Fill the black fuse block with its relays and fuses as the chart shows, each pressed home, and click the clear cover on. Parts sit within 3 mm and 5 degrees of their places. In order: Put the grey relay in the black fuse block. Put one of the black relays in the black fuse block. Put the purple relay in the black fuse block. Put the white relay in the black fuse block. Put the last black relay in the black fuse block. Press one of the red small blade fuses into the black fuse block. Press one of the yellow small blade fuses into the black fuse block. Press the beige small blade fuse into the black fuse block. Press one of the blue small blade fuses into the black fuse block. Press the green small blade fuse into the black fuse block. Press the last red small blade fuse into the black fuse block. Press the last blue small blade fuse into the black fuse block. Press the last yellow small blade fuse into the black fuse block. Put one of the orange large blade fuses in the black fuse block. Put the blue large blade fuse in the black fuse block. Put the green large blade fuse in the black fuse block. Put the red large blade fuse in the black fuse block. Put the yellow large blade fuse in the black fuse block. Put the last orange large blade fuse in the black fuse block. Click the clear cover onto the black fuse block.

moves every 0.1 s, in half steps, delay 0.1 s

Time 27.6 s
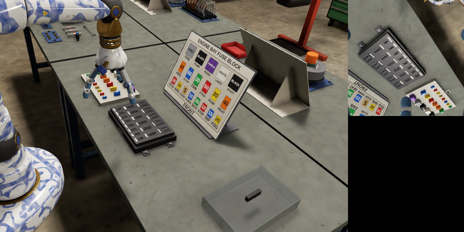C536 R459629460500600500420500560142t500418647i571541647m429541647e397564407

hold
B501503498
B504511492
B508521484
B511530477
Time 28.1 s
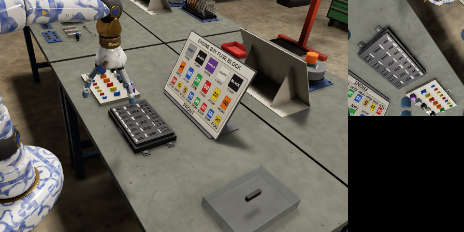C536 R459629461500600501421500561142t500418647i571541647m429541647e396564409

B514539470
B517546465
B521553460
B523557456
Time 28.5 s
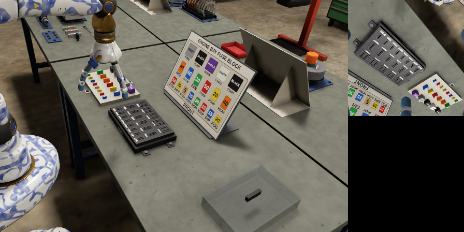C536 R453629470500600501427500568142t500418647i571541647m429541647e387564422

B523560454
B523561454
B523559455
B522556457
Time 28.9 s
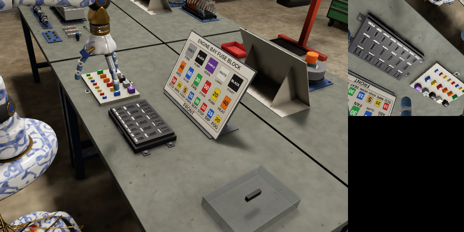C536 R448629483500600500437500578142t500418647i571541647m429541647e376564445

B520552461
B517545466
B514538471
B510528479
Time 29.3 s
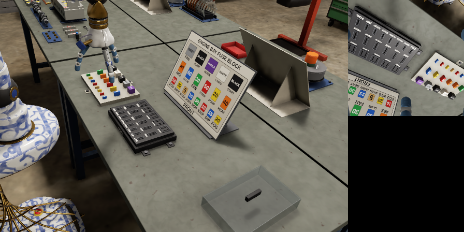C536 R445629495500600500447500585142t500418647i571541647m429541647e368564466

B506518487
B503508494
hold
hold
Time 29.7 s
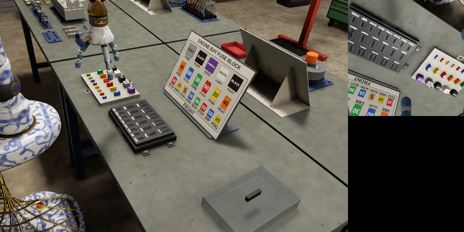C536 R444629499500600500450500586142t500418647i571541647m429541647e366564474

hold
hold
hold
R502502508t500502500i498499500m502499500
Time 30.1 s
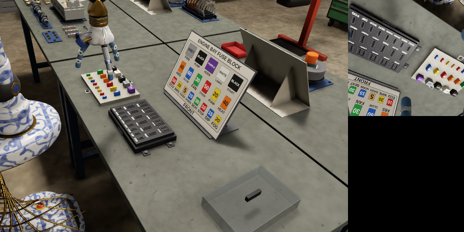C536 R444629498500600500450500586142t500418647i571541647m429541647e366564475

R502506518t500508500i493496500m507496500
R503514534t500512500i490494500m510494500
R507520548t500511500i491495500m509495500
R509524560t500508500i491495500m509495500
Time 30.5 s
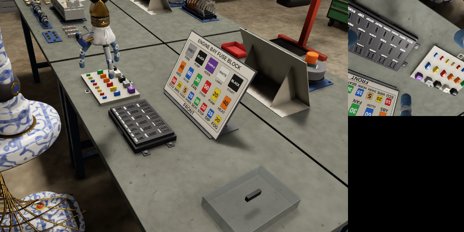C536 R445632504500600500450500586127t500429647i562536647m438536647e367564478

R509524566t500506500i491495500m509495500
R509526568t500505500i491495500m509495500
R509526570t500505500i491495500m509495500
R509526568t500507500i491495500m509495500
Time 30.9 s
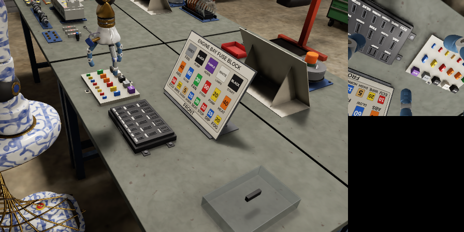C536 R447638519500600500450500586105t500437647i551530647m449530647e370564492

R509526568t500508500i491494500m509495500
R509528568t500508500i490494500m510494500
R509528568t500508500i490494500m510494500
R509528568t500508500i489494500m510494500
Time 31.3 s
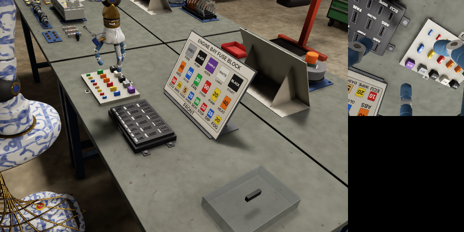C536 R449644534500600500450500586081t500447647i540523647m460523647e373567506

R509528568t500508500i489494500m511494500e511522558
R509530568t500511499i489494499m511493499
R509532566t500512499i495497499m505497499
R509532564t500512500i496497500m505497500
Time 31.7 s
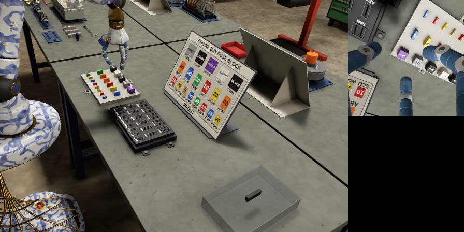C536 R450650550500600500450500586053t500459647i527516647m473516647e376572519

R509534564502498500500t500512500
R509538564t500508498i487493496m513493496
R509540560t500501500i499500500m501500500
R507542556t500501501
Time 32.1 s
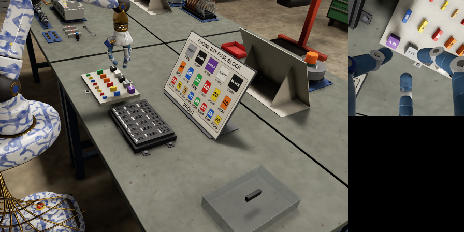C536 R452659564499600500449500586032t500472645i520511645m481511645e380579529

R507546550
R505544536e507528532
R502538524m499500500
R500528512
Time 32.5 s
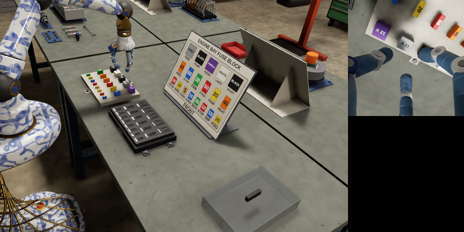C536 R454669574499600500449500586039t500472647i524514647m476514647e383586538

R502518504
hold
hold
hold
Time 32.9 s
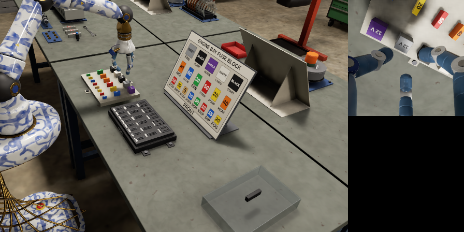C536 R454672575500600500449499586039t500472647i524514647m476514647e384588539

R500510500
R502524502
R504540504
R504548506
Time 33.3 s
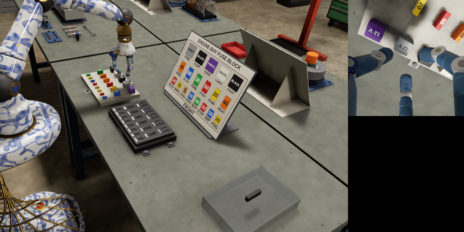C536 R454676575500600500449499586039t500472647i524514647m476514647e384589540

R504538504
R502524502
R500510500
hold
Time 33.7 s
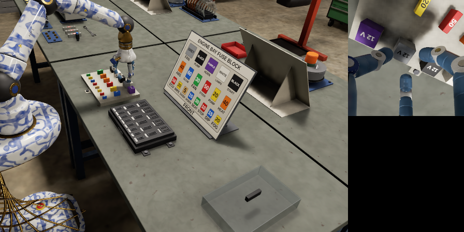C536 R455683576500600500449499586039t500472647i524514647m476514647e386592542

hold
hold
R500508498
R500516496500498498500
R500520496
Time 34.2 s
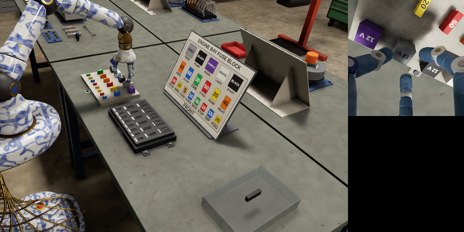C536 R454684576500600500449499586039t500472647i524514647m476514647e386592543

R500520498
R500516498
R500512500e498508508
hold
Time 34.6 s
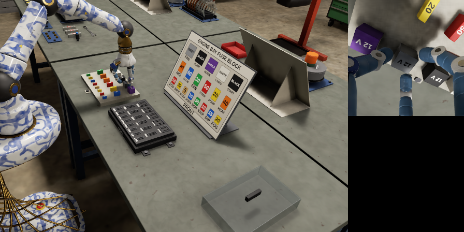C536 R455688575500600500448500586039t500472647i524514647m476514647e387593543

R500500500
hold
Rt500506500i495497500m504498500
hold
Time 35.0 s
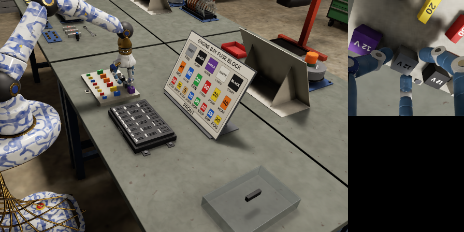C536 R455689575500600500448500586039t500472647i524514647m476514647e386594544

Rt500506500i495497500m504498500
Rt500501500i498499500m502499500
Rt500509496i490494495m510494495
Rt500516492i480488489m520488489
Rt500522488i473484482m527485483
Rt500520490i474485484
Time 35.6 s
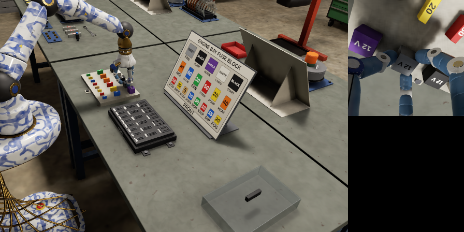C536 R455689575501600500448500586028t500479646i519511646m480511646e386594544

Rm525486485
hold
Ri474486484
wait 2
R500490500
R500478500
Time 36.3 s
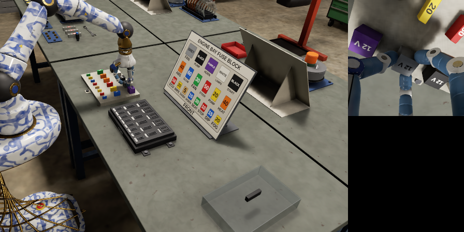C536 R455689575501600500448500586026t500480646i519510646m481511646e386594544

R500456500
R502440496
R512438476
R525444452500500502500
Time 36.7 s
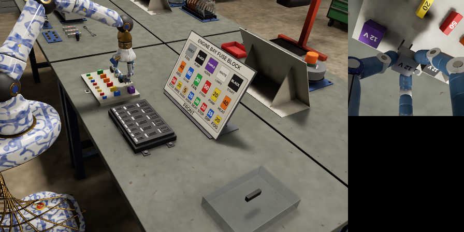C536 R455680575501600501448500586026t500480646i519510646m481511646e385590541

R537466431e517484474
R544488417e522492476
R546498413e531494475
R548498411e533496473
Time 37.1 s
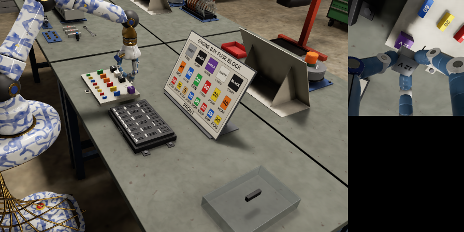C536 R462672561500600501448499586026t500480646i519511646m481511646e389586535

R548498411500500500500e535498473
R546500415e537500475
R542506421500500500500i474487484m526487485e536504479
R535514435
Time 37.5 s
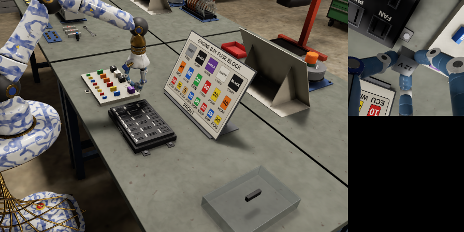C536 R473672542499600501448499586026t500480646i519511646m481511646e396586529

R521520462500500500500
R506522486
R500514498
hold
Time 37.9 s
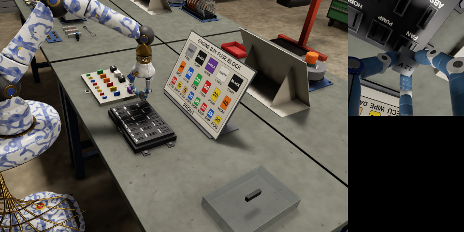C536 R478676532499600502448498586026t500480646i518511646m481511646e402587527

hold
hold
hold
R500504500t500523488i469484479m531484480
R500510498t500524486i468483477m532484478
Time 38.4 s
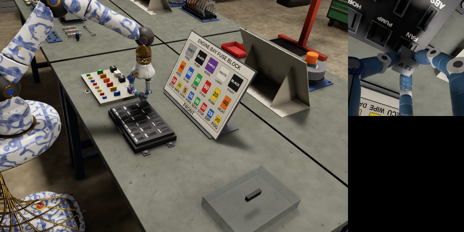C536 R478677532499600501448498586026t500481646i518511646m481511646e402587527

R500510498500500498500t500524487
R500508498
R500506500t500523487m532483478
R500508500
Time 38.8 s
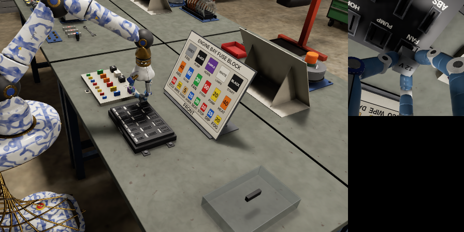C536 R478679532500600501448499586025t500481645i518511646m481511646e402588527

R500508500
R500510500
R500514500
R500514500
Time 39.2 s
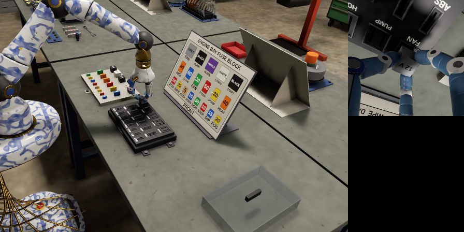C536 R478681532500600501448499586025t500481645i518511646m481511646e402588527

R500516500
R500522500
R500524500
R498528500t500523487i469481478m531482478
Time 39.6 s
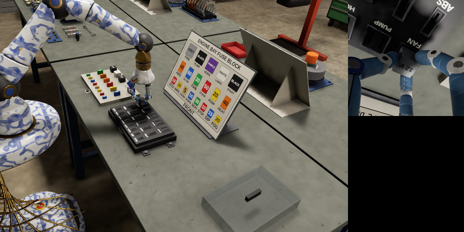C536 R478683532501600502448499585025t500482645i518511645m481512645e403589528

hold
hold
hold
R500510502t500512494i483490491m517490491
R500504502t500501500i499500500m501500500
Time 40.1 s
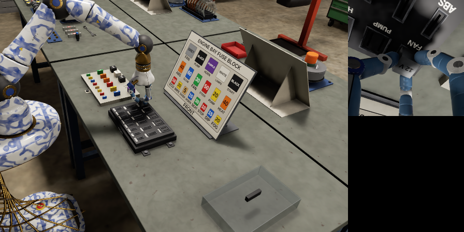C536 R478684532501600502448499585025t500482645i518511645m481511645e403589528

R500502500t500499500i500501500m500501500
R500500500t500499500i500501500m499501500
R498498500t500499500i501500500m499501500
Rt500498500i501501500m499501500e498502508
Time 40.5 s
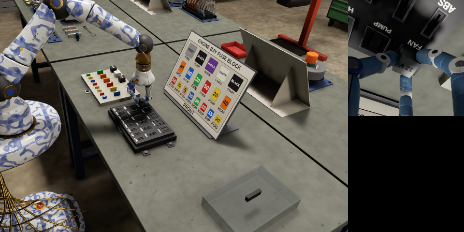C536 R478684532500600501448499586030t500480645i520512646m479512646e403589527

hold
R500496502
R500482500
R498470506
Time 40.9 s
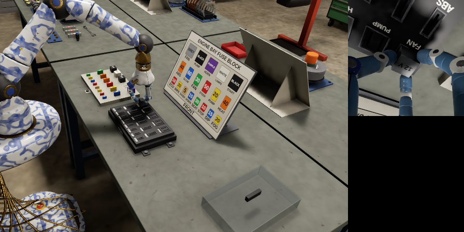C536 R478684532500600501448499586033t500478645i521513646m477513646e403589528

R481468532t500499500
R465472563t500497500i501500500
R454482583t500496501i502501501m499500501
R450494589m499501501e459500529
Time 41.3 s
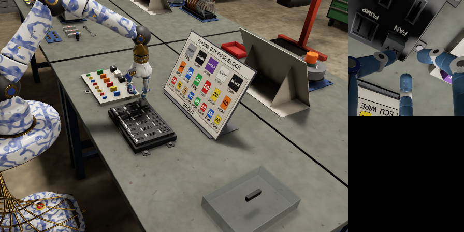C536 R474677539500600501448499586034t500476645i521513646m478513646e398586529

R448500591t500498501e461506533
R448502593i501500500e465506529
R450500591e467508527
R448500591t500499500e469510529
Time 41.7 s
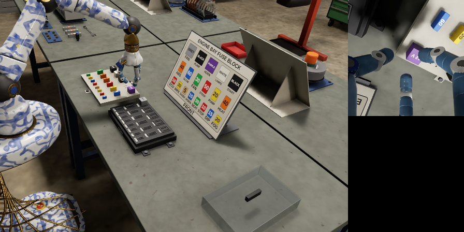C536 R463676559500600501448499586038t500473646i523514647m477514647e389587535

R448500593500500500500
R448500591m499500500
R450500591
R450500591
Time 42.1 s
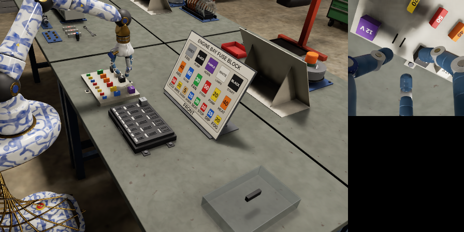C536 R451677580500600501448500586038t500472646i523514647m477514647e383590542

R448502591e479530534
R450504589e481536536
R454514583500500500500e487538534
R461522569e493536530
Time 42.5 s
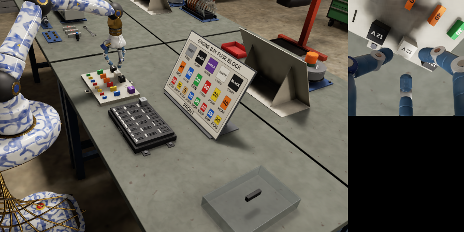C536 R439677600500600500448500586039t500472646i523514647m476514647e378596549

R475526544
R490524520
R498514506
hold
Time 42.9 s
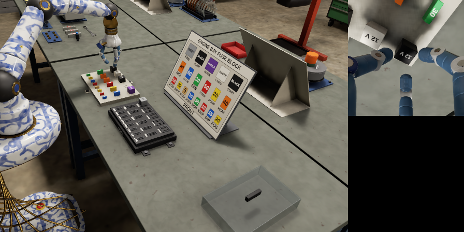C536 R433682610500600500448500586039t500472646i523514647m476514647e377603554

hold
hold
R500508500
R500518500
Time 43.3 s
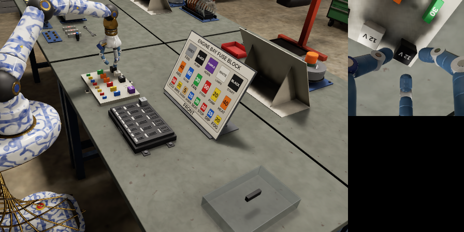C536 R433683611500600501448500586039t500472646i523514647m476514647e377603554

R502524500
R502524500
R500518500
R498510500
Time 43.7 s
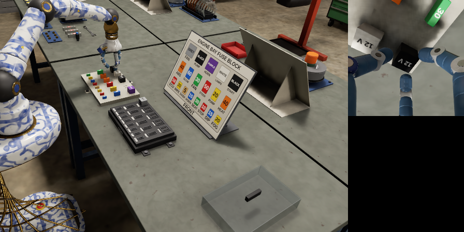C536 R434688611500600500448500586039t500472646i523514647m476514647e378604555

hold
hold
R500500500t500502500i498499500m503499500
Rt500504500i496498500m505497500
Rt500504500i496498500
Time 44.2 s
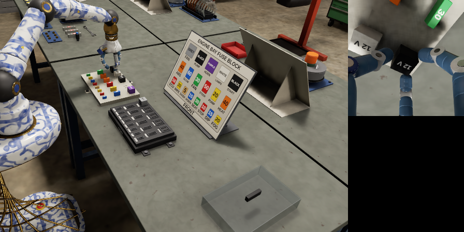C536 R433689611500600501448500586037t500474646i523513647m477513647e378605555

Rt500504500i496497500m505497500
Rt500504500i500500499m501500500
Rt500507497i490494495m510494495
Rt500514493i480489489m520488488
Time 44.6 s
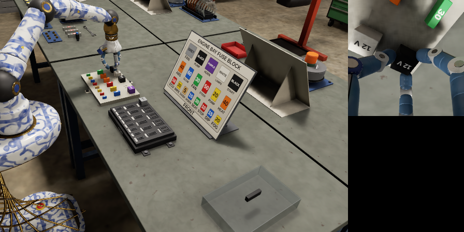C536 R433689611500600501448500586031t500477647i521512647m480512647e378605555

Rt500520490i473485484m527484483
Rm526486484
Rt500518491
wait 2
R500488500
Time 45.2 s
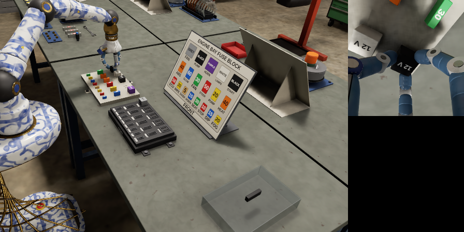C536 R433689611500600501448500586026t500479645i519510645m481510646e378605555

R500472500
R500448500
R504432494
R519436464e500468478
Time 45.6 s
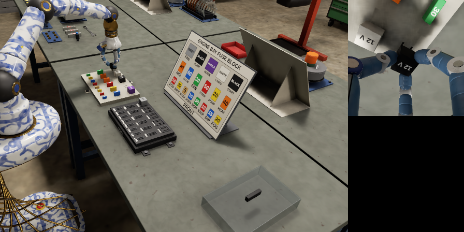C536 R433683611500600501448499586026t500479645i519510645m481510646e378602554

R535452437500502502500e503464472
R546474419
R552492407500500500500i474487485m527488484
R552498405
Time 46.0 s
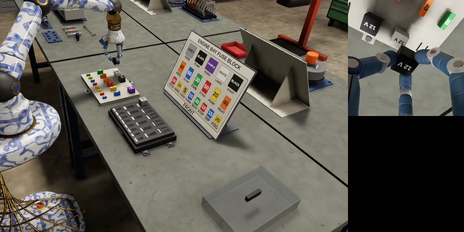C536 R440672599500600501449499586026t500479645i519510645m481510646e379595548

R552498405e519476470
R552500405e521482472
R552500405e527484473
R552500405500500500500e529486473
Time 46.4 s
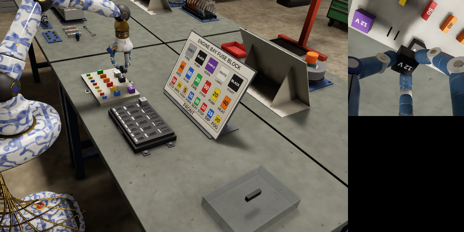C536 R452672578500600502449499586026t500480645i519510646m481511646e383588540

R552498405e533490473
R552498407e535494473
R554500407500500500500e537496473
R552500407i473488484e539498473
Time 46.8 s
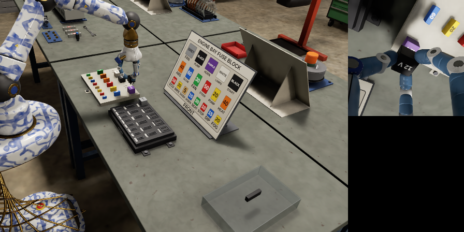C536 R464672557500600502449498586026t500480645i519510646m481511646e390586533

R552498405e541502473
R552498405e543506473
R552502409500500500500e545508473
R546512419e544512477
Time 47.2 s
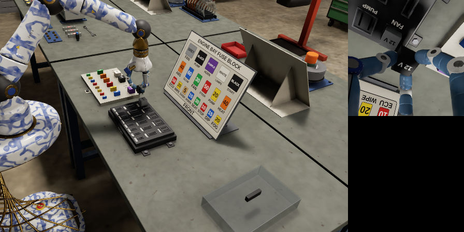C536 R476672536499600502449498586026t500480645i519511646m481511646e399586527

R535524433
R521528462
R506528488
R500516500
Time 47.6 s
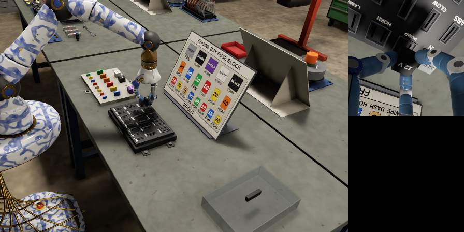C536 R484677522499600503449497586026t500480645i519511646m481511646e407589523

hold
R500500500
hold
hold
hold
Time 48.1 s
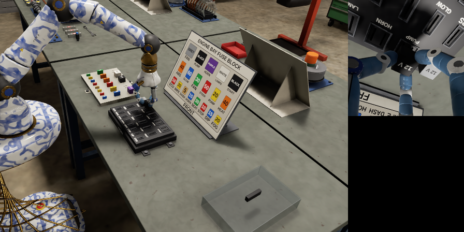C536 R484679522499600502449498586026t500480645i519511646m481511646e408589523

R500504500t500522488i468486479m532485479
R500508502498500500500i467485478m533485477
R500510502t500522488
R500510500m534484477
R500512498
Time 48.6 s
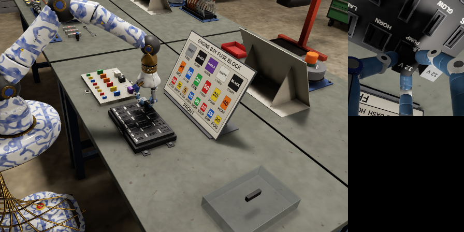C536 R484681522499600501449498586026t500481645i519511646m481511646e408590524

R500514500
R498518500
R500522500
R500524500
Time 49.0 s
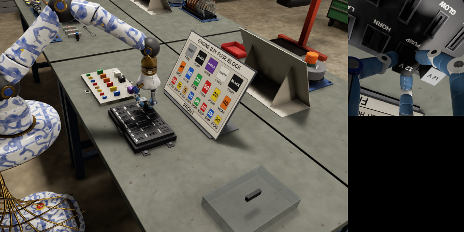C536 R484683522500600502449498586025t500481644i519512645m482511646e409591524

R500528500t500521488i469481478m532481477
R500526500
hold
hold
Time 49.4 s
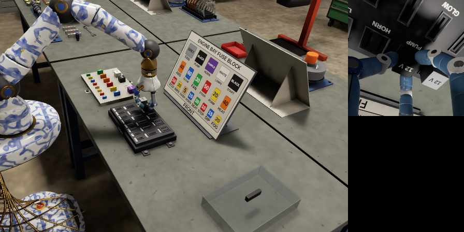C536 R484684522500600502449498586025t500481644i519511645m482511645e409591524

R500512500t500517492i475486486m525486485
R500504500t500506498i491495497m509495497
R500502500t500499500i500500501m500500501
R500500500i501500500m499500500
Rt500499499i501501499m499501499
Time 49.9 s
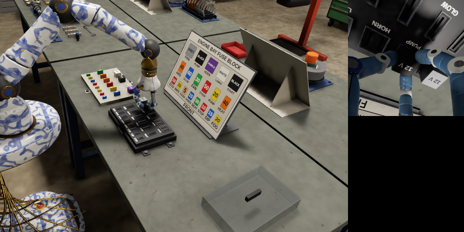C536 R484684522499600502449498586028t500479645i520511646m480511646e409591524

hold
hold
R500496500t500499500
R500484500
R498472504e488492504
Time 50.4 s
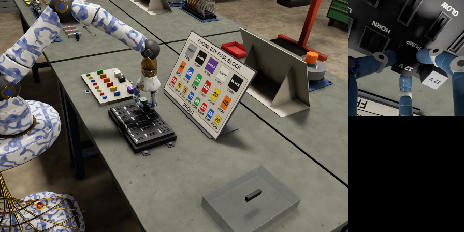C536 R484684522499600501449498586031t500478644i521512645m479512645e409591524

R485468526t500501500e476490512
R473470551t500499501i501501501m499501501
R463480569t500497502i502501501m498501501
R456492579t500496502i502501501m498501501
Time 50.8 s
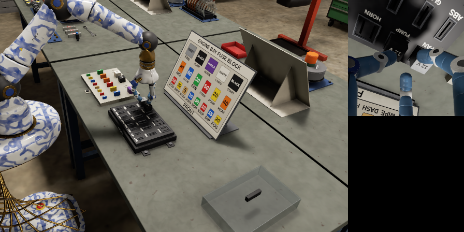C536 R481678528500600501449499586032t500477644i521512645m479512645e404589526

R454500585
R456500587500500500500t500498501e463500531
R456502585m499501500e463504533
R456508581500500500500t500499500e469506529
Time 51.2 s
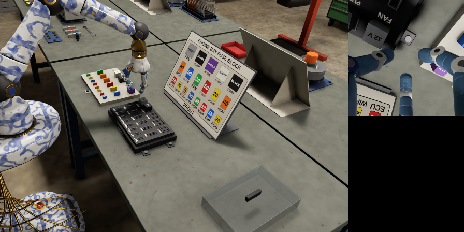C536 R471677546500600501449499586037t500474646i523513646m477513646e396587531

R463518569e477510528
R469526557
R481526536500500500500
R494522514
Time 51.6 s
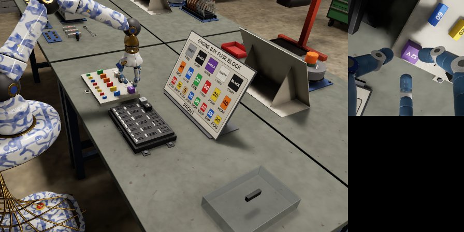C536 R463680562500600501449499586038t500473646i523513646m476514646e390589538

R498514502
hold
hold
hold
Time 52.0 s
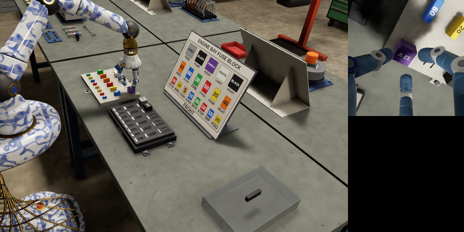C536 R462683564500600501449499586038t500473646i523513646m476514646e390590539

R500508500
R500516500
R500520500
R500518498
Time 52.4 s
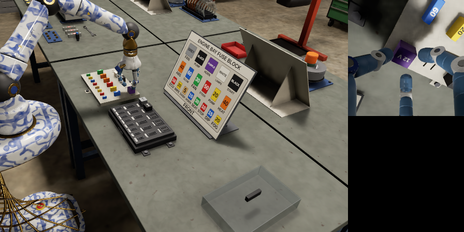C536 R461685564500600501449499586038t500473646i523513646m476514646e391591539

R500514498
R502510500
R502506500
hold
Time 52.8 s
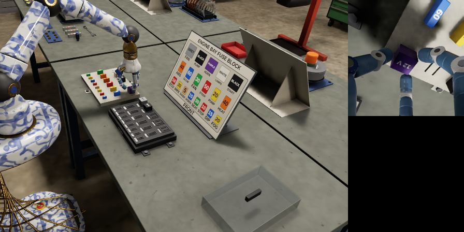C536 R462689564500600501449499586038t500473646i523513646m476514646e391592540

hold
Rt500502500i498499500m502499500
Rt500505500i497498500m504498500
Ri496498500m504498500
Rt500505500i496498500m504498500
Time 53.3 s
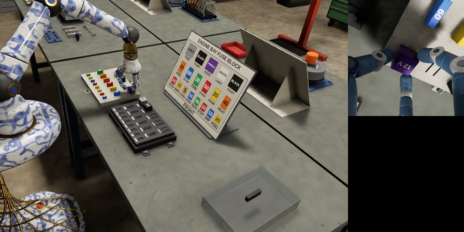C536 R462689564500600501449499586034t500475646i522512646m478513646e392592540

Rt500501500i499500500m501499500
Rt500508496i490494495m511494495
Rt500516493i480488489m520488489
Rt500520490i474485484m526485484
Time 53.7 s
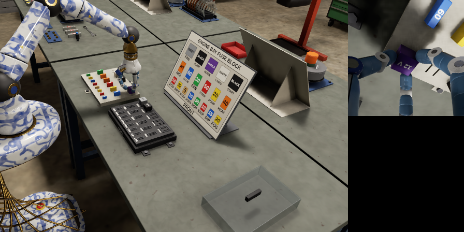C536 R462689564500600501449499586029t500478646i520511646m480512646e391592540

hold
Ri476487485
hold
hold
R500490500
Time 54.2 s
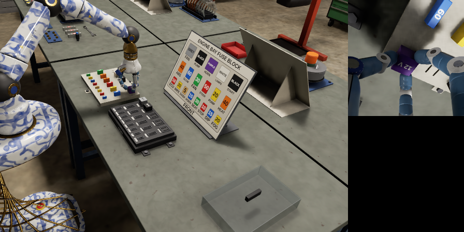C536 R462689564500600501449499586026t500480646i519510645m481511646e391592540

R500476500
R500456500
R502438496e488484488
R513436474
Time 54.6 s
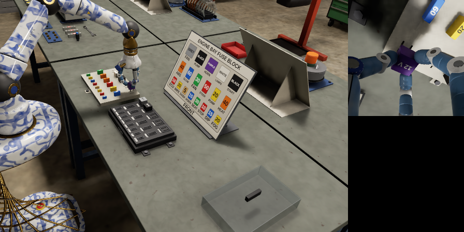C536 R462682564500600501449499586026t500480646i519510645m481511646e390590539

R527446451
R539468429500500502500
R546490415
R548500411e537500475
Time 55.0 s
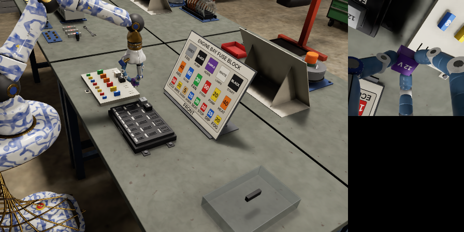C536 R468672551500600501449499586026t500480645i519510645m481511646e392586533

R548500411e536504477
R548500411502500500500e541506475
R548500409i475488486m525487485
R548500411500500500500
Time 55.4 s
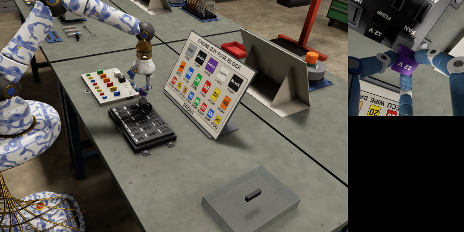C536 R479673531499600502449498586026t500480645i519510645m481511646e401587527

R548502413
R539514427500500500500
R529526443e534522485
R517528468
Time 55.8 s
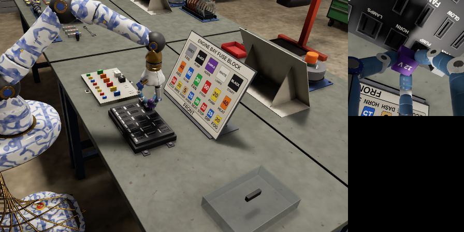C536 R489675514498600502449497586026t500480645i519511645m481511646e411590520

R506526490
R500514500
hold
hold
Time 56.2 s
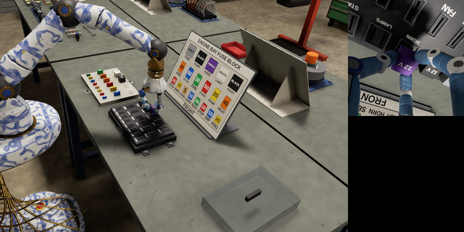C536 R490679511499600502449497586026t500480645i519511645m481511646e414593519

hold
hold
R498504500500500498500t500522488i470485480m531485480
R498506500500498496500t500523487i469484479m532484478
R498508502
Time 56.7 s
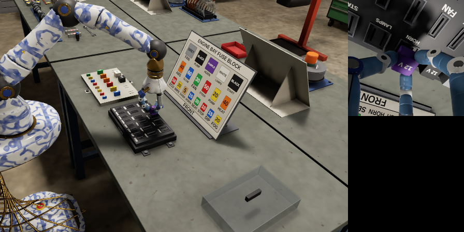C536 R490680511500600502449498586026t500480645i519511645m481511646e414592519

R500510500
R500512500i469484478
R500514500
R500518500
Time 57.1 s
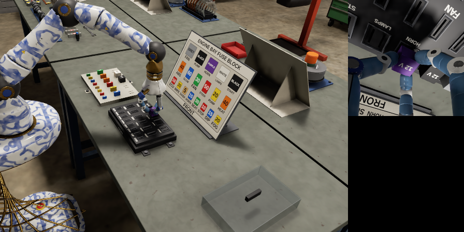C536 R490682511501600502448498585026t500481645i519511645m481511646e413592520

R500522500
R500524500
R500528502t500522488i470482480m531482479
R500526502
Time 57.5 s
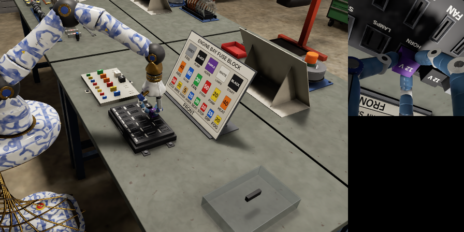C536 R490684511501600502448499585025t500482644i518511645m481511645e414593520

hold
hold
R500512502t500512495i484490492m517490492
R500504502t500501500i499500500m501500500
R500502500t500499500i500501500m500501500
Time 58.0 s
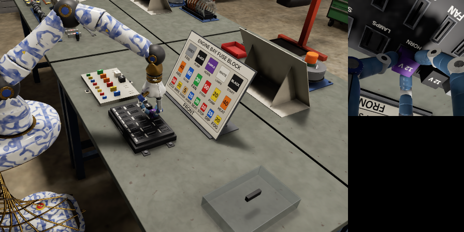C536 R490684511501600502448498585026t500481645i519511645m481511645e414593520

R500500500t500499499i501501500m499501500
Rt500499500m499501500
Rt500499500
hold
R500496502
R500482502
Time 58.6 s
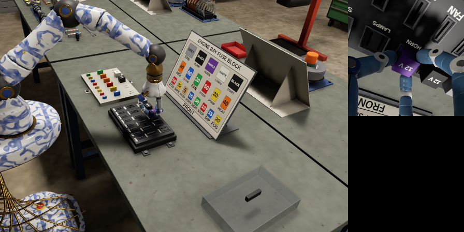C536 R490684511500600502448498585031t500478645i521512645m478512646e414593520

R496470506
R481468532t500501499e476486514
R467472561t500498500i501501500m499500500e461482527
R454484581t500496501i502501501m499501500e455482531
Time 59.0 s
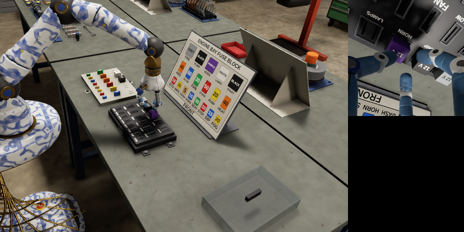C536 R487678517501600502448498585031t500478644i521512645m478513646e411591520

R450494587t500496502m498501500e455486531
R450498589t500497502i502501501e457490531
R450500589t500498501m499501501e459494529
R450500589e461496527
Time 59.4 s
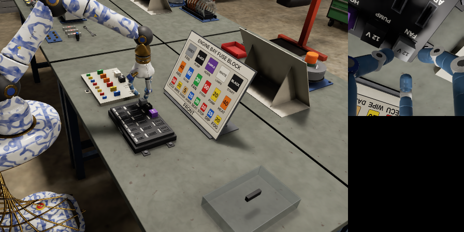C536 R476677536501600502448499585037t500473646i523513646m477513646e401587528

R450500589500500502500e463500527
R448500591e463502529
R448500591
R450500589500500500500
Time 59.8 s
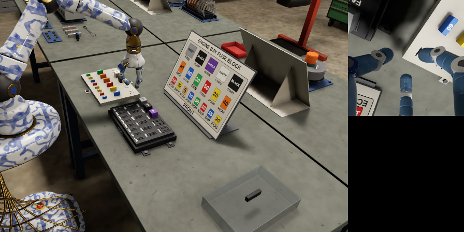C536 R465677556500600502448499585038t500473646i523514646m476514647e392587534

R450500591
R450500591e469516531
R450500589500502500500
R448502589
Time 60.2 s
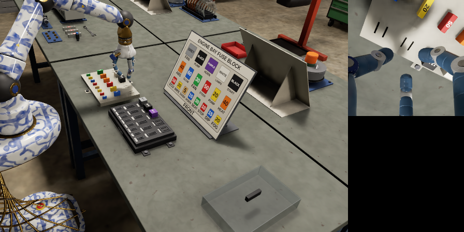C536 R454677576500600501448499586038t500473646i523514646m476514647e384589540

R450504589
R456512579
R463522567
R477526544e492526524
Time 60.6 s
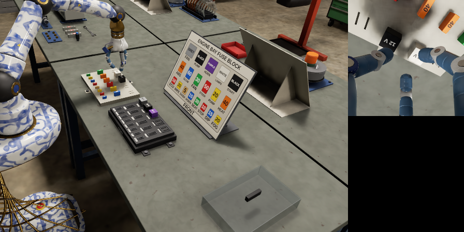C536 R443679595500600501449500586038t500473646i523514646m476514647e380594547

R490524518
R498514504500500500500
R500504500
R500500500
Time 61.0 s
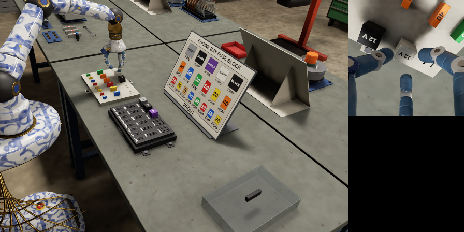C536 R440683599500600500449500586038t500473646i523514646m476514647e379598550

hold
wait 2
R500508500
R500518500
R500522500
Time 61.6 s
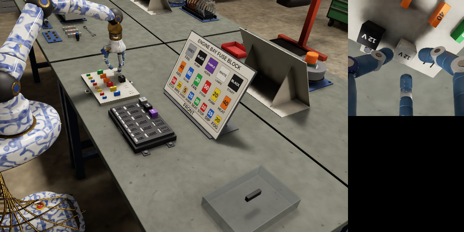C536 R440684599500600501449500586038t500473646i523514646m476514647e379598550

R500522500
R500518500
R500512500
R500506500
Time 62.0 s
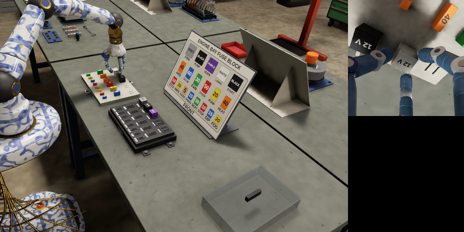C536 R440688599500600500449500586038t500473646i523514646m476514647e379600551

hold
hold
Rt500505500i496498500m505497500
hold
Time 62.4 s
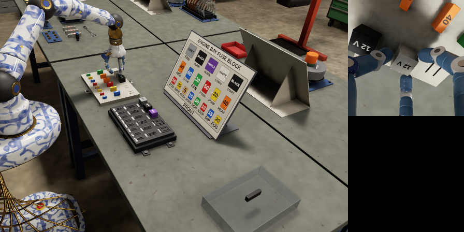C536 R440689599500600501449500586038t500473646i523514646m476514647e380600552

Rt500505500i496498500m505497499
Rt500501500i499499500m502499499
Rt500508496i490494495m511493494
Rt500516493i480488489m521488489
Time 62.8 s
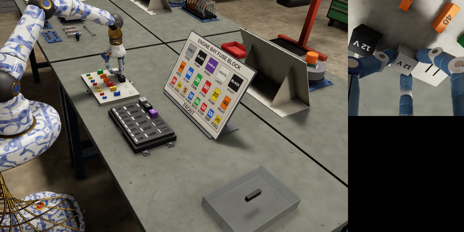C536 R440689599500600501449500586031t500477647i521512647m480512647e379600552

Rt500521490i474485484m527485484
Rt500520490
Rm525486485
hold
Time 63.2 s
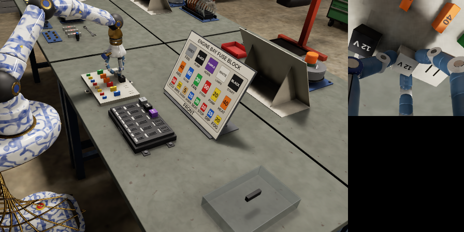C536 R441689599500600501449500586027t500479646i520510646m482511646e380600552

Ri474487485
hold
hold
R500488498
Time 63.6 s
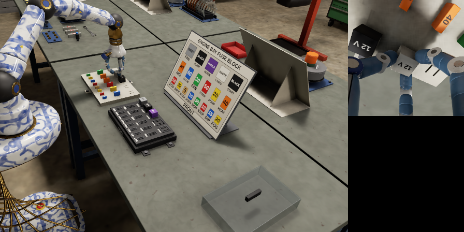C536 R441689599500600500449500586027t500479646i519511646m482511646e379600552

R500472498
R500450500
R502434494500500502500
R519438468e502474478
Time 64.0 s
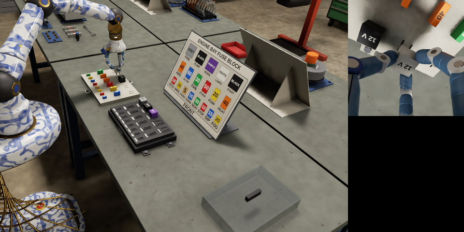C536 R440681599500600501449500586027t500479645i519511646m482511646e379598550

R535452439e507470472
R546474419e515470468
R550492409e521474468
R552498407e523480470
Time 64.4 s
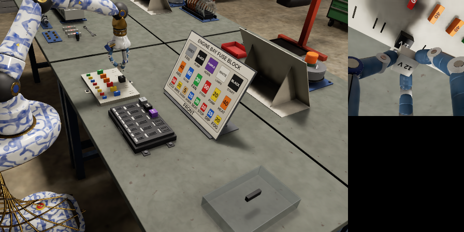C536 R449673585500600501449499586027t500479645i519511646m482511646e381591544

R552500405e527484471
R552500407500500500500e529486471
R552500409e533490473
R552498407500500500500e535494473
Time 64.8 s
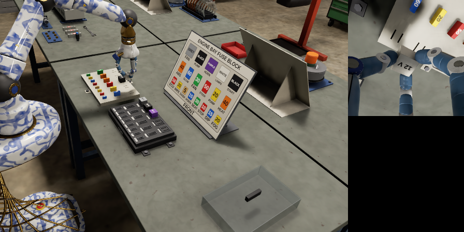C536 R460673564499600501449498586027t500479645i519511646m482511646e387587537

R552500407e537496473
R554500407e539500473
R552498409500500500500e541502473
R552498407i474487484m525487485e543506473
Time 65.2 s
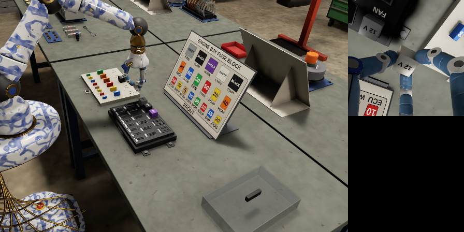C536 R472673543499600502449498586027t500479645i519511646m482511646e395586531

R552500407e545508473
R552500407500500500500e547512469
R552500409e547514467
R552500407e549518465
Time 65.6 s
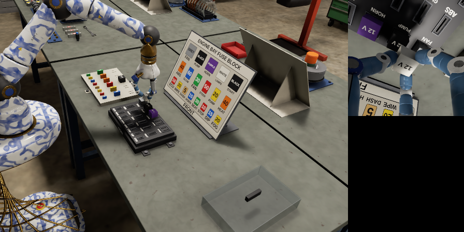C536 R484673523498600502449497586027t500480645i519511646m482511646e405588524

R550502411e549522465
R544514421e547524467
R537524437e541524473
R521528464e524518486
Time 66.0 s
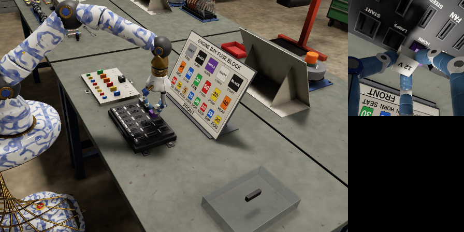C536 R495675504498600502449497586027t500480645i519511646m482511646e416593516

R504528490e510510498
R500516500e502504502
Re500502502
Rt500518491i473488484m526488485
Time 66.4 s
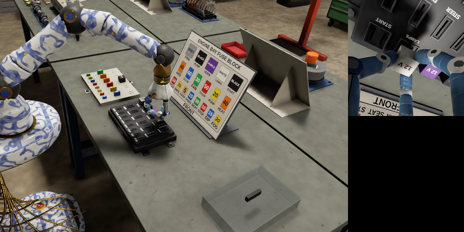C536 R496680501499600502449497586027t500480645i519511646m482511646e420596514

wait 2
R500502500t500521489i470486481m529486482
R500506502498502498500t500523487i468484478m531484479
R498510502i467484477m532484479
R498510500498500500500
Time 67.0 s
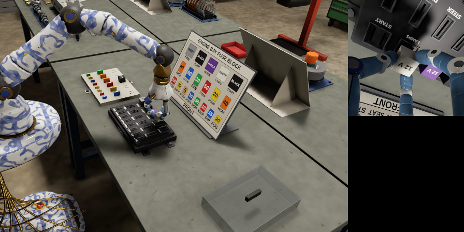C536 R497680501499600502449498586026t500480645i519511646m482511646e420596515

R500512500
R500514500m532483478
R500518500
R500522500
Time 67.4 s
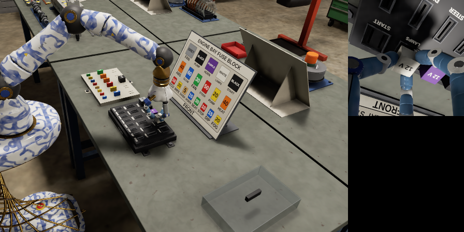C536 R496682501500600501449499586026t500481644i519512645m482511646e420597515

R500526500
R500528500
R500528500t500522488i470481479m531481477
hold
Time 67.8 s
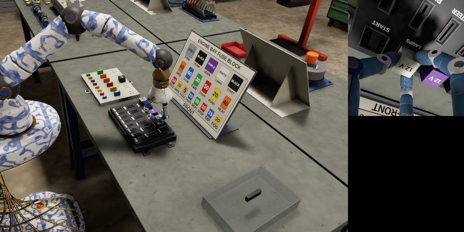C536 R496684501500600501449499586026t500481644i519512645m482512645e421597515

hold
R500512502t500512495i483491492m517490492
R500506502t500501500i499500501m500500501
R500502500t500500499i500501500m500501500
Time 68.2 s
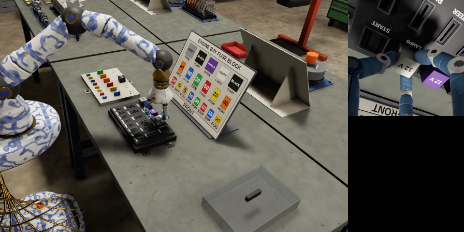C536 R496684501500600501449499586026t500480644i519511645m482511645e421597515

R500500500t500499499i500501500m499501500
Ri500501499
Rm500501500
hold
R500496500
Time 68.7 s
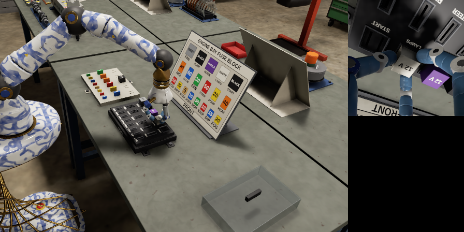C536 R496684501499600501449499586031t500478644i522512645m479512646e421597515

R500484500i499501500
R496470506
R481464532e476482518
R467470559t500499501m499501500e461476531
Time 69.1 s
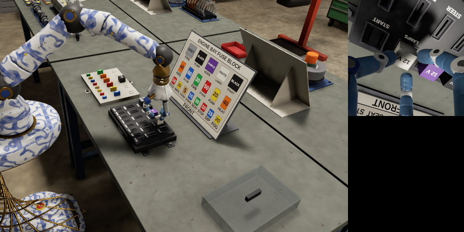C536 R496680503500600501449499586031t500478644i521513645m479513646e419596515

R456482579t500497502i501500501m498501501e453476535
R450492585t500496502i502500501m497501501e451478535
R450498589t500496501e453484535
R448500591i502501501e455486533
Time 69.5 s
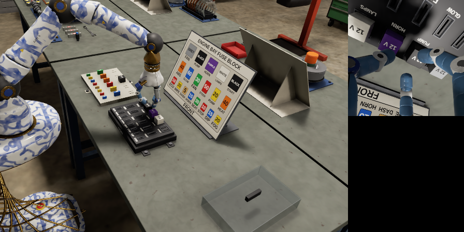C536 R486676520500600501449499586035t500475646i522513646m477514647e409590522

R448500589e455490531
R450500589e457492529
R450500589e459494529
R450500589e461498527
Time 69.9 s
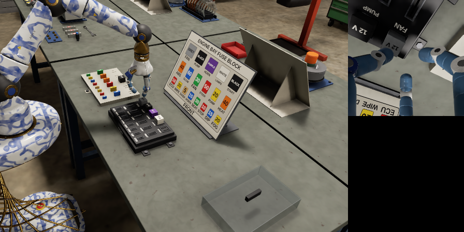C536 R474677540500600500449500586038t500473646i524514647m477514647e399588530

R450500589e463502527
R450498589e465502525
R450500589e465504525
R450500589e467508527
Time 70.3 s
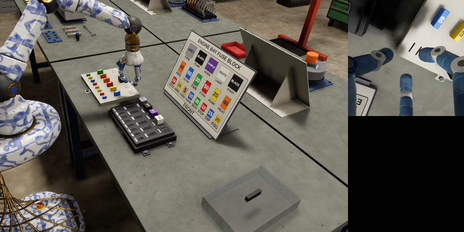C536 R463676560500600500449500586038t500473646i524514647m477514647e391588536

R450502589502498500500e469512527
R452506587
R454514579
R463524567500500500500
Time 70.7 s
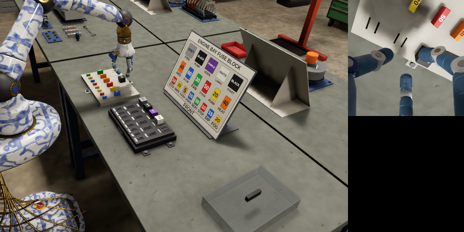C536 R452677580500600501449499586038t500473646i524514647m477514647e384590542

R477526542
R490524516
R498514504
R500504500
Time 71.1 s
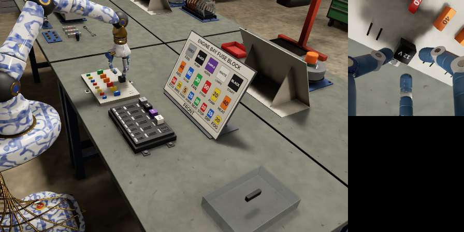C536 R447683587500600500449500586038t500473646i524514647m477514647e382594546

hold
hold
R500508498
R500518498
R500522500
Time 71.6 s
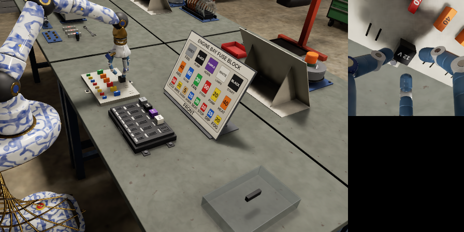C536 R447684587500600501449499586038t500473646i524514647m477514647e382594546

R500520500
R500516500
R502510500
hold
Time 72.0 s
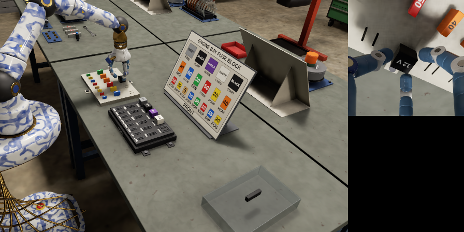C536 R447688587500600501449499586038t500473646i524514647m477514647e383596547

R500502500
Rt500502501i497498500m503498500
Rt500504501i495497500m504497500
Rt500504500m505497500
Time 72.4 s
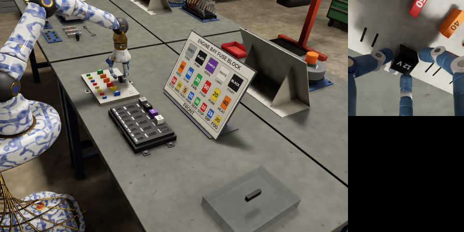C536 R448689587500600501449499586037t500473646i523514647m477513647e383596548

Rt500506500i495497500m505497500
Rt500505499i494497498m506497498
Rt500512495i484491492m516491492
Rt500519490i475486484m525486484
Rt500521488i473485482m527485482
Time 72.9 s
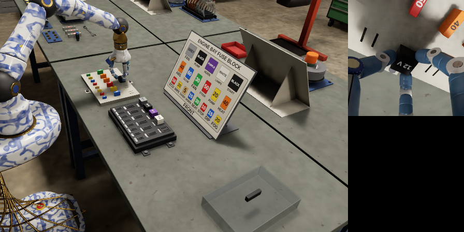C536 R448689587500600501449499586028t500478647i519511647m481511647e383596547

Rt500520490
Ri474485484m526486484
Rt500519491
Ri474486484
hold
R500496500e494502504
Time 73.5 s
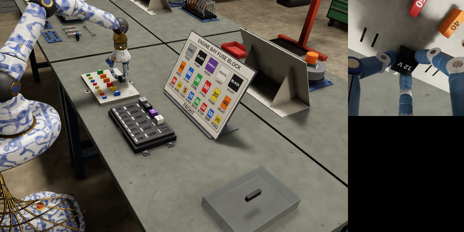C536 R447689587500600501449499586027t500479646i519511646m481510646e383596548

R500488500
R500476500
R500452498
R502434494
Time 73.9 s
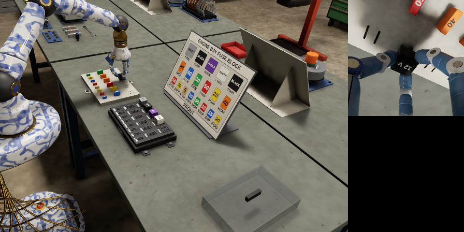C536 R448685587500600501449499586027t500479646i519511646m481510646e382596547

R517436470
R533450441
R546472419e517478470
R550492413e523486474
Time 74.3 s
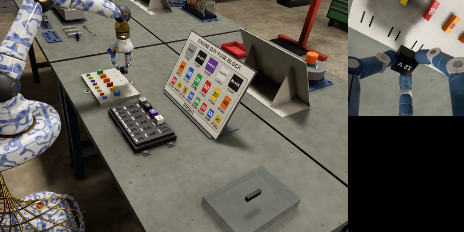C536 R453673578500600501449499586027t500479646i519511646m481510646e383589541

R552500411500500500500e529490475
R552500407e531490473
R552498407500500500500i473487484m527487484e533494473
R552500407e537498473
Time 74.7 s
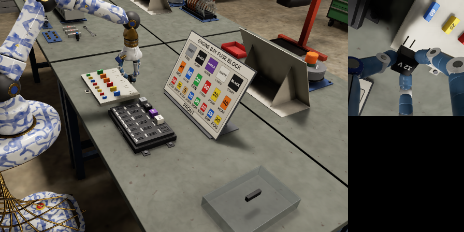C536 R464672558500600502449499586027t500479646i519511646m481510646e389586535

R552500407e539500473
R550498409500500500500e541502473
R550500411e543506473
R552500409e545510473
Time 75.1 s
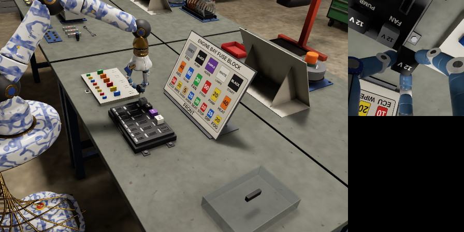C536 R476672538499600502449498586027t500479646i519511646m481511646e397586529

R552500409500500500500e547512471
R552498407e549514467
R552500409e549518465
R552500407e551522461
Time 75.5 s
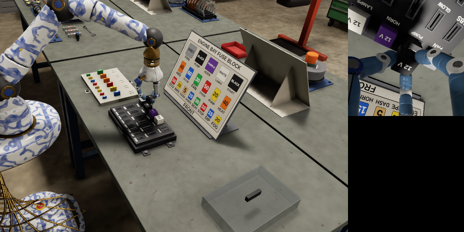C536 R487672517499600502448498586027t500479646i519511646m481511646e408589522

R552500407e551526459
R550502411e551528457
R544514423
R535524439
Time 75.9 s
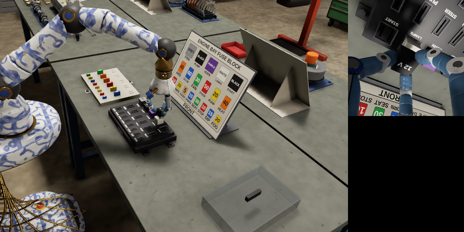C536 R499673497499600502448498586027t500479646i519511646m481511646e420595513

R519528464
R506528490t500518491m528488483
R500516502
R500504500500500500500
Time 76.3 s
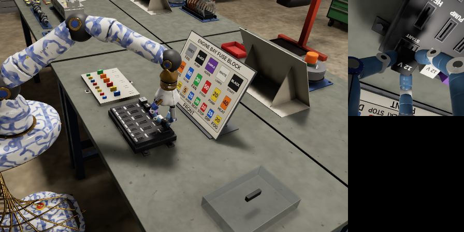C536 R503679491499600502448498586027t500479646i519511646m481511646e426600508

hold
hold
hold
R498502502500502498500t500523488i468485478m532485478
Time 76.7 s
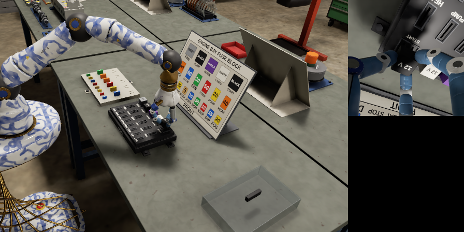C536 R503679491499600502448497586027t500479646i519511646m481511646e426600508

R498506502t500524487i466484477m533484477
R498508500i466484476m534484476
R500510500
R500512500
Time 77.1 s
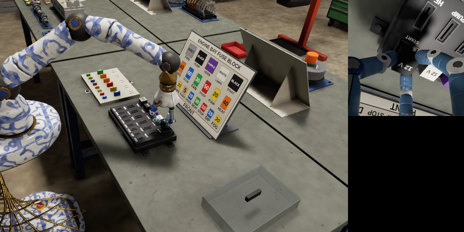C536 R502681491500600502449498586026t500480645i519511646m481511646e426600508

R500514500
R500518500
R500522500
R500526500
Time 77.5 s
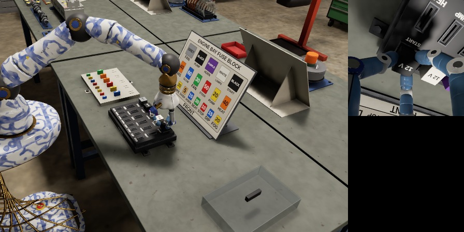C536 R503683491500600502449498586026t500481645i519512646m481512646e426600508

R500528500
R500526502t500523487i468481477m531481477
R500522502
hold
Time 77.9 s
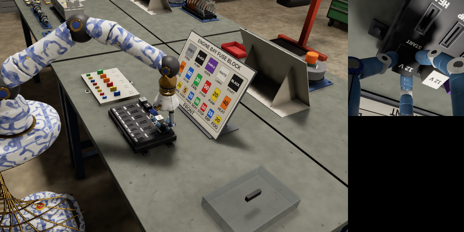C536 R503684491500600502449498586025t500481645i519511645m481511645e426601508

hold
R500512502t500518491i475485485m525485485
R500506502t500506497i491495496m509495496
R500502502t500499500i500501500m500501500
R500500502i500501500m499501500
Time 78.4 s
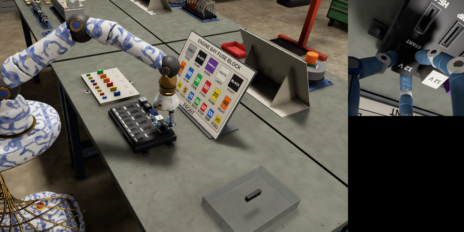C536 R502684491500600502449498586027t500480645i519511646m481511646e426601508

Rt500499500i500501500m499501500
Rt500499500i501501500m499501500
R500500500e500504508
R500496500
R500484500
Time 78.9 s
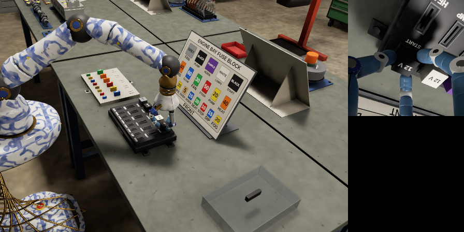C536 R502684491500600502449498586032t500477645i522513646m478513646e426601509

R496470504
R473466525
R451470547t500498500i501500500m499500500
R437480563t500497501m499501500
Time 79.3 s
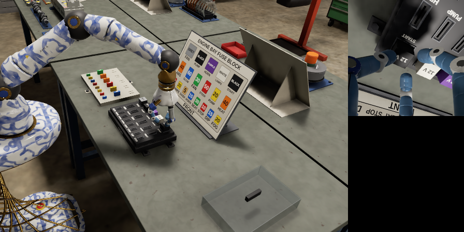C536 R500679493500600502449498586033t500477645i522513646m478513646e423597510

R431492569t500500502i499499501m501499501e435458543
R427500571t500502501i497498501m503498501
R427500573498500502500t500504500i496498500
R427500573t500506500i495497500m505497500
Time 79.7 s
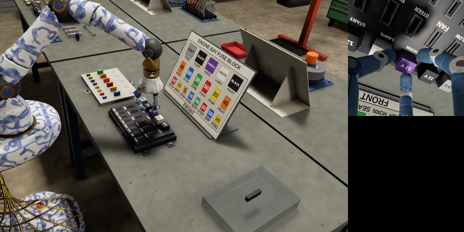C536 R485677508501600502449498586033t500476647i521512647m479512647e409587518

R427500573498500500500t500503499i496498498m504498498
R427500573t500511495i486492493m515492493e434476523
R429500571498500500500t500503499i497498499m503498499
R429500573t500509497i489494495m511494495
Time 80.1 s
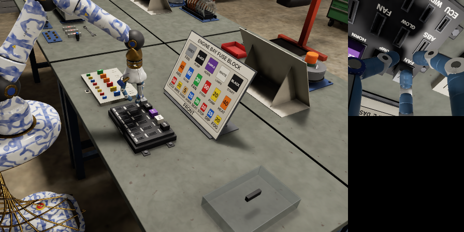C536 R469677524501600501449500586016t500483645i514508644m486508645e394580523

R429498571498500502500t500496503i505503504m495503504
R429500571498498502500
R427500573498498500500e446492511
R427500573498500500500
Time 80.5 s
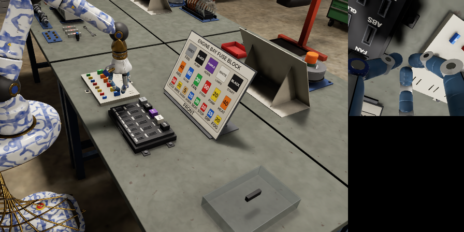C536 R453677540502600499449501586014t500484646i513507646m488508646e381576525

R429500571498500500500t500499500
R429500571498500500500m499500500
R429500571e458502513
R429504571498500500500
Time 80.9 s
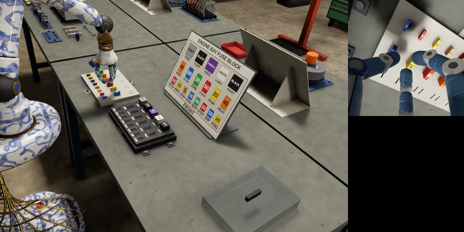C536 R436677556503600498449504586019t500482647i515509647m485509647e370575526

R429512571
R439526561
R455538545500500500500
R473538527
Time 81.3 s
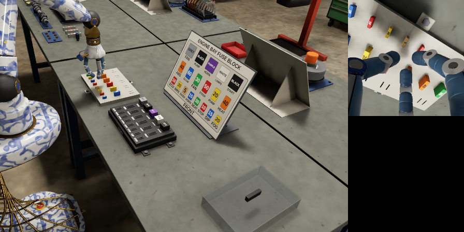C536 R421680571503600496449505586019t500482646i515509647m484509647e362577531

R490528510500500500500
R500514502
hold
R500500498
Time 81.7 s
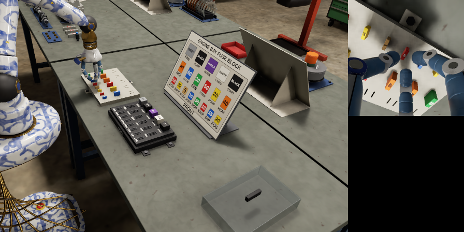C536 R417686574503600496449506586019t500482646i515509647m484509647e361580535

hold
hold
hold
R500508500e496508510
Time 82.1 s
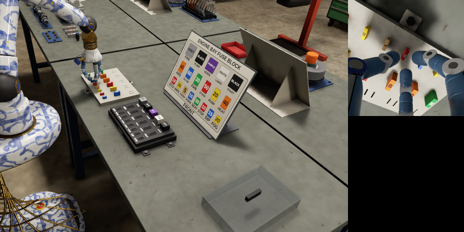C536 R417686574503600496449505586019t500482646i515509647m484509647e361580535

R500516500
R500522502
R500522500
R500516500
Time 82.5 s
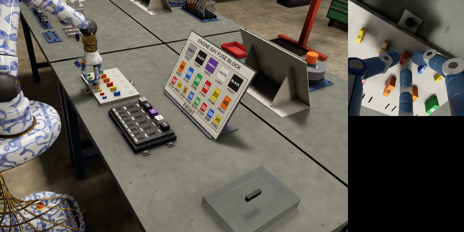C536 R417690574503600496449505586019t500482646i515509647m484509647e361582537

R500510500500498500500
hold
hold
R500502500t500503500i497498500m503498500
Rt500505500i495497500m505497500
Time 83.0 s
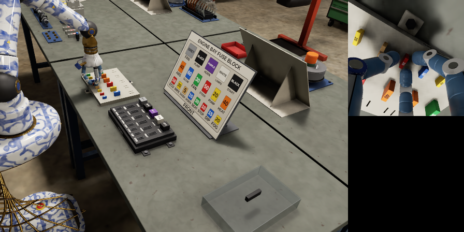C536 R417692574503600496448505586019t500482646i515509647m485509647e361582538

Rt500505500
Rt500505500i495497500m505497500
Rt500505500i495497500m505497500
Rt500501499i498499499m502499499
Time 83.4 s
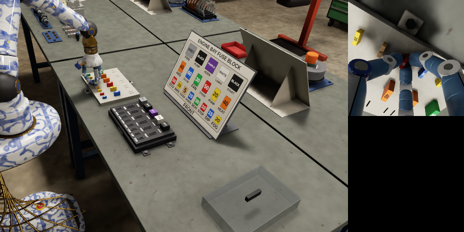C536 R417692575503600496448505586009t500487647i511506647m489506647e361582538

Rt500505497i494496496m506496496
Rt500509495i490493493m511493493
Rt500512494i489492492m512492492
Ri491493494m509493494
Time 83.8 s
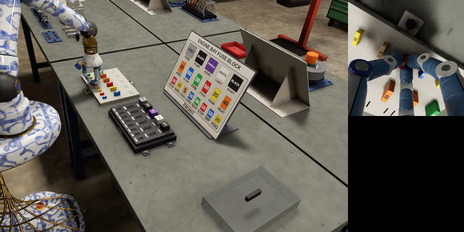C536 R417692574503600496448505586003t500488646i507505645m493505646e361583538

Rt500512494i491493494m509492494
Ri492492494
Rt500511495i490493493m511493493
R500498500
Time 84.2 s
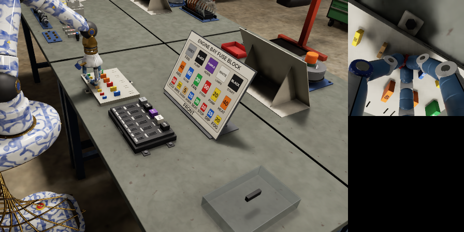C536 R417692574503600496448505586002t500489646i506505645m494505645e361583538

R500490500
R500478498
R502458496
R506444490
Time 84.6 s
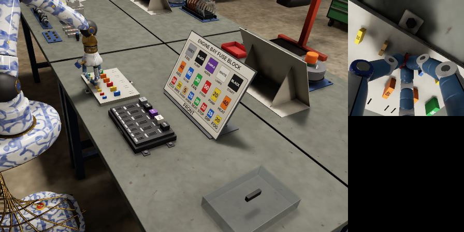C536 R417690574503600496449505586002t500489646i506505645m494505645e361581537

R523454464
R543472437498502500500e515482472
R554486421e520486476
R554496421e526488479
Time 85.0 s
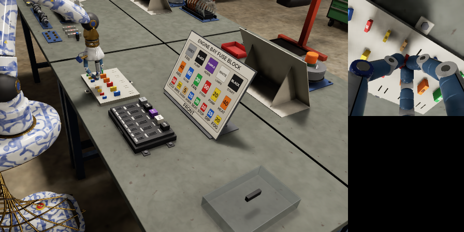C536 R423680566504600496449506586002t500489646i506505645m494505645e363576530

R554500419e528490481
R556500417498502500500
R556498417
R554498417498502498500
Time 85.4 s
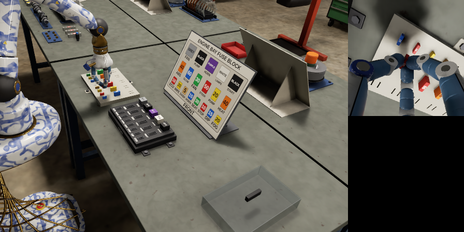C536 R435680549503600495450506586002t500489646i506505645m494505645e369574525

R554500417e530502493
R554500421496502498500e534506497
R549504429e536506497
R543510437e536508499
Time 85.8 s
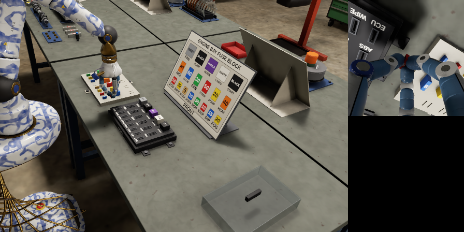C536 R447680530504600494451507587002t500489646i506505645m494505645e377574522

R527516461
R510518484
R502512496
Ri490492493m510492493
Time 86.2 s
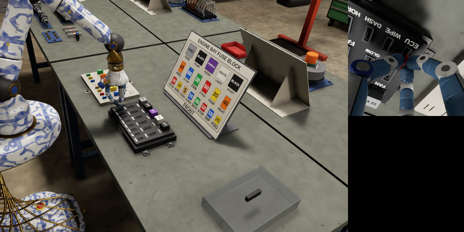C536 R454683521504600493451508587002t500489646i506505645m494505645e383576522

hold
hold
hold
R500502500500502500500t500515491i484489488m515488488
R498506500500504500500t500517490i482487486m518487486
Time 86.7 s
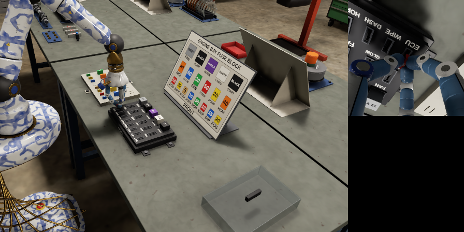C536 R454683521504600493451508587002t500489646i506505645m494505645e383576522

R498510500t500518490i481487486m519488486
R500512500
R500512500
R500512500m518487486
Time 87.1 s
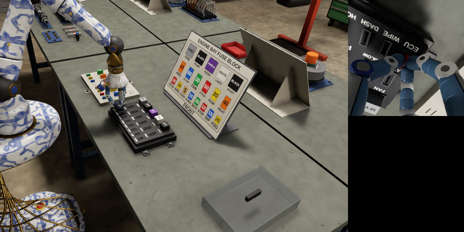C536 R453685521504600493453508588001t500490646i505505645m495505645e384576523

R500514500
R500516500
R500514500
Rt500513493i486491490m514490490
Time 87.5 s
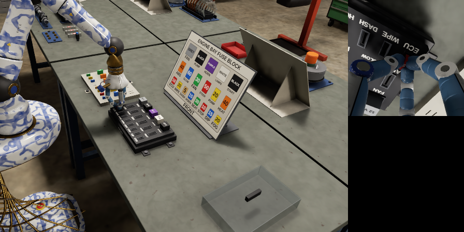C536 R453686521505600493453508588001t500490646i505505645m495505644e384577524

R500510500t500505498i495497497m505497497
R500506500t500499500i501500500m499500500
R500502500t500499500i501501500m499501500
R500498500502498502500t500499499i502501500m498501500
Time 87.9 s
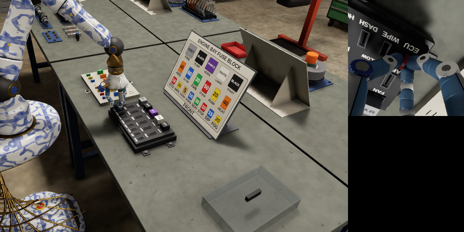C536 R453686521504600493453508588003t500487647i506505644m494505644e384577523

R500492498502494502500t500499499i502501500m498501500
R500488498502494502500t500497499i502501500m497501500
R498490500502496500500i502501500m498501500
R500496500502498500500t500499500i503501500m498501500
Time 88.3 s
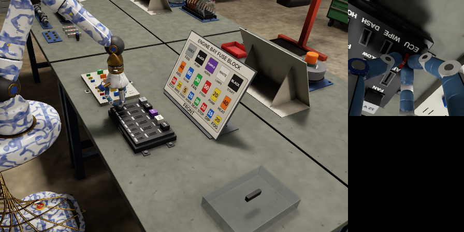C536 R453684521503600495449506586009t500485646i509507645m491507645e384576522

Rt500500501i504501501m497501501
Rt500501501i502499502m498499502
Rt500504501i499499502m500498502
Rt500505500i498498501m502498501
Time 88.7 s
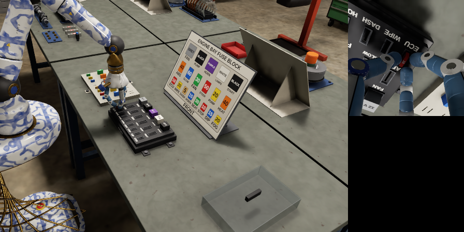C536 R453684521503600495449506586013t500485647i512507646m488507646e384575521

Rt500505500i496498500m504498500
Rt500501500i497498500m502499500
Rt500507496i491495495m508495495
Rt500514492i484490489m516490489
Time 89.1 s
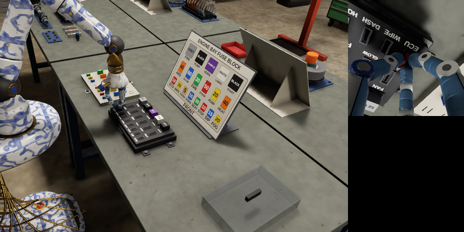C536 R453684521503600495449506586007t500488647i509506647m490506647e384575521

Rt500519489i480487484m521487484
Rm518488486
R500506500
R500512498
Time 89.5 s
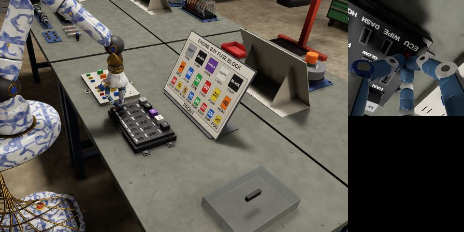C536 R453684521503600495449506586000t500490646i505505644m494505644e384575521

R500516498
R500520498i483488487
hold
hold
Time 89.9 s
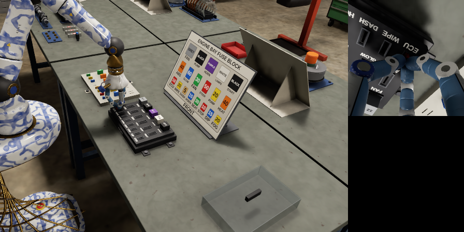C536 R453686521503600496449506586000t500490646i505505644m495505644e385576522

R500508498t500513493i487491491m513491491
R500504498t500504498i495497497m505497497
R500502500t500499500i501500500m499500500
R500498500t500499500i501500500m499500500
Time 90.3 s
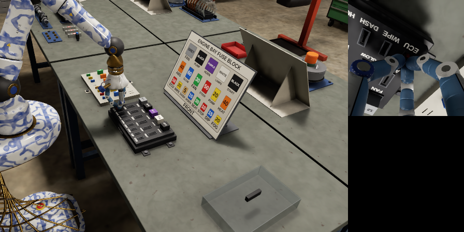C536 R453685521503600495449506586002t500490646i506506644m494506644e385576521

R500486500t500499500i501501500m499501500e492498502
R498472502t500498500i502501500m498501500
R486462522t500495500i504502500m496502500
R471460543t500495500i506502501m495502501
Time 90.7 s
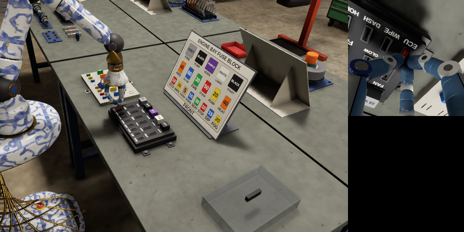C536 R453681522503600495449506586006t500487646i508507645m492507645e383575521

R457474565i506502501m494502501
R450490579t500498500i504501501m496501501e462498511
R448498583i503501501m497501501e464502517
R446500583e468502517
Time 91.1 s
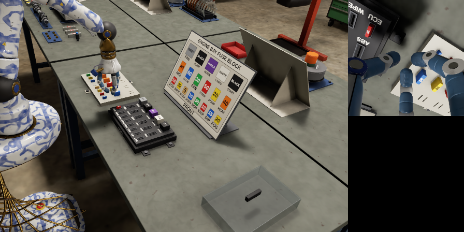C536 R443676537504600495449506586017t500483646i514509646m486509646e374573520

R446500581e470504517
R446500583e472508519
R446500583e472510521
R446500583e473512525
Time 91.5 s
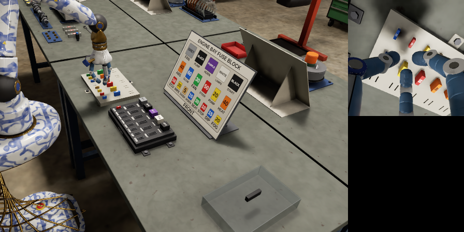C536 R431676555503600495449506586019t500482646i515509646m485509646e367574524

R446500583e473514525
R446502583e475516528
R446506583e475520532
R448512579
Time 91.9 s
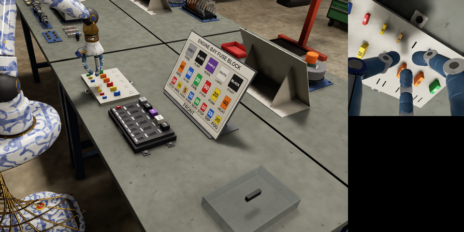C536 R419677574503600495449506586019t500482646i515509646m485509646e361577530

R457526567
R467538551
R481536530
R492526512
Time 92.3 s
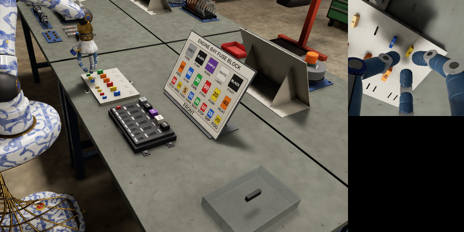C536 R410683587503600495449506586019t500482646i515509646m485509646e357583538

R500512502
R500504498
hold
hold
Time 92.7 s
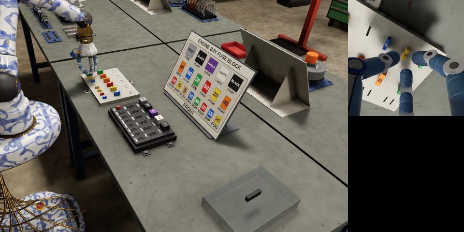C536 R409686588503600495449506586019t500482646i515509646m485509646e357584540

hold
R500508500
R500518500
R500522500
R500522500
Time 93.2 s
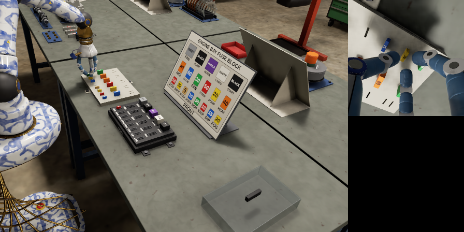C536 R409688588503600495449505586019t500482646i515509646m485509646e357585541

R500516500
R502512500e494508508
R500506500e494506506
hold
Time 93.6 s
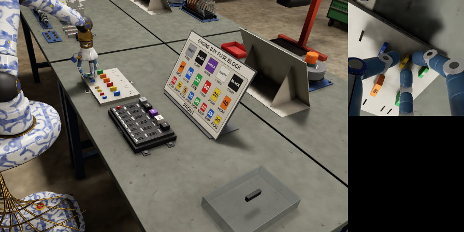C536 R409692588503600495449505586019t500482646i515509646m485509646e357587543

hold
Rt500502500i499499500m501499500
Rt500504500i497498500m503498500
Rt500504500
Rt500504500i497498500m503498500
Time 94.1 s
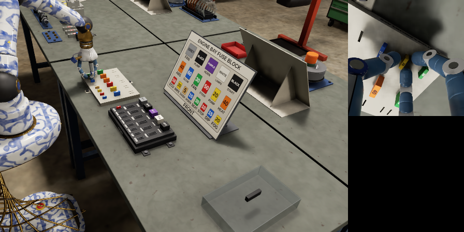C536 R409692588503600495449505586016t500484646i514508646m486508646e357587543

Rt500504500i496498500m503498500
Rt500504500i496498500m503498500
Rt500499500i501500500m502499500
Rt500503498i496497497m505497497
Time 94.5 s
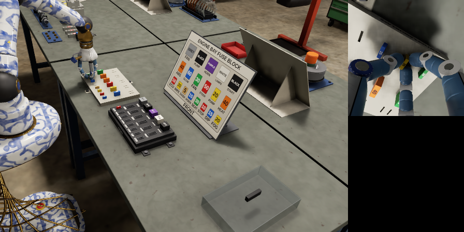C536 R409692588503600495449505586009t500488647i511507647m489507647e357587543

Rt500508495i491494494m509494494
Rt500512494i487492492m511493492
Ri490493494m507494495
Ri494493496
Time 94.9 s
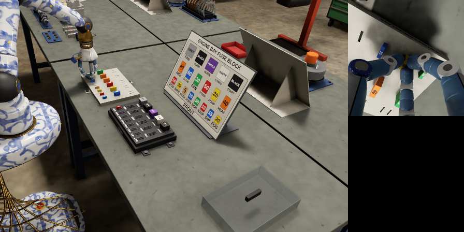C536 R409692588503600495449505586002t500489646i506505644m494505644e357587543

hold
Rm505493497
hold
R500498500
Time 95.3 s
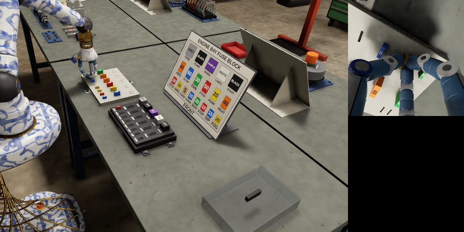C536 R409692588503600495449505586002t500489646i506505644m494505644e357587543

R500490500i495492496
R502478500
R502458496t500511494i495491496m504492496
R506444488
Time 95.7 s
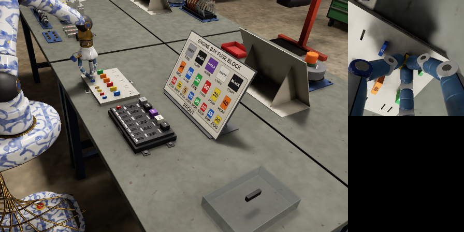C536 R409689588503600495449505586002t500489646i507505644m494505644e357586542

R525454462
R543472435
R552486419e519476468
R554494415i496492496
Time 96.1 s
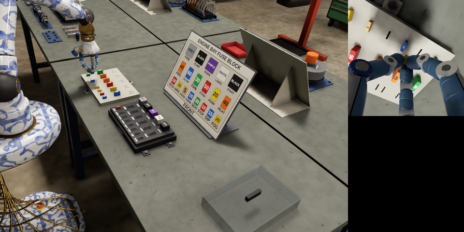C536 R414680580503600496449505586002t500488646i506505645m493505644e359580534

R554500417
R554500417498500498500
R554500417i497491496m503492496
R552500417e524492484
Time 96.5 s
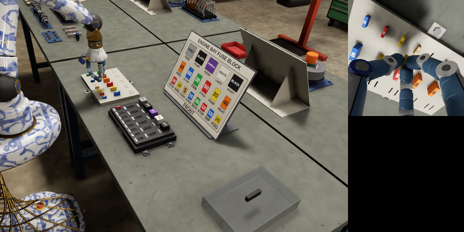C536 R427679561503600496449505586002t500488646i507505645m493505644e365575527

R554500415496500500500
R554500417m502492497
R554500415
R554498417
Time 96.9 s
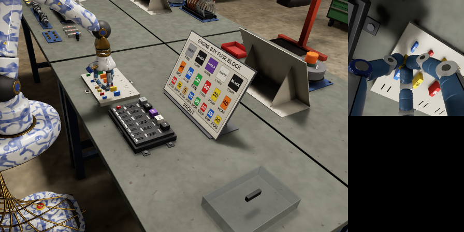C536 R439680543503600495449506586002t500488646i507504644m493504644e372573523

R554498417498500498500i498491497e532504491
R554500417e534506495
R550504425e538508495
R541510435e536510497
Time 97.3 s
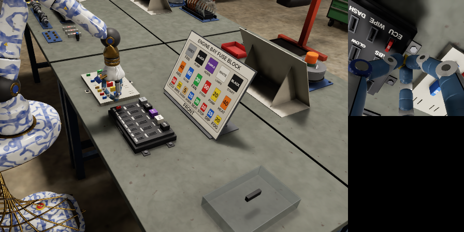C536 R451679524504600494449507586002t500488646i507504645m493504644e380574520

R525516460e526510501
R510518482
R504512494t500513493m501492497
hold
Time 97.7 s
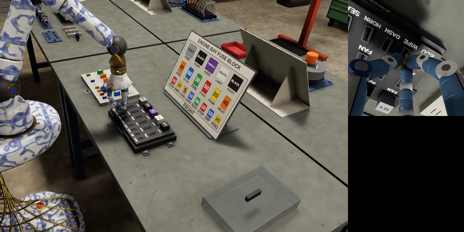C536 R457683515504600494449507586002t500488646i507504645m493504644e386576520

hold
hold
hold
R498502502t500520488i492488492m507488493
R498506502502502502500t500522486i490486490m510487491
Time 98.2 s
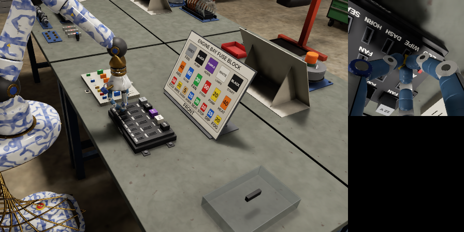C536 R457683514504600494449508586002t500488646i507504645m493504644e387576520

R498510502
R500510500t500520488
R500510500m509487492
R500512500t500517491i483490488m516490488
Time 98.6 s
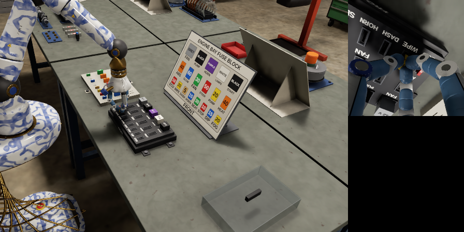C536 R457685515503600494450506586001t500489646i506504644m494504644e388577521

R500514500
R500516500
hold
Rt500512494i488492492m512492492
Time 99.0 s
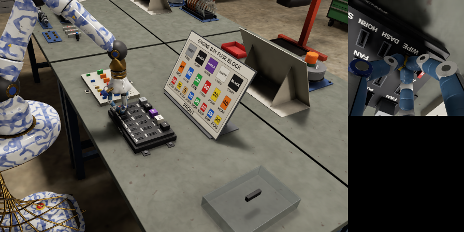C536 R457686515504600494450507586001t500489645i505505644m494505643e388577521

R500508500t500504498i496497498m504497498
R500504500t500499500i501500500m499500500
R500500500t500499500i501501500m499501500
R500496500t500499500i502501500m499501500
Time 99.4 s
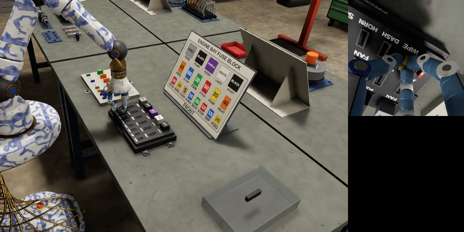C536 R457686515503600494449507586004t500487646i506505644m493505644e388577521

R500492500t500499500m499501500
R500488500502498500500
R500490500t500500499
hold
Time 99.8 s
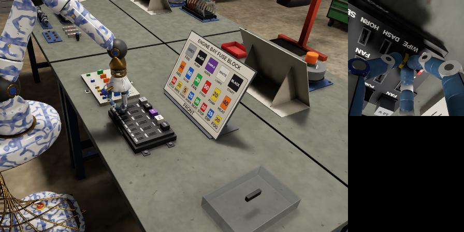C536 R457684515503600495449506586007t500486646i508506644m492506644e388576520

Rt500499500i503501501m497501501
Rt500501501i503500502m497500502
Rt500502501i501499502m499499502
Rt500503501i499499502
Rt500504500i497498501m503498501
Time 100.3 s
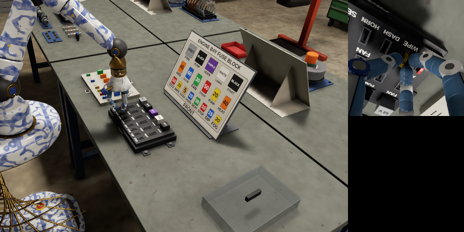C536 R457684515503600495449506586009t500487646i511506646m490507646e387576520

Rt500499500i501500500m503498500
Rm504497500
Rm505497500
Rm505497500
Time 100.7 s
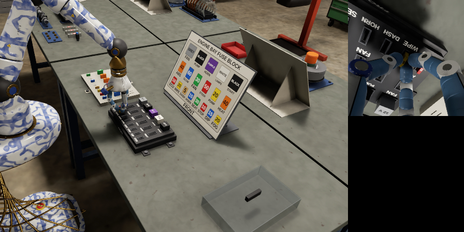C536 R457684515503600495449506586007t500486647i510506647m492505647e387576520

Rt500508497i491495496m507495495
Rt500515492i483490489m514491488
Rt500520489i478488485m519487483
R500506500t500518490i481489486
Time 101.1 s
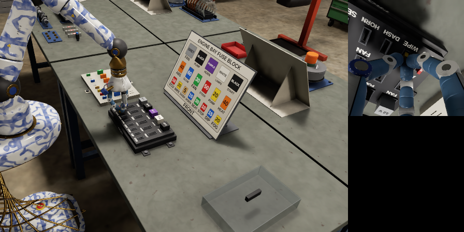C536 R457684515503600495449506586001t500488646i507504645m495504646e387576520

R502510500
R502516500
R500520500
hold
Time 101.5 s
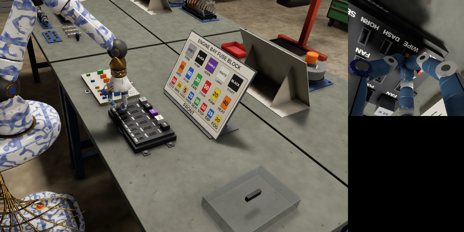C536 R457685515503600495449506586000t500489646i506504644m496504645e388576520

hold
R500508498t500513493i486491491m515490489
R500504498t500504498i495497497m505496497
R500502500t500499500i501500500m499500500
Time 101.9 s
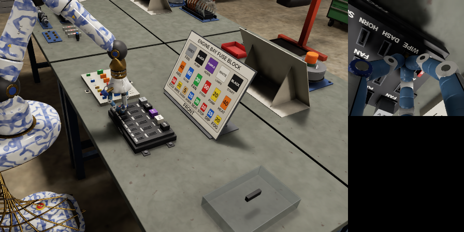C536 R457686515503600495449506586000t500489646i506504644m496504645e388577520

R500498500t500499500m499500500
R500484500t500498500i501501500m499501500
R498468504t500498500i502501500m499501500
R481460526t500496500i504502500m494503500e466486497
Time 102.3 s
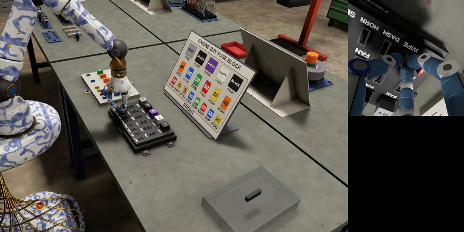C536 R457684515503600495449506586005t500487646i508505645m493505646e387576519

R465462551i505503501m492503500
R453476573i505502501
R446492583t500499501
R442498585i503501501m498501501
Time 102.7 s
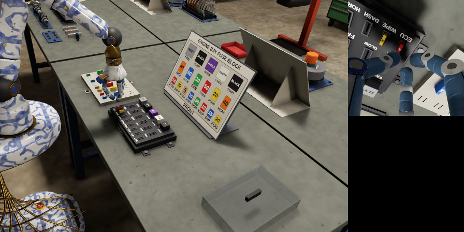C536 R450677525504600495449506586015t500483646i513508645m487508646e378573518

R440500587e462500515
R440500589e462504521
R442502589e468506521
R442504587e470508523
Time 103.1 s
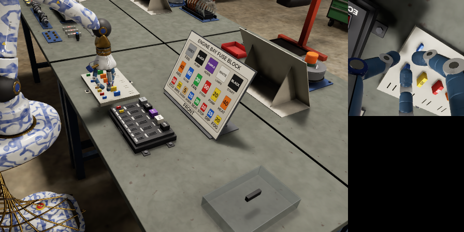C536 R437676544504600495449506586019t500482647i515509646m485509647e370572521

R442510585
R451524575
R461538559
R477538534
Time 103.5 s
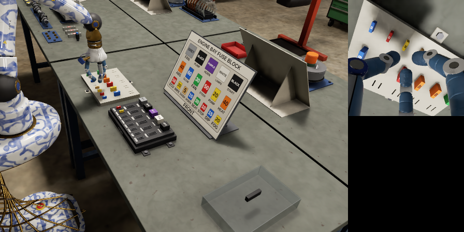C536 R424679563503600495449506586019t500482647i515509646m485509647e364575528

R492532512
R498518502
hold
hold
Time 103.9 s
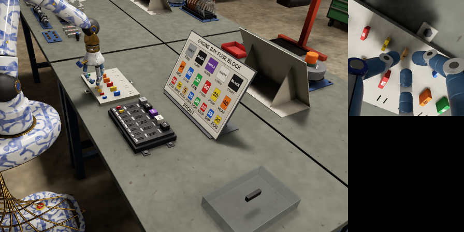C536 R421686567503600495449506586019t500482647i515509646m485509647e364578532

hold
hold
R502508500
R502516498
R500520498
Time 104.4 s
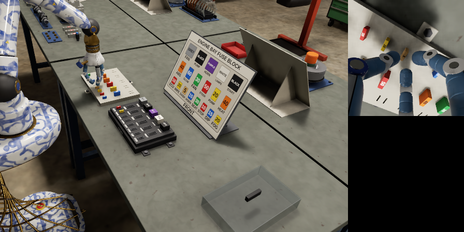C536 R421687567503600495449506586019t500482647i515509646m485509647e364578533

R500520500
R500516500e498510512
R500512500
hold
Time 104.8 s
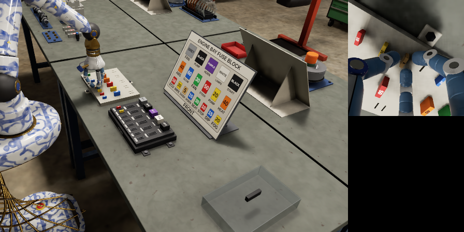C536 R421691567503600495449506586019t500482647i515509646m485509647e364580535

Rm499500500
Rt500503500i498499500m502499500
Rt500506500i496498500m504497500
hold
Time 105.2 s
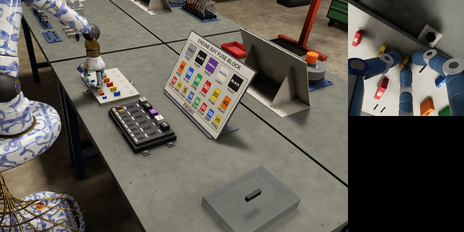C536 R421692567503600496449505586017t500484647i514508646m486508646e364581535

Rt500506499i496498500m504498500
Rt500506499i496498500m504498500
Rt500502499i498499499m502499499
Rt500505497i494495496m507496496
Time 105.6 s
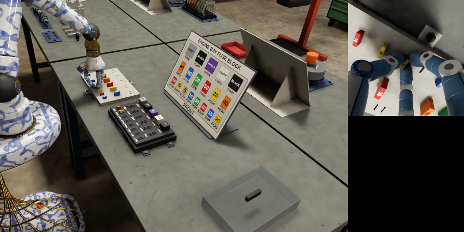C536 R421692567503600495449505586008t500489647i511507647m490507647e364581535

Rt500509495i489492493m511493493
Ri490493494m509493494
Rt500508496i493495496m503495498
Ri497495498
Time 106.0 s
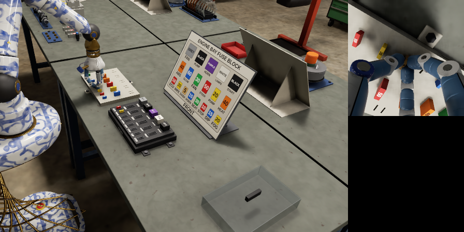C536 R421692567503600495449506586003t500489647i507506645m494506644e364581535

Rt500509495i497495497m502494497
hold
R500498500i496494497m503493497
R500488500
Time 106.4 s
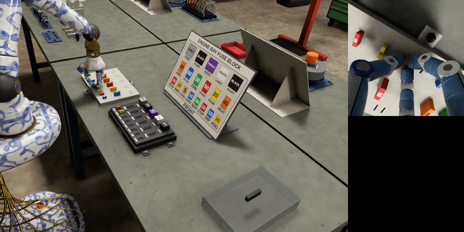C536 R421692567503600495449506586003t500489646i507506645m494506644e364581536

R502476498t500510495i496493497m503492497
R504456494
R510442484t500511494
R529452457i495492496m503491496
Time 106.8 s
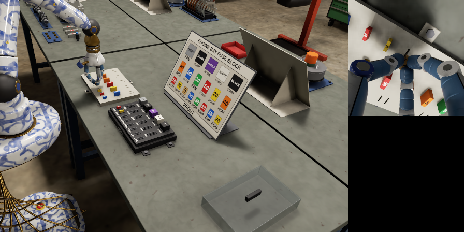C536 R422685566503600496449505586003t500489646i507506645m494505645e364578532

R547474427t500512494m504491496e517482468
R558490413e524488476
R558498411498500498500m504491496
R558500413
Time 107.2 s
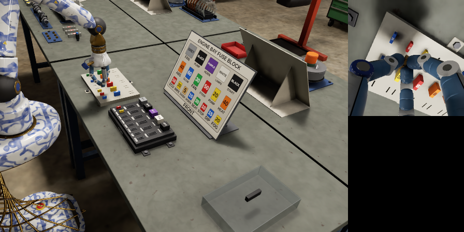C536 R433679551503600496449505586003t500489646i507505645m494505644e367574525

R558498413
R558498411498500500500
R558500411496500500500i496492496m503490496e536504497
R558500411e538508499
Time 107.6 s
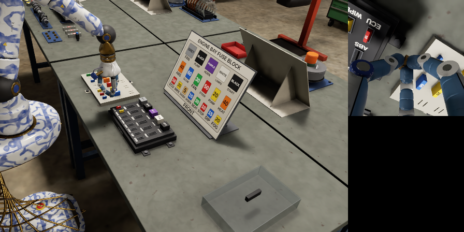C536 R446679531503600495449506586003t500489646i507505645m494505644e375573520

R556500415498500498500e540508493
R554504419e542510493
R547508429i497492496m502490496
R531514455
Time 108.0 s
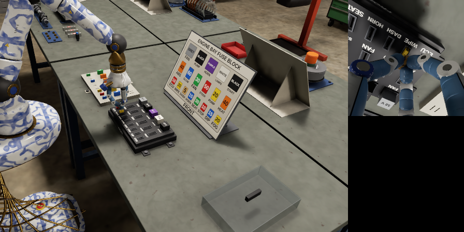C536 R458680512504600494449507585003t500489647i507505645m493505644e385575519

R512520480
R502514494
hold
Rt500513493i498491497m502491497
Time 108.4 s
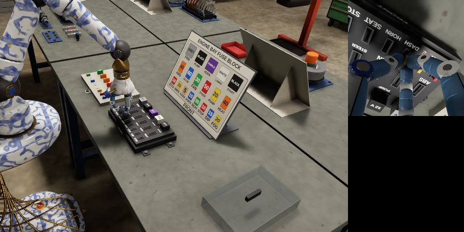C536 R461683508504600494449508585003t500489647i507505644m493505644e390577518

hold
hold
R500504500498502500500t500520487i492487492m508487492
R500508500t500522486i489486490m510486491
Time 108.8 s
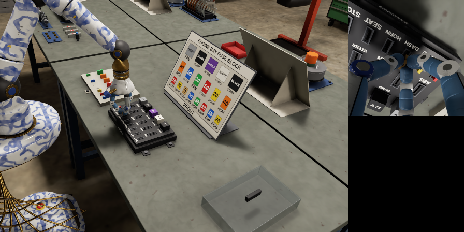C536 R461683508504600493449508586003t500489647i508505645m493505645e390576518

R500510502t500521487
R498510500t500520488
R500510500m509485491
R500512500t500517490i483489487m516489487
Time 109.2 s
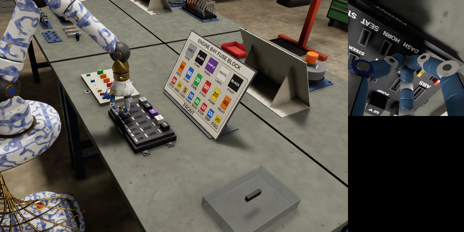C536 R461685508504600493449508586002t500490646i507505644m494505644e391577520

R500514500
R500516500
hold
Rt500513493i488492492m512491492
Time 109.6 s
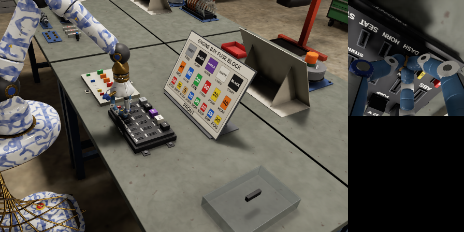C536 R461686508505600493450509586001t500490646i506505643m495505643e392578520

R500508500t500504498i496497498m504497498
R500502500t500499500i501500500m499500500
R500500500t500499500i501501500m499501500
R500496500t500499500i501501500m499501500
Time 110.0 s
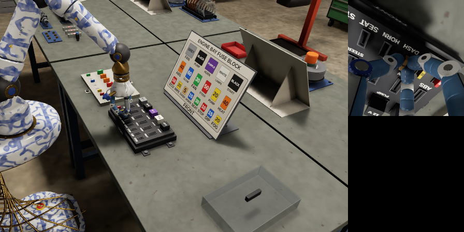C536 R461686508504600493449509586004t500488646i507506644m494506644e391578520

R502490500502500500500t500499500i501501500m498501500
R502488500504500502500
R500492500t500499499
R500496500t500500499
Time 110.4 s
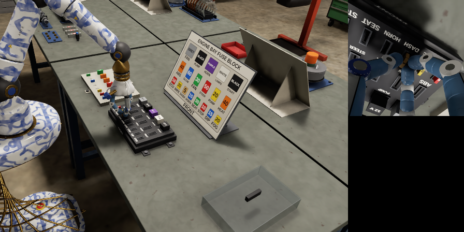C536 R461684508503600494449507586007t500487646i508507644m492507644e391577518

Rt500498500i503500501m497500501
Rt500501501i503500503m496499503
Rt500503501i501499503m499499503
Ri499498502m501498502
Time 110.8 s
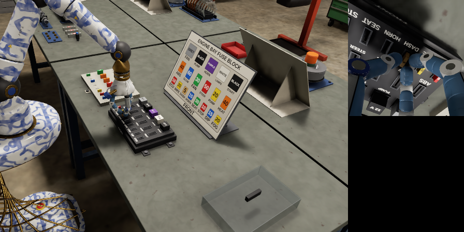C536 R461684508503600494449507586011t500486646i511507646m489507646e391577518

Rt500505500i496497500m504497500
Rt500501499i499499499m501499499
Rt500507496i491494494m509494494
Rt500514492i484490488m517490488
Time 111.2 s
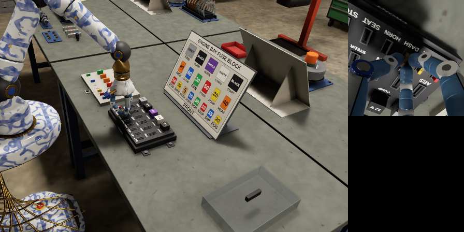C536 R461684508503600494449507586007t500488647i509506647m490506647e391577518

Rt500518489i479487484m521487484
Rt500517491i482488487m518488487
R500506498t500512494i487491492m513491492
R500514500t500506497i490494494m510494494
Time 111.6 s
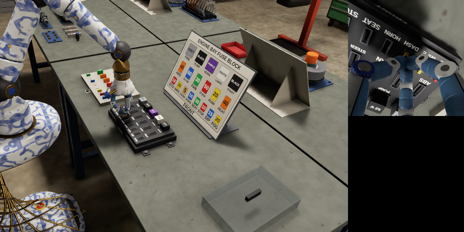C536 R461684508503600494449507586000t500493644i505504644m495504644e391577518

R500520502t500507496i489493493m511493493
R498522502t500508496i488492492m512492492
Rt500508496i487491491m513491491
Rt500509496i486491490m514491490
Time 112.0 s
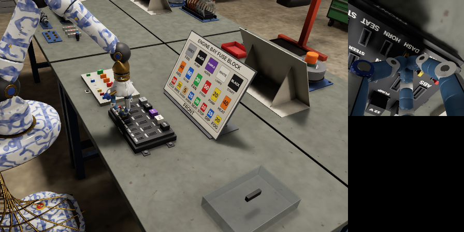C536 R461685508504600494449507586000t500494643i505504644m494504645e392577519

R500516500t500510495i485490489m515490489
Ri484490488m516490488
R500514500t500511495m516489488
R500510500t500505497i490493492m510493492
R500506500t500496501i501499499m499499499
R500502500t500489503i509504502m491504502e500502504
R500496500t500488504i510505503m491505503e498500504
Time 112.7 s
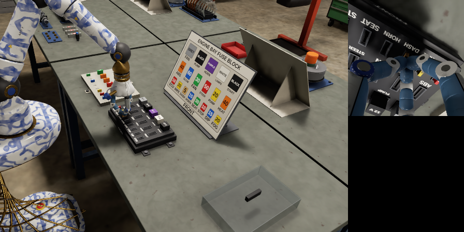C536 R461685508504600494449507586000t500493643i506504644m494504644e392577518

R500482500t500488504e492494496
R496468504t500496501m496502501e482488492
R481464528e466482493
R465466555t500501500e454480497
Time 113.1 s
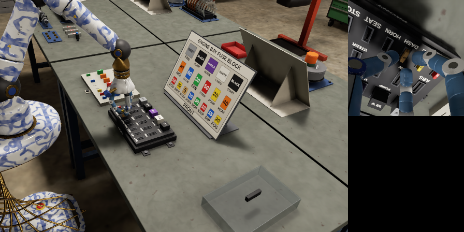C536 R461681508504600494449507586020t500480647i515509647m485509647e389576518

R453478575t500501500e450484503
R446494585e454490507
R444500589e458494511
R444500587e460498513
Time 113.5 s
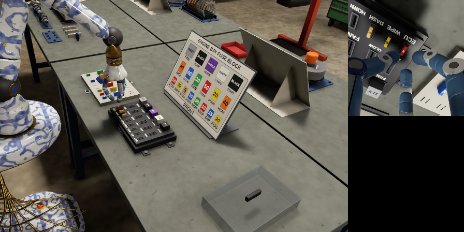C536 R451677524504600494449507586020t500482647i516509647m484509647e379573518

R442500589e464500513
R444502587502500500500e468502515
R444502587e468504519
R444500589e470508521
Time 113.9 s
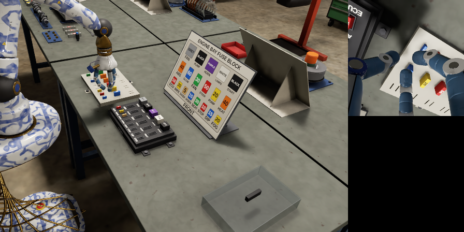C536 R438677543504600494449507586020t500482647i516509647m484509647e370573521

R444500587e474510523
R444500587e473512525
R444504587e473516529
R444510585e475520534
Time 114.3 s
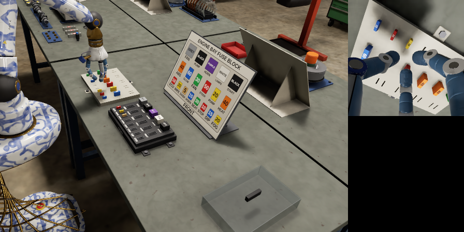C536 R425677563504600494449507586020t500482647i516509647m484509647e364575527

R453524573e481524538
R463538559e487526538
R479538536e495522528
R492530514e500512516
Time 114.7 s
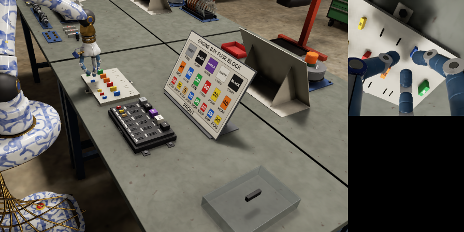C536 R414682579504600494449507586020t500482647i516509647m484509647e359580535

R498516502e502504506
hold
R502500498
hold
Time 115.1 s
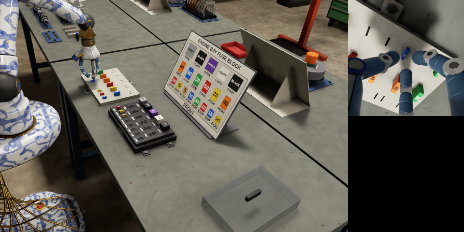C536 R413686581504600495449506586020t500482647i516509647m484509647e359582538

hold
hold
R500508500
R500516500502498500500
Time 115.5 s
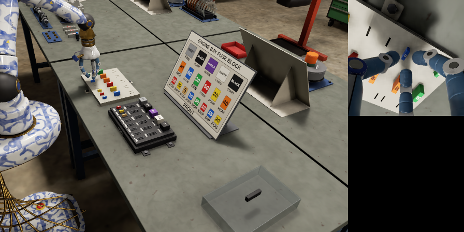C536 R414686581504600495449506586020t500482647i516509647m484509647e359582538

R498522500
R498522500
R500516500
R502510498
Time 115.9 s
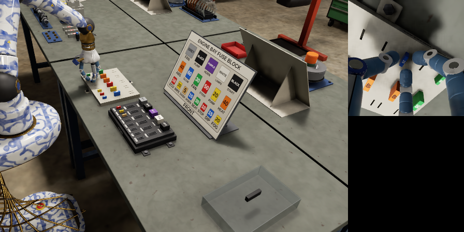C536 R413691581504600496449506586020t500482647i516509647m484509647e360583539

R500506498
hold
R500502500
Rt500503500i498498500m503499500
Rt500505500i496497500m504498500
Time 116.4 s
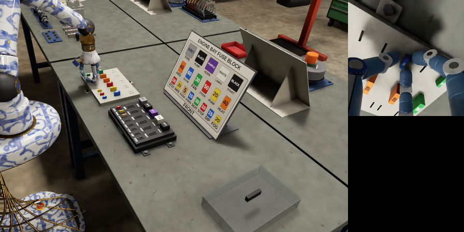C536 R413692581504600496449505586020t500482647i515509646m484509647e360584540

Rt500505500m504498500
Rt500505500i496498500m504497500
Rt500505500i496498500m504497500
Rt500501500i496498500m502499500
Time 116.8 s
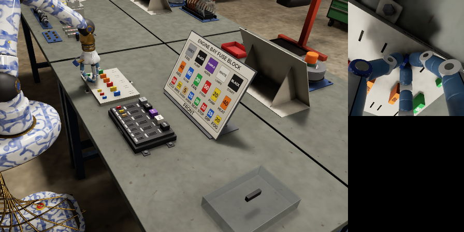C536 R413692581504600496449505586009t500488647i511506647m489507647e360584540

Rt500503498i497498498m504498498
Rt500508496i493495495m509495495
Rt500512493i489493492m513492491
Ri491493494
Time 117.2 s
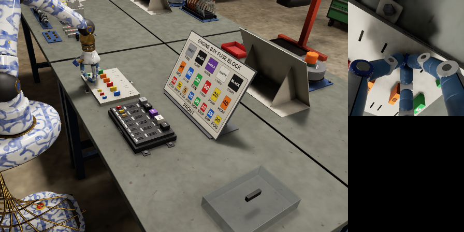C536 R413692581504600496449505586004t500489647i507505645m492506645e360584540

Rt500512494m508492494
Rm507491495
Rt500511495i492492495
hold
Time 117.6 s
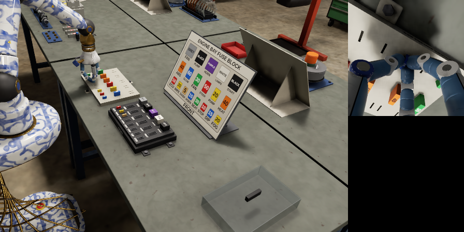C536 R413692581504600496449505586002t500489646i507505645m494506645e360584540

hold
R500488500
R500474498t500512494i493491495m506491495
R504454494e492486482
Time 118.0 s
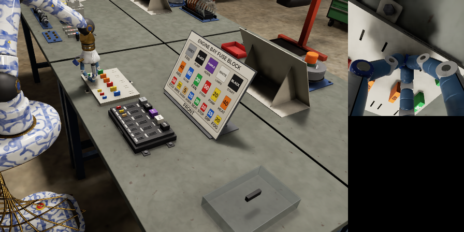C536 R413690581504600496449505586002t500489647i507505645m494505645e360583539

R510442484
R527454457
R548476425
R558492413498500502500i494491494m505490495
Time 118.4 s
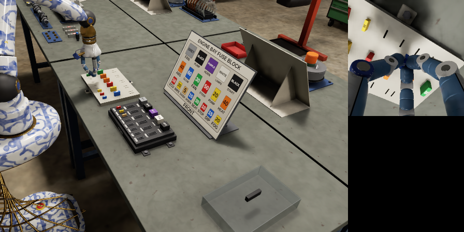C536 R418680574504600496449505586002t500489647i507505645m494505645e360578533

R558498411e526486477
R556498413498502500500
R556498411
R558500409498502498500t500513493i495491495
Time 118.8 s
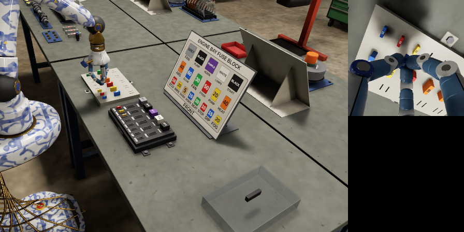C536 R431680554503600496449505586002t500489647i507505645m493505645e367574526

R558500413e528496487
R558500413e530500491
R556500413498502498500i495491496m504490496
R558500411
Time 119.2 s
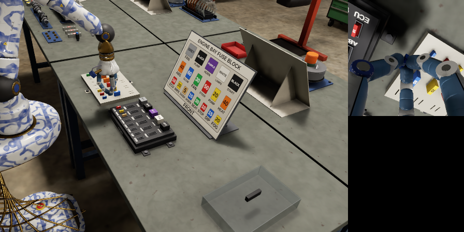C536 R444680535503600495450506586002t500489647i507505645m493505645e374573522

R558500411
R556500413496502500500
R556500413e544512497
R552502419498500498500e544514497
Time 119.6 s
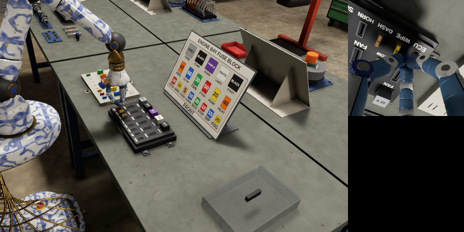C536 R456680515503600494451507587002t500489647i507505645m493505645e384574518

R545508431i496490496m503490496
R529514455
R512520480
R504512494
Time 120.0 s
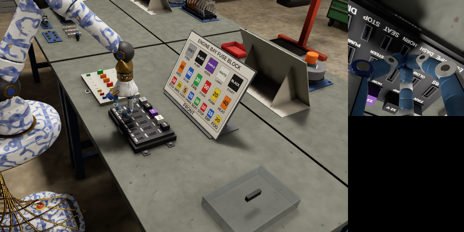C536 R465682502504600493451508587002t500488647i507504645m493505645e393577517

R500504498
hold
hold
hold
R500502502500502500500t500521487i490487490m509487491
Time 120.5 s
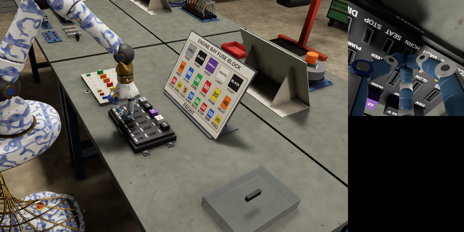C536 R465683502504600493451508587002t500488647i507504645m493504645e394578517

R498506502502504500500t500523486i488485489m512485490
R498510502t500521487
R500510500m511485490
R500510500
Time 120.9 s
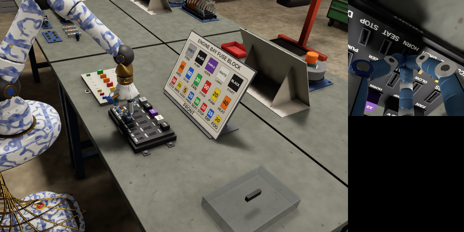C536 R465685502504600494452507588001t500489647i506504645m494504645e395578518

R500512500i489485489
R500514500
R500516500
R500514500
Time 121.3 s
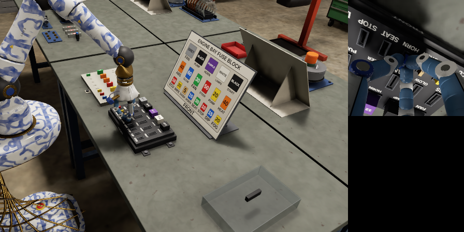C536 R465686502504600494452507588001t500489646i506504644m494504645e396579518

Rt500516491i492489493m507489493
R500510500t500506497i497496498m502496498
R500506498t500499500i501500500m500500501
R500502500t500499500i501501500m499501500
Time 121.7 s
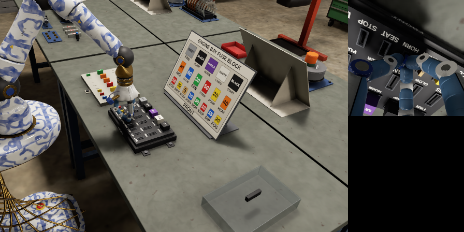C536 R465686502504600494452507588002t500488646i506504644m494504644e396579518

R500498500500498502500t500499500i502501500m498501500
R500494498502494502500t500499499i502501500m497501500
R498488498502494502500t500498499i503501500m497501500
R498490498502496500500
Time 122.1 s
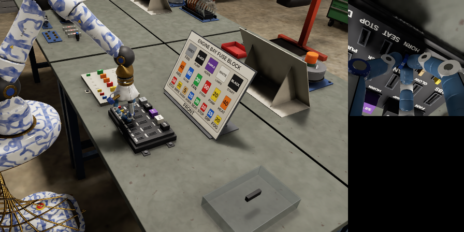C536 R465685502503600495450506586007t500485646i509506644m492506645e396578517

Rt500499500m498501500
Ri502501501m497501501
Rt500501501i501501502m498500502
Rt500504501i499500502m501499502
Rt500504500i498499501
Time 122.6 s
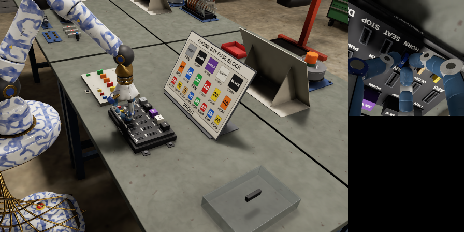C536 R465684502504600495449506586012t500484646i512507645m488507646e395577516

Rt500506500i496498500m504498500
Rt500501500i496497500m505497500
Rt500504498i496497497m505497497
Rt500511494i488492492m512492492
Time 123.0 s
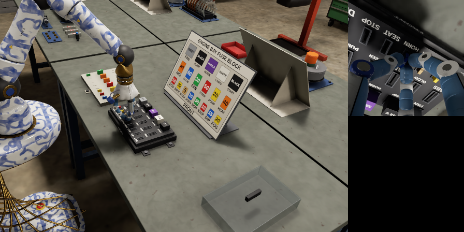C536 R465684502504600495449506586007t500488648i509506647m491506647e395577516

Rt500518490i482488486m518488486
R500500500t500518489i481488485m519488485
R500504500t500518490i481488486
R500510500t500518490m518488486
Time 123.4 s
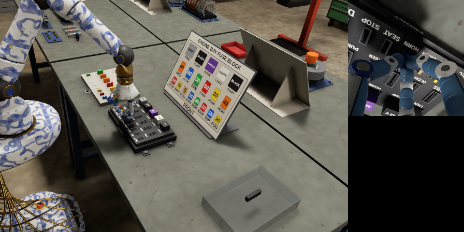C536 R465684502504600495449506586001t500489646i506505645m495505645e395577516

R500516500
R500518500
R500516500
hold
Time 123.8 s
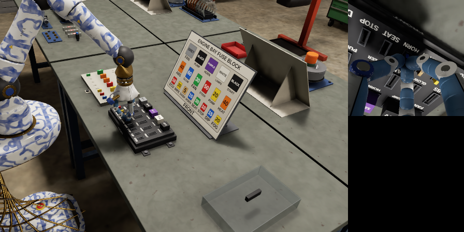C536 R465686502504600496449506586001t500490646i506505644m495505644e396578516

hold
R500508500t500509495i490494494m509493494
R500504500t500500499i499500500m501500500
R500502500t500499500i501500500m499500500
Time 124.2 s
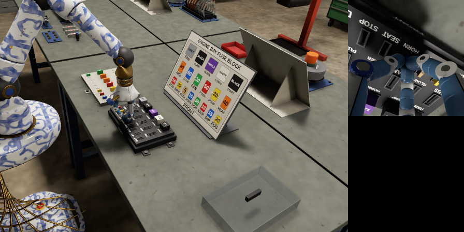C536 R465686502504600496449506586001t500489646i506505645m494505645e396578516

R500498500t500499500i501501500m499501500e500504508
R500484500t500499500i502501500m499501500
R498468504t500498500i502501500m498501500
R483458526t500496500i505502500m495502500
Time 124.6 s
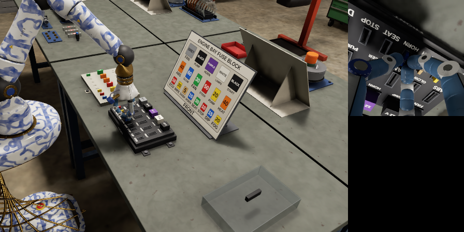C536 R465683502504600496449506586006t500487646i508507645m493507645e395578517

R467460551t500496500i506502501m494502501
R455476573m494502501
R448492585i504501501m496501501e450490513
R444498589
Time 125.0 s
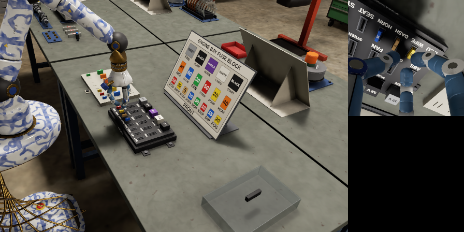C536 R457677514504600495449506586017t500483646i513508646m487509646e385573516

R444498589
R444500589500500502500
R444502589e466500519
R444500591e466502521
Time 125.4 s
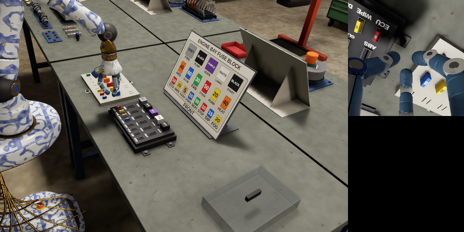C536 R444677534504600495449506586019t500482646i515509646m485509646e376572518

R444500589e470504519
R444500587e472508521
R444500587e472510523
R444500589e473512525
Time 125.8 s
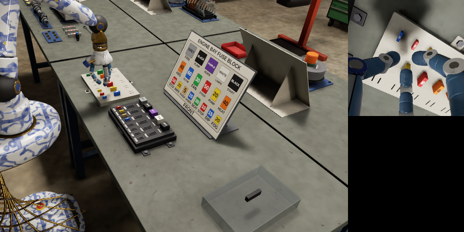C536 R432677554504600495449506586019t500482646i515509646m485509646e368573523

R444500589e473516529
R444500589e473518531
R444502587e475520534
R444504589e477524536
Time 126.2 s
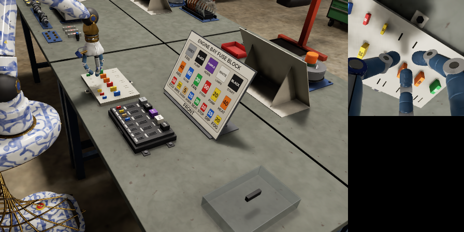C536 R419677574503600495449506586019t500482646i515509646m485509646e362577530

R446508589e479528538
R454524575e483532540
R463538561e487532540
R479538536
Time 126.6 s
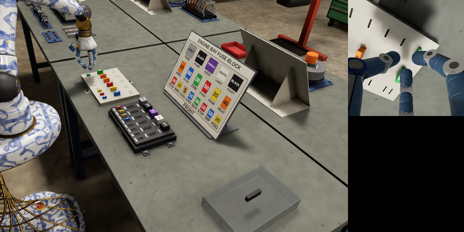C536 R407681592503600494449506586019t500482646i515509646m485509646e357583539

R492530512
R500516500m499500500
hold
R500500500
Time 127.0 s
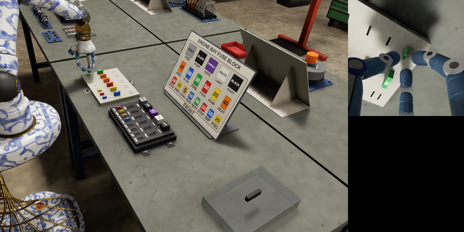C536 R406686595503600495449506586019t500482646i515509646m485509646e356587543

hold
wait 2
R500508498
R498518498
R498522500
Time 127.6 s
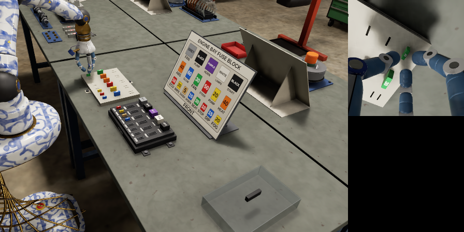C536 R405687595503600495449506586019t500482646i515509646m484509646e356587543

R500520500
R500516498
R500512498
R500506500
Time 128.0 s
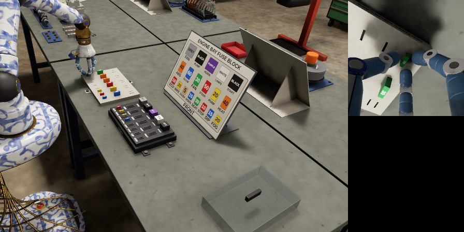C536 R405691595503600495449506586019t500482646i515509646m484509646e357588545

hold
Rt500502500i498499500m502499500
Rt500504500i497498500m503498500
Rt500504500i497498500m503498500
Rt500504500i497498500m504498500
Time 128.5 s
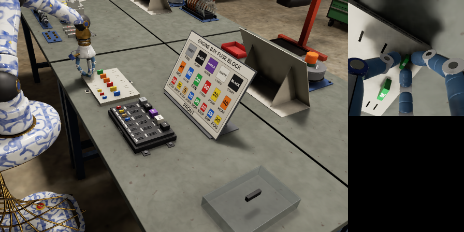C536 R405692595503600495449506586016t500484646i514508646m486508646e357589545

Rt500504500i497498500
Rt500504500i496498500m504498500
R500500500500498500500t500501499i498500499m502499499
Rt500505497i494497496m507496496
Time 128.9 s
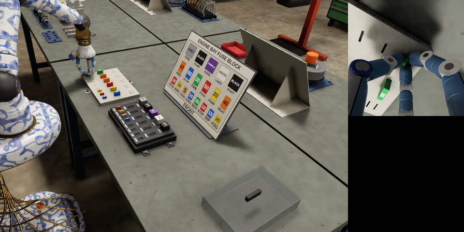C536 R405692595503600495449506586009t500488647i511506647m489506647e357589545

Rt500509495i490493493m511493493
Rt500511495i490493494m511493493
Rt500509495i495495497m506494496
Rt500509496i494495496m506495496
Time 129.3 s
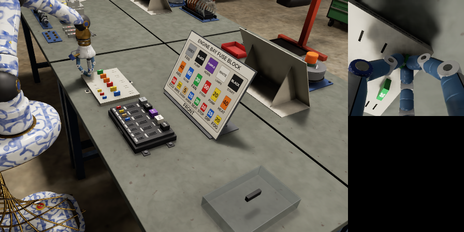C536 R405692595503600495448506585003t500489646i507505644m494505644e357589545

Ri493494496
Rm507494495
hold
Rt500510495i492494495
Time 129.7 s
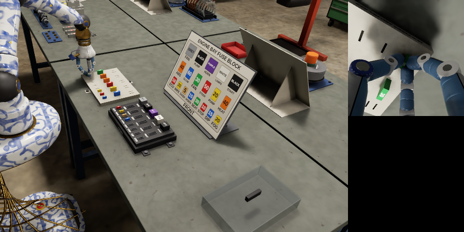C536 R405692595503600495448506585003t500489646i507505644m494506644e357589545

R500490498
R500476498m508493495
R504454494
R510440484e497476472
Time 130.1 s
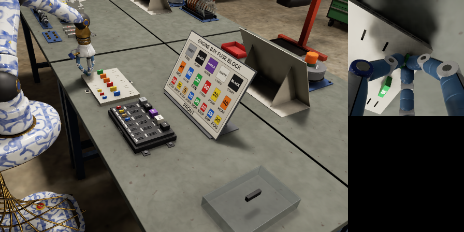C536 R405689595503600495448506585002t500489646i506505644m494506644e357587544

R527454455e505472466
R545476427e517468462
R556490413e525470464
R558496411498502500500e525476466
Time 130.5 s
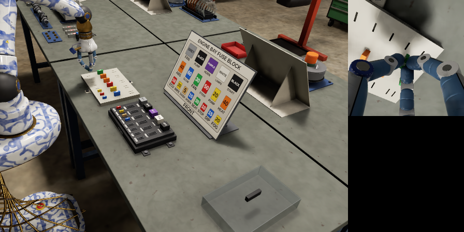C536 R411680585503600496448505585002t500489646i506505644m494505644e358581536

R556500411e527480469
R556500411e527482471
R558498409e527484473
R558498409498502500500e529488475
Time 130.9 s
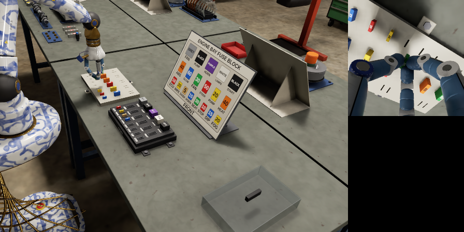C536 R424680566503600496449505586002t500489646i506505644m494505644e364576529

R556500411e528490477
R556500413498502498500e528494481
R556500413498504498500e530496483
R556500411e532498485
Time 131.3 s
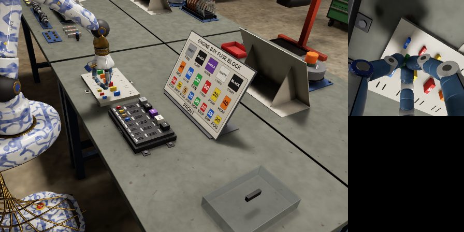C536 R437679546503600495450506587002t500489646i506505644m494505644e371573523

R556500411498502498500e534500487
R556500411e538502489
R556498411498502498500e540506491
R558498409
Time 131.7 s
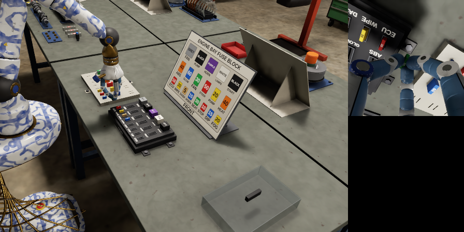C536 R449680526504600495452506587002t500489646i506505644m494505644e379573520

R556500411498502500500
R556500413
R552504419
R545508429e544518493
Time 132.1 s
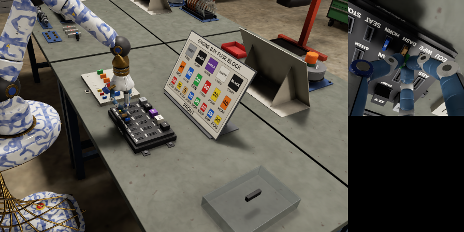C536 R462680506503600494453507588002t500489646i506505644m494505644e390576517

R529516453
R512520480
R504512494
hold
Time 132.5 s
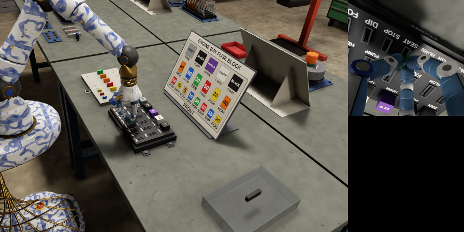C536 R469683495503600494453507588002t500489646i506505644m494505644e398579515

hold
hold
hold
R498504500498500498500t500515492i486490490m514490490
R498508500496500496500t500517490i484489488m516489488
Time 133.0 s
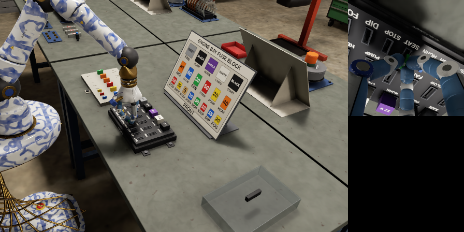C536 R469683495504600493453508588002t500489646i506505644m494505644e399579516

R500508500t500518490i483488487m517488487
R500510500
R500512500
R500514500
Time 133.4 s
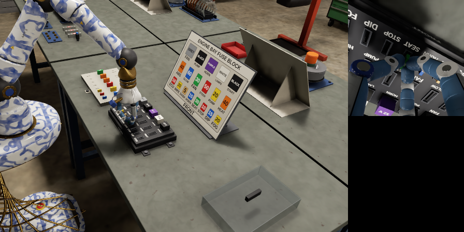C536 R469685495506600492453510588001t500490646i506506644m495506644e398580516

R500514500
R500516500
R500516500
Rt500513493i487491491m512491491
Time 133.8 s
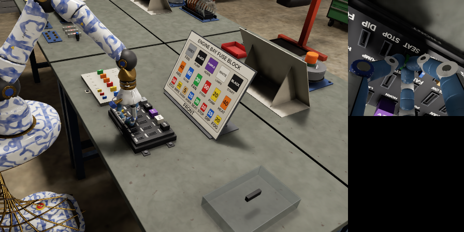C536 R469686495506599492453510588001t500490646i506505644m495506644e399580517

R500508498t500505498i495497498m504497498
R500504498t500499500i500501500m500500501
R498502500500498500500t500499500i501501500m499501500
R498498500502496502500t500499500i502501500m499501500
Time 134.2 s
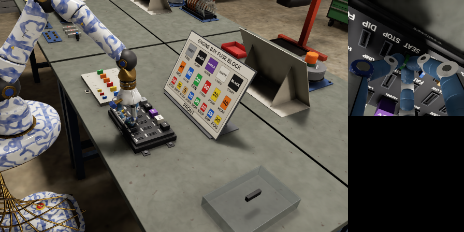C536 R469686495506599492453510588003t500489646i506506644m494506644e399580516

R498492498504496504500t500499499i502501500m498501500
R498488498506494504500t500498499
R498490498
R500496500i501500500m498501500
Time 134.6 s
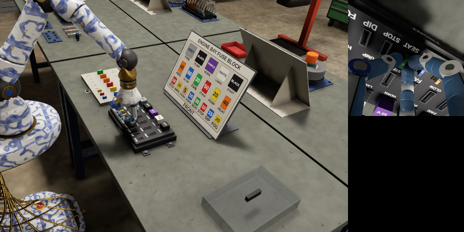C536 R468685495504600495450507586007t500486646i508507644m492507644e399579514

Rt500499500i503501501m496501501
Rt500501501i503499503m497499503
Rt500503501i501498502m499498502
Rt500504500i498498501m502498501
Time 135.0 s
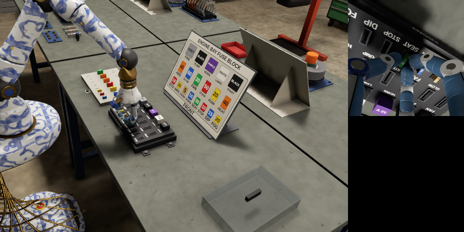C536 R468684495504600495449506586012t500485646i511507645m489508646e399579514

Rt500505500i496498500m504497500
Rt500501500i496498500m504497500
Ri500500499m505497500
Rt500500499i501500499m506496499
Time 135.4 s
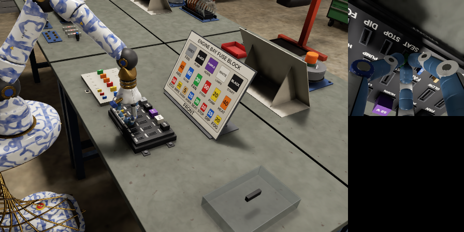C536 R468684495504600495449506586007t500488647i510506647m491506647e399579514

Rt500506497i494496497m506496496
Rt500514494i485491492m512492491
Rt500520490i479488486m518487485
Rt500520489i479487485m518487485
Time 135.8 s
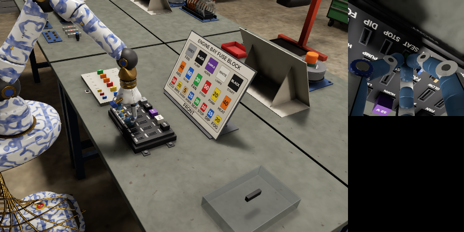C536 R468684495504600495449506586002t500489647i507505646m495504646e399579514

R500506500t500518490i480487485m520487484
R500512500t500513493i484489489m516489488
R500518498t500509495i489492493m510492492
R502522498t500505498i495495497m505495497
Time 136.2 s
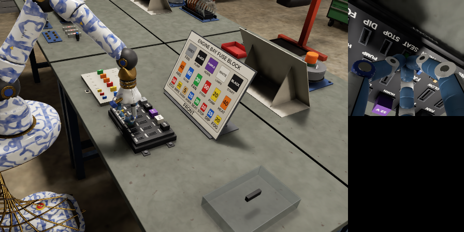C536 R468684495504600495449506586000t500491646i506505645m495505646e399579514

R502516500t500505498m504495497
Rt500506497m505495496
Rt500507497i493494496m506494496
Rt500508496i491494495m508493495
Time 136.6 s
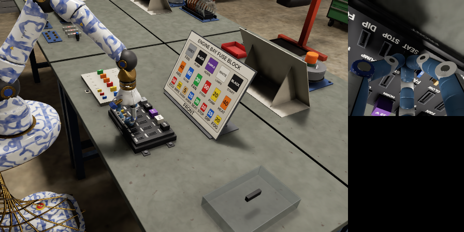C536 R468685495504600495449506586001t500490646i506505646m495505646e399579514

Ri491493495
R502510502t500505497i495496497m504496497
R502506502t500498500i503500500m496500500
R502504502t500493500i508503501m490504501
R502498500t500493500i509504501m490504501
R502482498t500494500i508503501m491503501
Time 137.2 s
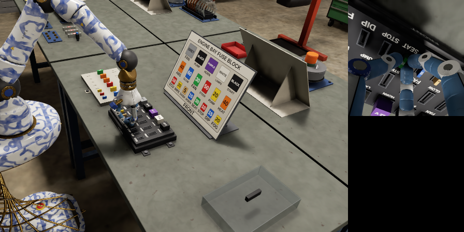C536 R468686495504600495449506586010t500485646i510507646m490507646e399579514

R498470504t500498501m496502501e484490502
R483462526i501501500m499500500e468484505
R469462547t500501500e452478503
R455474565e448478505
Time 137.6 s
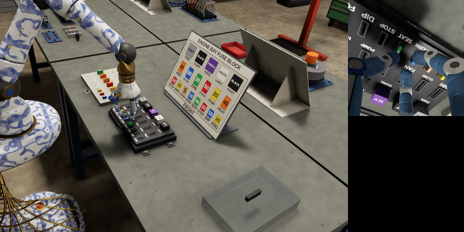C536 R466679499504600495449506586021t500481647i516509646m484509646e395577514

R448490579e450484509
R446500585e452488511
R444502585
R446500583
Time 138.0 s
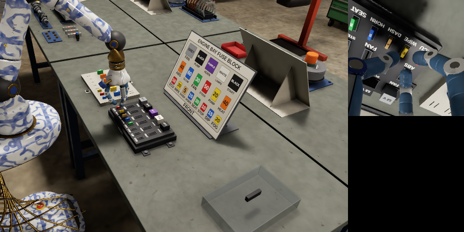C536 R455677516504600495449507586020t500482646i516510646m484509646e383573516

R446500583
R446500583
R444502583e466500517
R444506583
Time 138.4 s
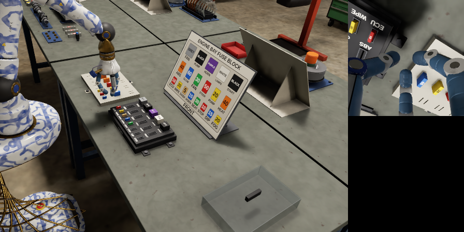C536 R442677535504600495449507586020t500482646i516510646m484509646e375571517

R448512581
R457528567
R467540551
R481538530
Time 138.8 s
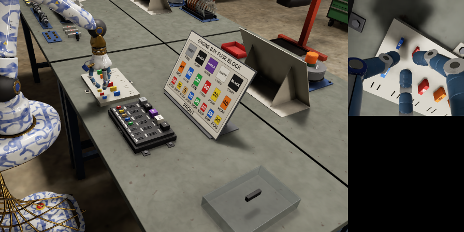C536 R431681551504600495449507586020t500482646i516510646m484509646e369573523

R494528510
R498514500
hold
R500500500
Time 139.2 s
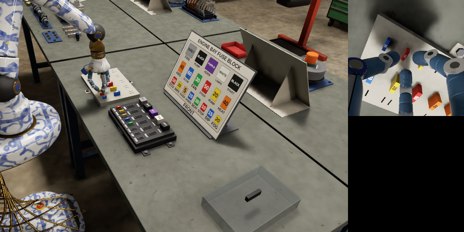C536 R430687554504600495449506586020t500482646i516510646m484509646e370575527

hold
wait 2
R500508500
R500516500e500508514
R500520498
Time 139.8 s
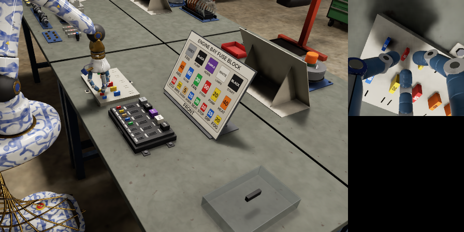C536 R430687554504600495449506586020t500482646i516510646m484509646e370575527

R498520498
R500516500
R500510500
R500504500
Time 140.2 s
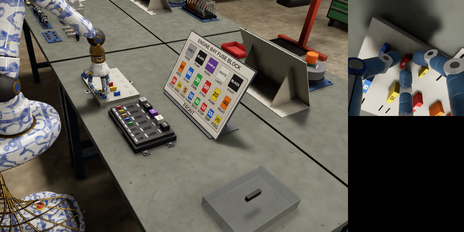C536 R430692554503600495449506586020t500482646i516510646m484509646e371577530

hold
Ri500499501m500500501
Rt500505500i497498501m503499501
hold
Rt500505500i496497500m505498500
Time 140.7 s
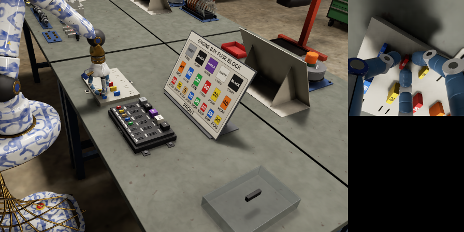C536 R430692554503600495449506586016t500485647i514508647m485508647e371577530

Rt500505500i496497500m505498500
Rt500505500i496497500m505497500
Rt500501499i499499499m501499499
Rt500505497i494496496m506496496
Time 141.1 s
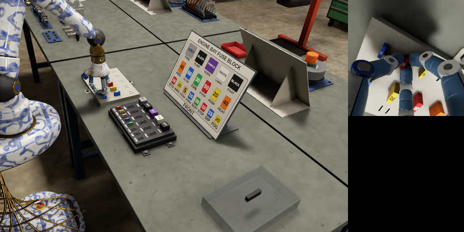C536 R430692554503600495449506586009t500489647i511507647m489507647e371577530

Rt500509495i489493493m511493493
Rt500511494i488492493m512493493
Rt500511494m508493495
Ri491493494m509493494
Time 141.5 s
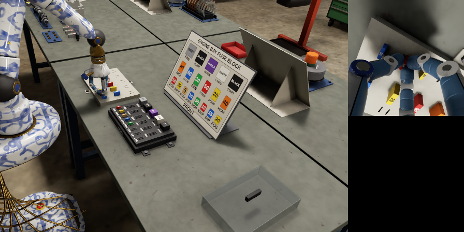C536 R430692554503600495449506586002t500489646i507506644m494506644e371577530

hold
hold
R500490500
R500476500
R502456496
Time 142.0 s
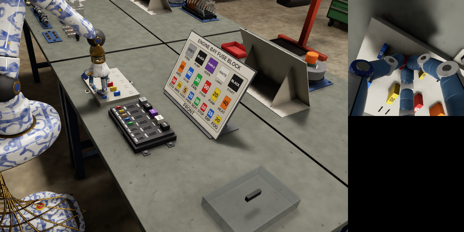C536 R430691554503600495449506586002t500489646i506506644m494506644e371577530

R508444488
R525454460
R543472433e517490472
R554488419e524496482
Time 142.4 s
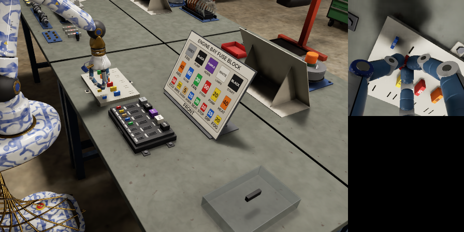C536 R432681550504600496449506586002t500489646i506506644m494506644e370573522

R554498417498498500500e530498487
R556500415e534500489
R556500415e536504489
R554500415e536506491
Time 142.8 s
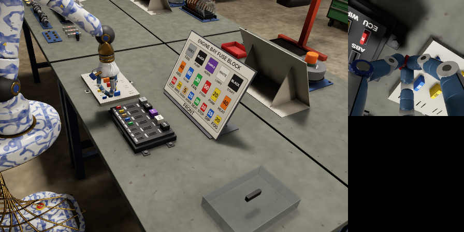C536 R444680531503600495449506586002t500489646i506506644m494506644e376572519

R554500415
R554500415498500498500
R554498417
R554498417
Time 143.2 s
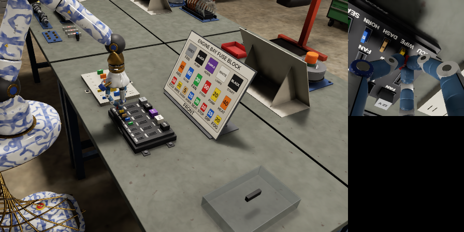C536 R457680512504600495448506585002t500489646i506506644m494506644e386574516

R556500417498498498500e550518493
R550504423
R541508435
R527516459
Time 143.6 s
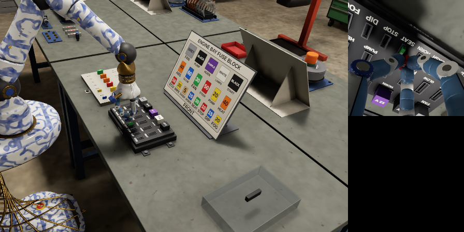C536 R469680494504600494448507585002t500489646i506506644m494506644e397577513

R512520482
R502512496
hold
hold
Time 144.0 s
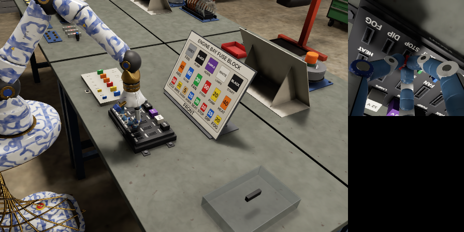C536 R472683488504600494448507585002t500489646i506506644m494506644e402580512

R500500500498500500500
hold
hold
hold
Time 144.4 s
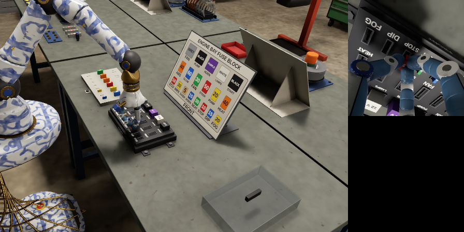C536 R472683488504600493448508585002t500489646i506506644m494506644e402580512

R500502500t500515492i485490490m514490490
R500506500t500517490i483488487m517488487
R500508500
R500510500t500517490
R500510500
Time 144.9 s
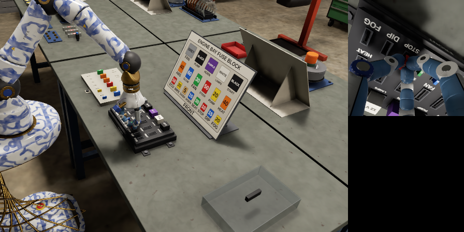C536 R472685488504600493448508585001t500490646i506505644m494505644e403580513

R502512500
R502514500
R500516500
R500514500
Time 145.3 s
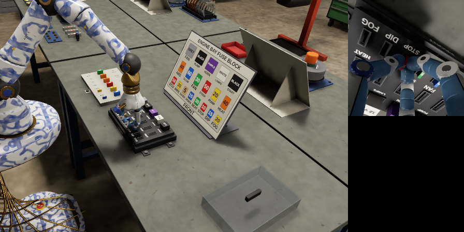C536 R472686489505600493448508585001t500490646i505506644m495506644e403581513

Rt500513493i487491491m513491491
R500508500t500504498i496497498m505497498
R500504500t500499500i501500500m499500500
R500502500502500500500t500499500i501501500m499501500
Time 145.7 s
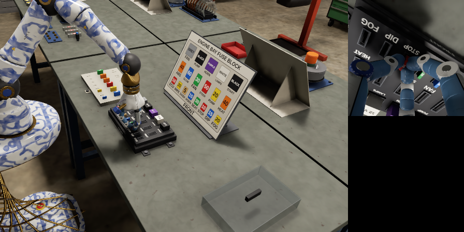C536 R472686489505600493448508585001t500489646i506506644m494505644e403581513

R500498500t500499500i501501500m498501500
R500492500502502502500t500499499i502501500m498501500
R502488500t500499499
R502490498502502502500
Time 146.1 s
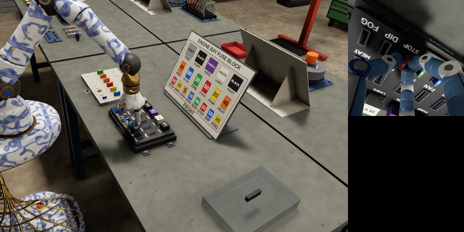C536 R472685489504600494448507585007t500487646i508507644m492507644e403580512

hold
Rt500499501i503501501m497501501
Rt500500502i503500503m497500503
Rt500503501i501498502m499498502
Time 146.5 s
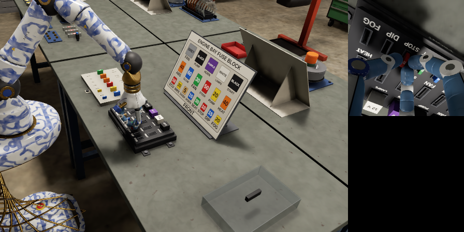C536 R473684489503600495449506586009t500486646i509507644m491507644e403580512

Rt500505500i499498501m501498501
Rt500506500i496497500m504497500
Rt500503498i497498498m503498498
Rt500509494i489493492m512493492
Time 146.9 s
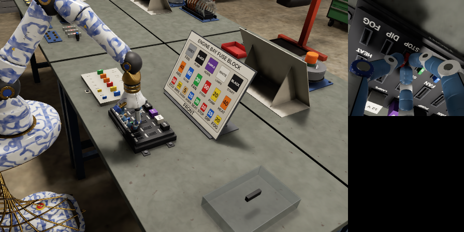C536 R473684489503600495449506586008t500488647i510507647m490506647e403580512

Rt500516490i481488486m519488486
Rt500518489i482488486m519488486
R500500500t500517490m517488487
R500506500
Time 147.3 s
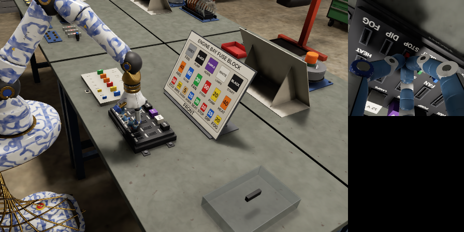C536 R472684489503600495449506586001t500490646i506505644m494505644e403580512

R500512500
R500516498i484488488
R500520498
hold
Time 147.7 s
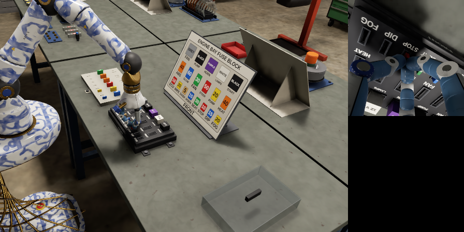C536 R472685489503600495449506586000t500491645i505506643m495505644e404580512

hold
Rm516488488
hold
Rt500515491
R502508500t500510495i490492493m510492493
R502506500t500500499i501498499m499498499e502506508
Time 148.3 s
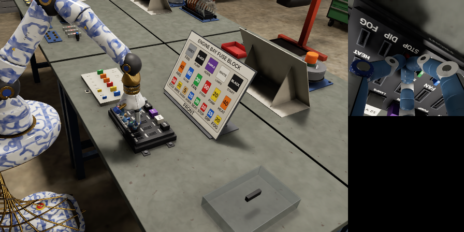C536 R472686489503600495449506586000t500491645i505506644m495505644e404581512

R500502500t500492501i509503503m491503503e500504508
R500498500t500492501i510503503m490503503
R500484498t500493501i509504503m491504503
R498470504t500497501i504502501m496502501
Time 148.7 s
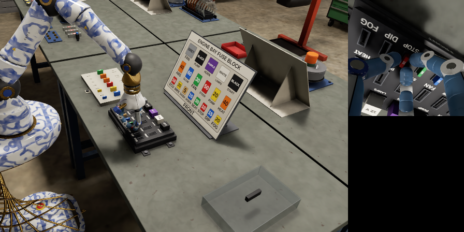C536 R472685489503600495449506586016t500483646i513508646m487508646e404581512

R486462524
R471460545t500501500
R457472565
R448490579e444480515
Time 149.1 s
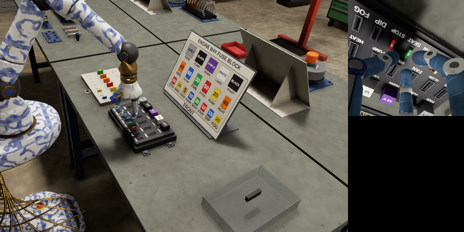C536 R468677496504600495449506586020t500482647i516509647m485509647e397577512

R446498583e448484517
R446500583e452486511
R444500583e454488509
R446500583
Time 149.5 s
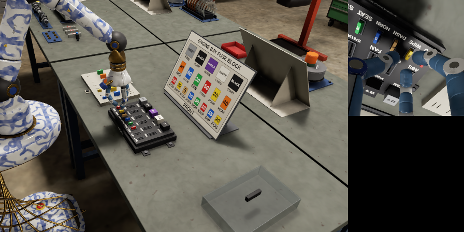C536 R456676514504600495449506586020t500482647i516509647m485509647e385573515

R446500583
R446500583
R446506583
R446512581e472504521
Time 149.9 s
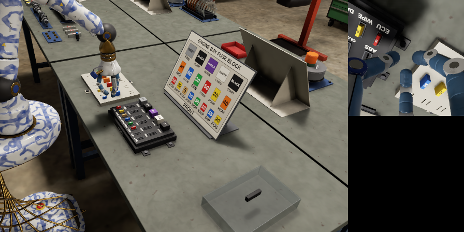C536 R443677533504600495449506586020t500482647i516509647m485509647e376571516

R455526567e479510532
R467538551
R481536530
R492528512
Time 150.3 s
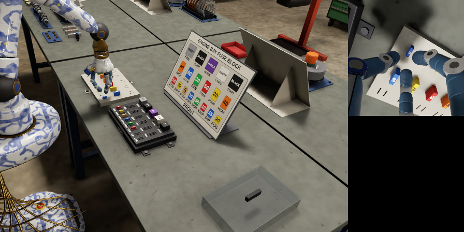C536 R434683546503600495449506586020t500482647i516509647m485509647e371573522

R498514502
hold
R500500498
hold
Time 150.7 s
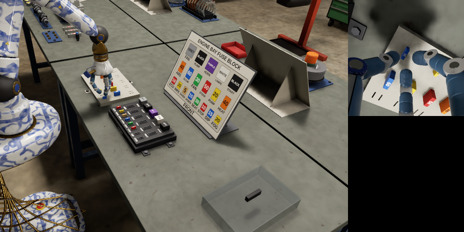C536 R434686547503600495449506586020t500482647i516509647m485509647e372574525

hold
R500508500
R500518500
R500522500
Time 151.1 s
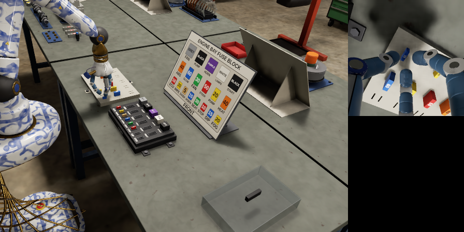C536 R434687547503600495449506586020t500482647i516509647m485509647e372574525

R500522500
R498516498
R500510500
hold
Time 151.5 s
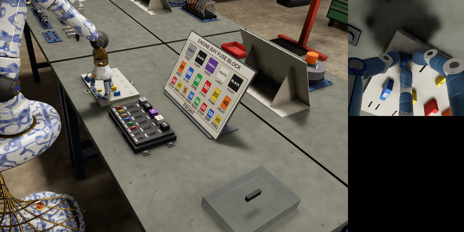C536 R434691547503600495449506586020t500482647i516509647m485509647e374576527

R500502500
Rt500503500i498499500m502499500
Rt500505500i496498500m504498500
Rt500505500
Rt500505500i496498500m504498500
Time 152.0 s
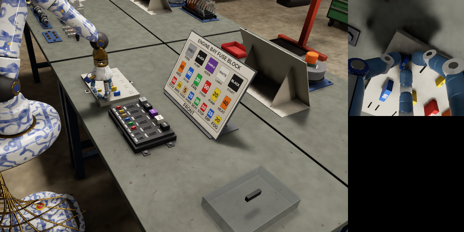C536 R434692547503600495449505586016t500485647i514508646m486508646e374576527

Rt500505500i496498500m504498500
Rt500501500i496498500m504497500
Rt500503498i497498498m503498498
Rt500508496i492495495m507495495
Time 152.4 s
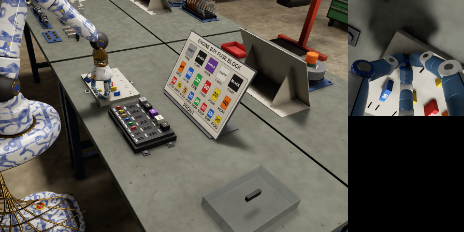C536 R434692547503600495449505586008t500488648i511507647m490507647e374576527

Rt500512493i488492492m510493492
Rm509493494
Rt500512494i493492495
Rm507492495
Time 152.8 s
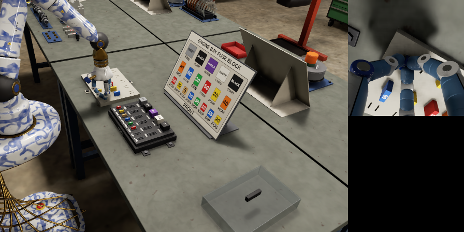C536 R434692547503600495449506586002t500490646i506506644m494506644e374576528

Ri494492495
hold
Rt500511494i495491495
R500498500
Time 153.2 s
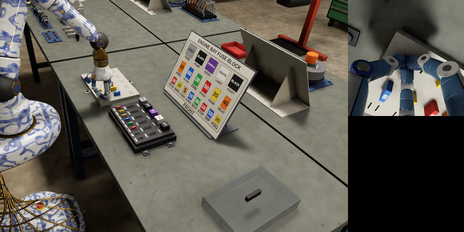C536 R434692547503600495449506586002t500490646i506506644m494506644e374576528

R500490500m506491495
R500476500
R502458496
R508444488t500512494i496491496m505491496e483482470
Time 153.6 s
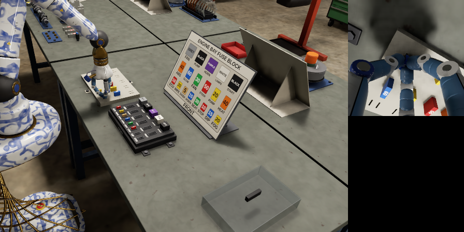C536 R434689547503600495449505586002t500489646i506506644m493505644e373575526

R525454462e497486470
R543472435e515490472
R554486419e526494481
R554496417e532500487
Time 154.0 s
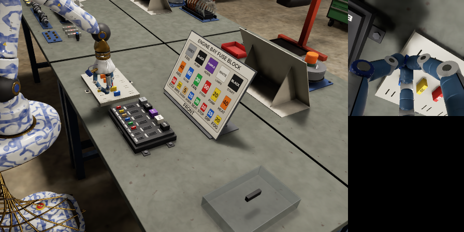C536 R439680538503600496449505586002t500489647i507505644m493505645e373572519

R554500415498500498500e534504491
R556500417t500513493i497490496m504491496
R556500415
R554500415
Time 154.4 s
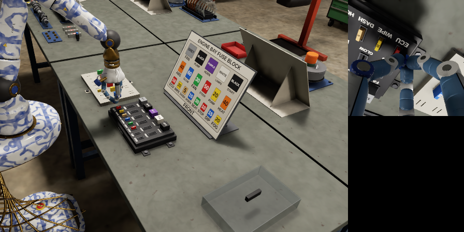C536 R451679520504600495449506586002t500489647i507505644m494505645e381573516

R554500417498500498500t500511494i491494494m509493494
R554500415e548516495
R554500415
R554500419498500498500
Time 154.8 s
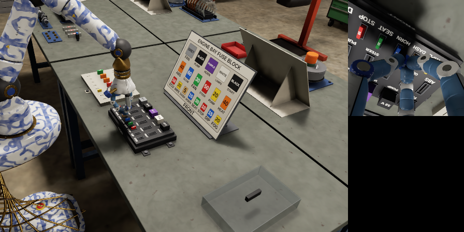C536 R464679501504600495449506586002t500489646i506506644m494506645e392575514

R550504423
R541510435498500498500
R527516459
R510518482
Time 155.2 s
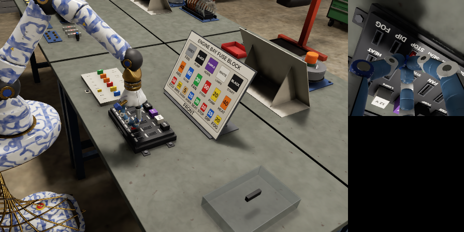C536 R475681484504600494449507586002t500489646i506506644m494506645e404580510

R504510496
R500504500i492492495
hold
hold
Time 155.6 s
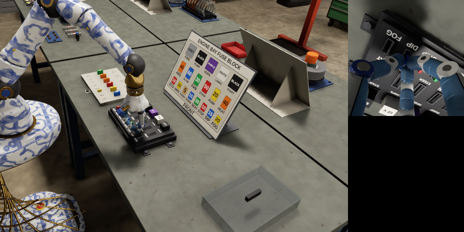C536 R476683482505600494449508586002t500489646i506506644m494506645e406581509

hold
R500502500t500513493i490490492m511491492
R500506500498500500500t500517490i485488487m516488487
R500510500t500518490i484487487m517488487e506508512
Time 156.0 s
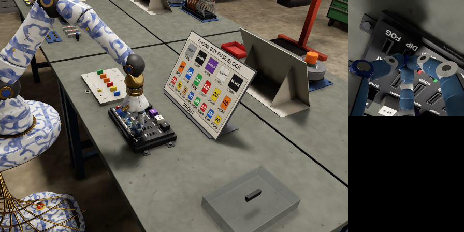C536 R476684482505600493449508586002t500489646i506505644m494505644e406581509

R500512500
R500510500
R500512498i484488487m517488487
R500514500
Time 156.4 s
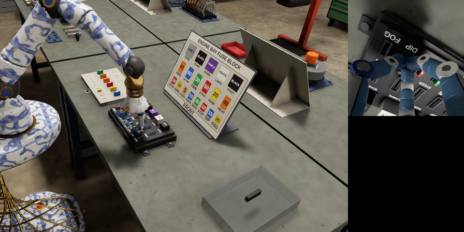C536 R476685482505600493449509585001t500490646i506506644m494505644e407582511

R500516500
hold
Rt500514493i488491491m513491491
R500508498t500505498i496497498m505497498
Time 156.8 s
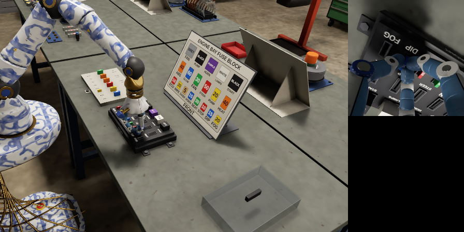C536 R476686482505600493449509585001t500490646i505506644m495505644e407583511

R500504498t500499500i501500500m499500500
R500500500t500499500i501500500m499500500
R500498500502500502500t500498500i501501500m498501500
R500492500504500502500t500498499i502501500m498501500
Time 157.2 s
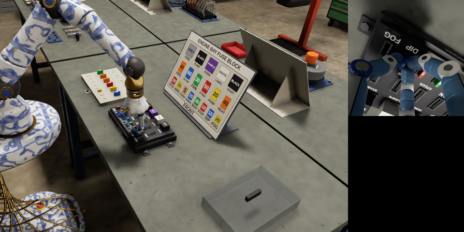C536 R476686482505600493449509585005t500487647i507507644m493506644e407583511

R500488498504500502500t500498499
R500490500i501500500
Rt500498500i502500501m497501501
Ri504501502m496501502
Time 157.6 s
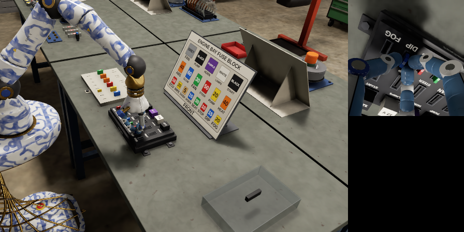C536 R476684482503600495449506586009t500485646i509507644m492507644e407582510

Rt500502501i502499502m498499502
Rt500504500i499498501m501498501
Rt500504500m503497500
Rt500505500i496497500m504497500
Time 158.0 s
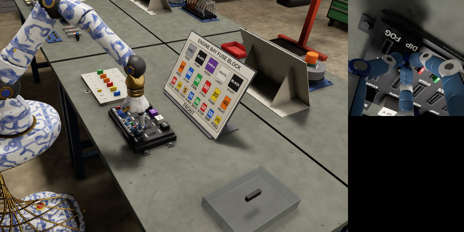C536 R476684482503600495449506586009t500487646i511507646m489507646e407582510

Rt500499500i501500500m504497500
Rt500499500i501500500m504497500
Rm505496499
Rt500506497i494496497m505497496
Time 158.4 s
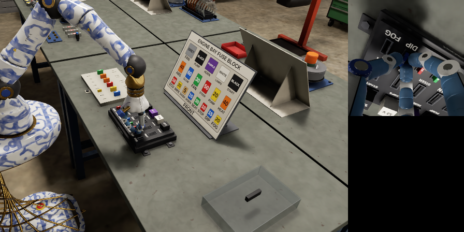C536 R476684482503600495449506586007t500486647i511506647m493505647e407582510

Rt500514494i485492492m512492491
Rt500519490i479488486m519488485
Rt500519489i480488485m520487484
R500506500t500517490
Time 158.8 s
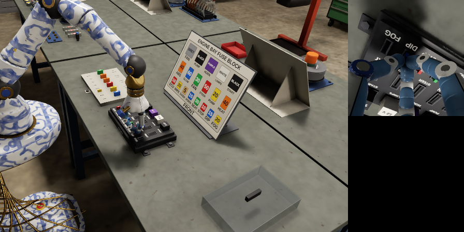C536 R476684482503600495449506586000t500490646i506505645m495505646e407582510

R500512500t500516491i482488487m518488486
R500518498t500512494i487491491m513490490
R500520498
R500518500i486490491m514489490
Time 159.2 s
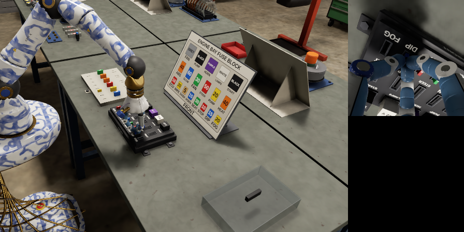C536 R476685482504600495449506586000t500490646i506505645m495505645e408582510

Rt500513493i486490490m515489489
Ri485489489m516489488
Rt500515492i484489488m517488487
Rt500511494i487491491m513491491
R500508498t500504498i495497497m505497497
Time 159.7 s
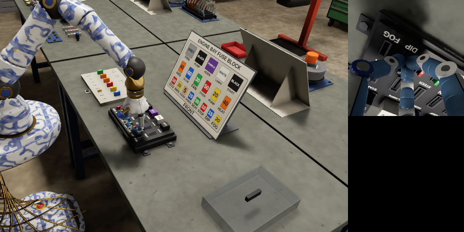C536 R476686482504600495449506586000t500490646i506505645m495505645e408583510

R500506500t500499500i501500500m499500500
R500502500t500499500i501501500m499501500
R500498500t500498500i501501500m498501500
R500484500t500498500i502501500m498501500
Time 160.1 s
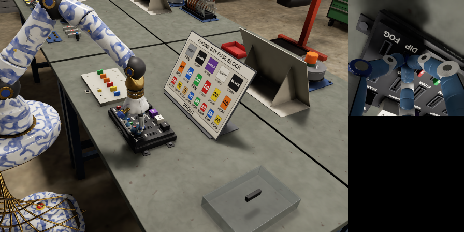C536 R476685482504600495449506586005t500488646i508507645m494506646e408582510

R498470502t500495500i505502500m494503500
R484462522i506502500m493502500
R469460547i505502501m494502501e452476513
R457472569i504501501m496501501e444476519
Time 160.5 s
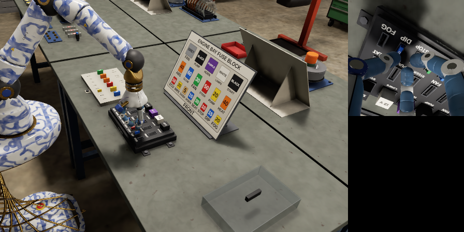C536 R474679486504600495449506586015t500483646i512508645m488508646e404580509

R448490579e444478519
R446498583e446480517
R446500585e450484513
R446502585m499500500e452486511
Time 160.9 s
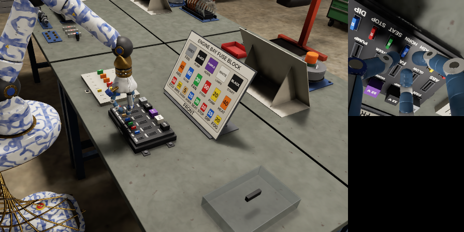C536 R463676503504600495449507586019t500483646i515509646m485509646e391574513

R444500585e456488509
R446500585e458490507
R446500585e462494507
R446500585e464496507
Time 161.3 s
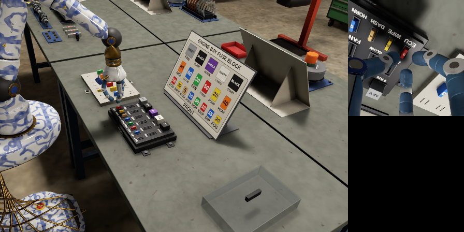C536 R450676522504600495449507586019t500483646i515509646m485509646e380572515

R446500585e468498511
R446500583e470500513
R446502585e472502515
R446506583e476506522
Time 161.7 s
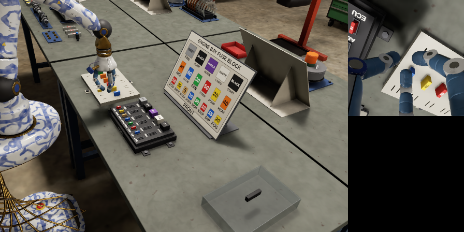C536 R438676541504600495449507586019t500483646i515509646m484509646e372571518

R448510581e477508528
R455526571e483514534
R465540553e491518536
R481538530e497516528
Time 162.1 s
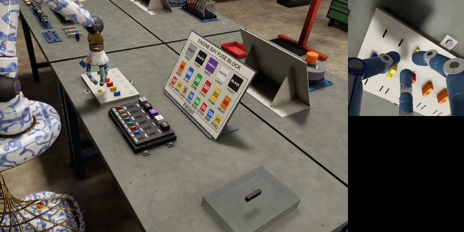C536 R427681558503600494449507586019t500483646i515509646m484509646e367573524

R494528510
R498514502
hold
hold
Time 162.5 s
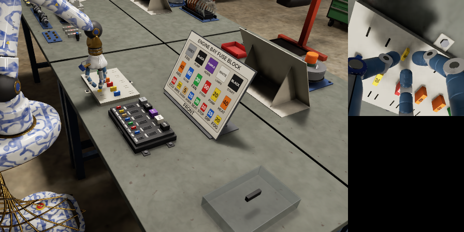C536 R425686560503600495449506586019t500483646i515509646m484509646e367576529

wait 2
R500508500
R500518500
R500522500500502500500
R500522500
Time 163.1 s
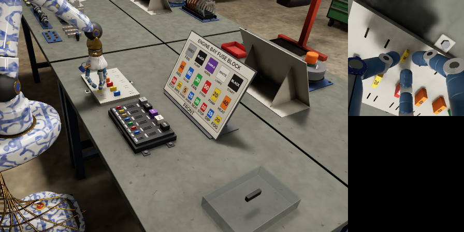C536 R425688560503600495449506586019t500483646i515509646m484509646e368577530

R500516500
R500510500
hold
R500502500
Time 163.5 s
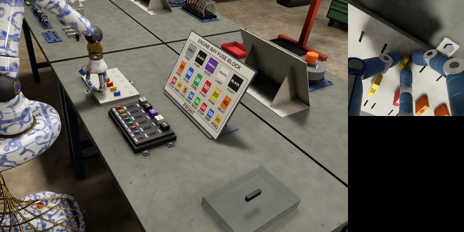C536 R425692560503600495449506586019t500483646i515509646m484509646e369578532

Rt500502500i499499500m502499500
Rt500504501i497498501m503498501
hold
Rt500505500i496498500m504498500
Rt500506500i495497500m505497500
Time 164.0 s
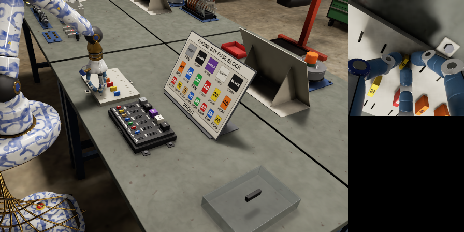C536 R425692561503600495449506586014t500486647i513508647m487508647e369578532

Rt500506500i495497500m505497500
Rt500502499i498498499m502498499
Rt500506495i493495495m507496495
Rt500510493i488492492m511493492
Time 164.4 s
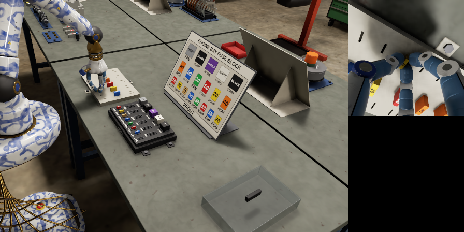C536 R425692560503600495449506586008t500489648i511507647m490506647e369578531

Rt500512494i488492492m510493493
Rt500512494i491492494m507493495
Ri493492495m506492495
Rt500511495i491493494m509493494
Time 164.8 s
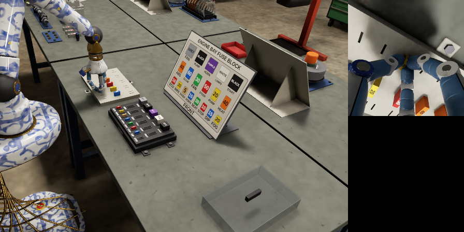C536 R425692560503600495449506586002t500489646i506506645m494506644e369578532

hold
hold
R500488498
R500476498
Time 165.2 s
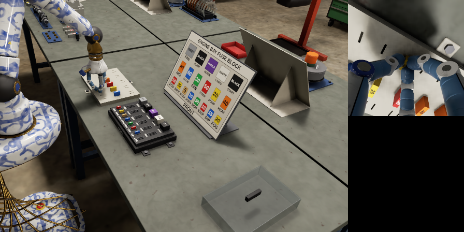C536 R425692560503600495449506586002t500490647i506506645m494506644e369578532

R502458496
R508444488
R525454460
R543472433500500500500e513484468
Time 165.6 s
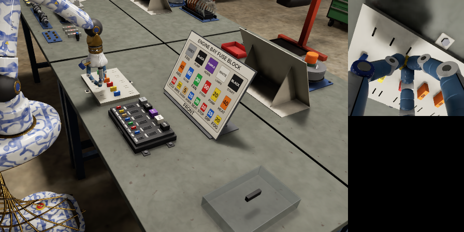C536 R427682558503600495449506586002t500490647i506506645m494506644e368575526

R554488417e521490474
R554496415e526494479
R554500413e530496483
R554500415e530500487
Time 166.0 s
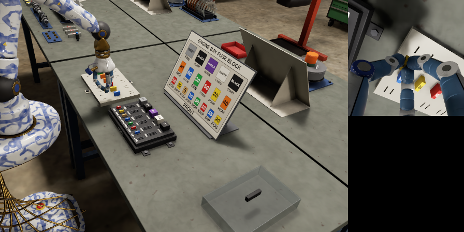C536 R439679540503600496449505586002t500490647i506506645m494506644e372572519

R554500415498498498500e532502489
R554500417e534504491
R554500415e538506491
R554500415e542508491
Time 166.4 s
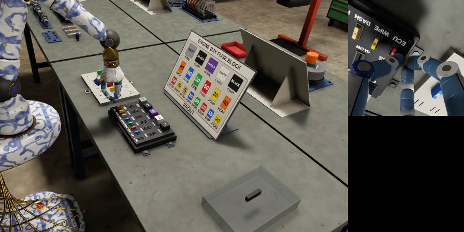C536 R451680521504600495448506586002t500490647i506506645m494506644e380572517

R554500415e544510491
R556498415498498498500e546514491
R554500413
R552500415
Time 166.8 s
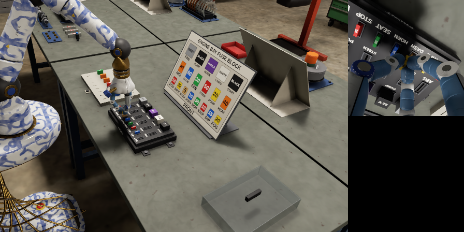C536 R463680502504600495448506585002t500490647i506506645m494506644e390575514

R554500415498500498500
R554500417
R550504423e552526483
R541508433
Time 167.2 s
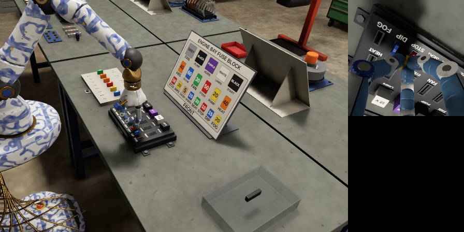C536 R475680483504600494448507585002t500490647i506506645m494506644e402579509

R525516456
R510520480
hold
R500504500
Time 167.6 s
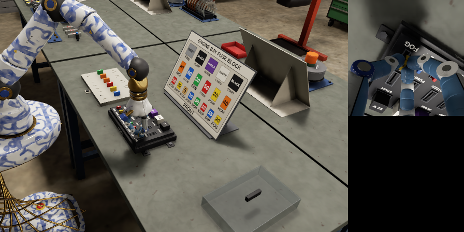C536 R480683475504600494448507585002t500490647i506506645m494506644e410583507

R500500500
hold
hold
hold
R500502500498498500500t500515491i485489489m514489489
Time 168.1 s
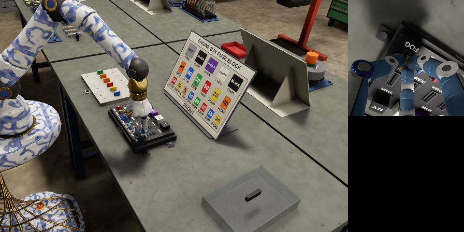C536 R480683475505600494448508585002t500490647i506506645m494506644e410583507

R500506500t500517490i483488487m517488487
R500510500t500518490i482487487m517487487
R500510500
R500510500
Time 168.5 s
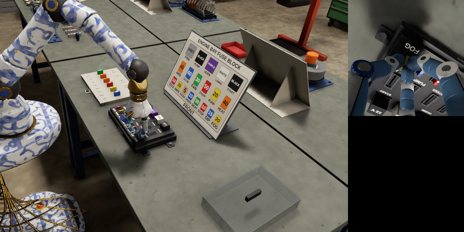C536 R480685475505600493447508584001t500490646i506506645m494506644e411584507

R500514500
R500516500
R500516500
R500516500
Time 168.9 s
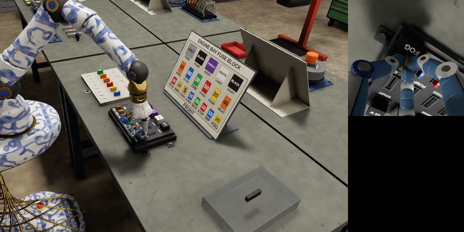C536 R480686476505600493447509584001t500490646i505506644m494506644e411584507

R500514498500500502500t500513493i487490491m513490491
R500510500t500505498i495497498m505497498
R500506500t500499500i501500500m499500500
R500502500t500499500i501501500m499501500
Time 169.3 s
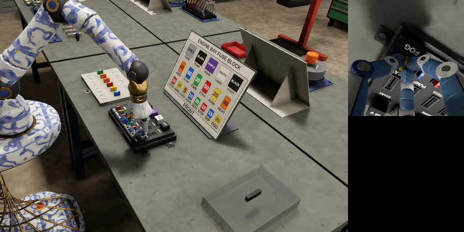C536 R480686475505600493447508584002t500489647i505506645m494506645e411584507

R500500500502502502500t500499500i502501500m499501500
R500494500t500499499i502501500m498501500
R500488500502502502500t500497499i503501500m498501500
R500490502502502500500i502501500
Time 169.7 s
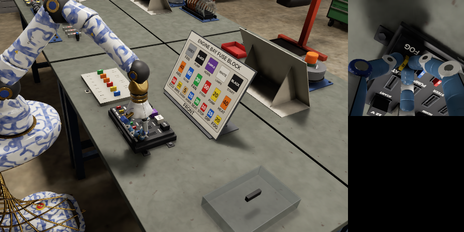C536 R480685475504600494448507585007t500487646i508507645m492507645e411584507

R500496500502502500500t500498500i502501500
Ri503500501m497500501
Rt500502501i502498502m498499502
Rt500504501i500498502m500498502
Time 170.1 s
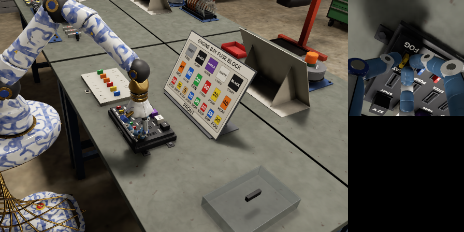C536 R480684476503600495449506586012t500485646i511508645m490508645e411584506

Rt500505500i498498501m502498501
Rt500506500i496497500m504497500
Rt500501500i497498500m500499500
Rt500507496i492495495m508494495
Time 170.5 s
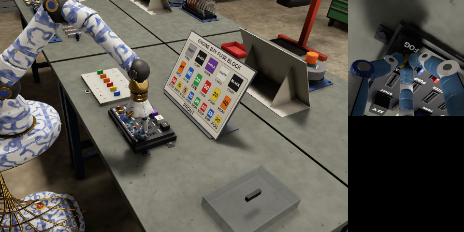C536 R480684476503600495449506586007t500488648i510506647m490507647e411584506

Rt500514491i484490488m517490488
Rt500519488i479487484m521487484
hold
R500506500t500517490
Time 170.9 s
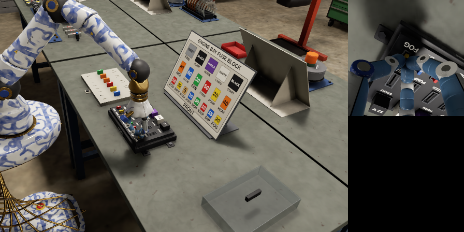C536 R480684476503600495449506586001t500490646i506505645m495505645e411584506

R502510500
R502516500
R502520498
R500518498
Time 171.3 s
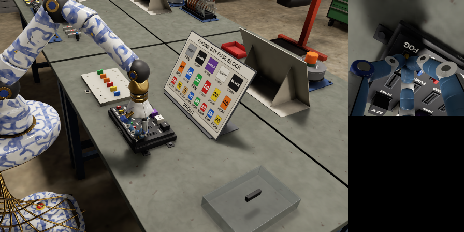C536 R480685476504600495449506586000t500490646i505505644m495505644e412584506

hold
hold
R502508500t500509495i491493494m509493494
R502504500t500499500i499500500m501500500
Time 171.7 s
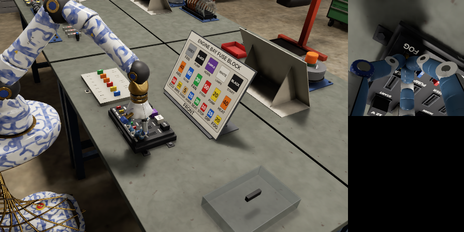C536 R480686476504600495449506586001t500490646i505505644m495505644e412585506

R500502498i501500500m499500500
R500498498
R500486500t500500499i500500499m500500499e496498506
R498470504t500499499i501500499m499500499
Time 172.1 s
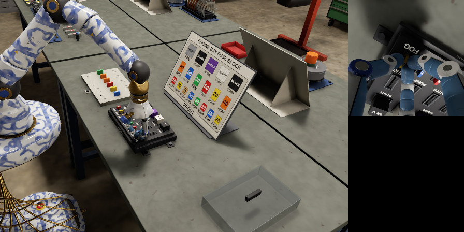C536 R480685476503600495449506586005t500488646i507507645m493506645e412584506

R487460526t500492500i507504500m493504500
R477458550t500492501i508504502m492504502
R467472573t500494501i508503502m492503502
R458490587m495501502e449480529
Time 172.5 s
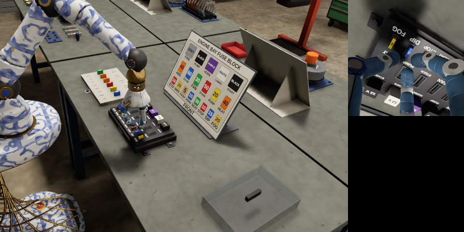C536 R476677483504600495449506586018t500481646i513509645m487509645e405580508

R456500591m497501501e451484531
R456500591i502500500e455486525
R458500591502500502500m499500500e458488519
R456500591m499500500e460492517
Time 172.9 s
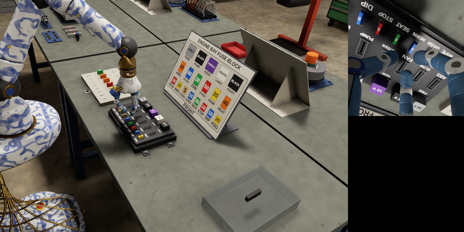C536 R467676504504600495449506586024t500480646i517510646m483510646e394576514

R456500591e462492517
R456500591502500502500e466494517
R456500589e470498519
R456500591e470500519
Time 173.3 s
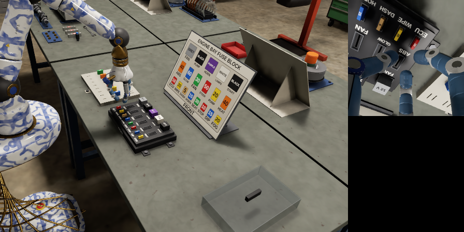C536 R457677524503600496449505586024t500480646i518510646m482510646e385574518

R456500593504500502500e474502519
R458500591e476504522
R458500591e476506524
R458500591e478508524
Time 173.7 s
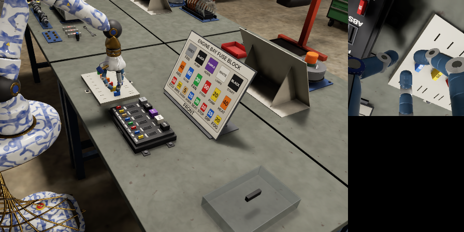C536 R447677545502600497449504586024t500480646i518510646m482510646e378575523

R458500589504500502500e479510526
R456500589
R456500591
R458500591
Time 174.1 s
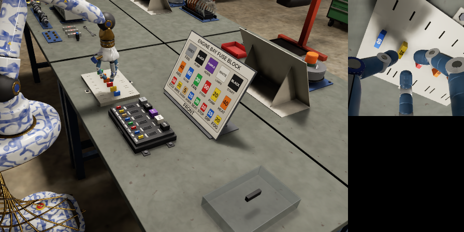C536 R437676565501600498449502586024t500480646i518510646m482510646e373577529

R458502589502498502500
R456508589504498502500e483526538
R462518579
R469528565
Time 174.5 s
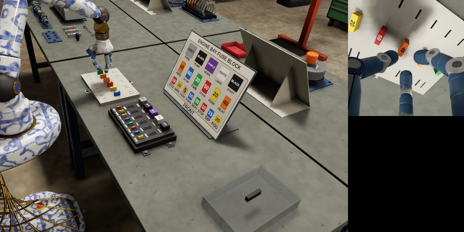C536 R427678585501600499448501586024t500480646i518510646m482510646e370582537

R483530538
R494526516
R498514504
R500504500502500500500
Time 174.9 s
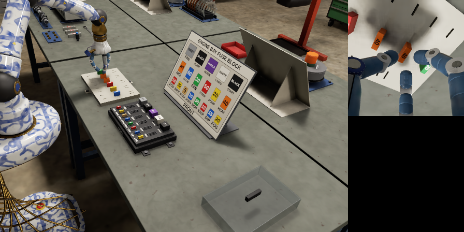C536 R424684592500600499448501586024t500480646i518510646m482510646e369587543

hold
hold
R500508500
R500518500502502502500
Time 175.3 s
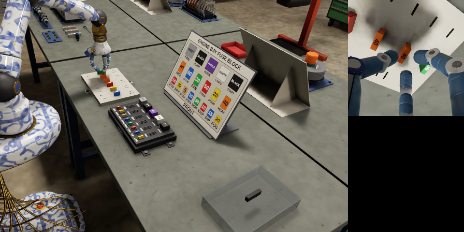C536 R424684593500600500448500586024t500480646i518510646m482510646e369587543

R502522498
R502522498
R500516500
R500510500
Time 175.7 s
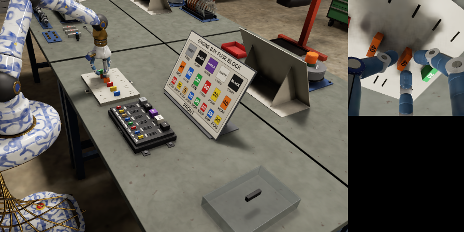C536 R424689592499600501449499586024t500480646i518510646m482510646e370588544

R500506500
hold
hold
Rt500503500i499500500m502499500
Rt500505500i497498500m504498500
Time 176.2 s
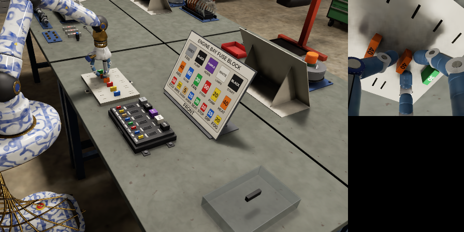C536 R424690593499600501449499586024t500480646i518510646m482510646e370589544

Rm504498500
Rt500505500i497498500m504498500
Rt500505500i497498500m504497500
Rt500499500i496498500m504497500
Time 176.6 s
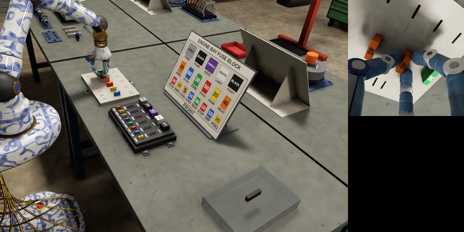C536 R424690593500600501449499586016t500485647i515508646m486508647e370589544

Rt500505497i493496497m507496496
Rt500516491i482489488m518489487
Rt500526484i474484479m526484478
Rt500526483i476484479m524483478
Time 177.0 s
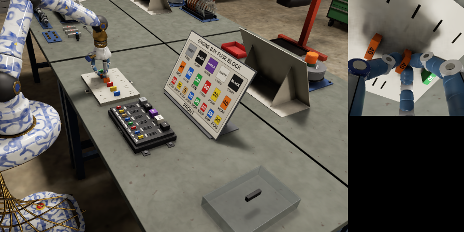C536 R424690593500600501449499586006t500486646i508507644m493507644e370589544

Rt500526484m523483479
Rt500525484
hold
hold
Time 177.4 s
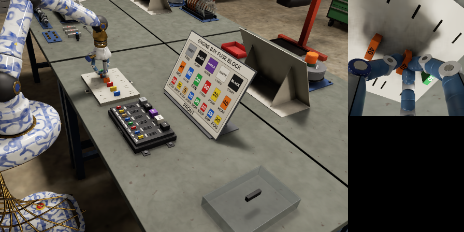C536 R424690592500600501449499586004t500488645i506507643m495507643e370589544

R500488500
R500474500
R500452500e488486488
R502434494
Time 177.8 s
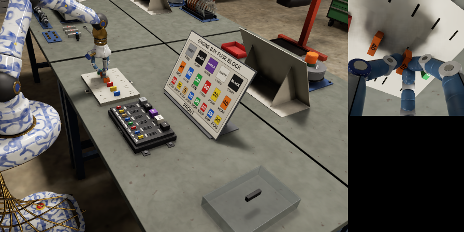C536 R424686592500600501449499586004t500488645i506507643m496507643e370588543

R519440466
R539456437
R550478419
R552494411498500500500e519482470
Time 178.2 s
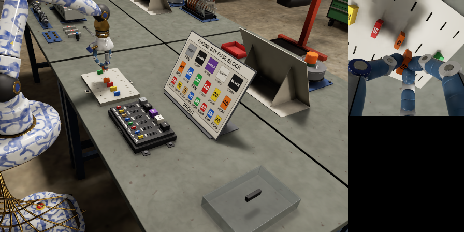C536 R430674583500600501449499586004t500488645i506507643m496507643e370582536

R554498409e519486474
R554500409
R556500407496500498500
R556500409
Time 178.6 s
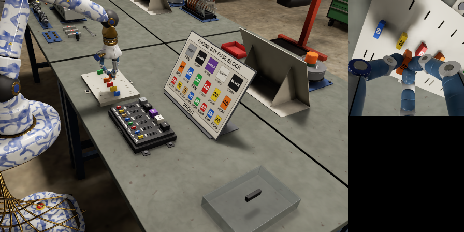C536 R442674563500600501449499586004t500488645i506507643m496507643e375578530

R554500411
R554500409e528498483
R554500409498500498500e528502487
R552502411e532504487
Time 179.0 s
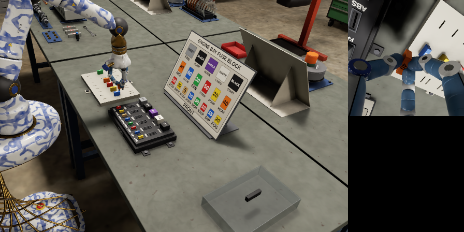C536 R454674543501600500449501586004t500488645i506507643m496507643e382576524

R548508419
R541518433
R525524462498500498500
R508524488
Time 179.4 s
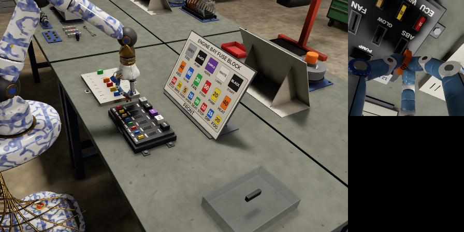C536 R464677526501600499449501586004t500488645i506507643m496507643e390578521

R500516500
hold
hold
hold
hold
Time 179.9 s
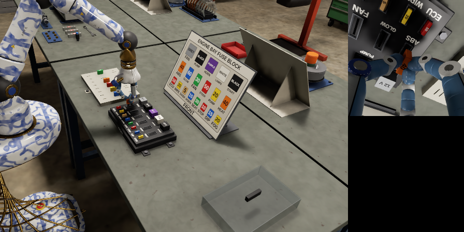C536 R464680526502600499449502586004t500488645i506507643m496507643e392579522

R500504500498502500500t500527482i475482477m525481476
R500508500498504500500t500528481i474482475m526481474
R500510500
R500510500
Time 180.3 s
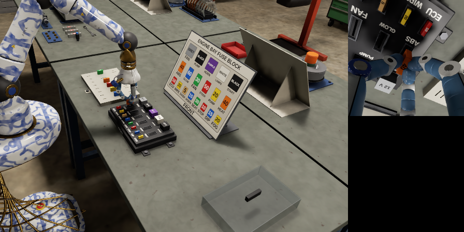C536 R464681526502600498450503587003t500488645i506507643m496507643e392580523

R500512500
R500514500
R500518500
R500520500
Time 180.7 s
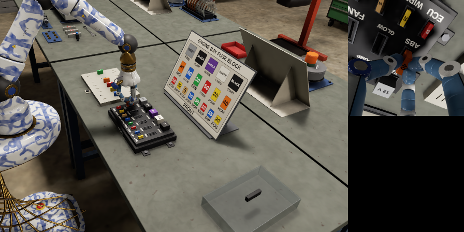C536 R464684526502600498451503587003t500488645i506507643m496507642e393580524

R500522500m526480475
R500524500
hold
R498518500500500502500
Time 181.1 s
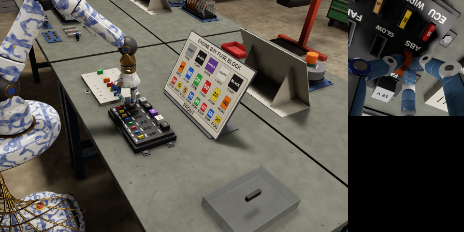C536 R464686526502600498451503587003t500489645i506507642m496507642e394581524

hold
hold
R498510500t500515492i486489489m514489489
R498506500t500499500i499500500m501500500
R498502500i501500500m499500500
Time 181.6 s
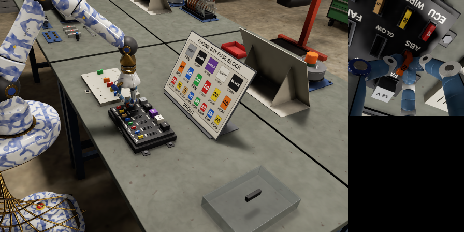C536 R464685526502600498451503587004t500488645i506508643m496508643e394581524

R498500500t500499500i501501500m499500500
Rt500499500i501500500m499500500
Rt500498500i502501500m498501500
Rt500498499
R502496500t500498499
R502486500t500499500i502500500m497501500
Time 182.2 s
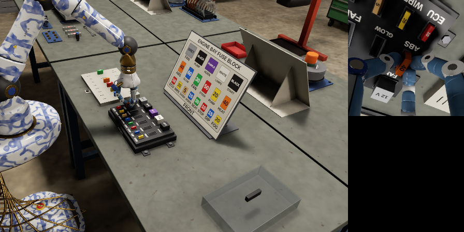C536 R464686526501600498451503587011t500484645i509509643m493509643e394581524

R498474502t500498501i505500502m494501502
R486464520t500497502i506501503m493500503e476488500
R475460540i506501502m493500502e466486503
R463474561502498502500t500498501e464490507
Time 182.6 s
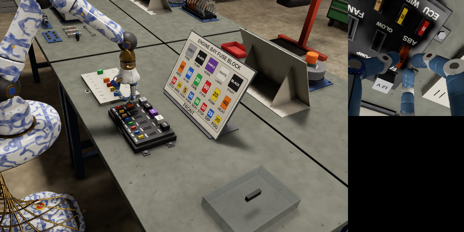C536 R463680528502600498451503587018t500482646i513510645m487510645e391579523

R455492573i502500501m497500501
R450502579i501500501
R452508577502500502500
R459520565
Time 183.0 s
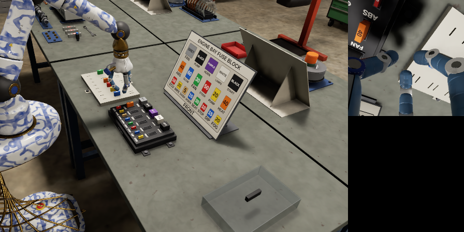C536 R454677543501600498450502586024t500480647i517510646m482510646e383577525

R469532549502498502500
R483530530
R494524512504498500500
R498512502504500500500
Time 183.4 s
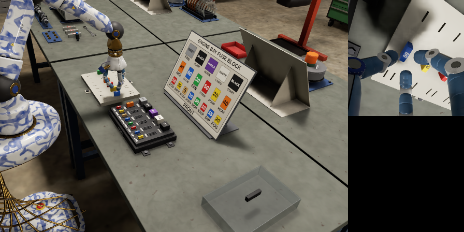C536 R447683554500600499449501586024t500480647i517510647m482510647e381579529

Re498502506
R500500500
hold
hold
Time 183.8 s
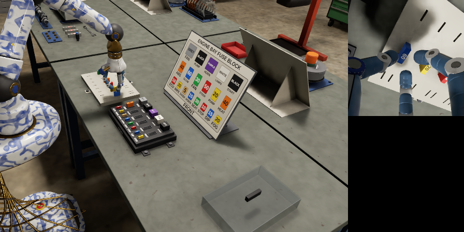C536 R446684555500600501449499586024t500480647i517510647m482510647e381580530

hold
R500508500
R500516500
R500520500
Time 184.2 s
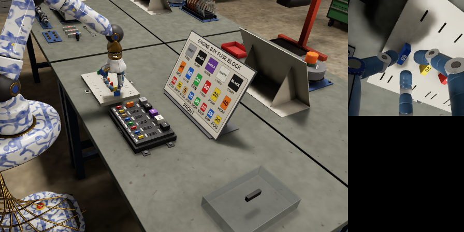C536 R446686555500600501449499586024t500480647i517510647m482510647e381580531

R500520498
R500516498
R500512500
hold
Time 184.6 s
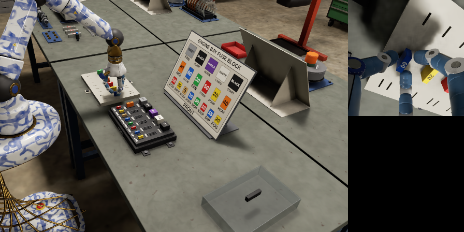C536 R446690555500600501449499586024t500480647i517510647m482510647e383581532

hold
Rt500503500i497498500m503499500
Rt500505500i496497500m505498500
Rt500505500i495497500m505498500
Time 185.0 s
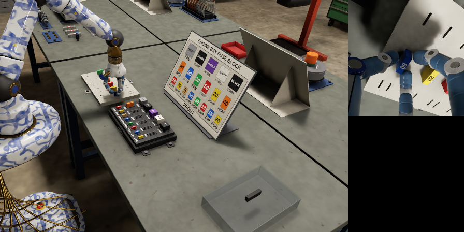C536 R446690555500600501449499586021t500482647i516509647m484509647e383582532

Rt500505500i495497500m505497500
Rt500505500i495497500m505497500
Rt500500499i500500499m505497500
Rm506496499
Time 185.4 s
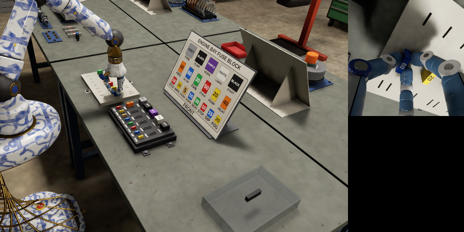C536 R446690555500600501449499586012t500485648i512507648m488508648e383582532

Rt500500499m506495499
Rt500506498i494496497m506495496
Rt500517492i481489489m517489487
Rt500526485i472483479m527483476
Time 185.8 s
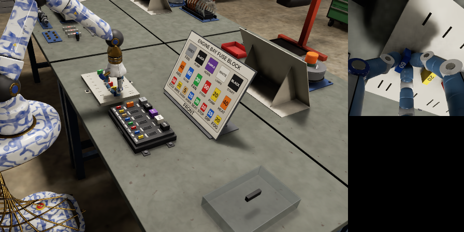C536 R446690555500600501449499586007t500485647i510506645m494506647e383582532

Rt500527482i473483476m528481473
Rt500527483i474483477
hold
Rt500526484
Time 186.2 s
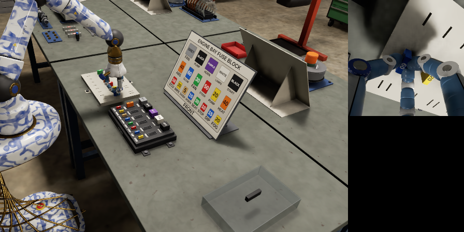C536 R446690555500600501449499586003t500487646i506506644m496506645e383582532

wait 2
R500488500
R500474500
R500452500
R504434494498500500500
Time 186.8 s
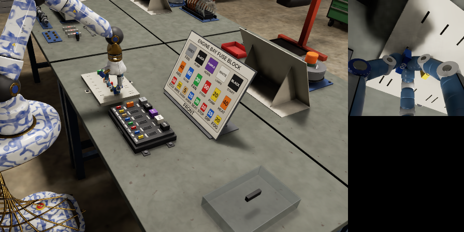C536 R446686555500600501449499586003t500487646i506506644m496506645e382581531

R523440464
R541460435e512490476
R554480417498500500500e522498480
R556494411e532502483
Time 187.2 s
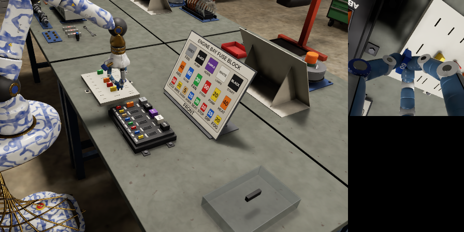C536 R453675545500600500449500586003t500487646i506506644m496506645e382577525

R556498409498500498500e538504485
R556500409e540506485
R550510417
R541518431498500498500
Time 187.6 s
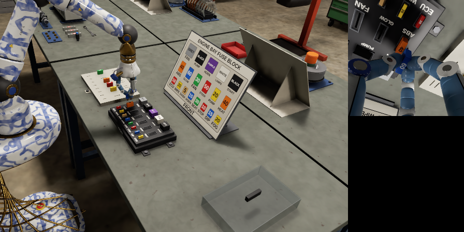C536 R465675525501600499449501586003t500487646i506506644m496506645e390577521

R525524460
R508526488498500498500
R500516498
R500504500
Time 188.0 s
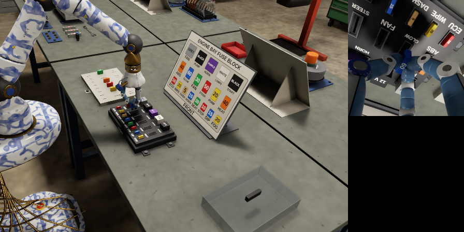C536 R470680518501600498449502586003t500487646i506506644m496506645e396580520

R500500500
hold
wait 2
R500502500500502498500t500528481i472481473m530479469
R498506500i471481472
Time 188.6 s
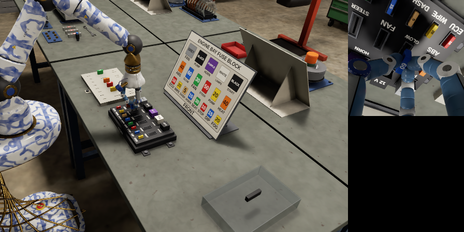C536 R470680518502600498449503586003t500487646i506506644m496506645e396580520

R498510500500502498500t500529480m531479468
R500512500
R500512500
R500514500
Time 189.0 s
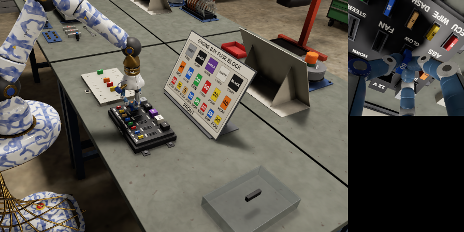C536 R469683518503600498450503587003t500487646i506506644m496506645e396580521

R500518498
R500520500t500528481
R500522500
R500524500
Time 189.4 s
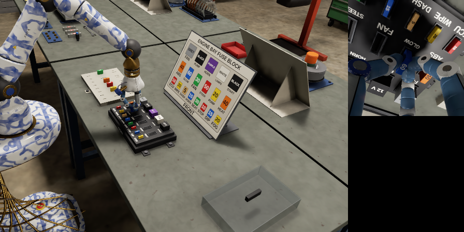C536 R469685518504600498450503587003t500488645i505506644m496506645e397581521

R500518500
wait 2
R500510500t500515492i484489488m517488487
R500504500t500499500i499500500m501500500
R498502500i501500500m499500500
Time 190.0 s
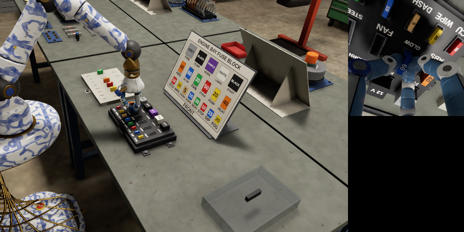C536 R470685518504600498450503587003t500488645i505507644m496506645e398581521

R498500500t500499500i501500500m499500500e500504508
Rt500499499i501500499m499500499
Rt500498499i501501499m499501499
Rt500494500i506502501m492503500
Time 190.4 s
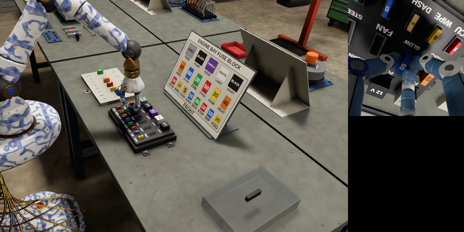C536 R469685518503600498450503587008t500485646i508508644m493508646e397582522

R500496500t500493501i508502502m491503501
R500482500t500496501i507502502m492502501
R498468504t500500501i505501502m495501501
R483462528
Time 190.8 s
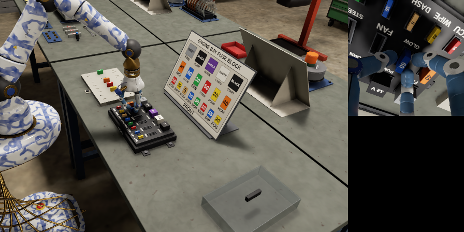C536 R469684518503600498450503587022t500478646i514510645m485511646e397581521

R469464555
R457478573i501500500m499500500
R448492583500500502500e460494521
R446500589e461500525
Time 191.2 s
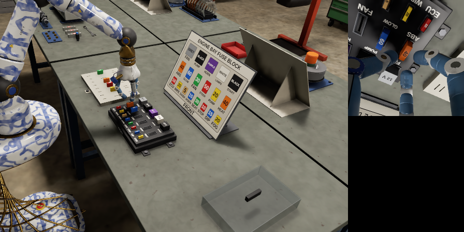C536 R463677528504600498450503587024t500479647i517510647m483511646e389577522

R448502589e466502521
R448500589e468502519
R446498589502498502500e470504521
R446500589
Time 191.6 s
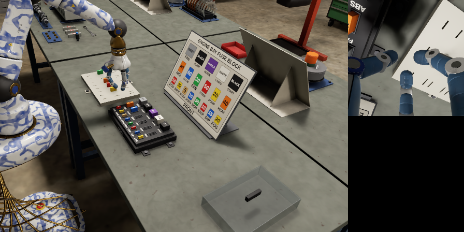C536 R451677548503600498450503587025t500479647i517510646m483511646e380577527

R446500587502500502500
R446500587502500502500
R448500589e475516530
R448500589502500502500e475518532
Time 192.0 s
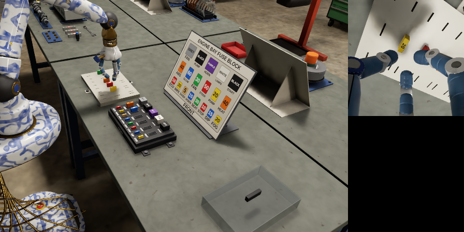C536 R439677568502600499450502586025t500479647i517510646m483511646e374579532

R446502587e477520532
R448502587502498502500e479522532
R448506587e483526532
R454516577e485528534
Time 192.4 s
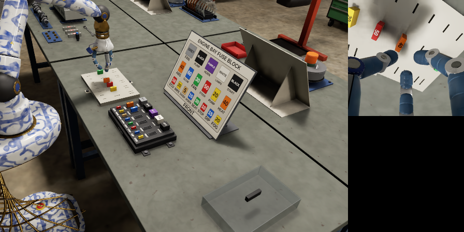C536 R427677587501600499449501586025t500479647i517510646m483511646e369584539

R461526563e489530532
R475530542504500502500e496522522
R492526516
R498514504
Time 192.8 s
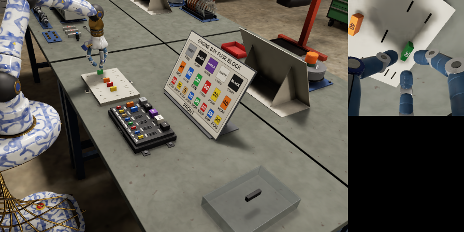C536 R418682601500600500449500586025t500479647i517510646m483511646e366590546

hold
hold
hold
hold
R500508500
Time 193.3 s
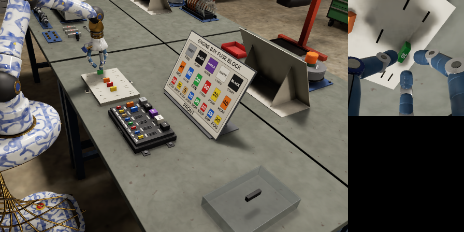C536 R418684602500600501449499586025t500479647i517510646m483511646e367591547

R500518500
R502524500
R502522500
R500516498
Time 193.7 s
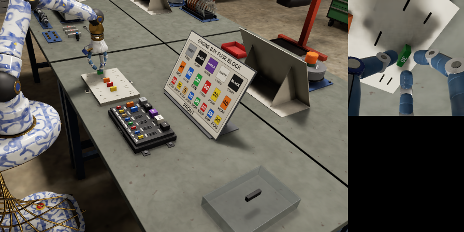C536 R418687602500600501449499586025t500479647i517510646m483511646e367592548

R498512498
hold
R500502500
Rt500503500i498499500m502498500
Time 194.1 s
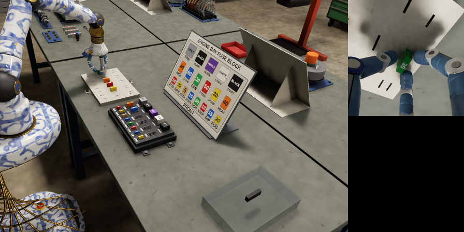C536 R418690602500600501449499586025t500479647i517510646m483511646e367593548

Rt500505500i496498500m504497500
Rt500505500i496498500
Rt500505500i496498500m504498500
Rt500505500i496497500m504498500
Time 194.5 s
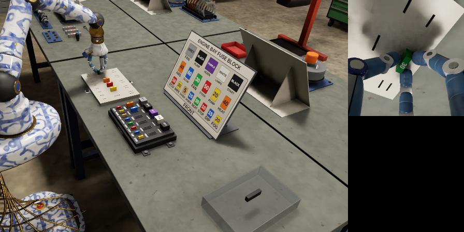C536 R418690602500600501449499586017t500484647i514509647m485509646e367593548

Rt500500499i496497500m504497500
Rt500499500i498498500m499500500
Rt500512495i488492493m512492493
Rt500522488i477486482m523486482
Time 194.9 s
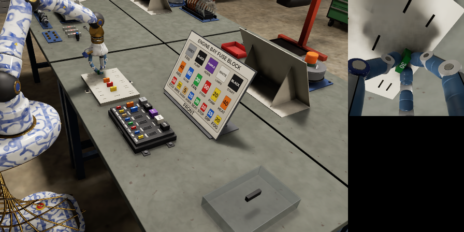C536 R418690602500600501449499586013t500484647i512507647m488507647e367593548

Rt500528482i471482473m530482474
Ri475483476m525483477
Ri476483477
hold
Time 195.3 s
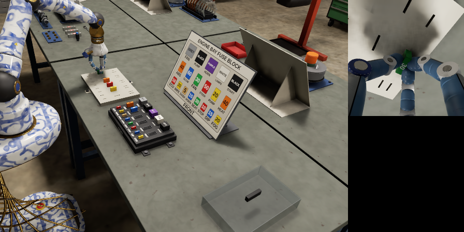C536 R418690602500600501449499586003t500488646i505507644m495507643e367593548

hold
R500488500i476482478
R500474500
R500454500
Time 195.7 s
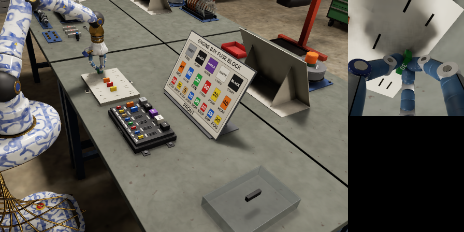C536 R418688602500600501449499586003t500488646i505507644m495507643e367592548

R504440496
R519442470e499474474
R535454441e505468466
R546474423e513468464
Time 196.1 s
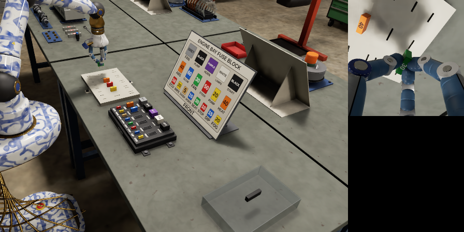C536 R421676598500600501449499586003t500488646i505507644m495507643e367588544

R552492415
R554500413498500500500
R552500411
R552498411
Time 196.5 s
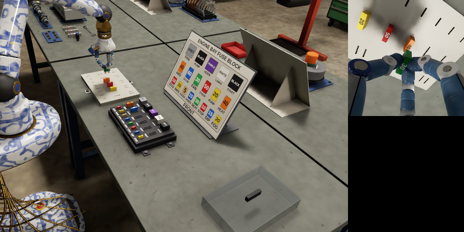C536 R433675579500600501449499586003t500488646i505507644m495507643e371581535

R552498413e520490476
R554500413
R552500413496500498500
R552500413
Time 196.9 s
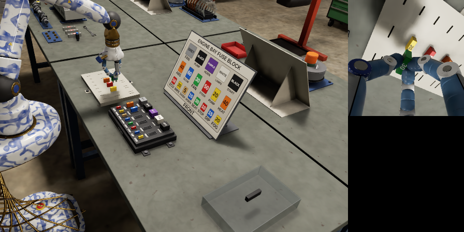C536 R444675559500600501449499586003t500488646i505507644m495507643e377578529

R552498413
R554500413e530500485
R554500413e532504489
R552500413498500498500e534504487
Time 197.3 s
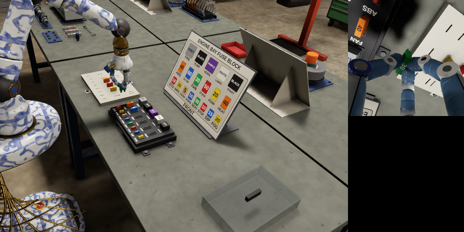C536 R456675540500600500449500586003t500488646i505507644m495507643e383577524

R552498411
R552498411
R552502413498500500500
R546510425
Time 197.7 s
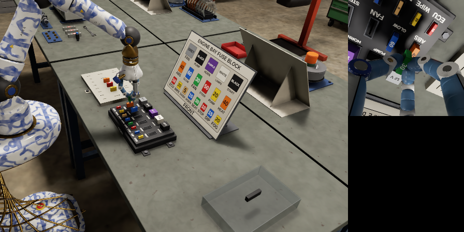C536 R468674520501600499449501586003t500488646i505507644m495507643e392578520

R539518437498500498500e538518495
R521524464
R506524488
R500516500
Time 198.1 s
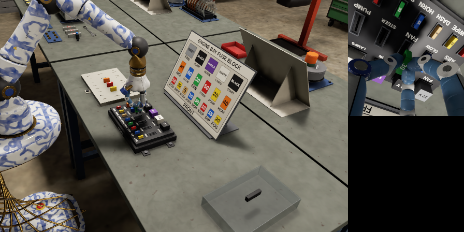C536 R475679509501600498448502586003t500488646i505507644m495507643e401582518

hold
hold
hold
hold
R500502498t500528481i473481474m527481474
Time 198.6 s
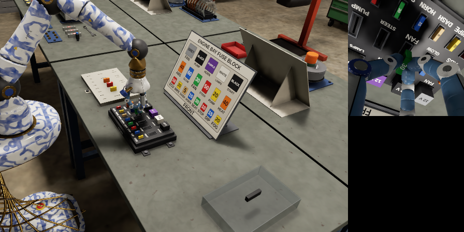C536 R475680509501600498449502586003t500488646i505507644m495507643e401582519

R498506498498502500500t500529481i473480473
R498510498t500529480m528480473
R500512500500500500500
R500512500
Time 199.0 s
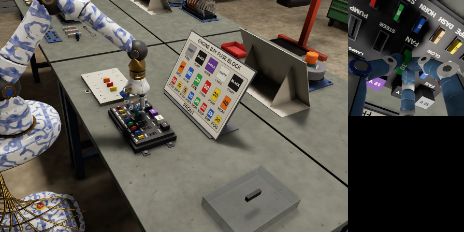C536 R475682509501600497449503586003t500488646i505507644m495507643e401583519

R500514500
R500518500
R500520500
R498522500i472480473
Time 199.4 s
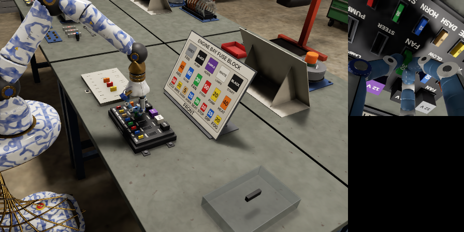C536 R475684509502600497449503586003t500488645i505507643m495507643e402583519

R500524500
R500518500
Rt500528481
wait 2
R500510500t500515492i484489489m515489489
R500504500t500501500i499500500m501500500
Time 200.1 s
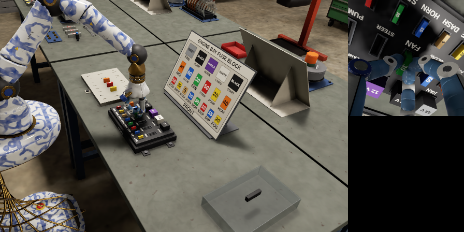C536 R475685509502600497449503586003t500489645i505507643m495507643e403584519

R500502500t500499500i501500500m499500500
R498500500t500499500i501500500m499500500
Rt500499499i501500499m499500499
R500498500t500498499i502501499m499501499
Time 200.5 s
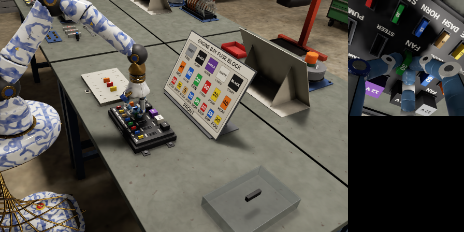C536 R475685509501600497449503586008t500486646i507509645m493509644e403584519

Rt500495500i506502501m494502501
R500496500t500494501i508501502m492501502
R500484500t500496501i507501502m492501502
R496470504i505500502m495500502
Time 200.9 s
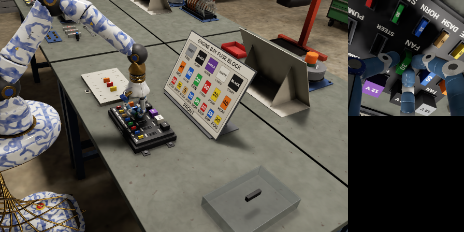C536 R475685509501600497449503586017t500481646i512510645m488510645e403583519

R481462528i503500501m497500501e470486507
R469464555m498500501
R454478577
R448492585i501500500
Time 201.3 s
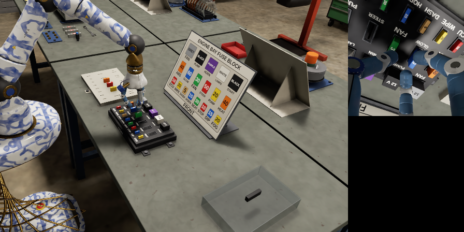C536 R471677515502600497449503586024t500480646i517510647m483510646e396580520

R448500587502500502500
R446502589e462496521
R446500591e461498525
R446500589e464500521
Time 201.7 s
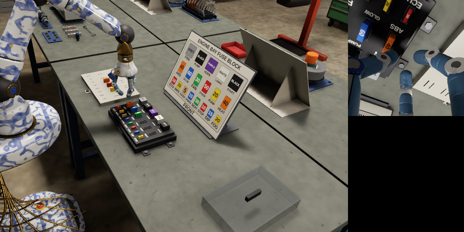C536 R459677534501600498449502586024t500479646i518510647m483510647e386578524

R448500587502500502500e468502519
R446500589e470504519
R446502591e472506521
R448506589504500500500e473510525
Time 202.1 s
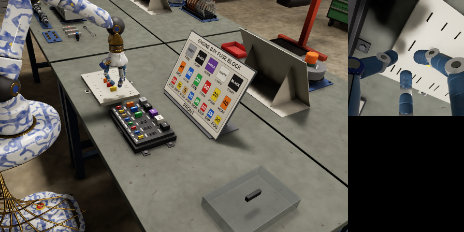C536 R447677554501600498449502586024t500479646i518510647m483510647e379578528

R454518577e479514528
R463528563502498502500e487518530
R477532538
R490528516
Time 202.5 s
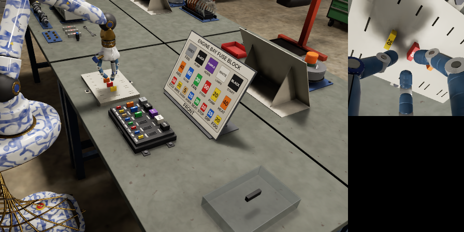C536 R437680572500600499449501586024t500479646i518510647m483510647e374581535

R498514504
R500504500502500500500
hold
hold
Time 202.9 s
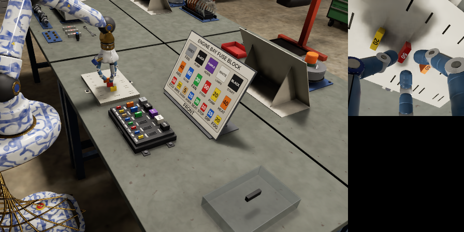C536 R435684574500600500449500586024t500479646i518510647m483510647e374583537

R500508498
R500516498
R500520500
R500522500
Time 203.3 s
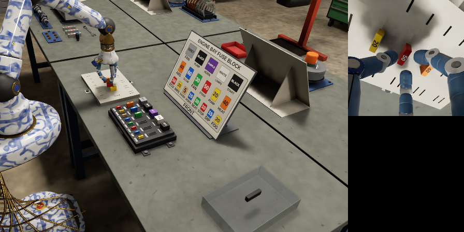C536 R435686574500600500449500586024t500479646i518510647m483510647e375583537

R500516500
R500510500
hold
hold
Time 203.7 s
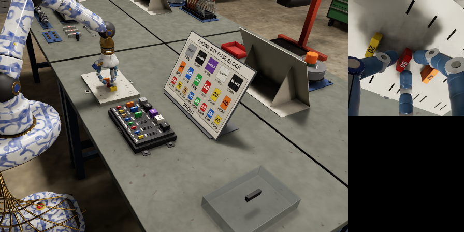C536 R435690574500600500449499586024t500479646i518510647m483510647e375585539

Rt500502500i498499500m502499500
Rt500504500i496498500m504498500
Rt500504500i496498500
Rt500504500i495498500m504497500
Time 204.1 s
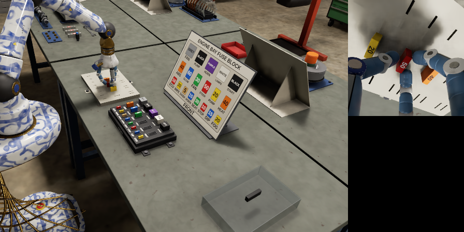C536 R435690574500600500449499586019t500482646i515509647m485509647e375585539

Rt500504500i495497500m504497500
Rt500504500i495497500m504497500
Rt500499500i495497500m500500499
Ri494496499m500500499
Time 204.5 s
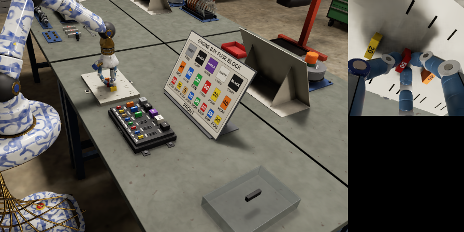C536 R435690574500600500449499586012t500485647i511507648m488507647e375585539

Ri494496499
Rt500507497i493495496m507496497
Rt500518491i483489486m519489488
Rt500526485i474483476m528484479
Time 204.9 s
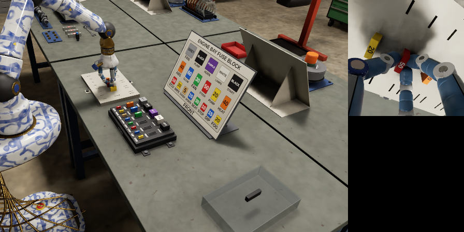C536 R435690574500600500449499586007t500484646i506505647m491506645e375585539

Rt500527483i473481474m526483478
Ri474481475m526484477
Ri473481473
Rt500525484
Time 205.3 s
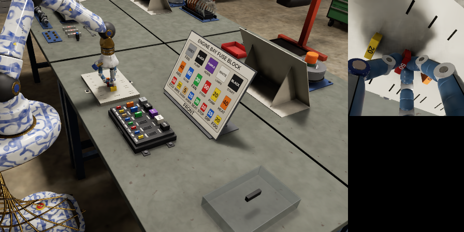C536 R435690574500600500449499586003t500486646i504505645m494505644e375585539

hold
R500498500
R500490500
R500476500
R500454498
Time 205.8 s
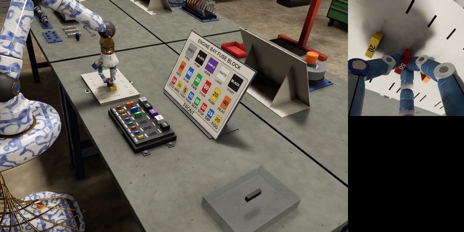C536 R435688574500600500449500586003t500487645i504505645m494505644e375584538

R504438494
R519442470e497480472
R535454443e507480470
R546476425e517484470
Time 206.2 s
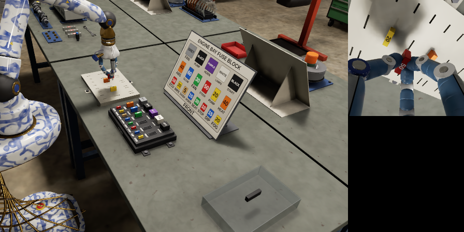C536 R438676569500600501449499586003t500487645i504505645m494505644e374580533

R550492415e525488474
R552500411e528494477
R554500411e530496479
R552500413498500498500e530498483
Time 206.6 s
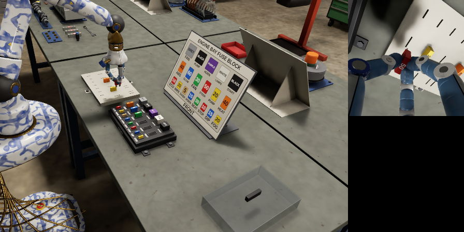C536 R449674550500600501449499586003t500487645i504505645m494505644e379577527

R552500413
R552500413
R554500413
R552500413496500498500
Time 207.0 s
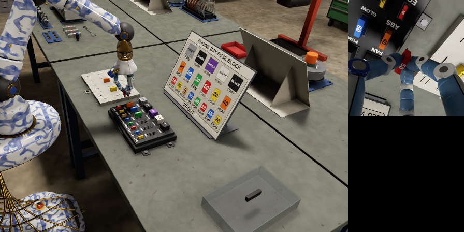C536 R461674531500600500449500586003t500487645i504505645m494505644e387577522

R552500413e540514489
R552498413e544516489
R552502413e546516483
R546510423
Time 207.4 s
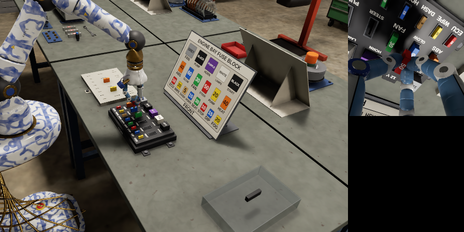C536 R473674511501600499449501586003t500487645i504505645m494505644e397580518

R537518439
R523526464
R506524488
R498514500
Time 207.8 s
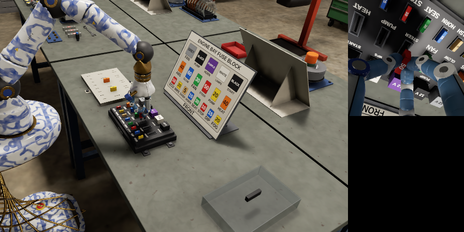C536 R480679500501600499449501586003t500487645i504505645m494505644e406583515

R500504500
hold
hold
hold
R498504502498500498500t500527482i470480469m528482473
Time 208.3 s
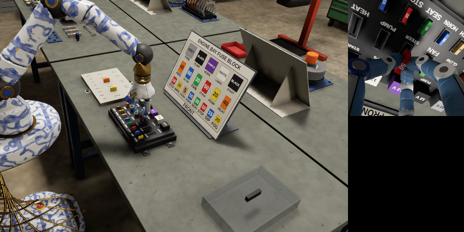C536 R480680500501600499449502586003t500487645i504505645m494505644e406584515

R496508502498500496500t500528481i470479468m529481472
R498510500
R498510498
R500512500
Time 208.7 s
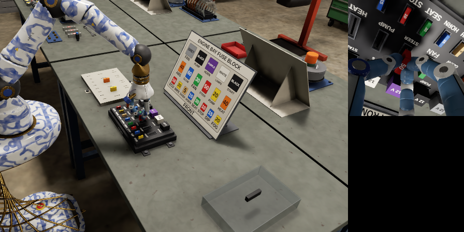C536 R479682500503600498449503586003t500487645i504505645m494505644e406584516

R500514500
R500518500
R500520500
R500522500
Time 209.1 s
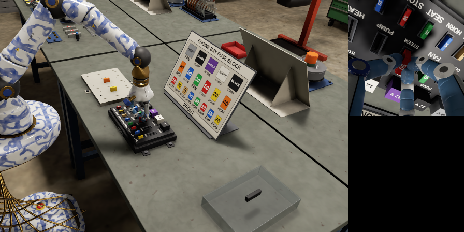C536 R479684500503600498449504586002t500487645i504506645m494506644e406584516

R500526500
R500520500
hold
Ri470479469
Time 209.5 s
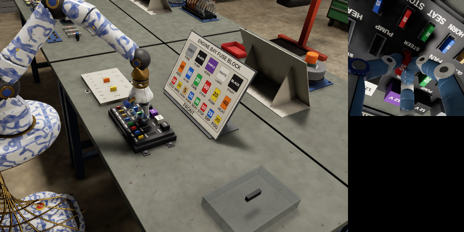C536 R479685500504600498449504586002t500487645i504506645m494506643e407585516

hold
Rt500521487i476483478m523485481
R500512500t500508497i491494494m509494495
R500506500t500499500i500500501m500500501e502506508
R500502500t500499500i501500500m499500500
R500500500t500499499i501500499m499500499
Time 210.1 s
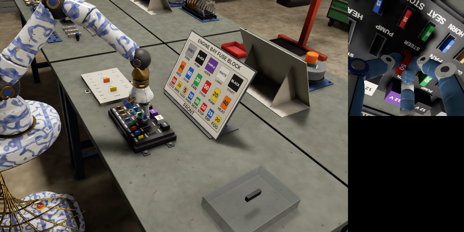C536 R479685500503600498449504586006t500485645i506507646m493507645e407585516

R500498500t500499500i501500499m499501499
Rt500495500i505502500m495502500
Rt500493501i510503501m493502502
R500496500i510503501m493502502
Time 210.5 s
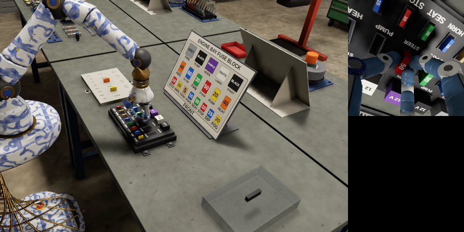C536 R479685501503600498449503586013t500481645i509508646m490508644e407585517

R500484500t500499501m495501502
R496470504m496501501
R483464528t500502500i501500500
R469464553t500501500
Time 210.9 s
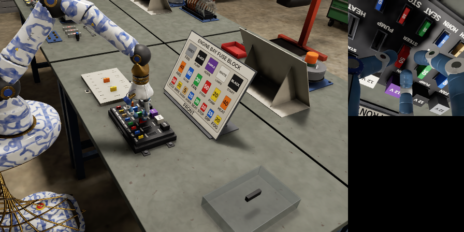C536 R479681502503600498449503586025t500479646i517511646m483510646e405584516

R455478573
R448492585e451486525
R448500589e455492527
R448500589502500502500e460492521
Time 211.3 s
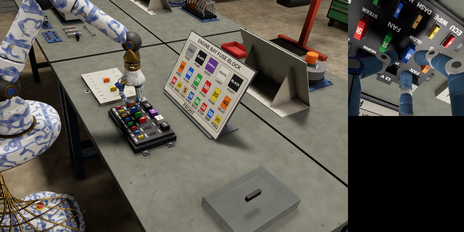C536 R469677518503600498449504586025t500479646i517511646m482510646e395579519

R448500587e462494519
R448500587502500504500e464496519
R448500589e468498517
R448500589502500502500e468500519
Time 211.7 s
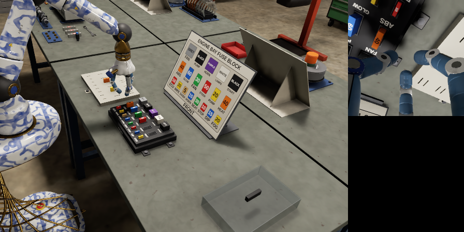C536 R457677538502600499449502586025t500479646i517511646m482510646e385577524

R446502587e468504521
R448508585502500502500e474508523
R454518577e481512526
R463528563502500502500e487514528
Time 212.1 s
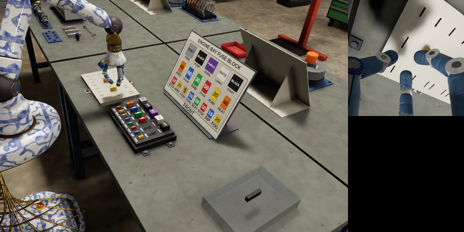C536 R445678557501600499449501586025t500479646i517511646m482510646e378578529

R477530538
R490528516
R498514504
R500504500502500500500
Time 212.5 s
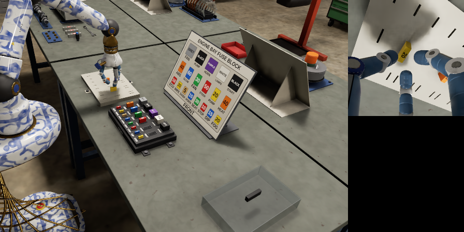C536 R441684564500600500449500586025t500479646i517511646m482510646e377581534

hold
hold
R500508500
R500516500
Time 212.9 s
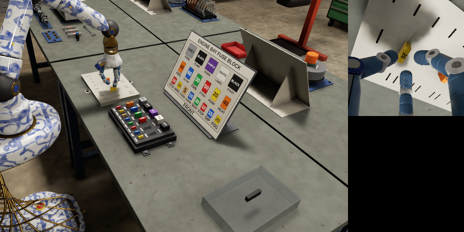C536 R441684564500600500449500586025t500479646i517511646m482510646e377581534

R500520500500500502500
R500520498
R502516498
R500510500
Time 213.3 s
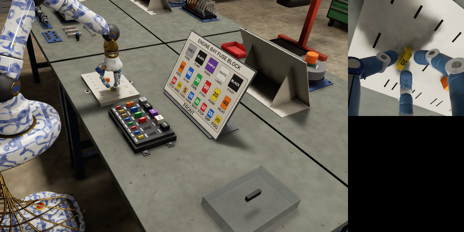C536 R441689564499600500449499586025t500479646i517511646m482510646e378583535

R500506500
hold
hold
Rt500502500i498498500m502499500
Rt500504500i496497500m504498500
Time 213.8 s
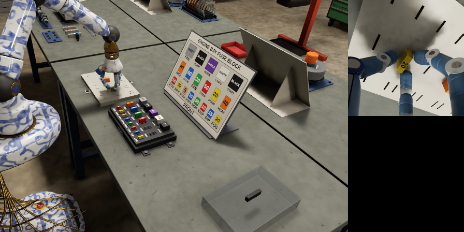C536 R441690564500600500449499586025t500480646i517511646m482510646e379583536

Rt500504500m504498500
Rt500504500i496498500m504497500
Rt500504500i496498500m504497500
Rt500505500i496497500m504497500
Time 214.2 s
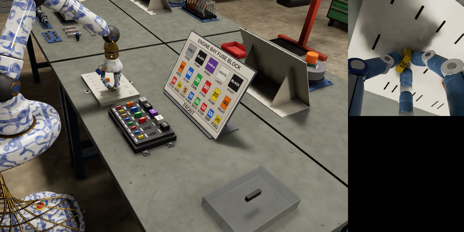C536 R441690564500600500449499586015t500484647i513508647m487508647e379583536

Rt500499500i500499500m505497500
Rm505497499
Rm506496499
Rt500508497i492495496m507495496
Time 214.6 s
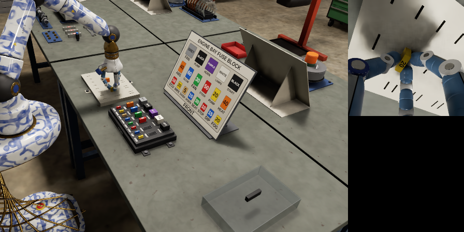C536 R441690564500600500449499586012t500483647i512507647m491506647e379583536

Rt500519491i480488487m517489487
Rt500527485i471483477m528483475
Rt500528483i473483476m527482474
Rt500527483i473483476m527482474
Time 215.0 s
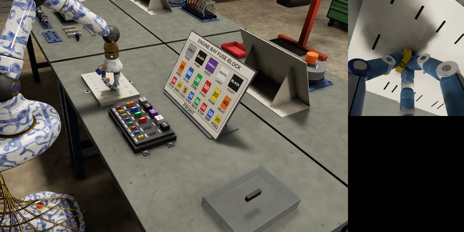C536 R441690564500600500449499586003t500486646i506506644m495506645e379583536

hold
hold
R500490500
R500476500
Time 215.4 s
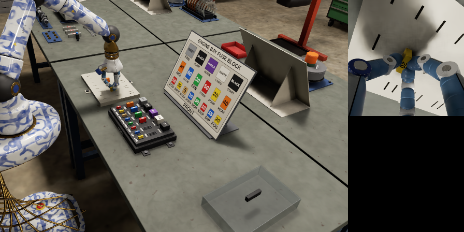C536 R441690564499600500449499586003t500487646i506506644m495506645e379583536

R500454500
R502438496
R519442470e495482474
R535454443e507484472
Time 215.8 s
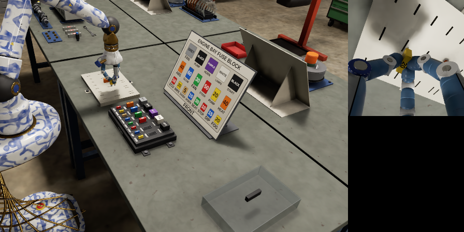C536 R442679563500600501449499586003t500487646i506506644m496506645e377580532

R546474425e519488472
R550492417e528494479
R552500413e532498481
R554500411498500498500e534500483
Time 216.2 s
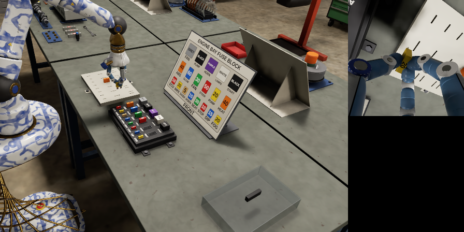C536 R452674546499600501449499586003t500487646i506506644m496506645e381577526

R554500413e534504483
R552500415e536506485
R552500415
R552500413498500498500
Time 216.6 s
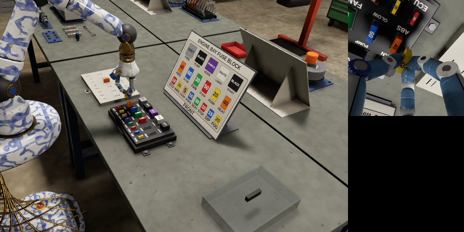C536 R464674527500600500449500586003t500487646i506506644m496506645e389578522

R552500413
R552500413498500498500
R552500413e548520485
R550500415
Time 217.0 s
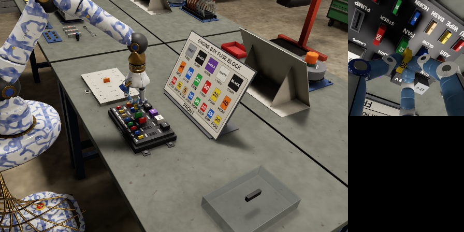C536 R476675508501600499449501586003t500487646i506506644m496506645e399580517

R546510425498500498500
R537520437
R521524464
R506524490
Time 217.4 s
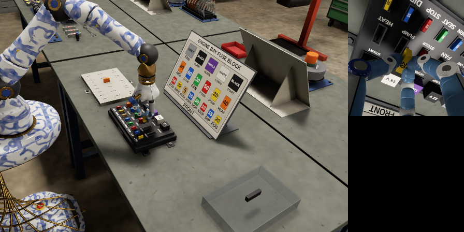C536 R485678492501600499449502586003t500487646i506506644m496506645e410585512

R500514500
hold
hold
hold
hold
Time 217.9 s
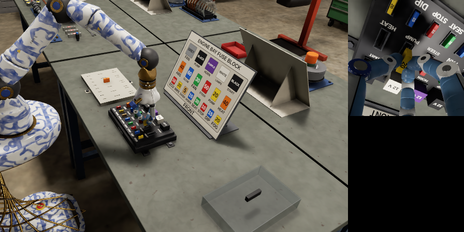C536 R485680492501600499449502586003t500487646i506506644m496506645e412586512

R500502502500502498500t500528481i471481472m529480470
R500506502t500529480i470480471m530479469
R500508500500502498500
R500510500
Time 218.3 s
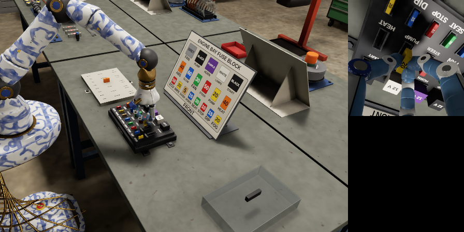C536 R485681492502600499450503586003t500487646i506506644m496506645e411586512

R500512500
R500514500
R500518500
R500520500
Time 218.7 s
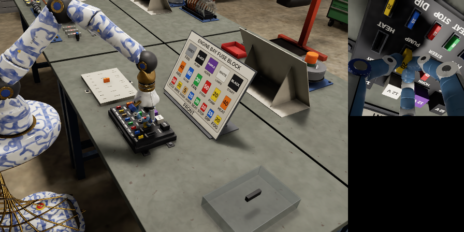C536 R485684492503600498450503587003t500488646i505506644m496506645e412587513

R500522500
R500524500t500528481
R500518500
hold
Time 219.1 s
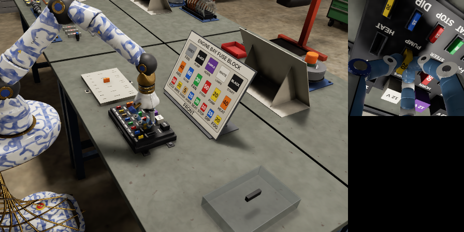C536 R485685492503600498450503587003t500488645i505506644m496506645e413588513

hold
R498510500500500502500t500515492i483488488m517488487e504508508
R498504500t500499500i499500500m501500500
R498502500i501500500m499500500
R500500500t500499500i501501500m499501500
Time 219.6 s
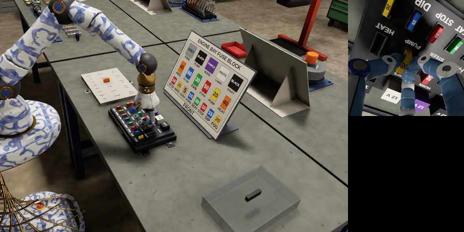C536 R485685492503600498450503587004t500486646i506507644m495507645e413588514

Rt500499499i501501499m499500499
Rt500498499i502501499m499501499
Rt500494500i507502501m492503500
R500496500t500493501i508502502m491502501
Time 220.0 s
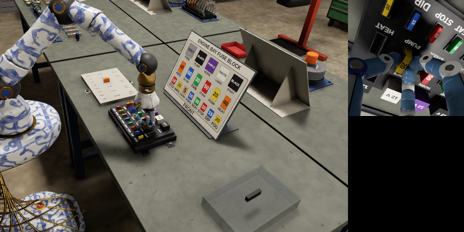C536 R485685492503600498450503587010t500484645i508508644m493508645e413588513

R500484500t500496501i507502502m492502501
R496470504t500500501i505501501
R483462526m497500501
R469464551
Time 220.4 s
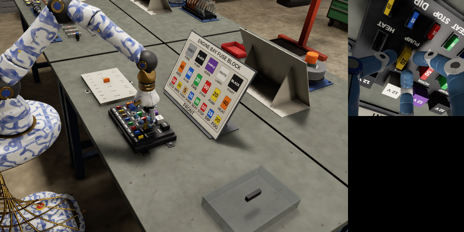C536 R485682492503600498450503587024t500478646i516510646m484511646e411587513

R459478571
R452492581e449482529
R448498585e449486531
R446500589e451486525
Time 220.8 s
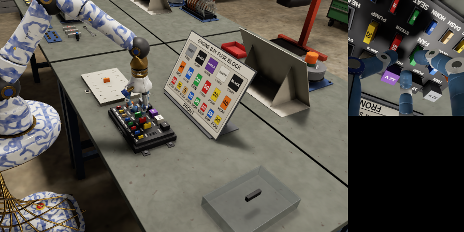C536 R476677507503600498450503587025t500479647i518510646m482510647e400581517

R448500585e456488521
R448500585e460492519
R448500587502498502500e462494517
R448500587e464496519
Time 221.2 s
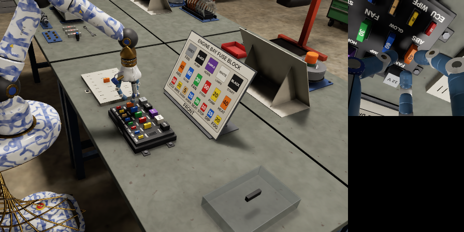C536 R464677526503600498450503587025t500479647i518510646m482510647e389578522

R450500585
R450500587502500502500
R448500585502500504500
R448500585
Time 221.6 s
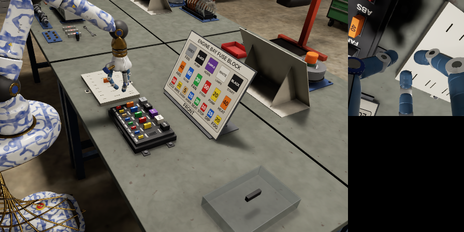C536 R453677546502600499450502586025t500479647i518510646m482510647e381577526

R448500585e469510525
R448500585e469512529
R448502587e473514527
R450506585502498502500e479516528
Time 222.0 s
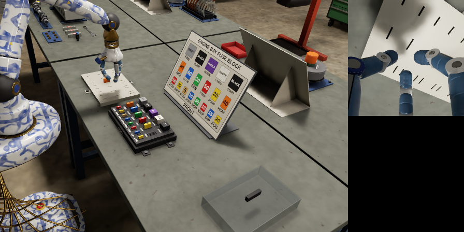C536 R441677565501600499450501586025t500479647i518510646m482510647e375579532

R456518575e483520530
R465528559e487520530
R477530538
R490524516
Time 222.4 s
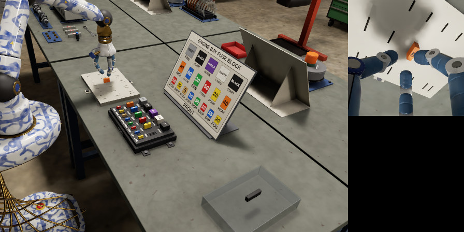C536 R431680581500600499449501586025t500479647i518510646m482510647e371584539

R498514502
hold
R500500500502500500500
hold
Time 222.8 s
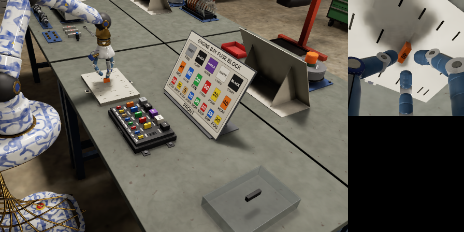C536 R430684583500600500449500586025t500479647i518510646m482510647e371585541

hold
hold
R500508498
R500516498
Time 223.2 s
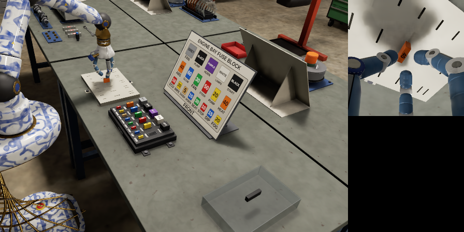C536 R430684583500600500449500586025t500479647i518510646m482510647e371585540

R500522500
R500522500
R500516500
R500512500
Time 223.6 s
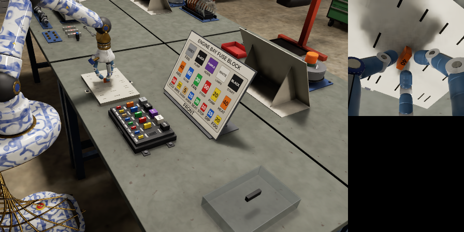C536 R430689583500600500449500586025t500479647i518510646m482510647e371586542

hold
hold
Rt500503500i498499501m503499500
Rt500505500i497498501m505497500
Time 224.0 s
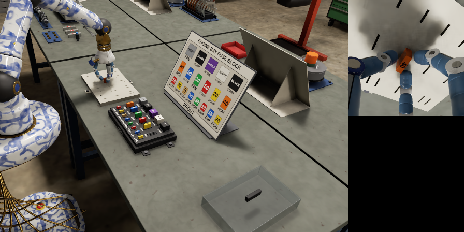C536 R430690583500600500449500586025t500479647i518510646m482510647e372587542

Rt500505500i496497500
Rt500505500i495497500m505497500
Rt500505500i495497500m505497500
Rt500500499i495497500m503498500
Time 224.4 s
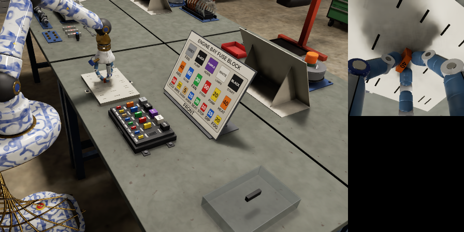C536 R430690583500600500449500586014t500485647i513508647m487508647e372587542

Rt500500499i494496499m500500499
Ri494496499
Rt500506497i494496496m507495496
Rt500516492i482489487m520488488
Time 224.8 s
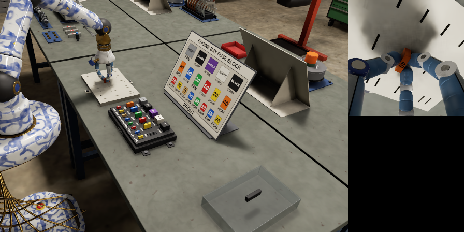C536 R430690583500600500449500586011t500484647i509506648m488507647e372587542

Rt500525485i473483476m529483478
Rt500528482i474481475m527482476
Rt500526483i472482474m527482475
Rt500526484
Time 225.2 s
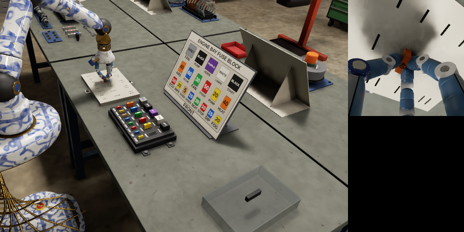C536 R430690583500600500449500586003t500486646i505505645m495505644e372587542

hold
hold
R500488498
R500474498
R500450498
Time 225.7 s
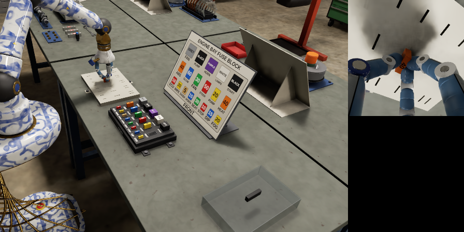C536 R430689583500600500449500586003t500486646i505505645m495505644e372586542

R504432494500500502500e490480476
R521440464e501478472
R541460433e513474464
R552480415e523478464
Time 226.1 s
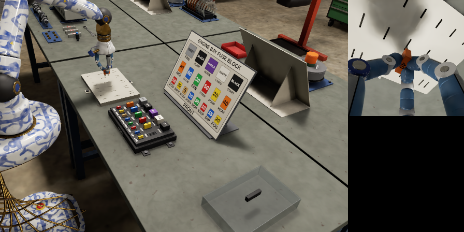C536 R432677580500600501449499586003t500486646i505505645m495505644e371582536

R554494409e527484471
R556500405e529488475
R558500405e531492475
R556500407498500498500e530496477
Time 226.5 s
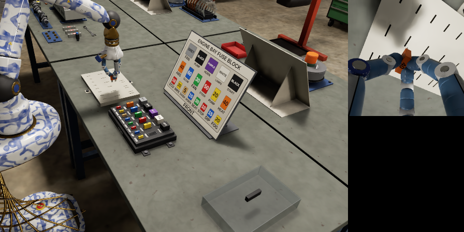C536 R444674560499600501449499586003t500486646i505505645m495505644e377578529

R554500409e530498481
R556500407
R556500407
R554498409498500498500
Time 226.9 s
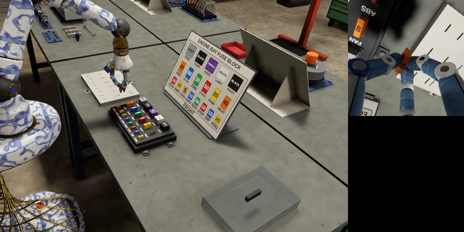C536 R456674539500600501449499586003t500486646i505505645m495505644e384577524

R556498407e540508487
R556500405
R556500409496500498500
R556500407
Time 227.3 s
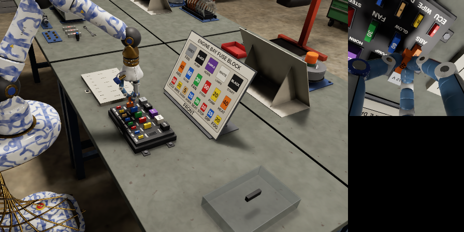C536 R469674519500600500449500586003t500486646i505505645m495505644e394579520

R554500407
R556500407e555524475
R556500409e555528475
R550508417e553528471
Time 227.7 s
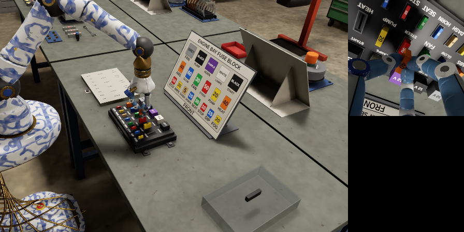C536 R481674498501600499449501586003t500486646i505505645m495505644e406583514

R541518429e547528473
R525526458
R508526486
R500516500
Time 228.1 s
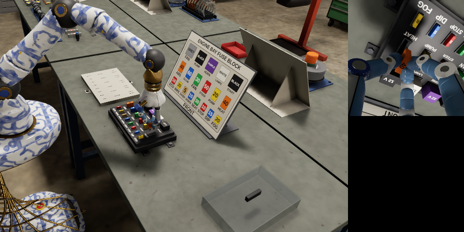C536 R490678483501600499449501586003t500486646i505505645m495505644e417590509

hold
hold
hold
hold
R498502500500498498500t500528482i470480471m529481472
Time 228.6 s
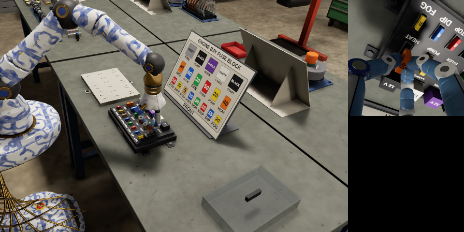C536 R490680483501600498449502586003t500486646i505505645m495505644e417590509

R496506500t500529481i470480469m530480471
R498508500m530480470
R500510500
R500514500
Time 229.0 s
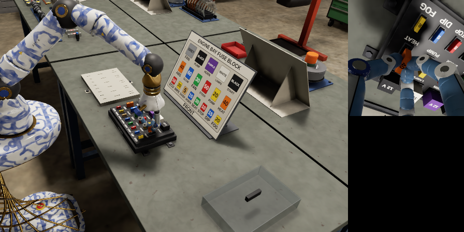C536 R490681483502600498448502585002t500487646i505505645m495505644e417590509

R500514500
R500516500
R500520500
R500522498
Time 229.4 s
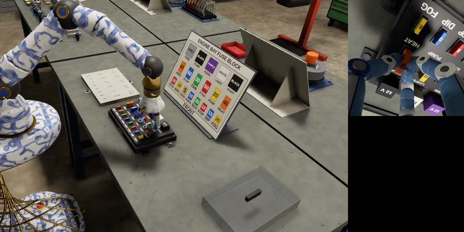C536 R490684483502600498448503585002t500487645i505505645m495505644e417590509

R500526498
hold
R500516500500500500500m530480471
hold
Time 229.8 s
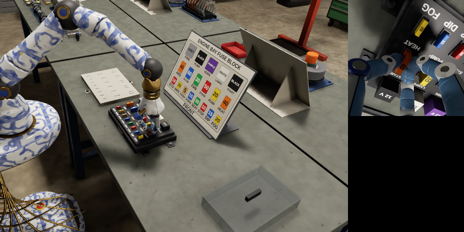C536 R490685483503600498448503585002t500487645i504506644m495506644e418591509

hold
R500510500t500515492i483488487m517489488
R500504500t500499500i499500500m501500500
R500502500i501500500m499500500
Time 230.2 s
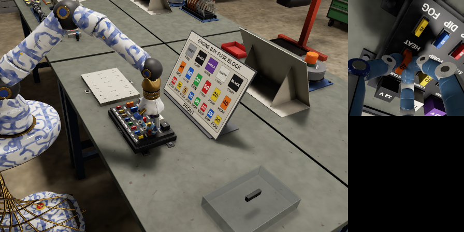C536 R490685483503600498448503585003t500487645i505506645m495506644e418591509

R500500498t500499500i501500500m499501500
R500498498t500499499i501500499m499500499
Rt500498499i501501499m499501499
Rt500494500i509503500m493503500
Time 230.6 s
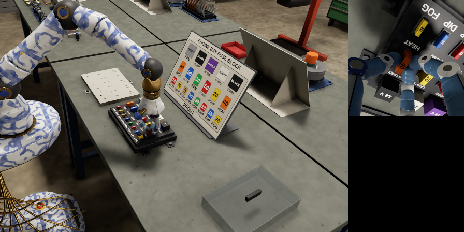C536 R490685483503600498448503585009t500484645i507508645m492508645e418591509

R500496500t500496501i510503501m493502502
R500484500t500494501i511503501m490503502
R500468504t500497501i506502501
R500450518t500499501e484488506
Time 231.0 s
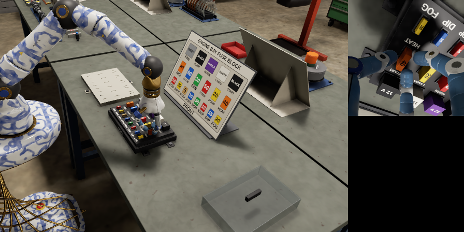C536 R490683483503600498448503585025t500478646i518511646m484510646e417590509

R501440540502498502500e480488514
R503460568502496502500m499500500e484496524
R502484590
R502498594500498502500
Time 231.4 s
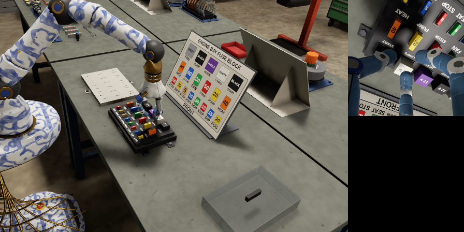C536 R490673495502600499446502584028t500478647i519511646m481511646e413588512

R502500584500496504500
R503502560
R501500536502498500500
R500500518
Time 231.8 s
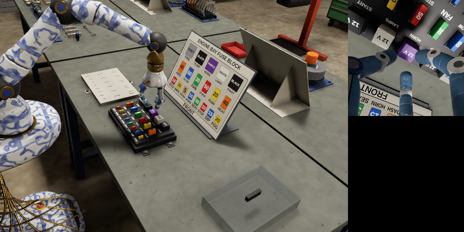C536 R491673511500600499445501583028t500478647i519511646m481511646e412590518

hold
hold
hold
hold
B500497500
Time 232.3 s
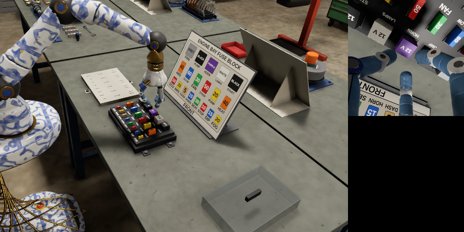C536 R490673512501600500445501583028t500478647i519511646m481511646e412590518

B500492500
B500486500
B500480500
B500474500
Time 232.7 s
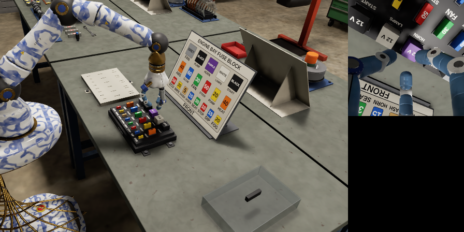C536 R493673508501600499445501583028t500478647i519511646m481511646e413590515

B501468499
B501463499
B500459500
B500455500
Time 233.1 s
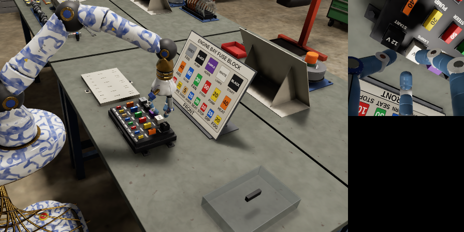C536 R501673495501600500445501583028t500478647i519511646m481511646e421590503

B500450500
B501446500
B501445500
B500443500
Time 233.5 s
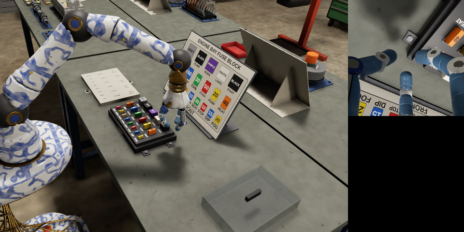C536 R512673475501600500445501583028t500478647i519511646m481511646e432590484

B500441499
B500440499
B501439500
B501441500
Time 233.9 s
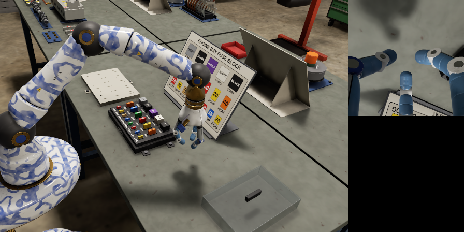C536 R525673452500600500445501583028t500478647i519511646m481511646e445590462

B500441500
B500442500
B501445500
B501448499
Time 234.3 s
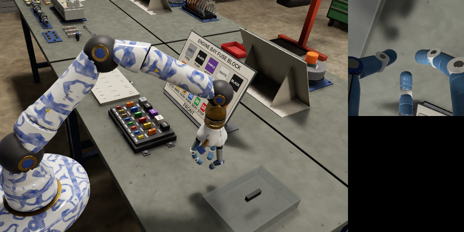C536 R538673430501600500445501583028t500478647i519511646m481511646e458590439

B500451499
B500455500
B500459500
B500464500
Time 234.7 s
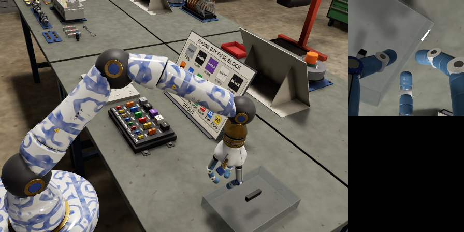C536 R549673411501600500445501583028t500478647i519511646m481511646e469590420

B500469500
B500474500
B501479500
B501486500
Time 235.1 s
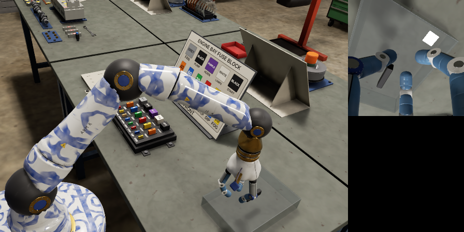C536 R556673400500600500445500583028t500478647i519511646m481511646e476590408

B500492500
hold
hold
hold
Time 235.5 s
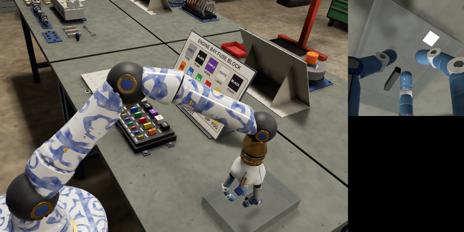C536 R557673397501600500445501583028t500478647i519511646m481511646e478590404

R510500508
R520500518
R538500533500498500500
R553498545500498500500
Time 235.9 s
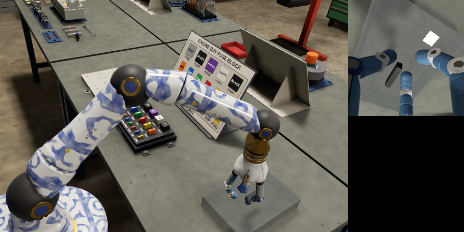C536 R560673401500600500445501583028t500478647i519511646m481511646e480592405

R555500547
R549502545502498500500
R534500533
R520500518
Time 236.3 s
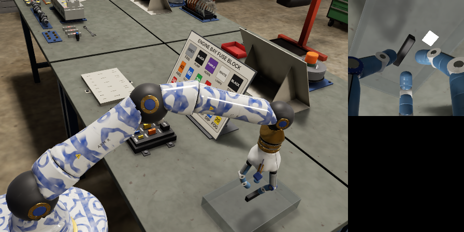C536 R571673411499600500443500582028t500478647i519511646m481511646e490603405

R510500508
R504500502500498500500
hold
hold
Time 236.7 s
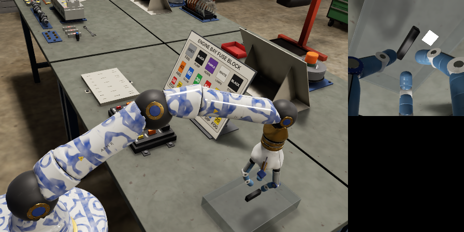C536 R573673412499600500443500582028t500478647i519511646m481511646e493607404

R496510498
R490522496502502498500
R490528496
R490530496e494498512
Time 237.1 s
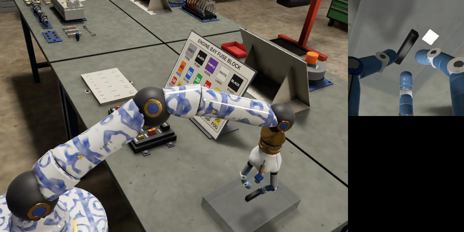C536 R572676412500600501443500582028t500478647i519511646m481511646e492606405

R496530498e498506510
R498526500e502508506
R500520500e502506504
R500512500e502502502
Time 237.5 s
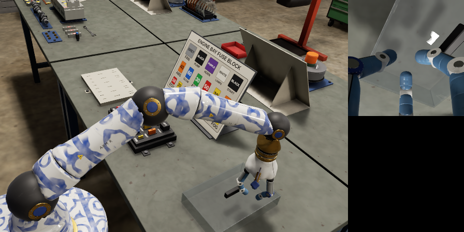C536 R571682411500600501443500582028t500478647i519511646m481511646e491606407

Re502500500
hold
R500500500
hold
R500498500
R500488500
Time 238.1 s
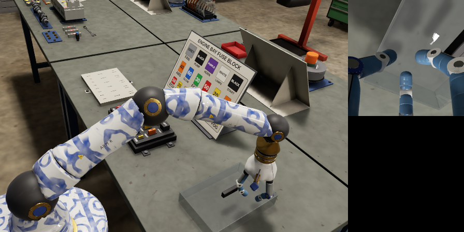C536 R571684412500600501443500582028t500478647i519511646m481511646e491606407

R500478500
R498464498502500502500
R500456498
R500464500
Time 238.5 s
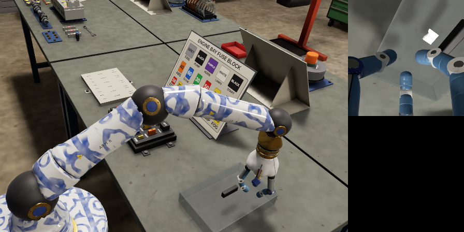C536 R571677411500600501443499582028t500478647i519511646m481511646e491605406

R500476500
R500488498
hold
hold
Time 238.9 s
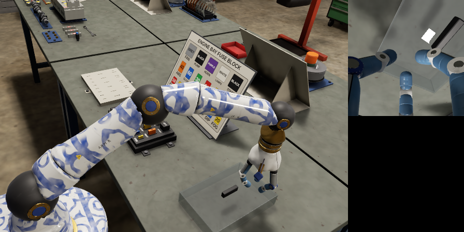C536 R571673411500600501443499582028t500478647i519511646m481511646e491604404

hold
R484502504
R466504507
R444504511498500498500e450458529
R430510513
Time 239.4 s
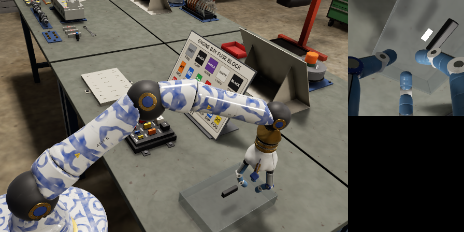C536 R568674412500600502443499582028t500478647i519511646m481511646e487600406

R434520513
R452528509498500502500
R476534506
R492534502
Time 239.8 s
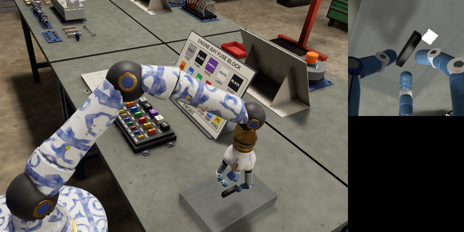C536 R554678414501600501443500583028t500478647i519511646m481511646e476592411

R500526498
R500516498
hold
hold
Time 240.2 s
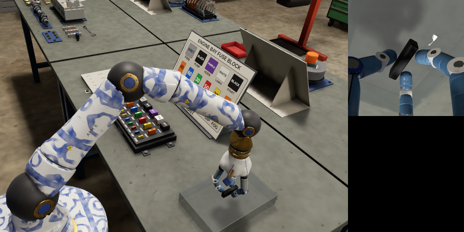C536 R553684414500600500443500582028t500478647i519511646m481511646e477593412

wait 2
Rt500503500i499499501m502499501
Rt500506500i497498501m504498501
Ri496497500m504498500
Ri495497500m505497500
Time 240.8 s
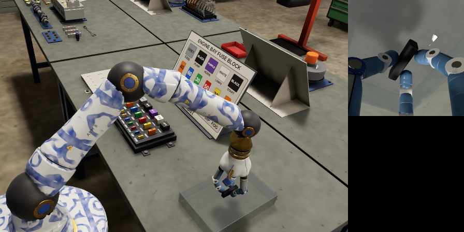C536 R553684414500600500443500582023t500481647i518510647m483510647e477593412

Rt500500499i495497500m505497500
Ri495497500m505497500
Ri494497499m503498499
R500500500i494496499m500499499
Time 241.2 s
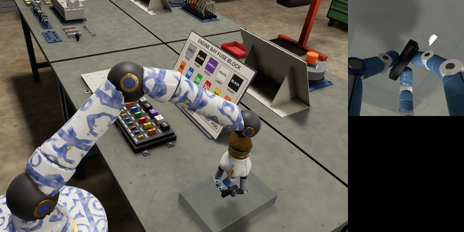C536 R553684415500600500443500582016t500481647i513508647m488507647e477593412

Ri494496499m500500499
Ri495496499
Ri494496499
Rt500507497i490493494m509495496
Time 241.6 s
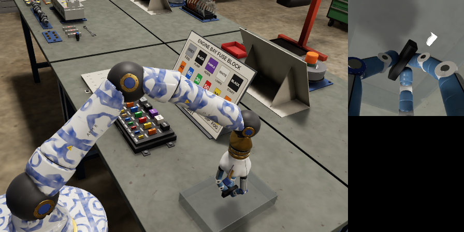C536 R553684415500600500443500582013t500480647i509506648m488507647e477594412

Rt500520490i475485480m524486483
Rt500531480i465479463m534480468
Rt500533477i465478460m532480467
Ri466478462m532480467
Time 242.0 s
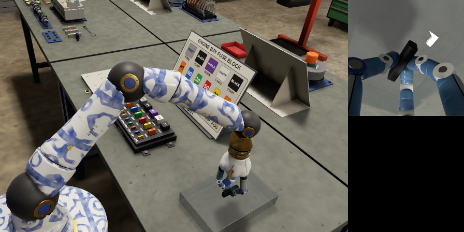C536 R553684415500600500443500582004t500483645i504505645m494505644e477594412

Rt500532479
hold
Ri467477462
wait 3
R500496500
hold
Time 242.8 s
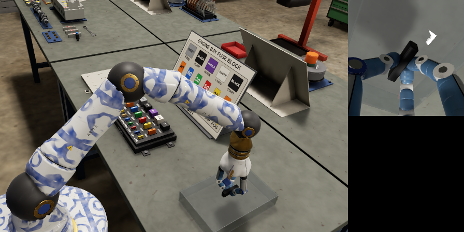C536 R553684415500600500443500582004t500484645i504505645m494505644e477594412

hold
hold
R500492500
R500486500
R498476498
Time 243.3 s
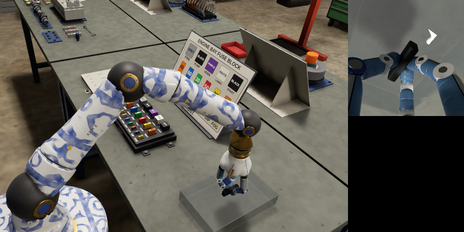C536 R553683415500600500443500582004t500484645i504505645m494505644e477593412

R498466498
R498452500
R496442504i467476463e484486498
R484440512500508500500
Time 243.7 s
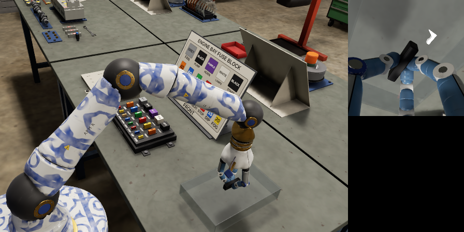C536 R553674415500600500443500582004t500484645i504505645m494505644e475591410

R472444522500516500500
R460458531500520500500
R449476539500522500500
R445488545500526500500
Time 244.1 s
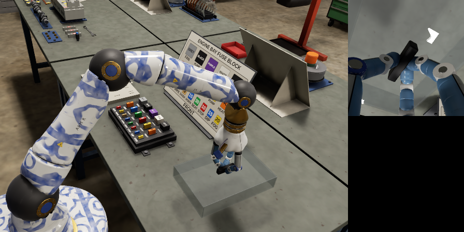C536 R546664420501600500454500589004t500483645i504505645m494505643e468586411

R445496547500528502500e454488519
R447498549500530502500
R449498551500530500500
R451498553500532500500
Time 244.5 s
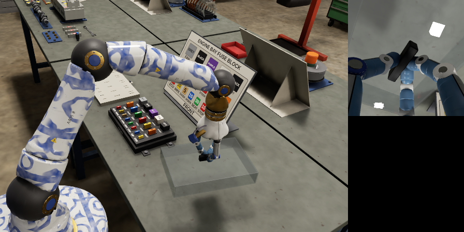C536 R534664431500600500475500597004t500484645i504505645m494505643e457582414

R453498553500534502500
R455498555500536502500e468504524
R455498557500536500500e466506527
R457500557500536500500
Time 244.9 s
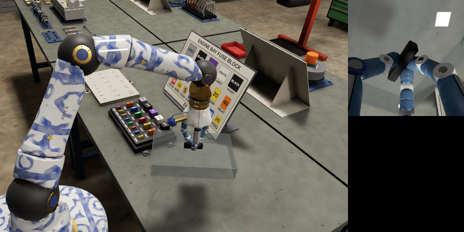C536 R523663443500600500502500600004t500484645i504505645m494505643e449581418

R459500557500536500500t500532478i468476464m532480467
R459498557500536500500
R459498559502538502500
R459498559502538502500
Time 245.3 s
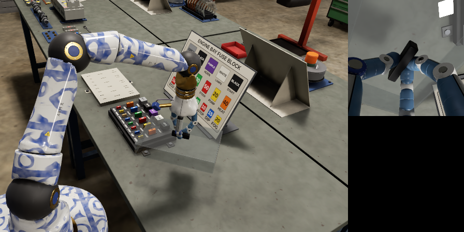C536 R514663456500600500530500596004t500484645i504505645m494505643e442583423

R459498557500536500500e472518528
R459498559500536500500e470520528
R459500559500534500500e476520524
R461498557502532500500e478518522
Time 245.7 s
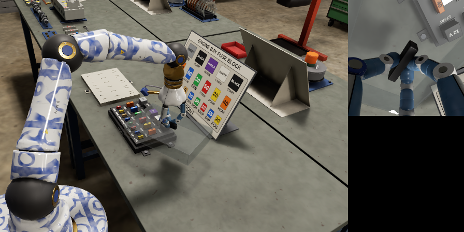C536 R505663470500600500555500583004t500484645i504505645m494505643e436587429

R459498557502532500500
R459498557500530500500
R459498559500528500500
R459500557502526500500
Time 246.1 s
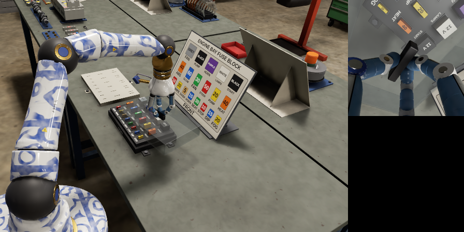C536 R495663483500600500574500568004t500484645i504505645m494505643e431591434

R459498557502524500500
R459498559502520500500e488530524
R459500557500516500500
R461504555500510500500
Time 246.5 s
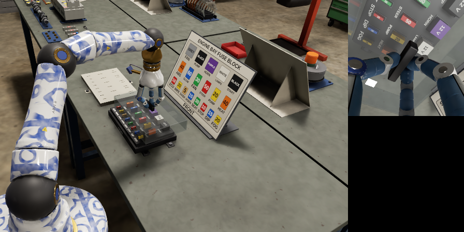C536 R486664496501600500584499554004t500484645i504505645m494505643e428597438

R467510550
R480524532i469475464
R492532512
R498524502
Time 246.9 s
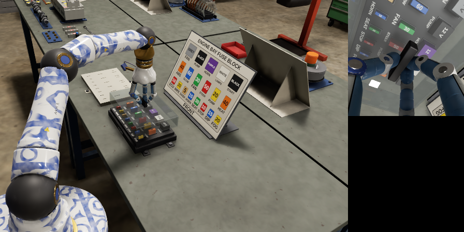C536 R480668505500600500586500551004t500483645i504505645m494505643e428603442

R500516500
hold
R500500498
hold
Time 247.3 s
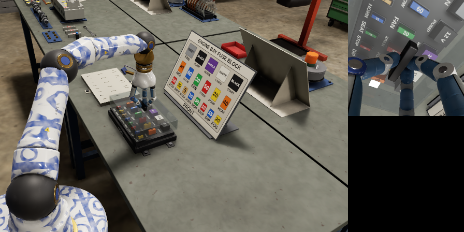C536 R480671505500600500586500552004t500483645i504505645m494505643e427604443

hold
hold
R496500500502500500500
R492504502
R492508502
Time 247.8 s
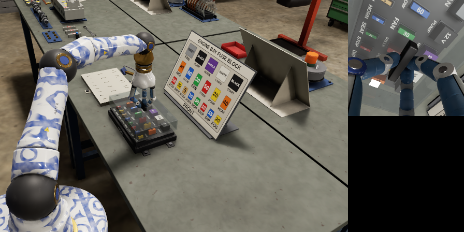C536 R479672505500600501586499552004t500483645i504505645m494505643e427603443

R498510500
R500512498
R500512498
R500514500
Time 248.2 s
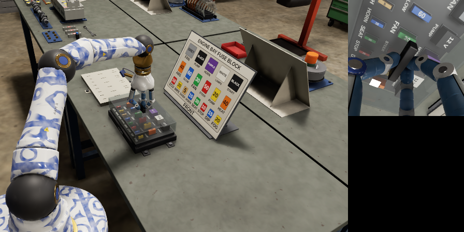C536 R479674505500600501586499552004t500483645i504505645m494505643e426604443

R500514500
R500512500t500533477i469475465
R500510500
R500510500
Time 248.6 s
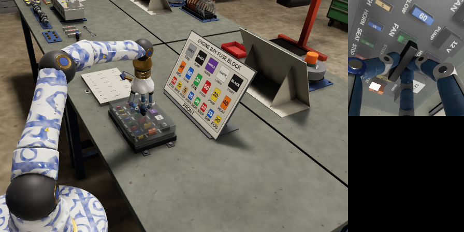C536 R479678505500600501586499551004t500484645i504505645m494505643e425605444

R500510500
R500516500e494510506
R500518500
R500520500
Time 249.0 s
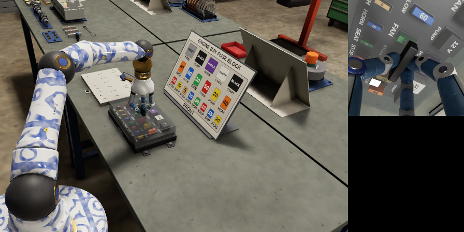C536 R479678505501600502586499552004t500484645i504505645m495505643e425605444

Rt500531479i465478461
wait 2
R500510502t500517491i480487483m518488486
R500504502t500499500i500499500m501500500
R500502502i501500500m499500500
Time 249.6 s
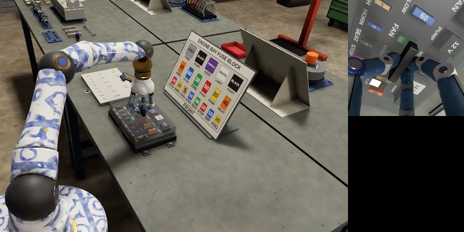C536 R479678505500600501586499552005t500483645i504505645m494505643e425606444

R498500500t500499500i501500500m499501500
R498498500t500499499i501500499
Rt500498499i502501499m499501499
Rt500494501i510504500m492503501
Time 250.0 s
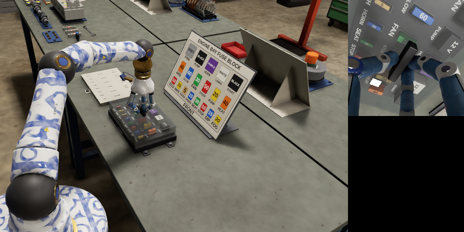C536 R479678505500600501586499552010t500480645i506507646m492507644e425606444

R500498500t500494501i515506500m490504502
R500486500i512504501m491503503
R500468500t500500501i506502501
R500442498t500502501m497501501
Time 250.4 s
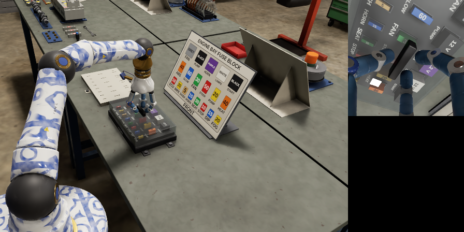C536 R479676505500600501586499552030t500474646i519512646m483511646e425605444

R500420498t500503500
R500416498t500502500
R502424500
R502448500e512496496
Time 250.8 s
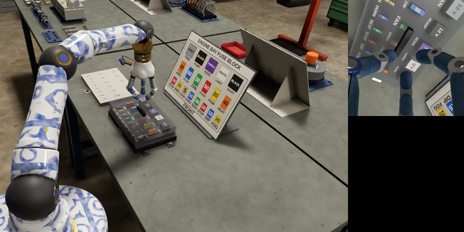C536 R479659505501600502586499552030t500477646i520512646m481511647e427600441

R500468500
R498486500
hold
hold
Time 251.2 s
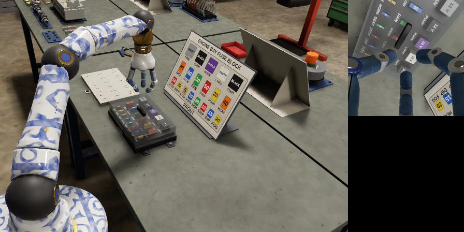C536 R479653505500600501586499552030t500477646i520512646m481511647e429599440

hold
hold
hold
R500502500
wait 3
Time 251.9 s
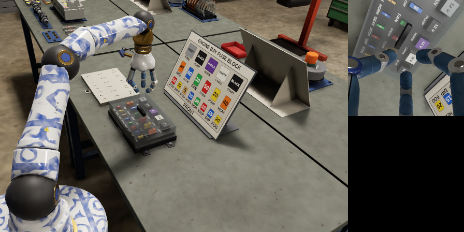C536 R479653505500600501586499552030t500477646i520512646m481511647e429600440

hold
hold
hold
hold
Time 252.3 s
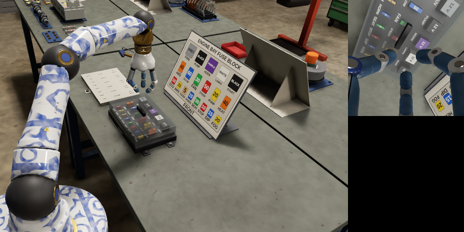C536 R479653505500600501586499552030t500477646i520512646m481511647e429600440

hold
hold
hold
hold
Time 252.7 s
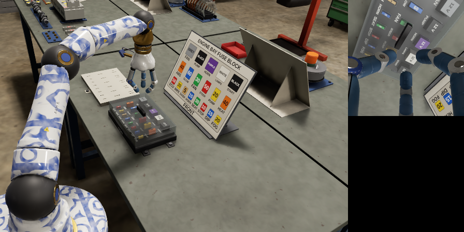C536 R479653505500600501586499552030t500477646i520512646m481511647e429600440

done
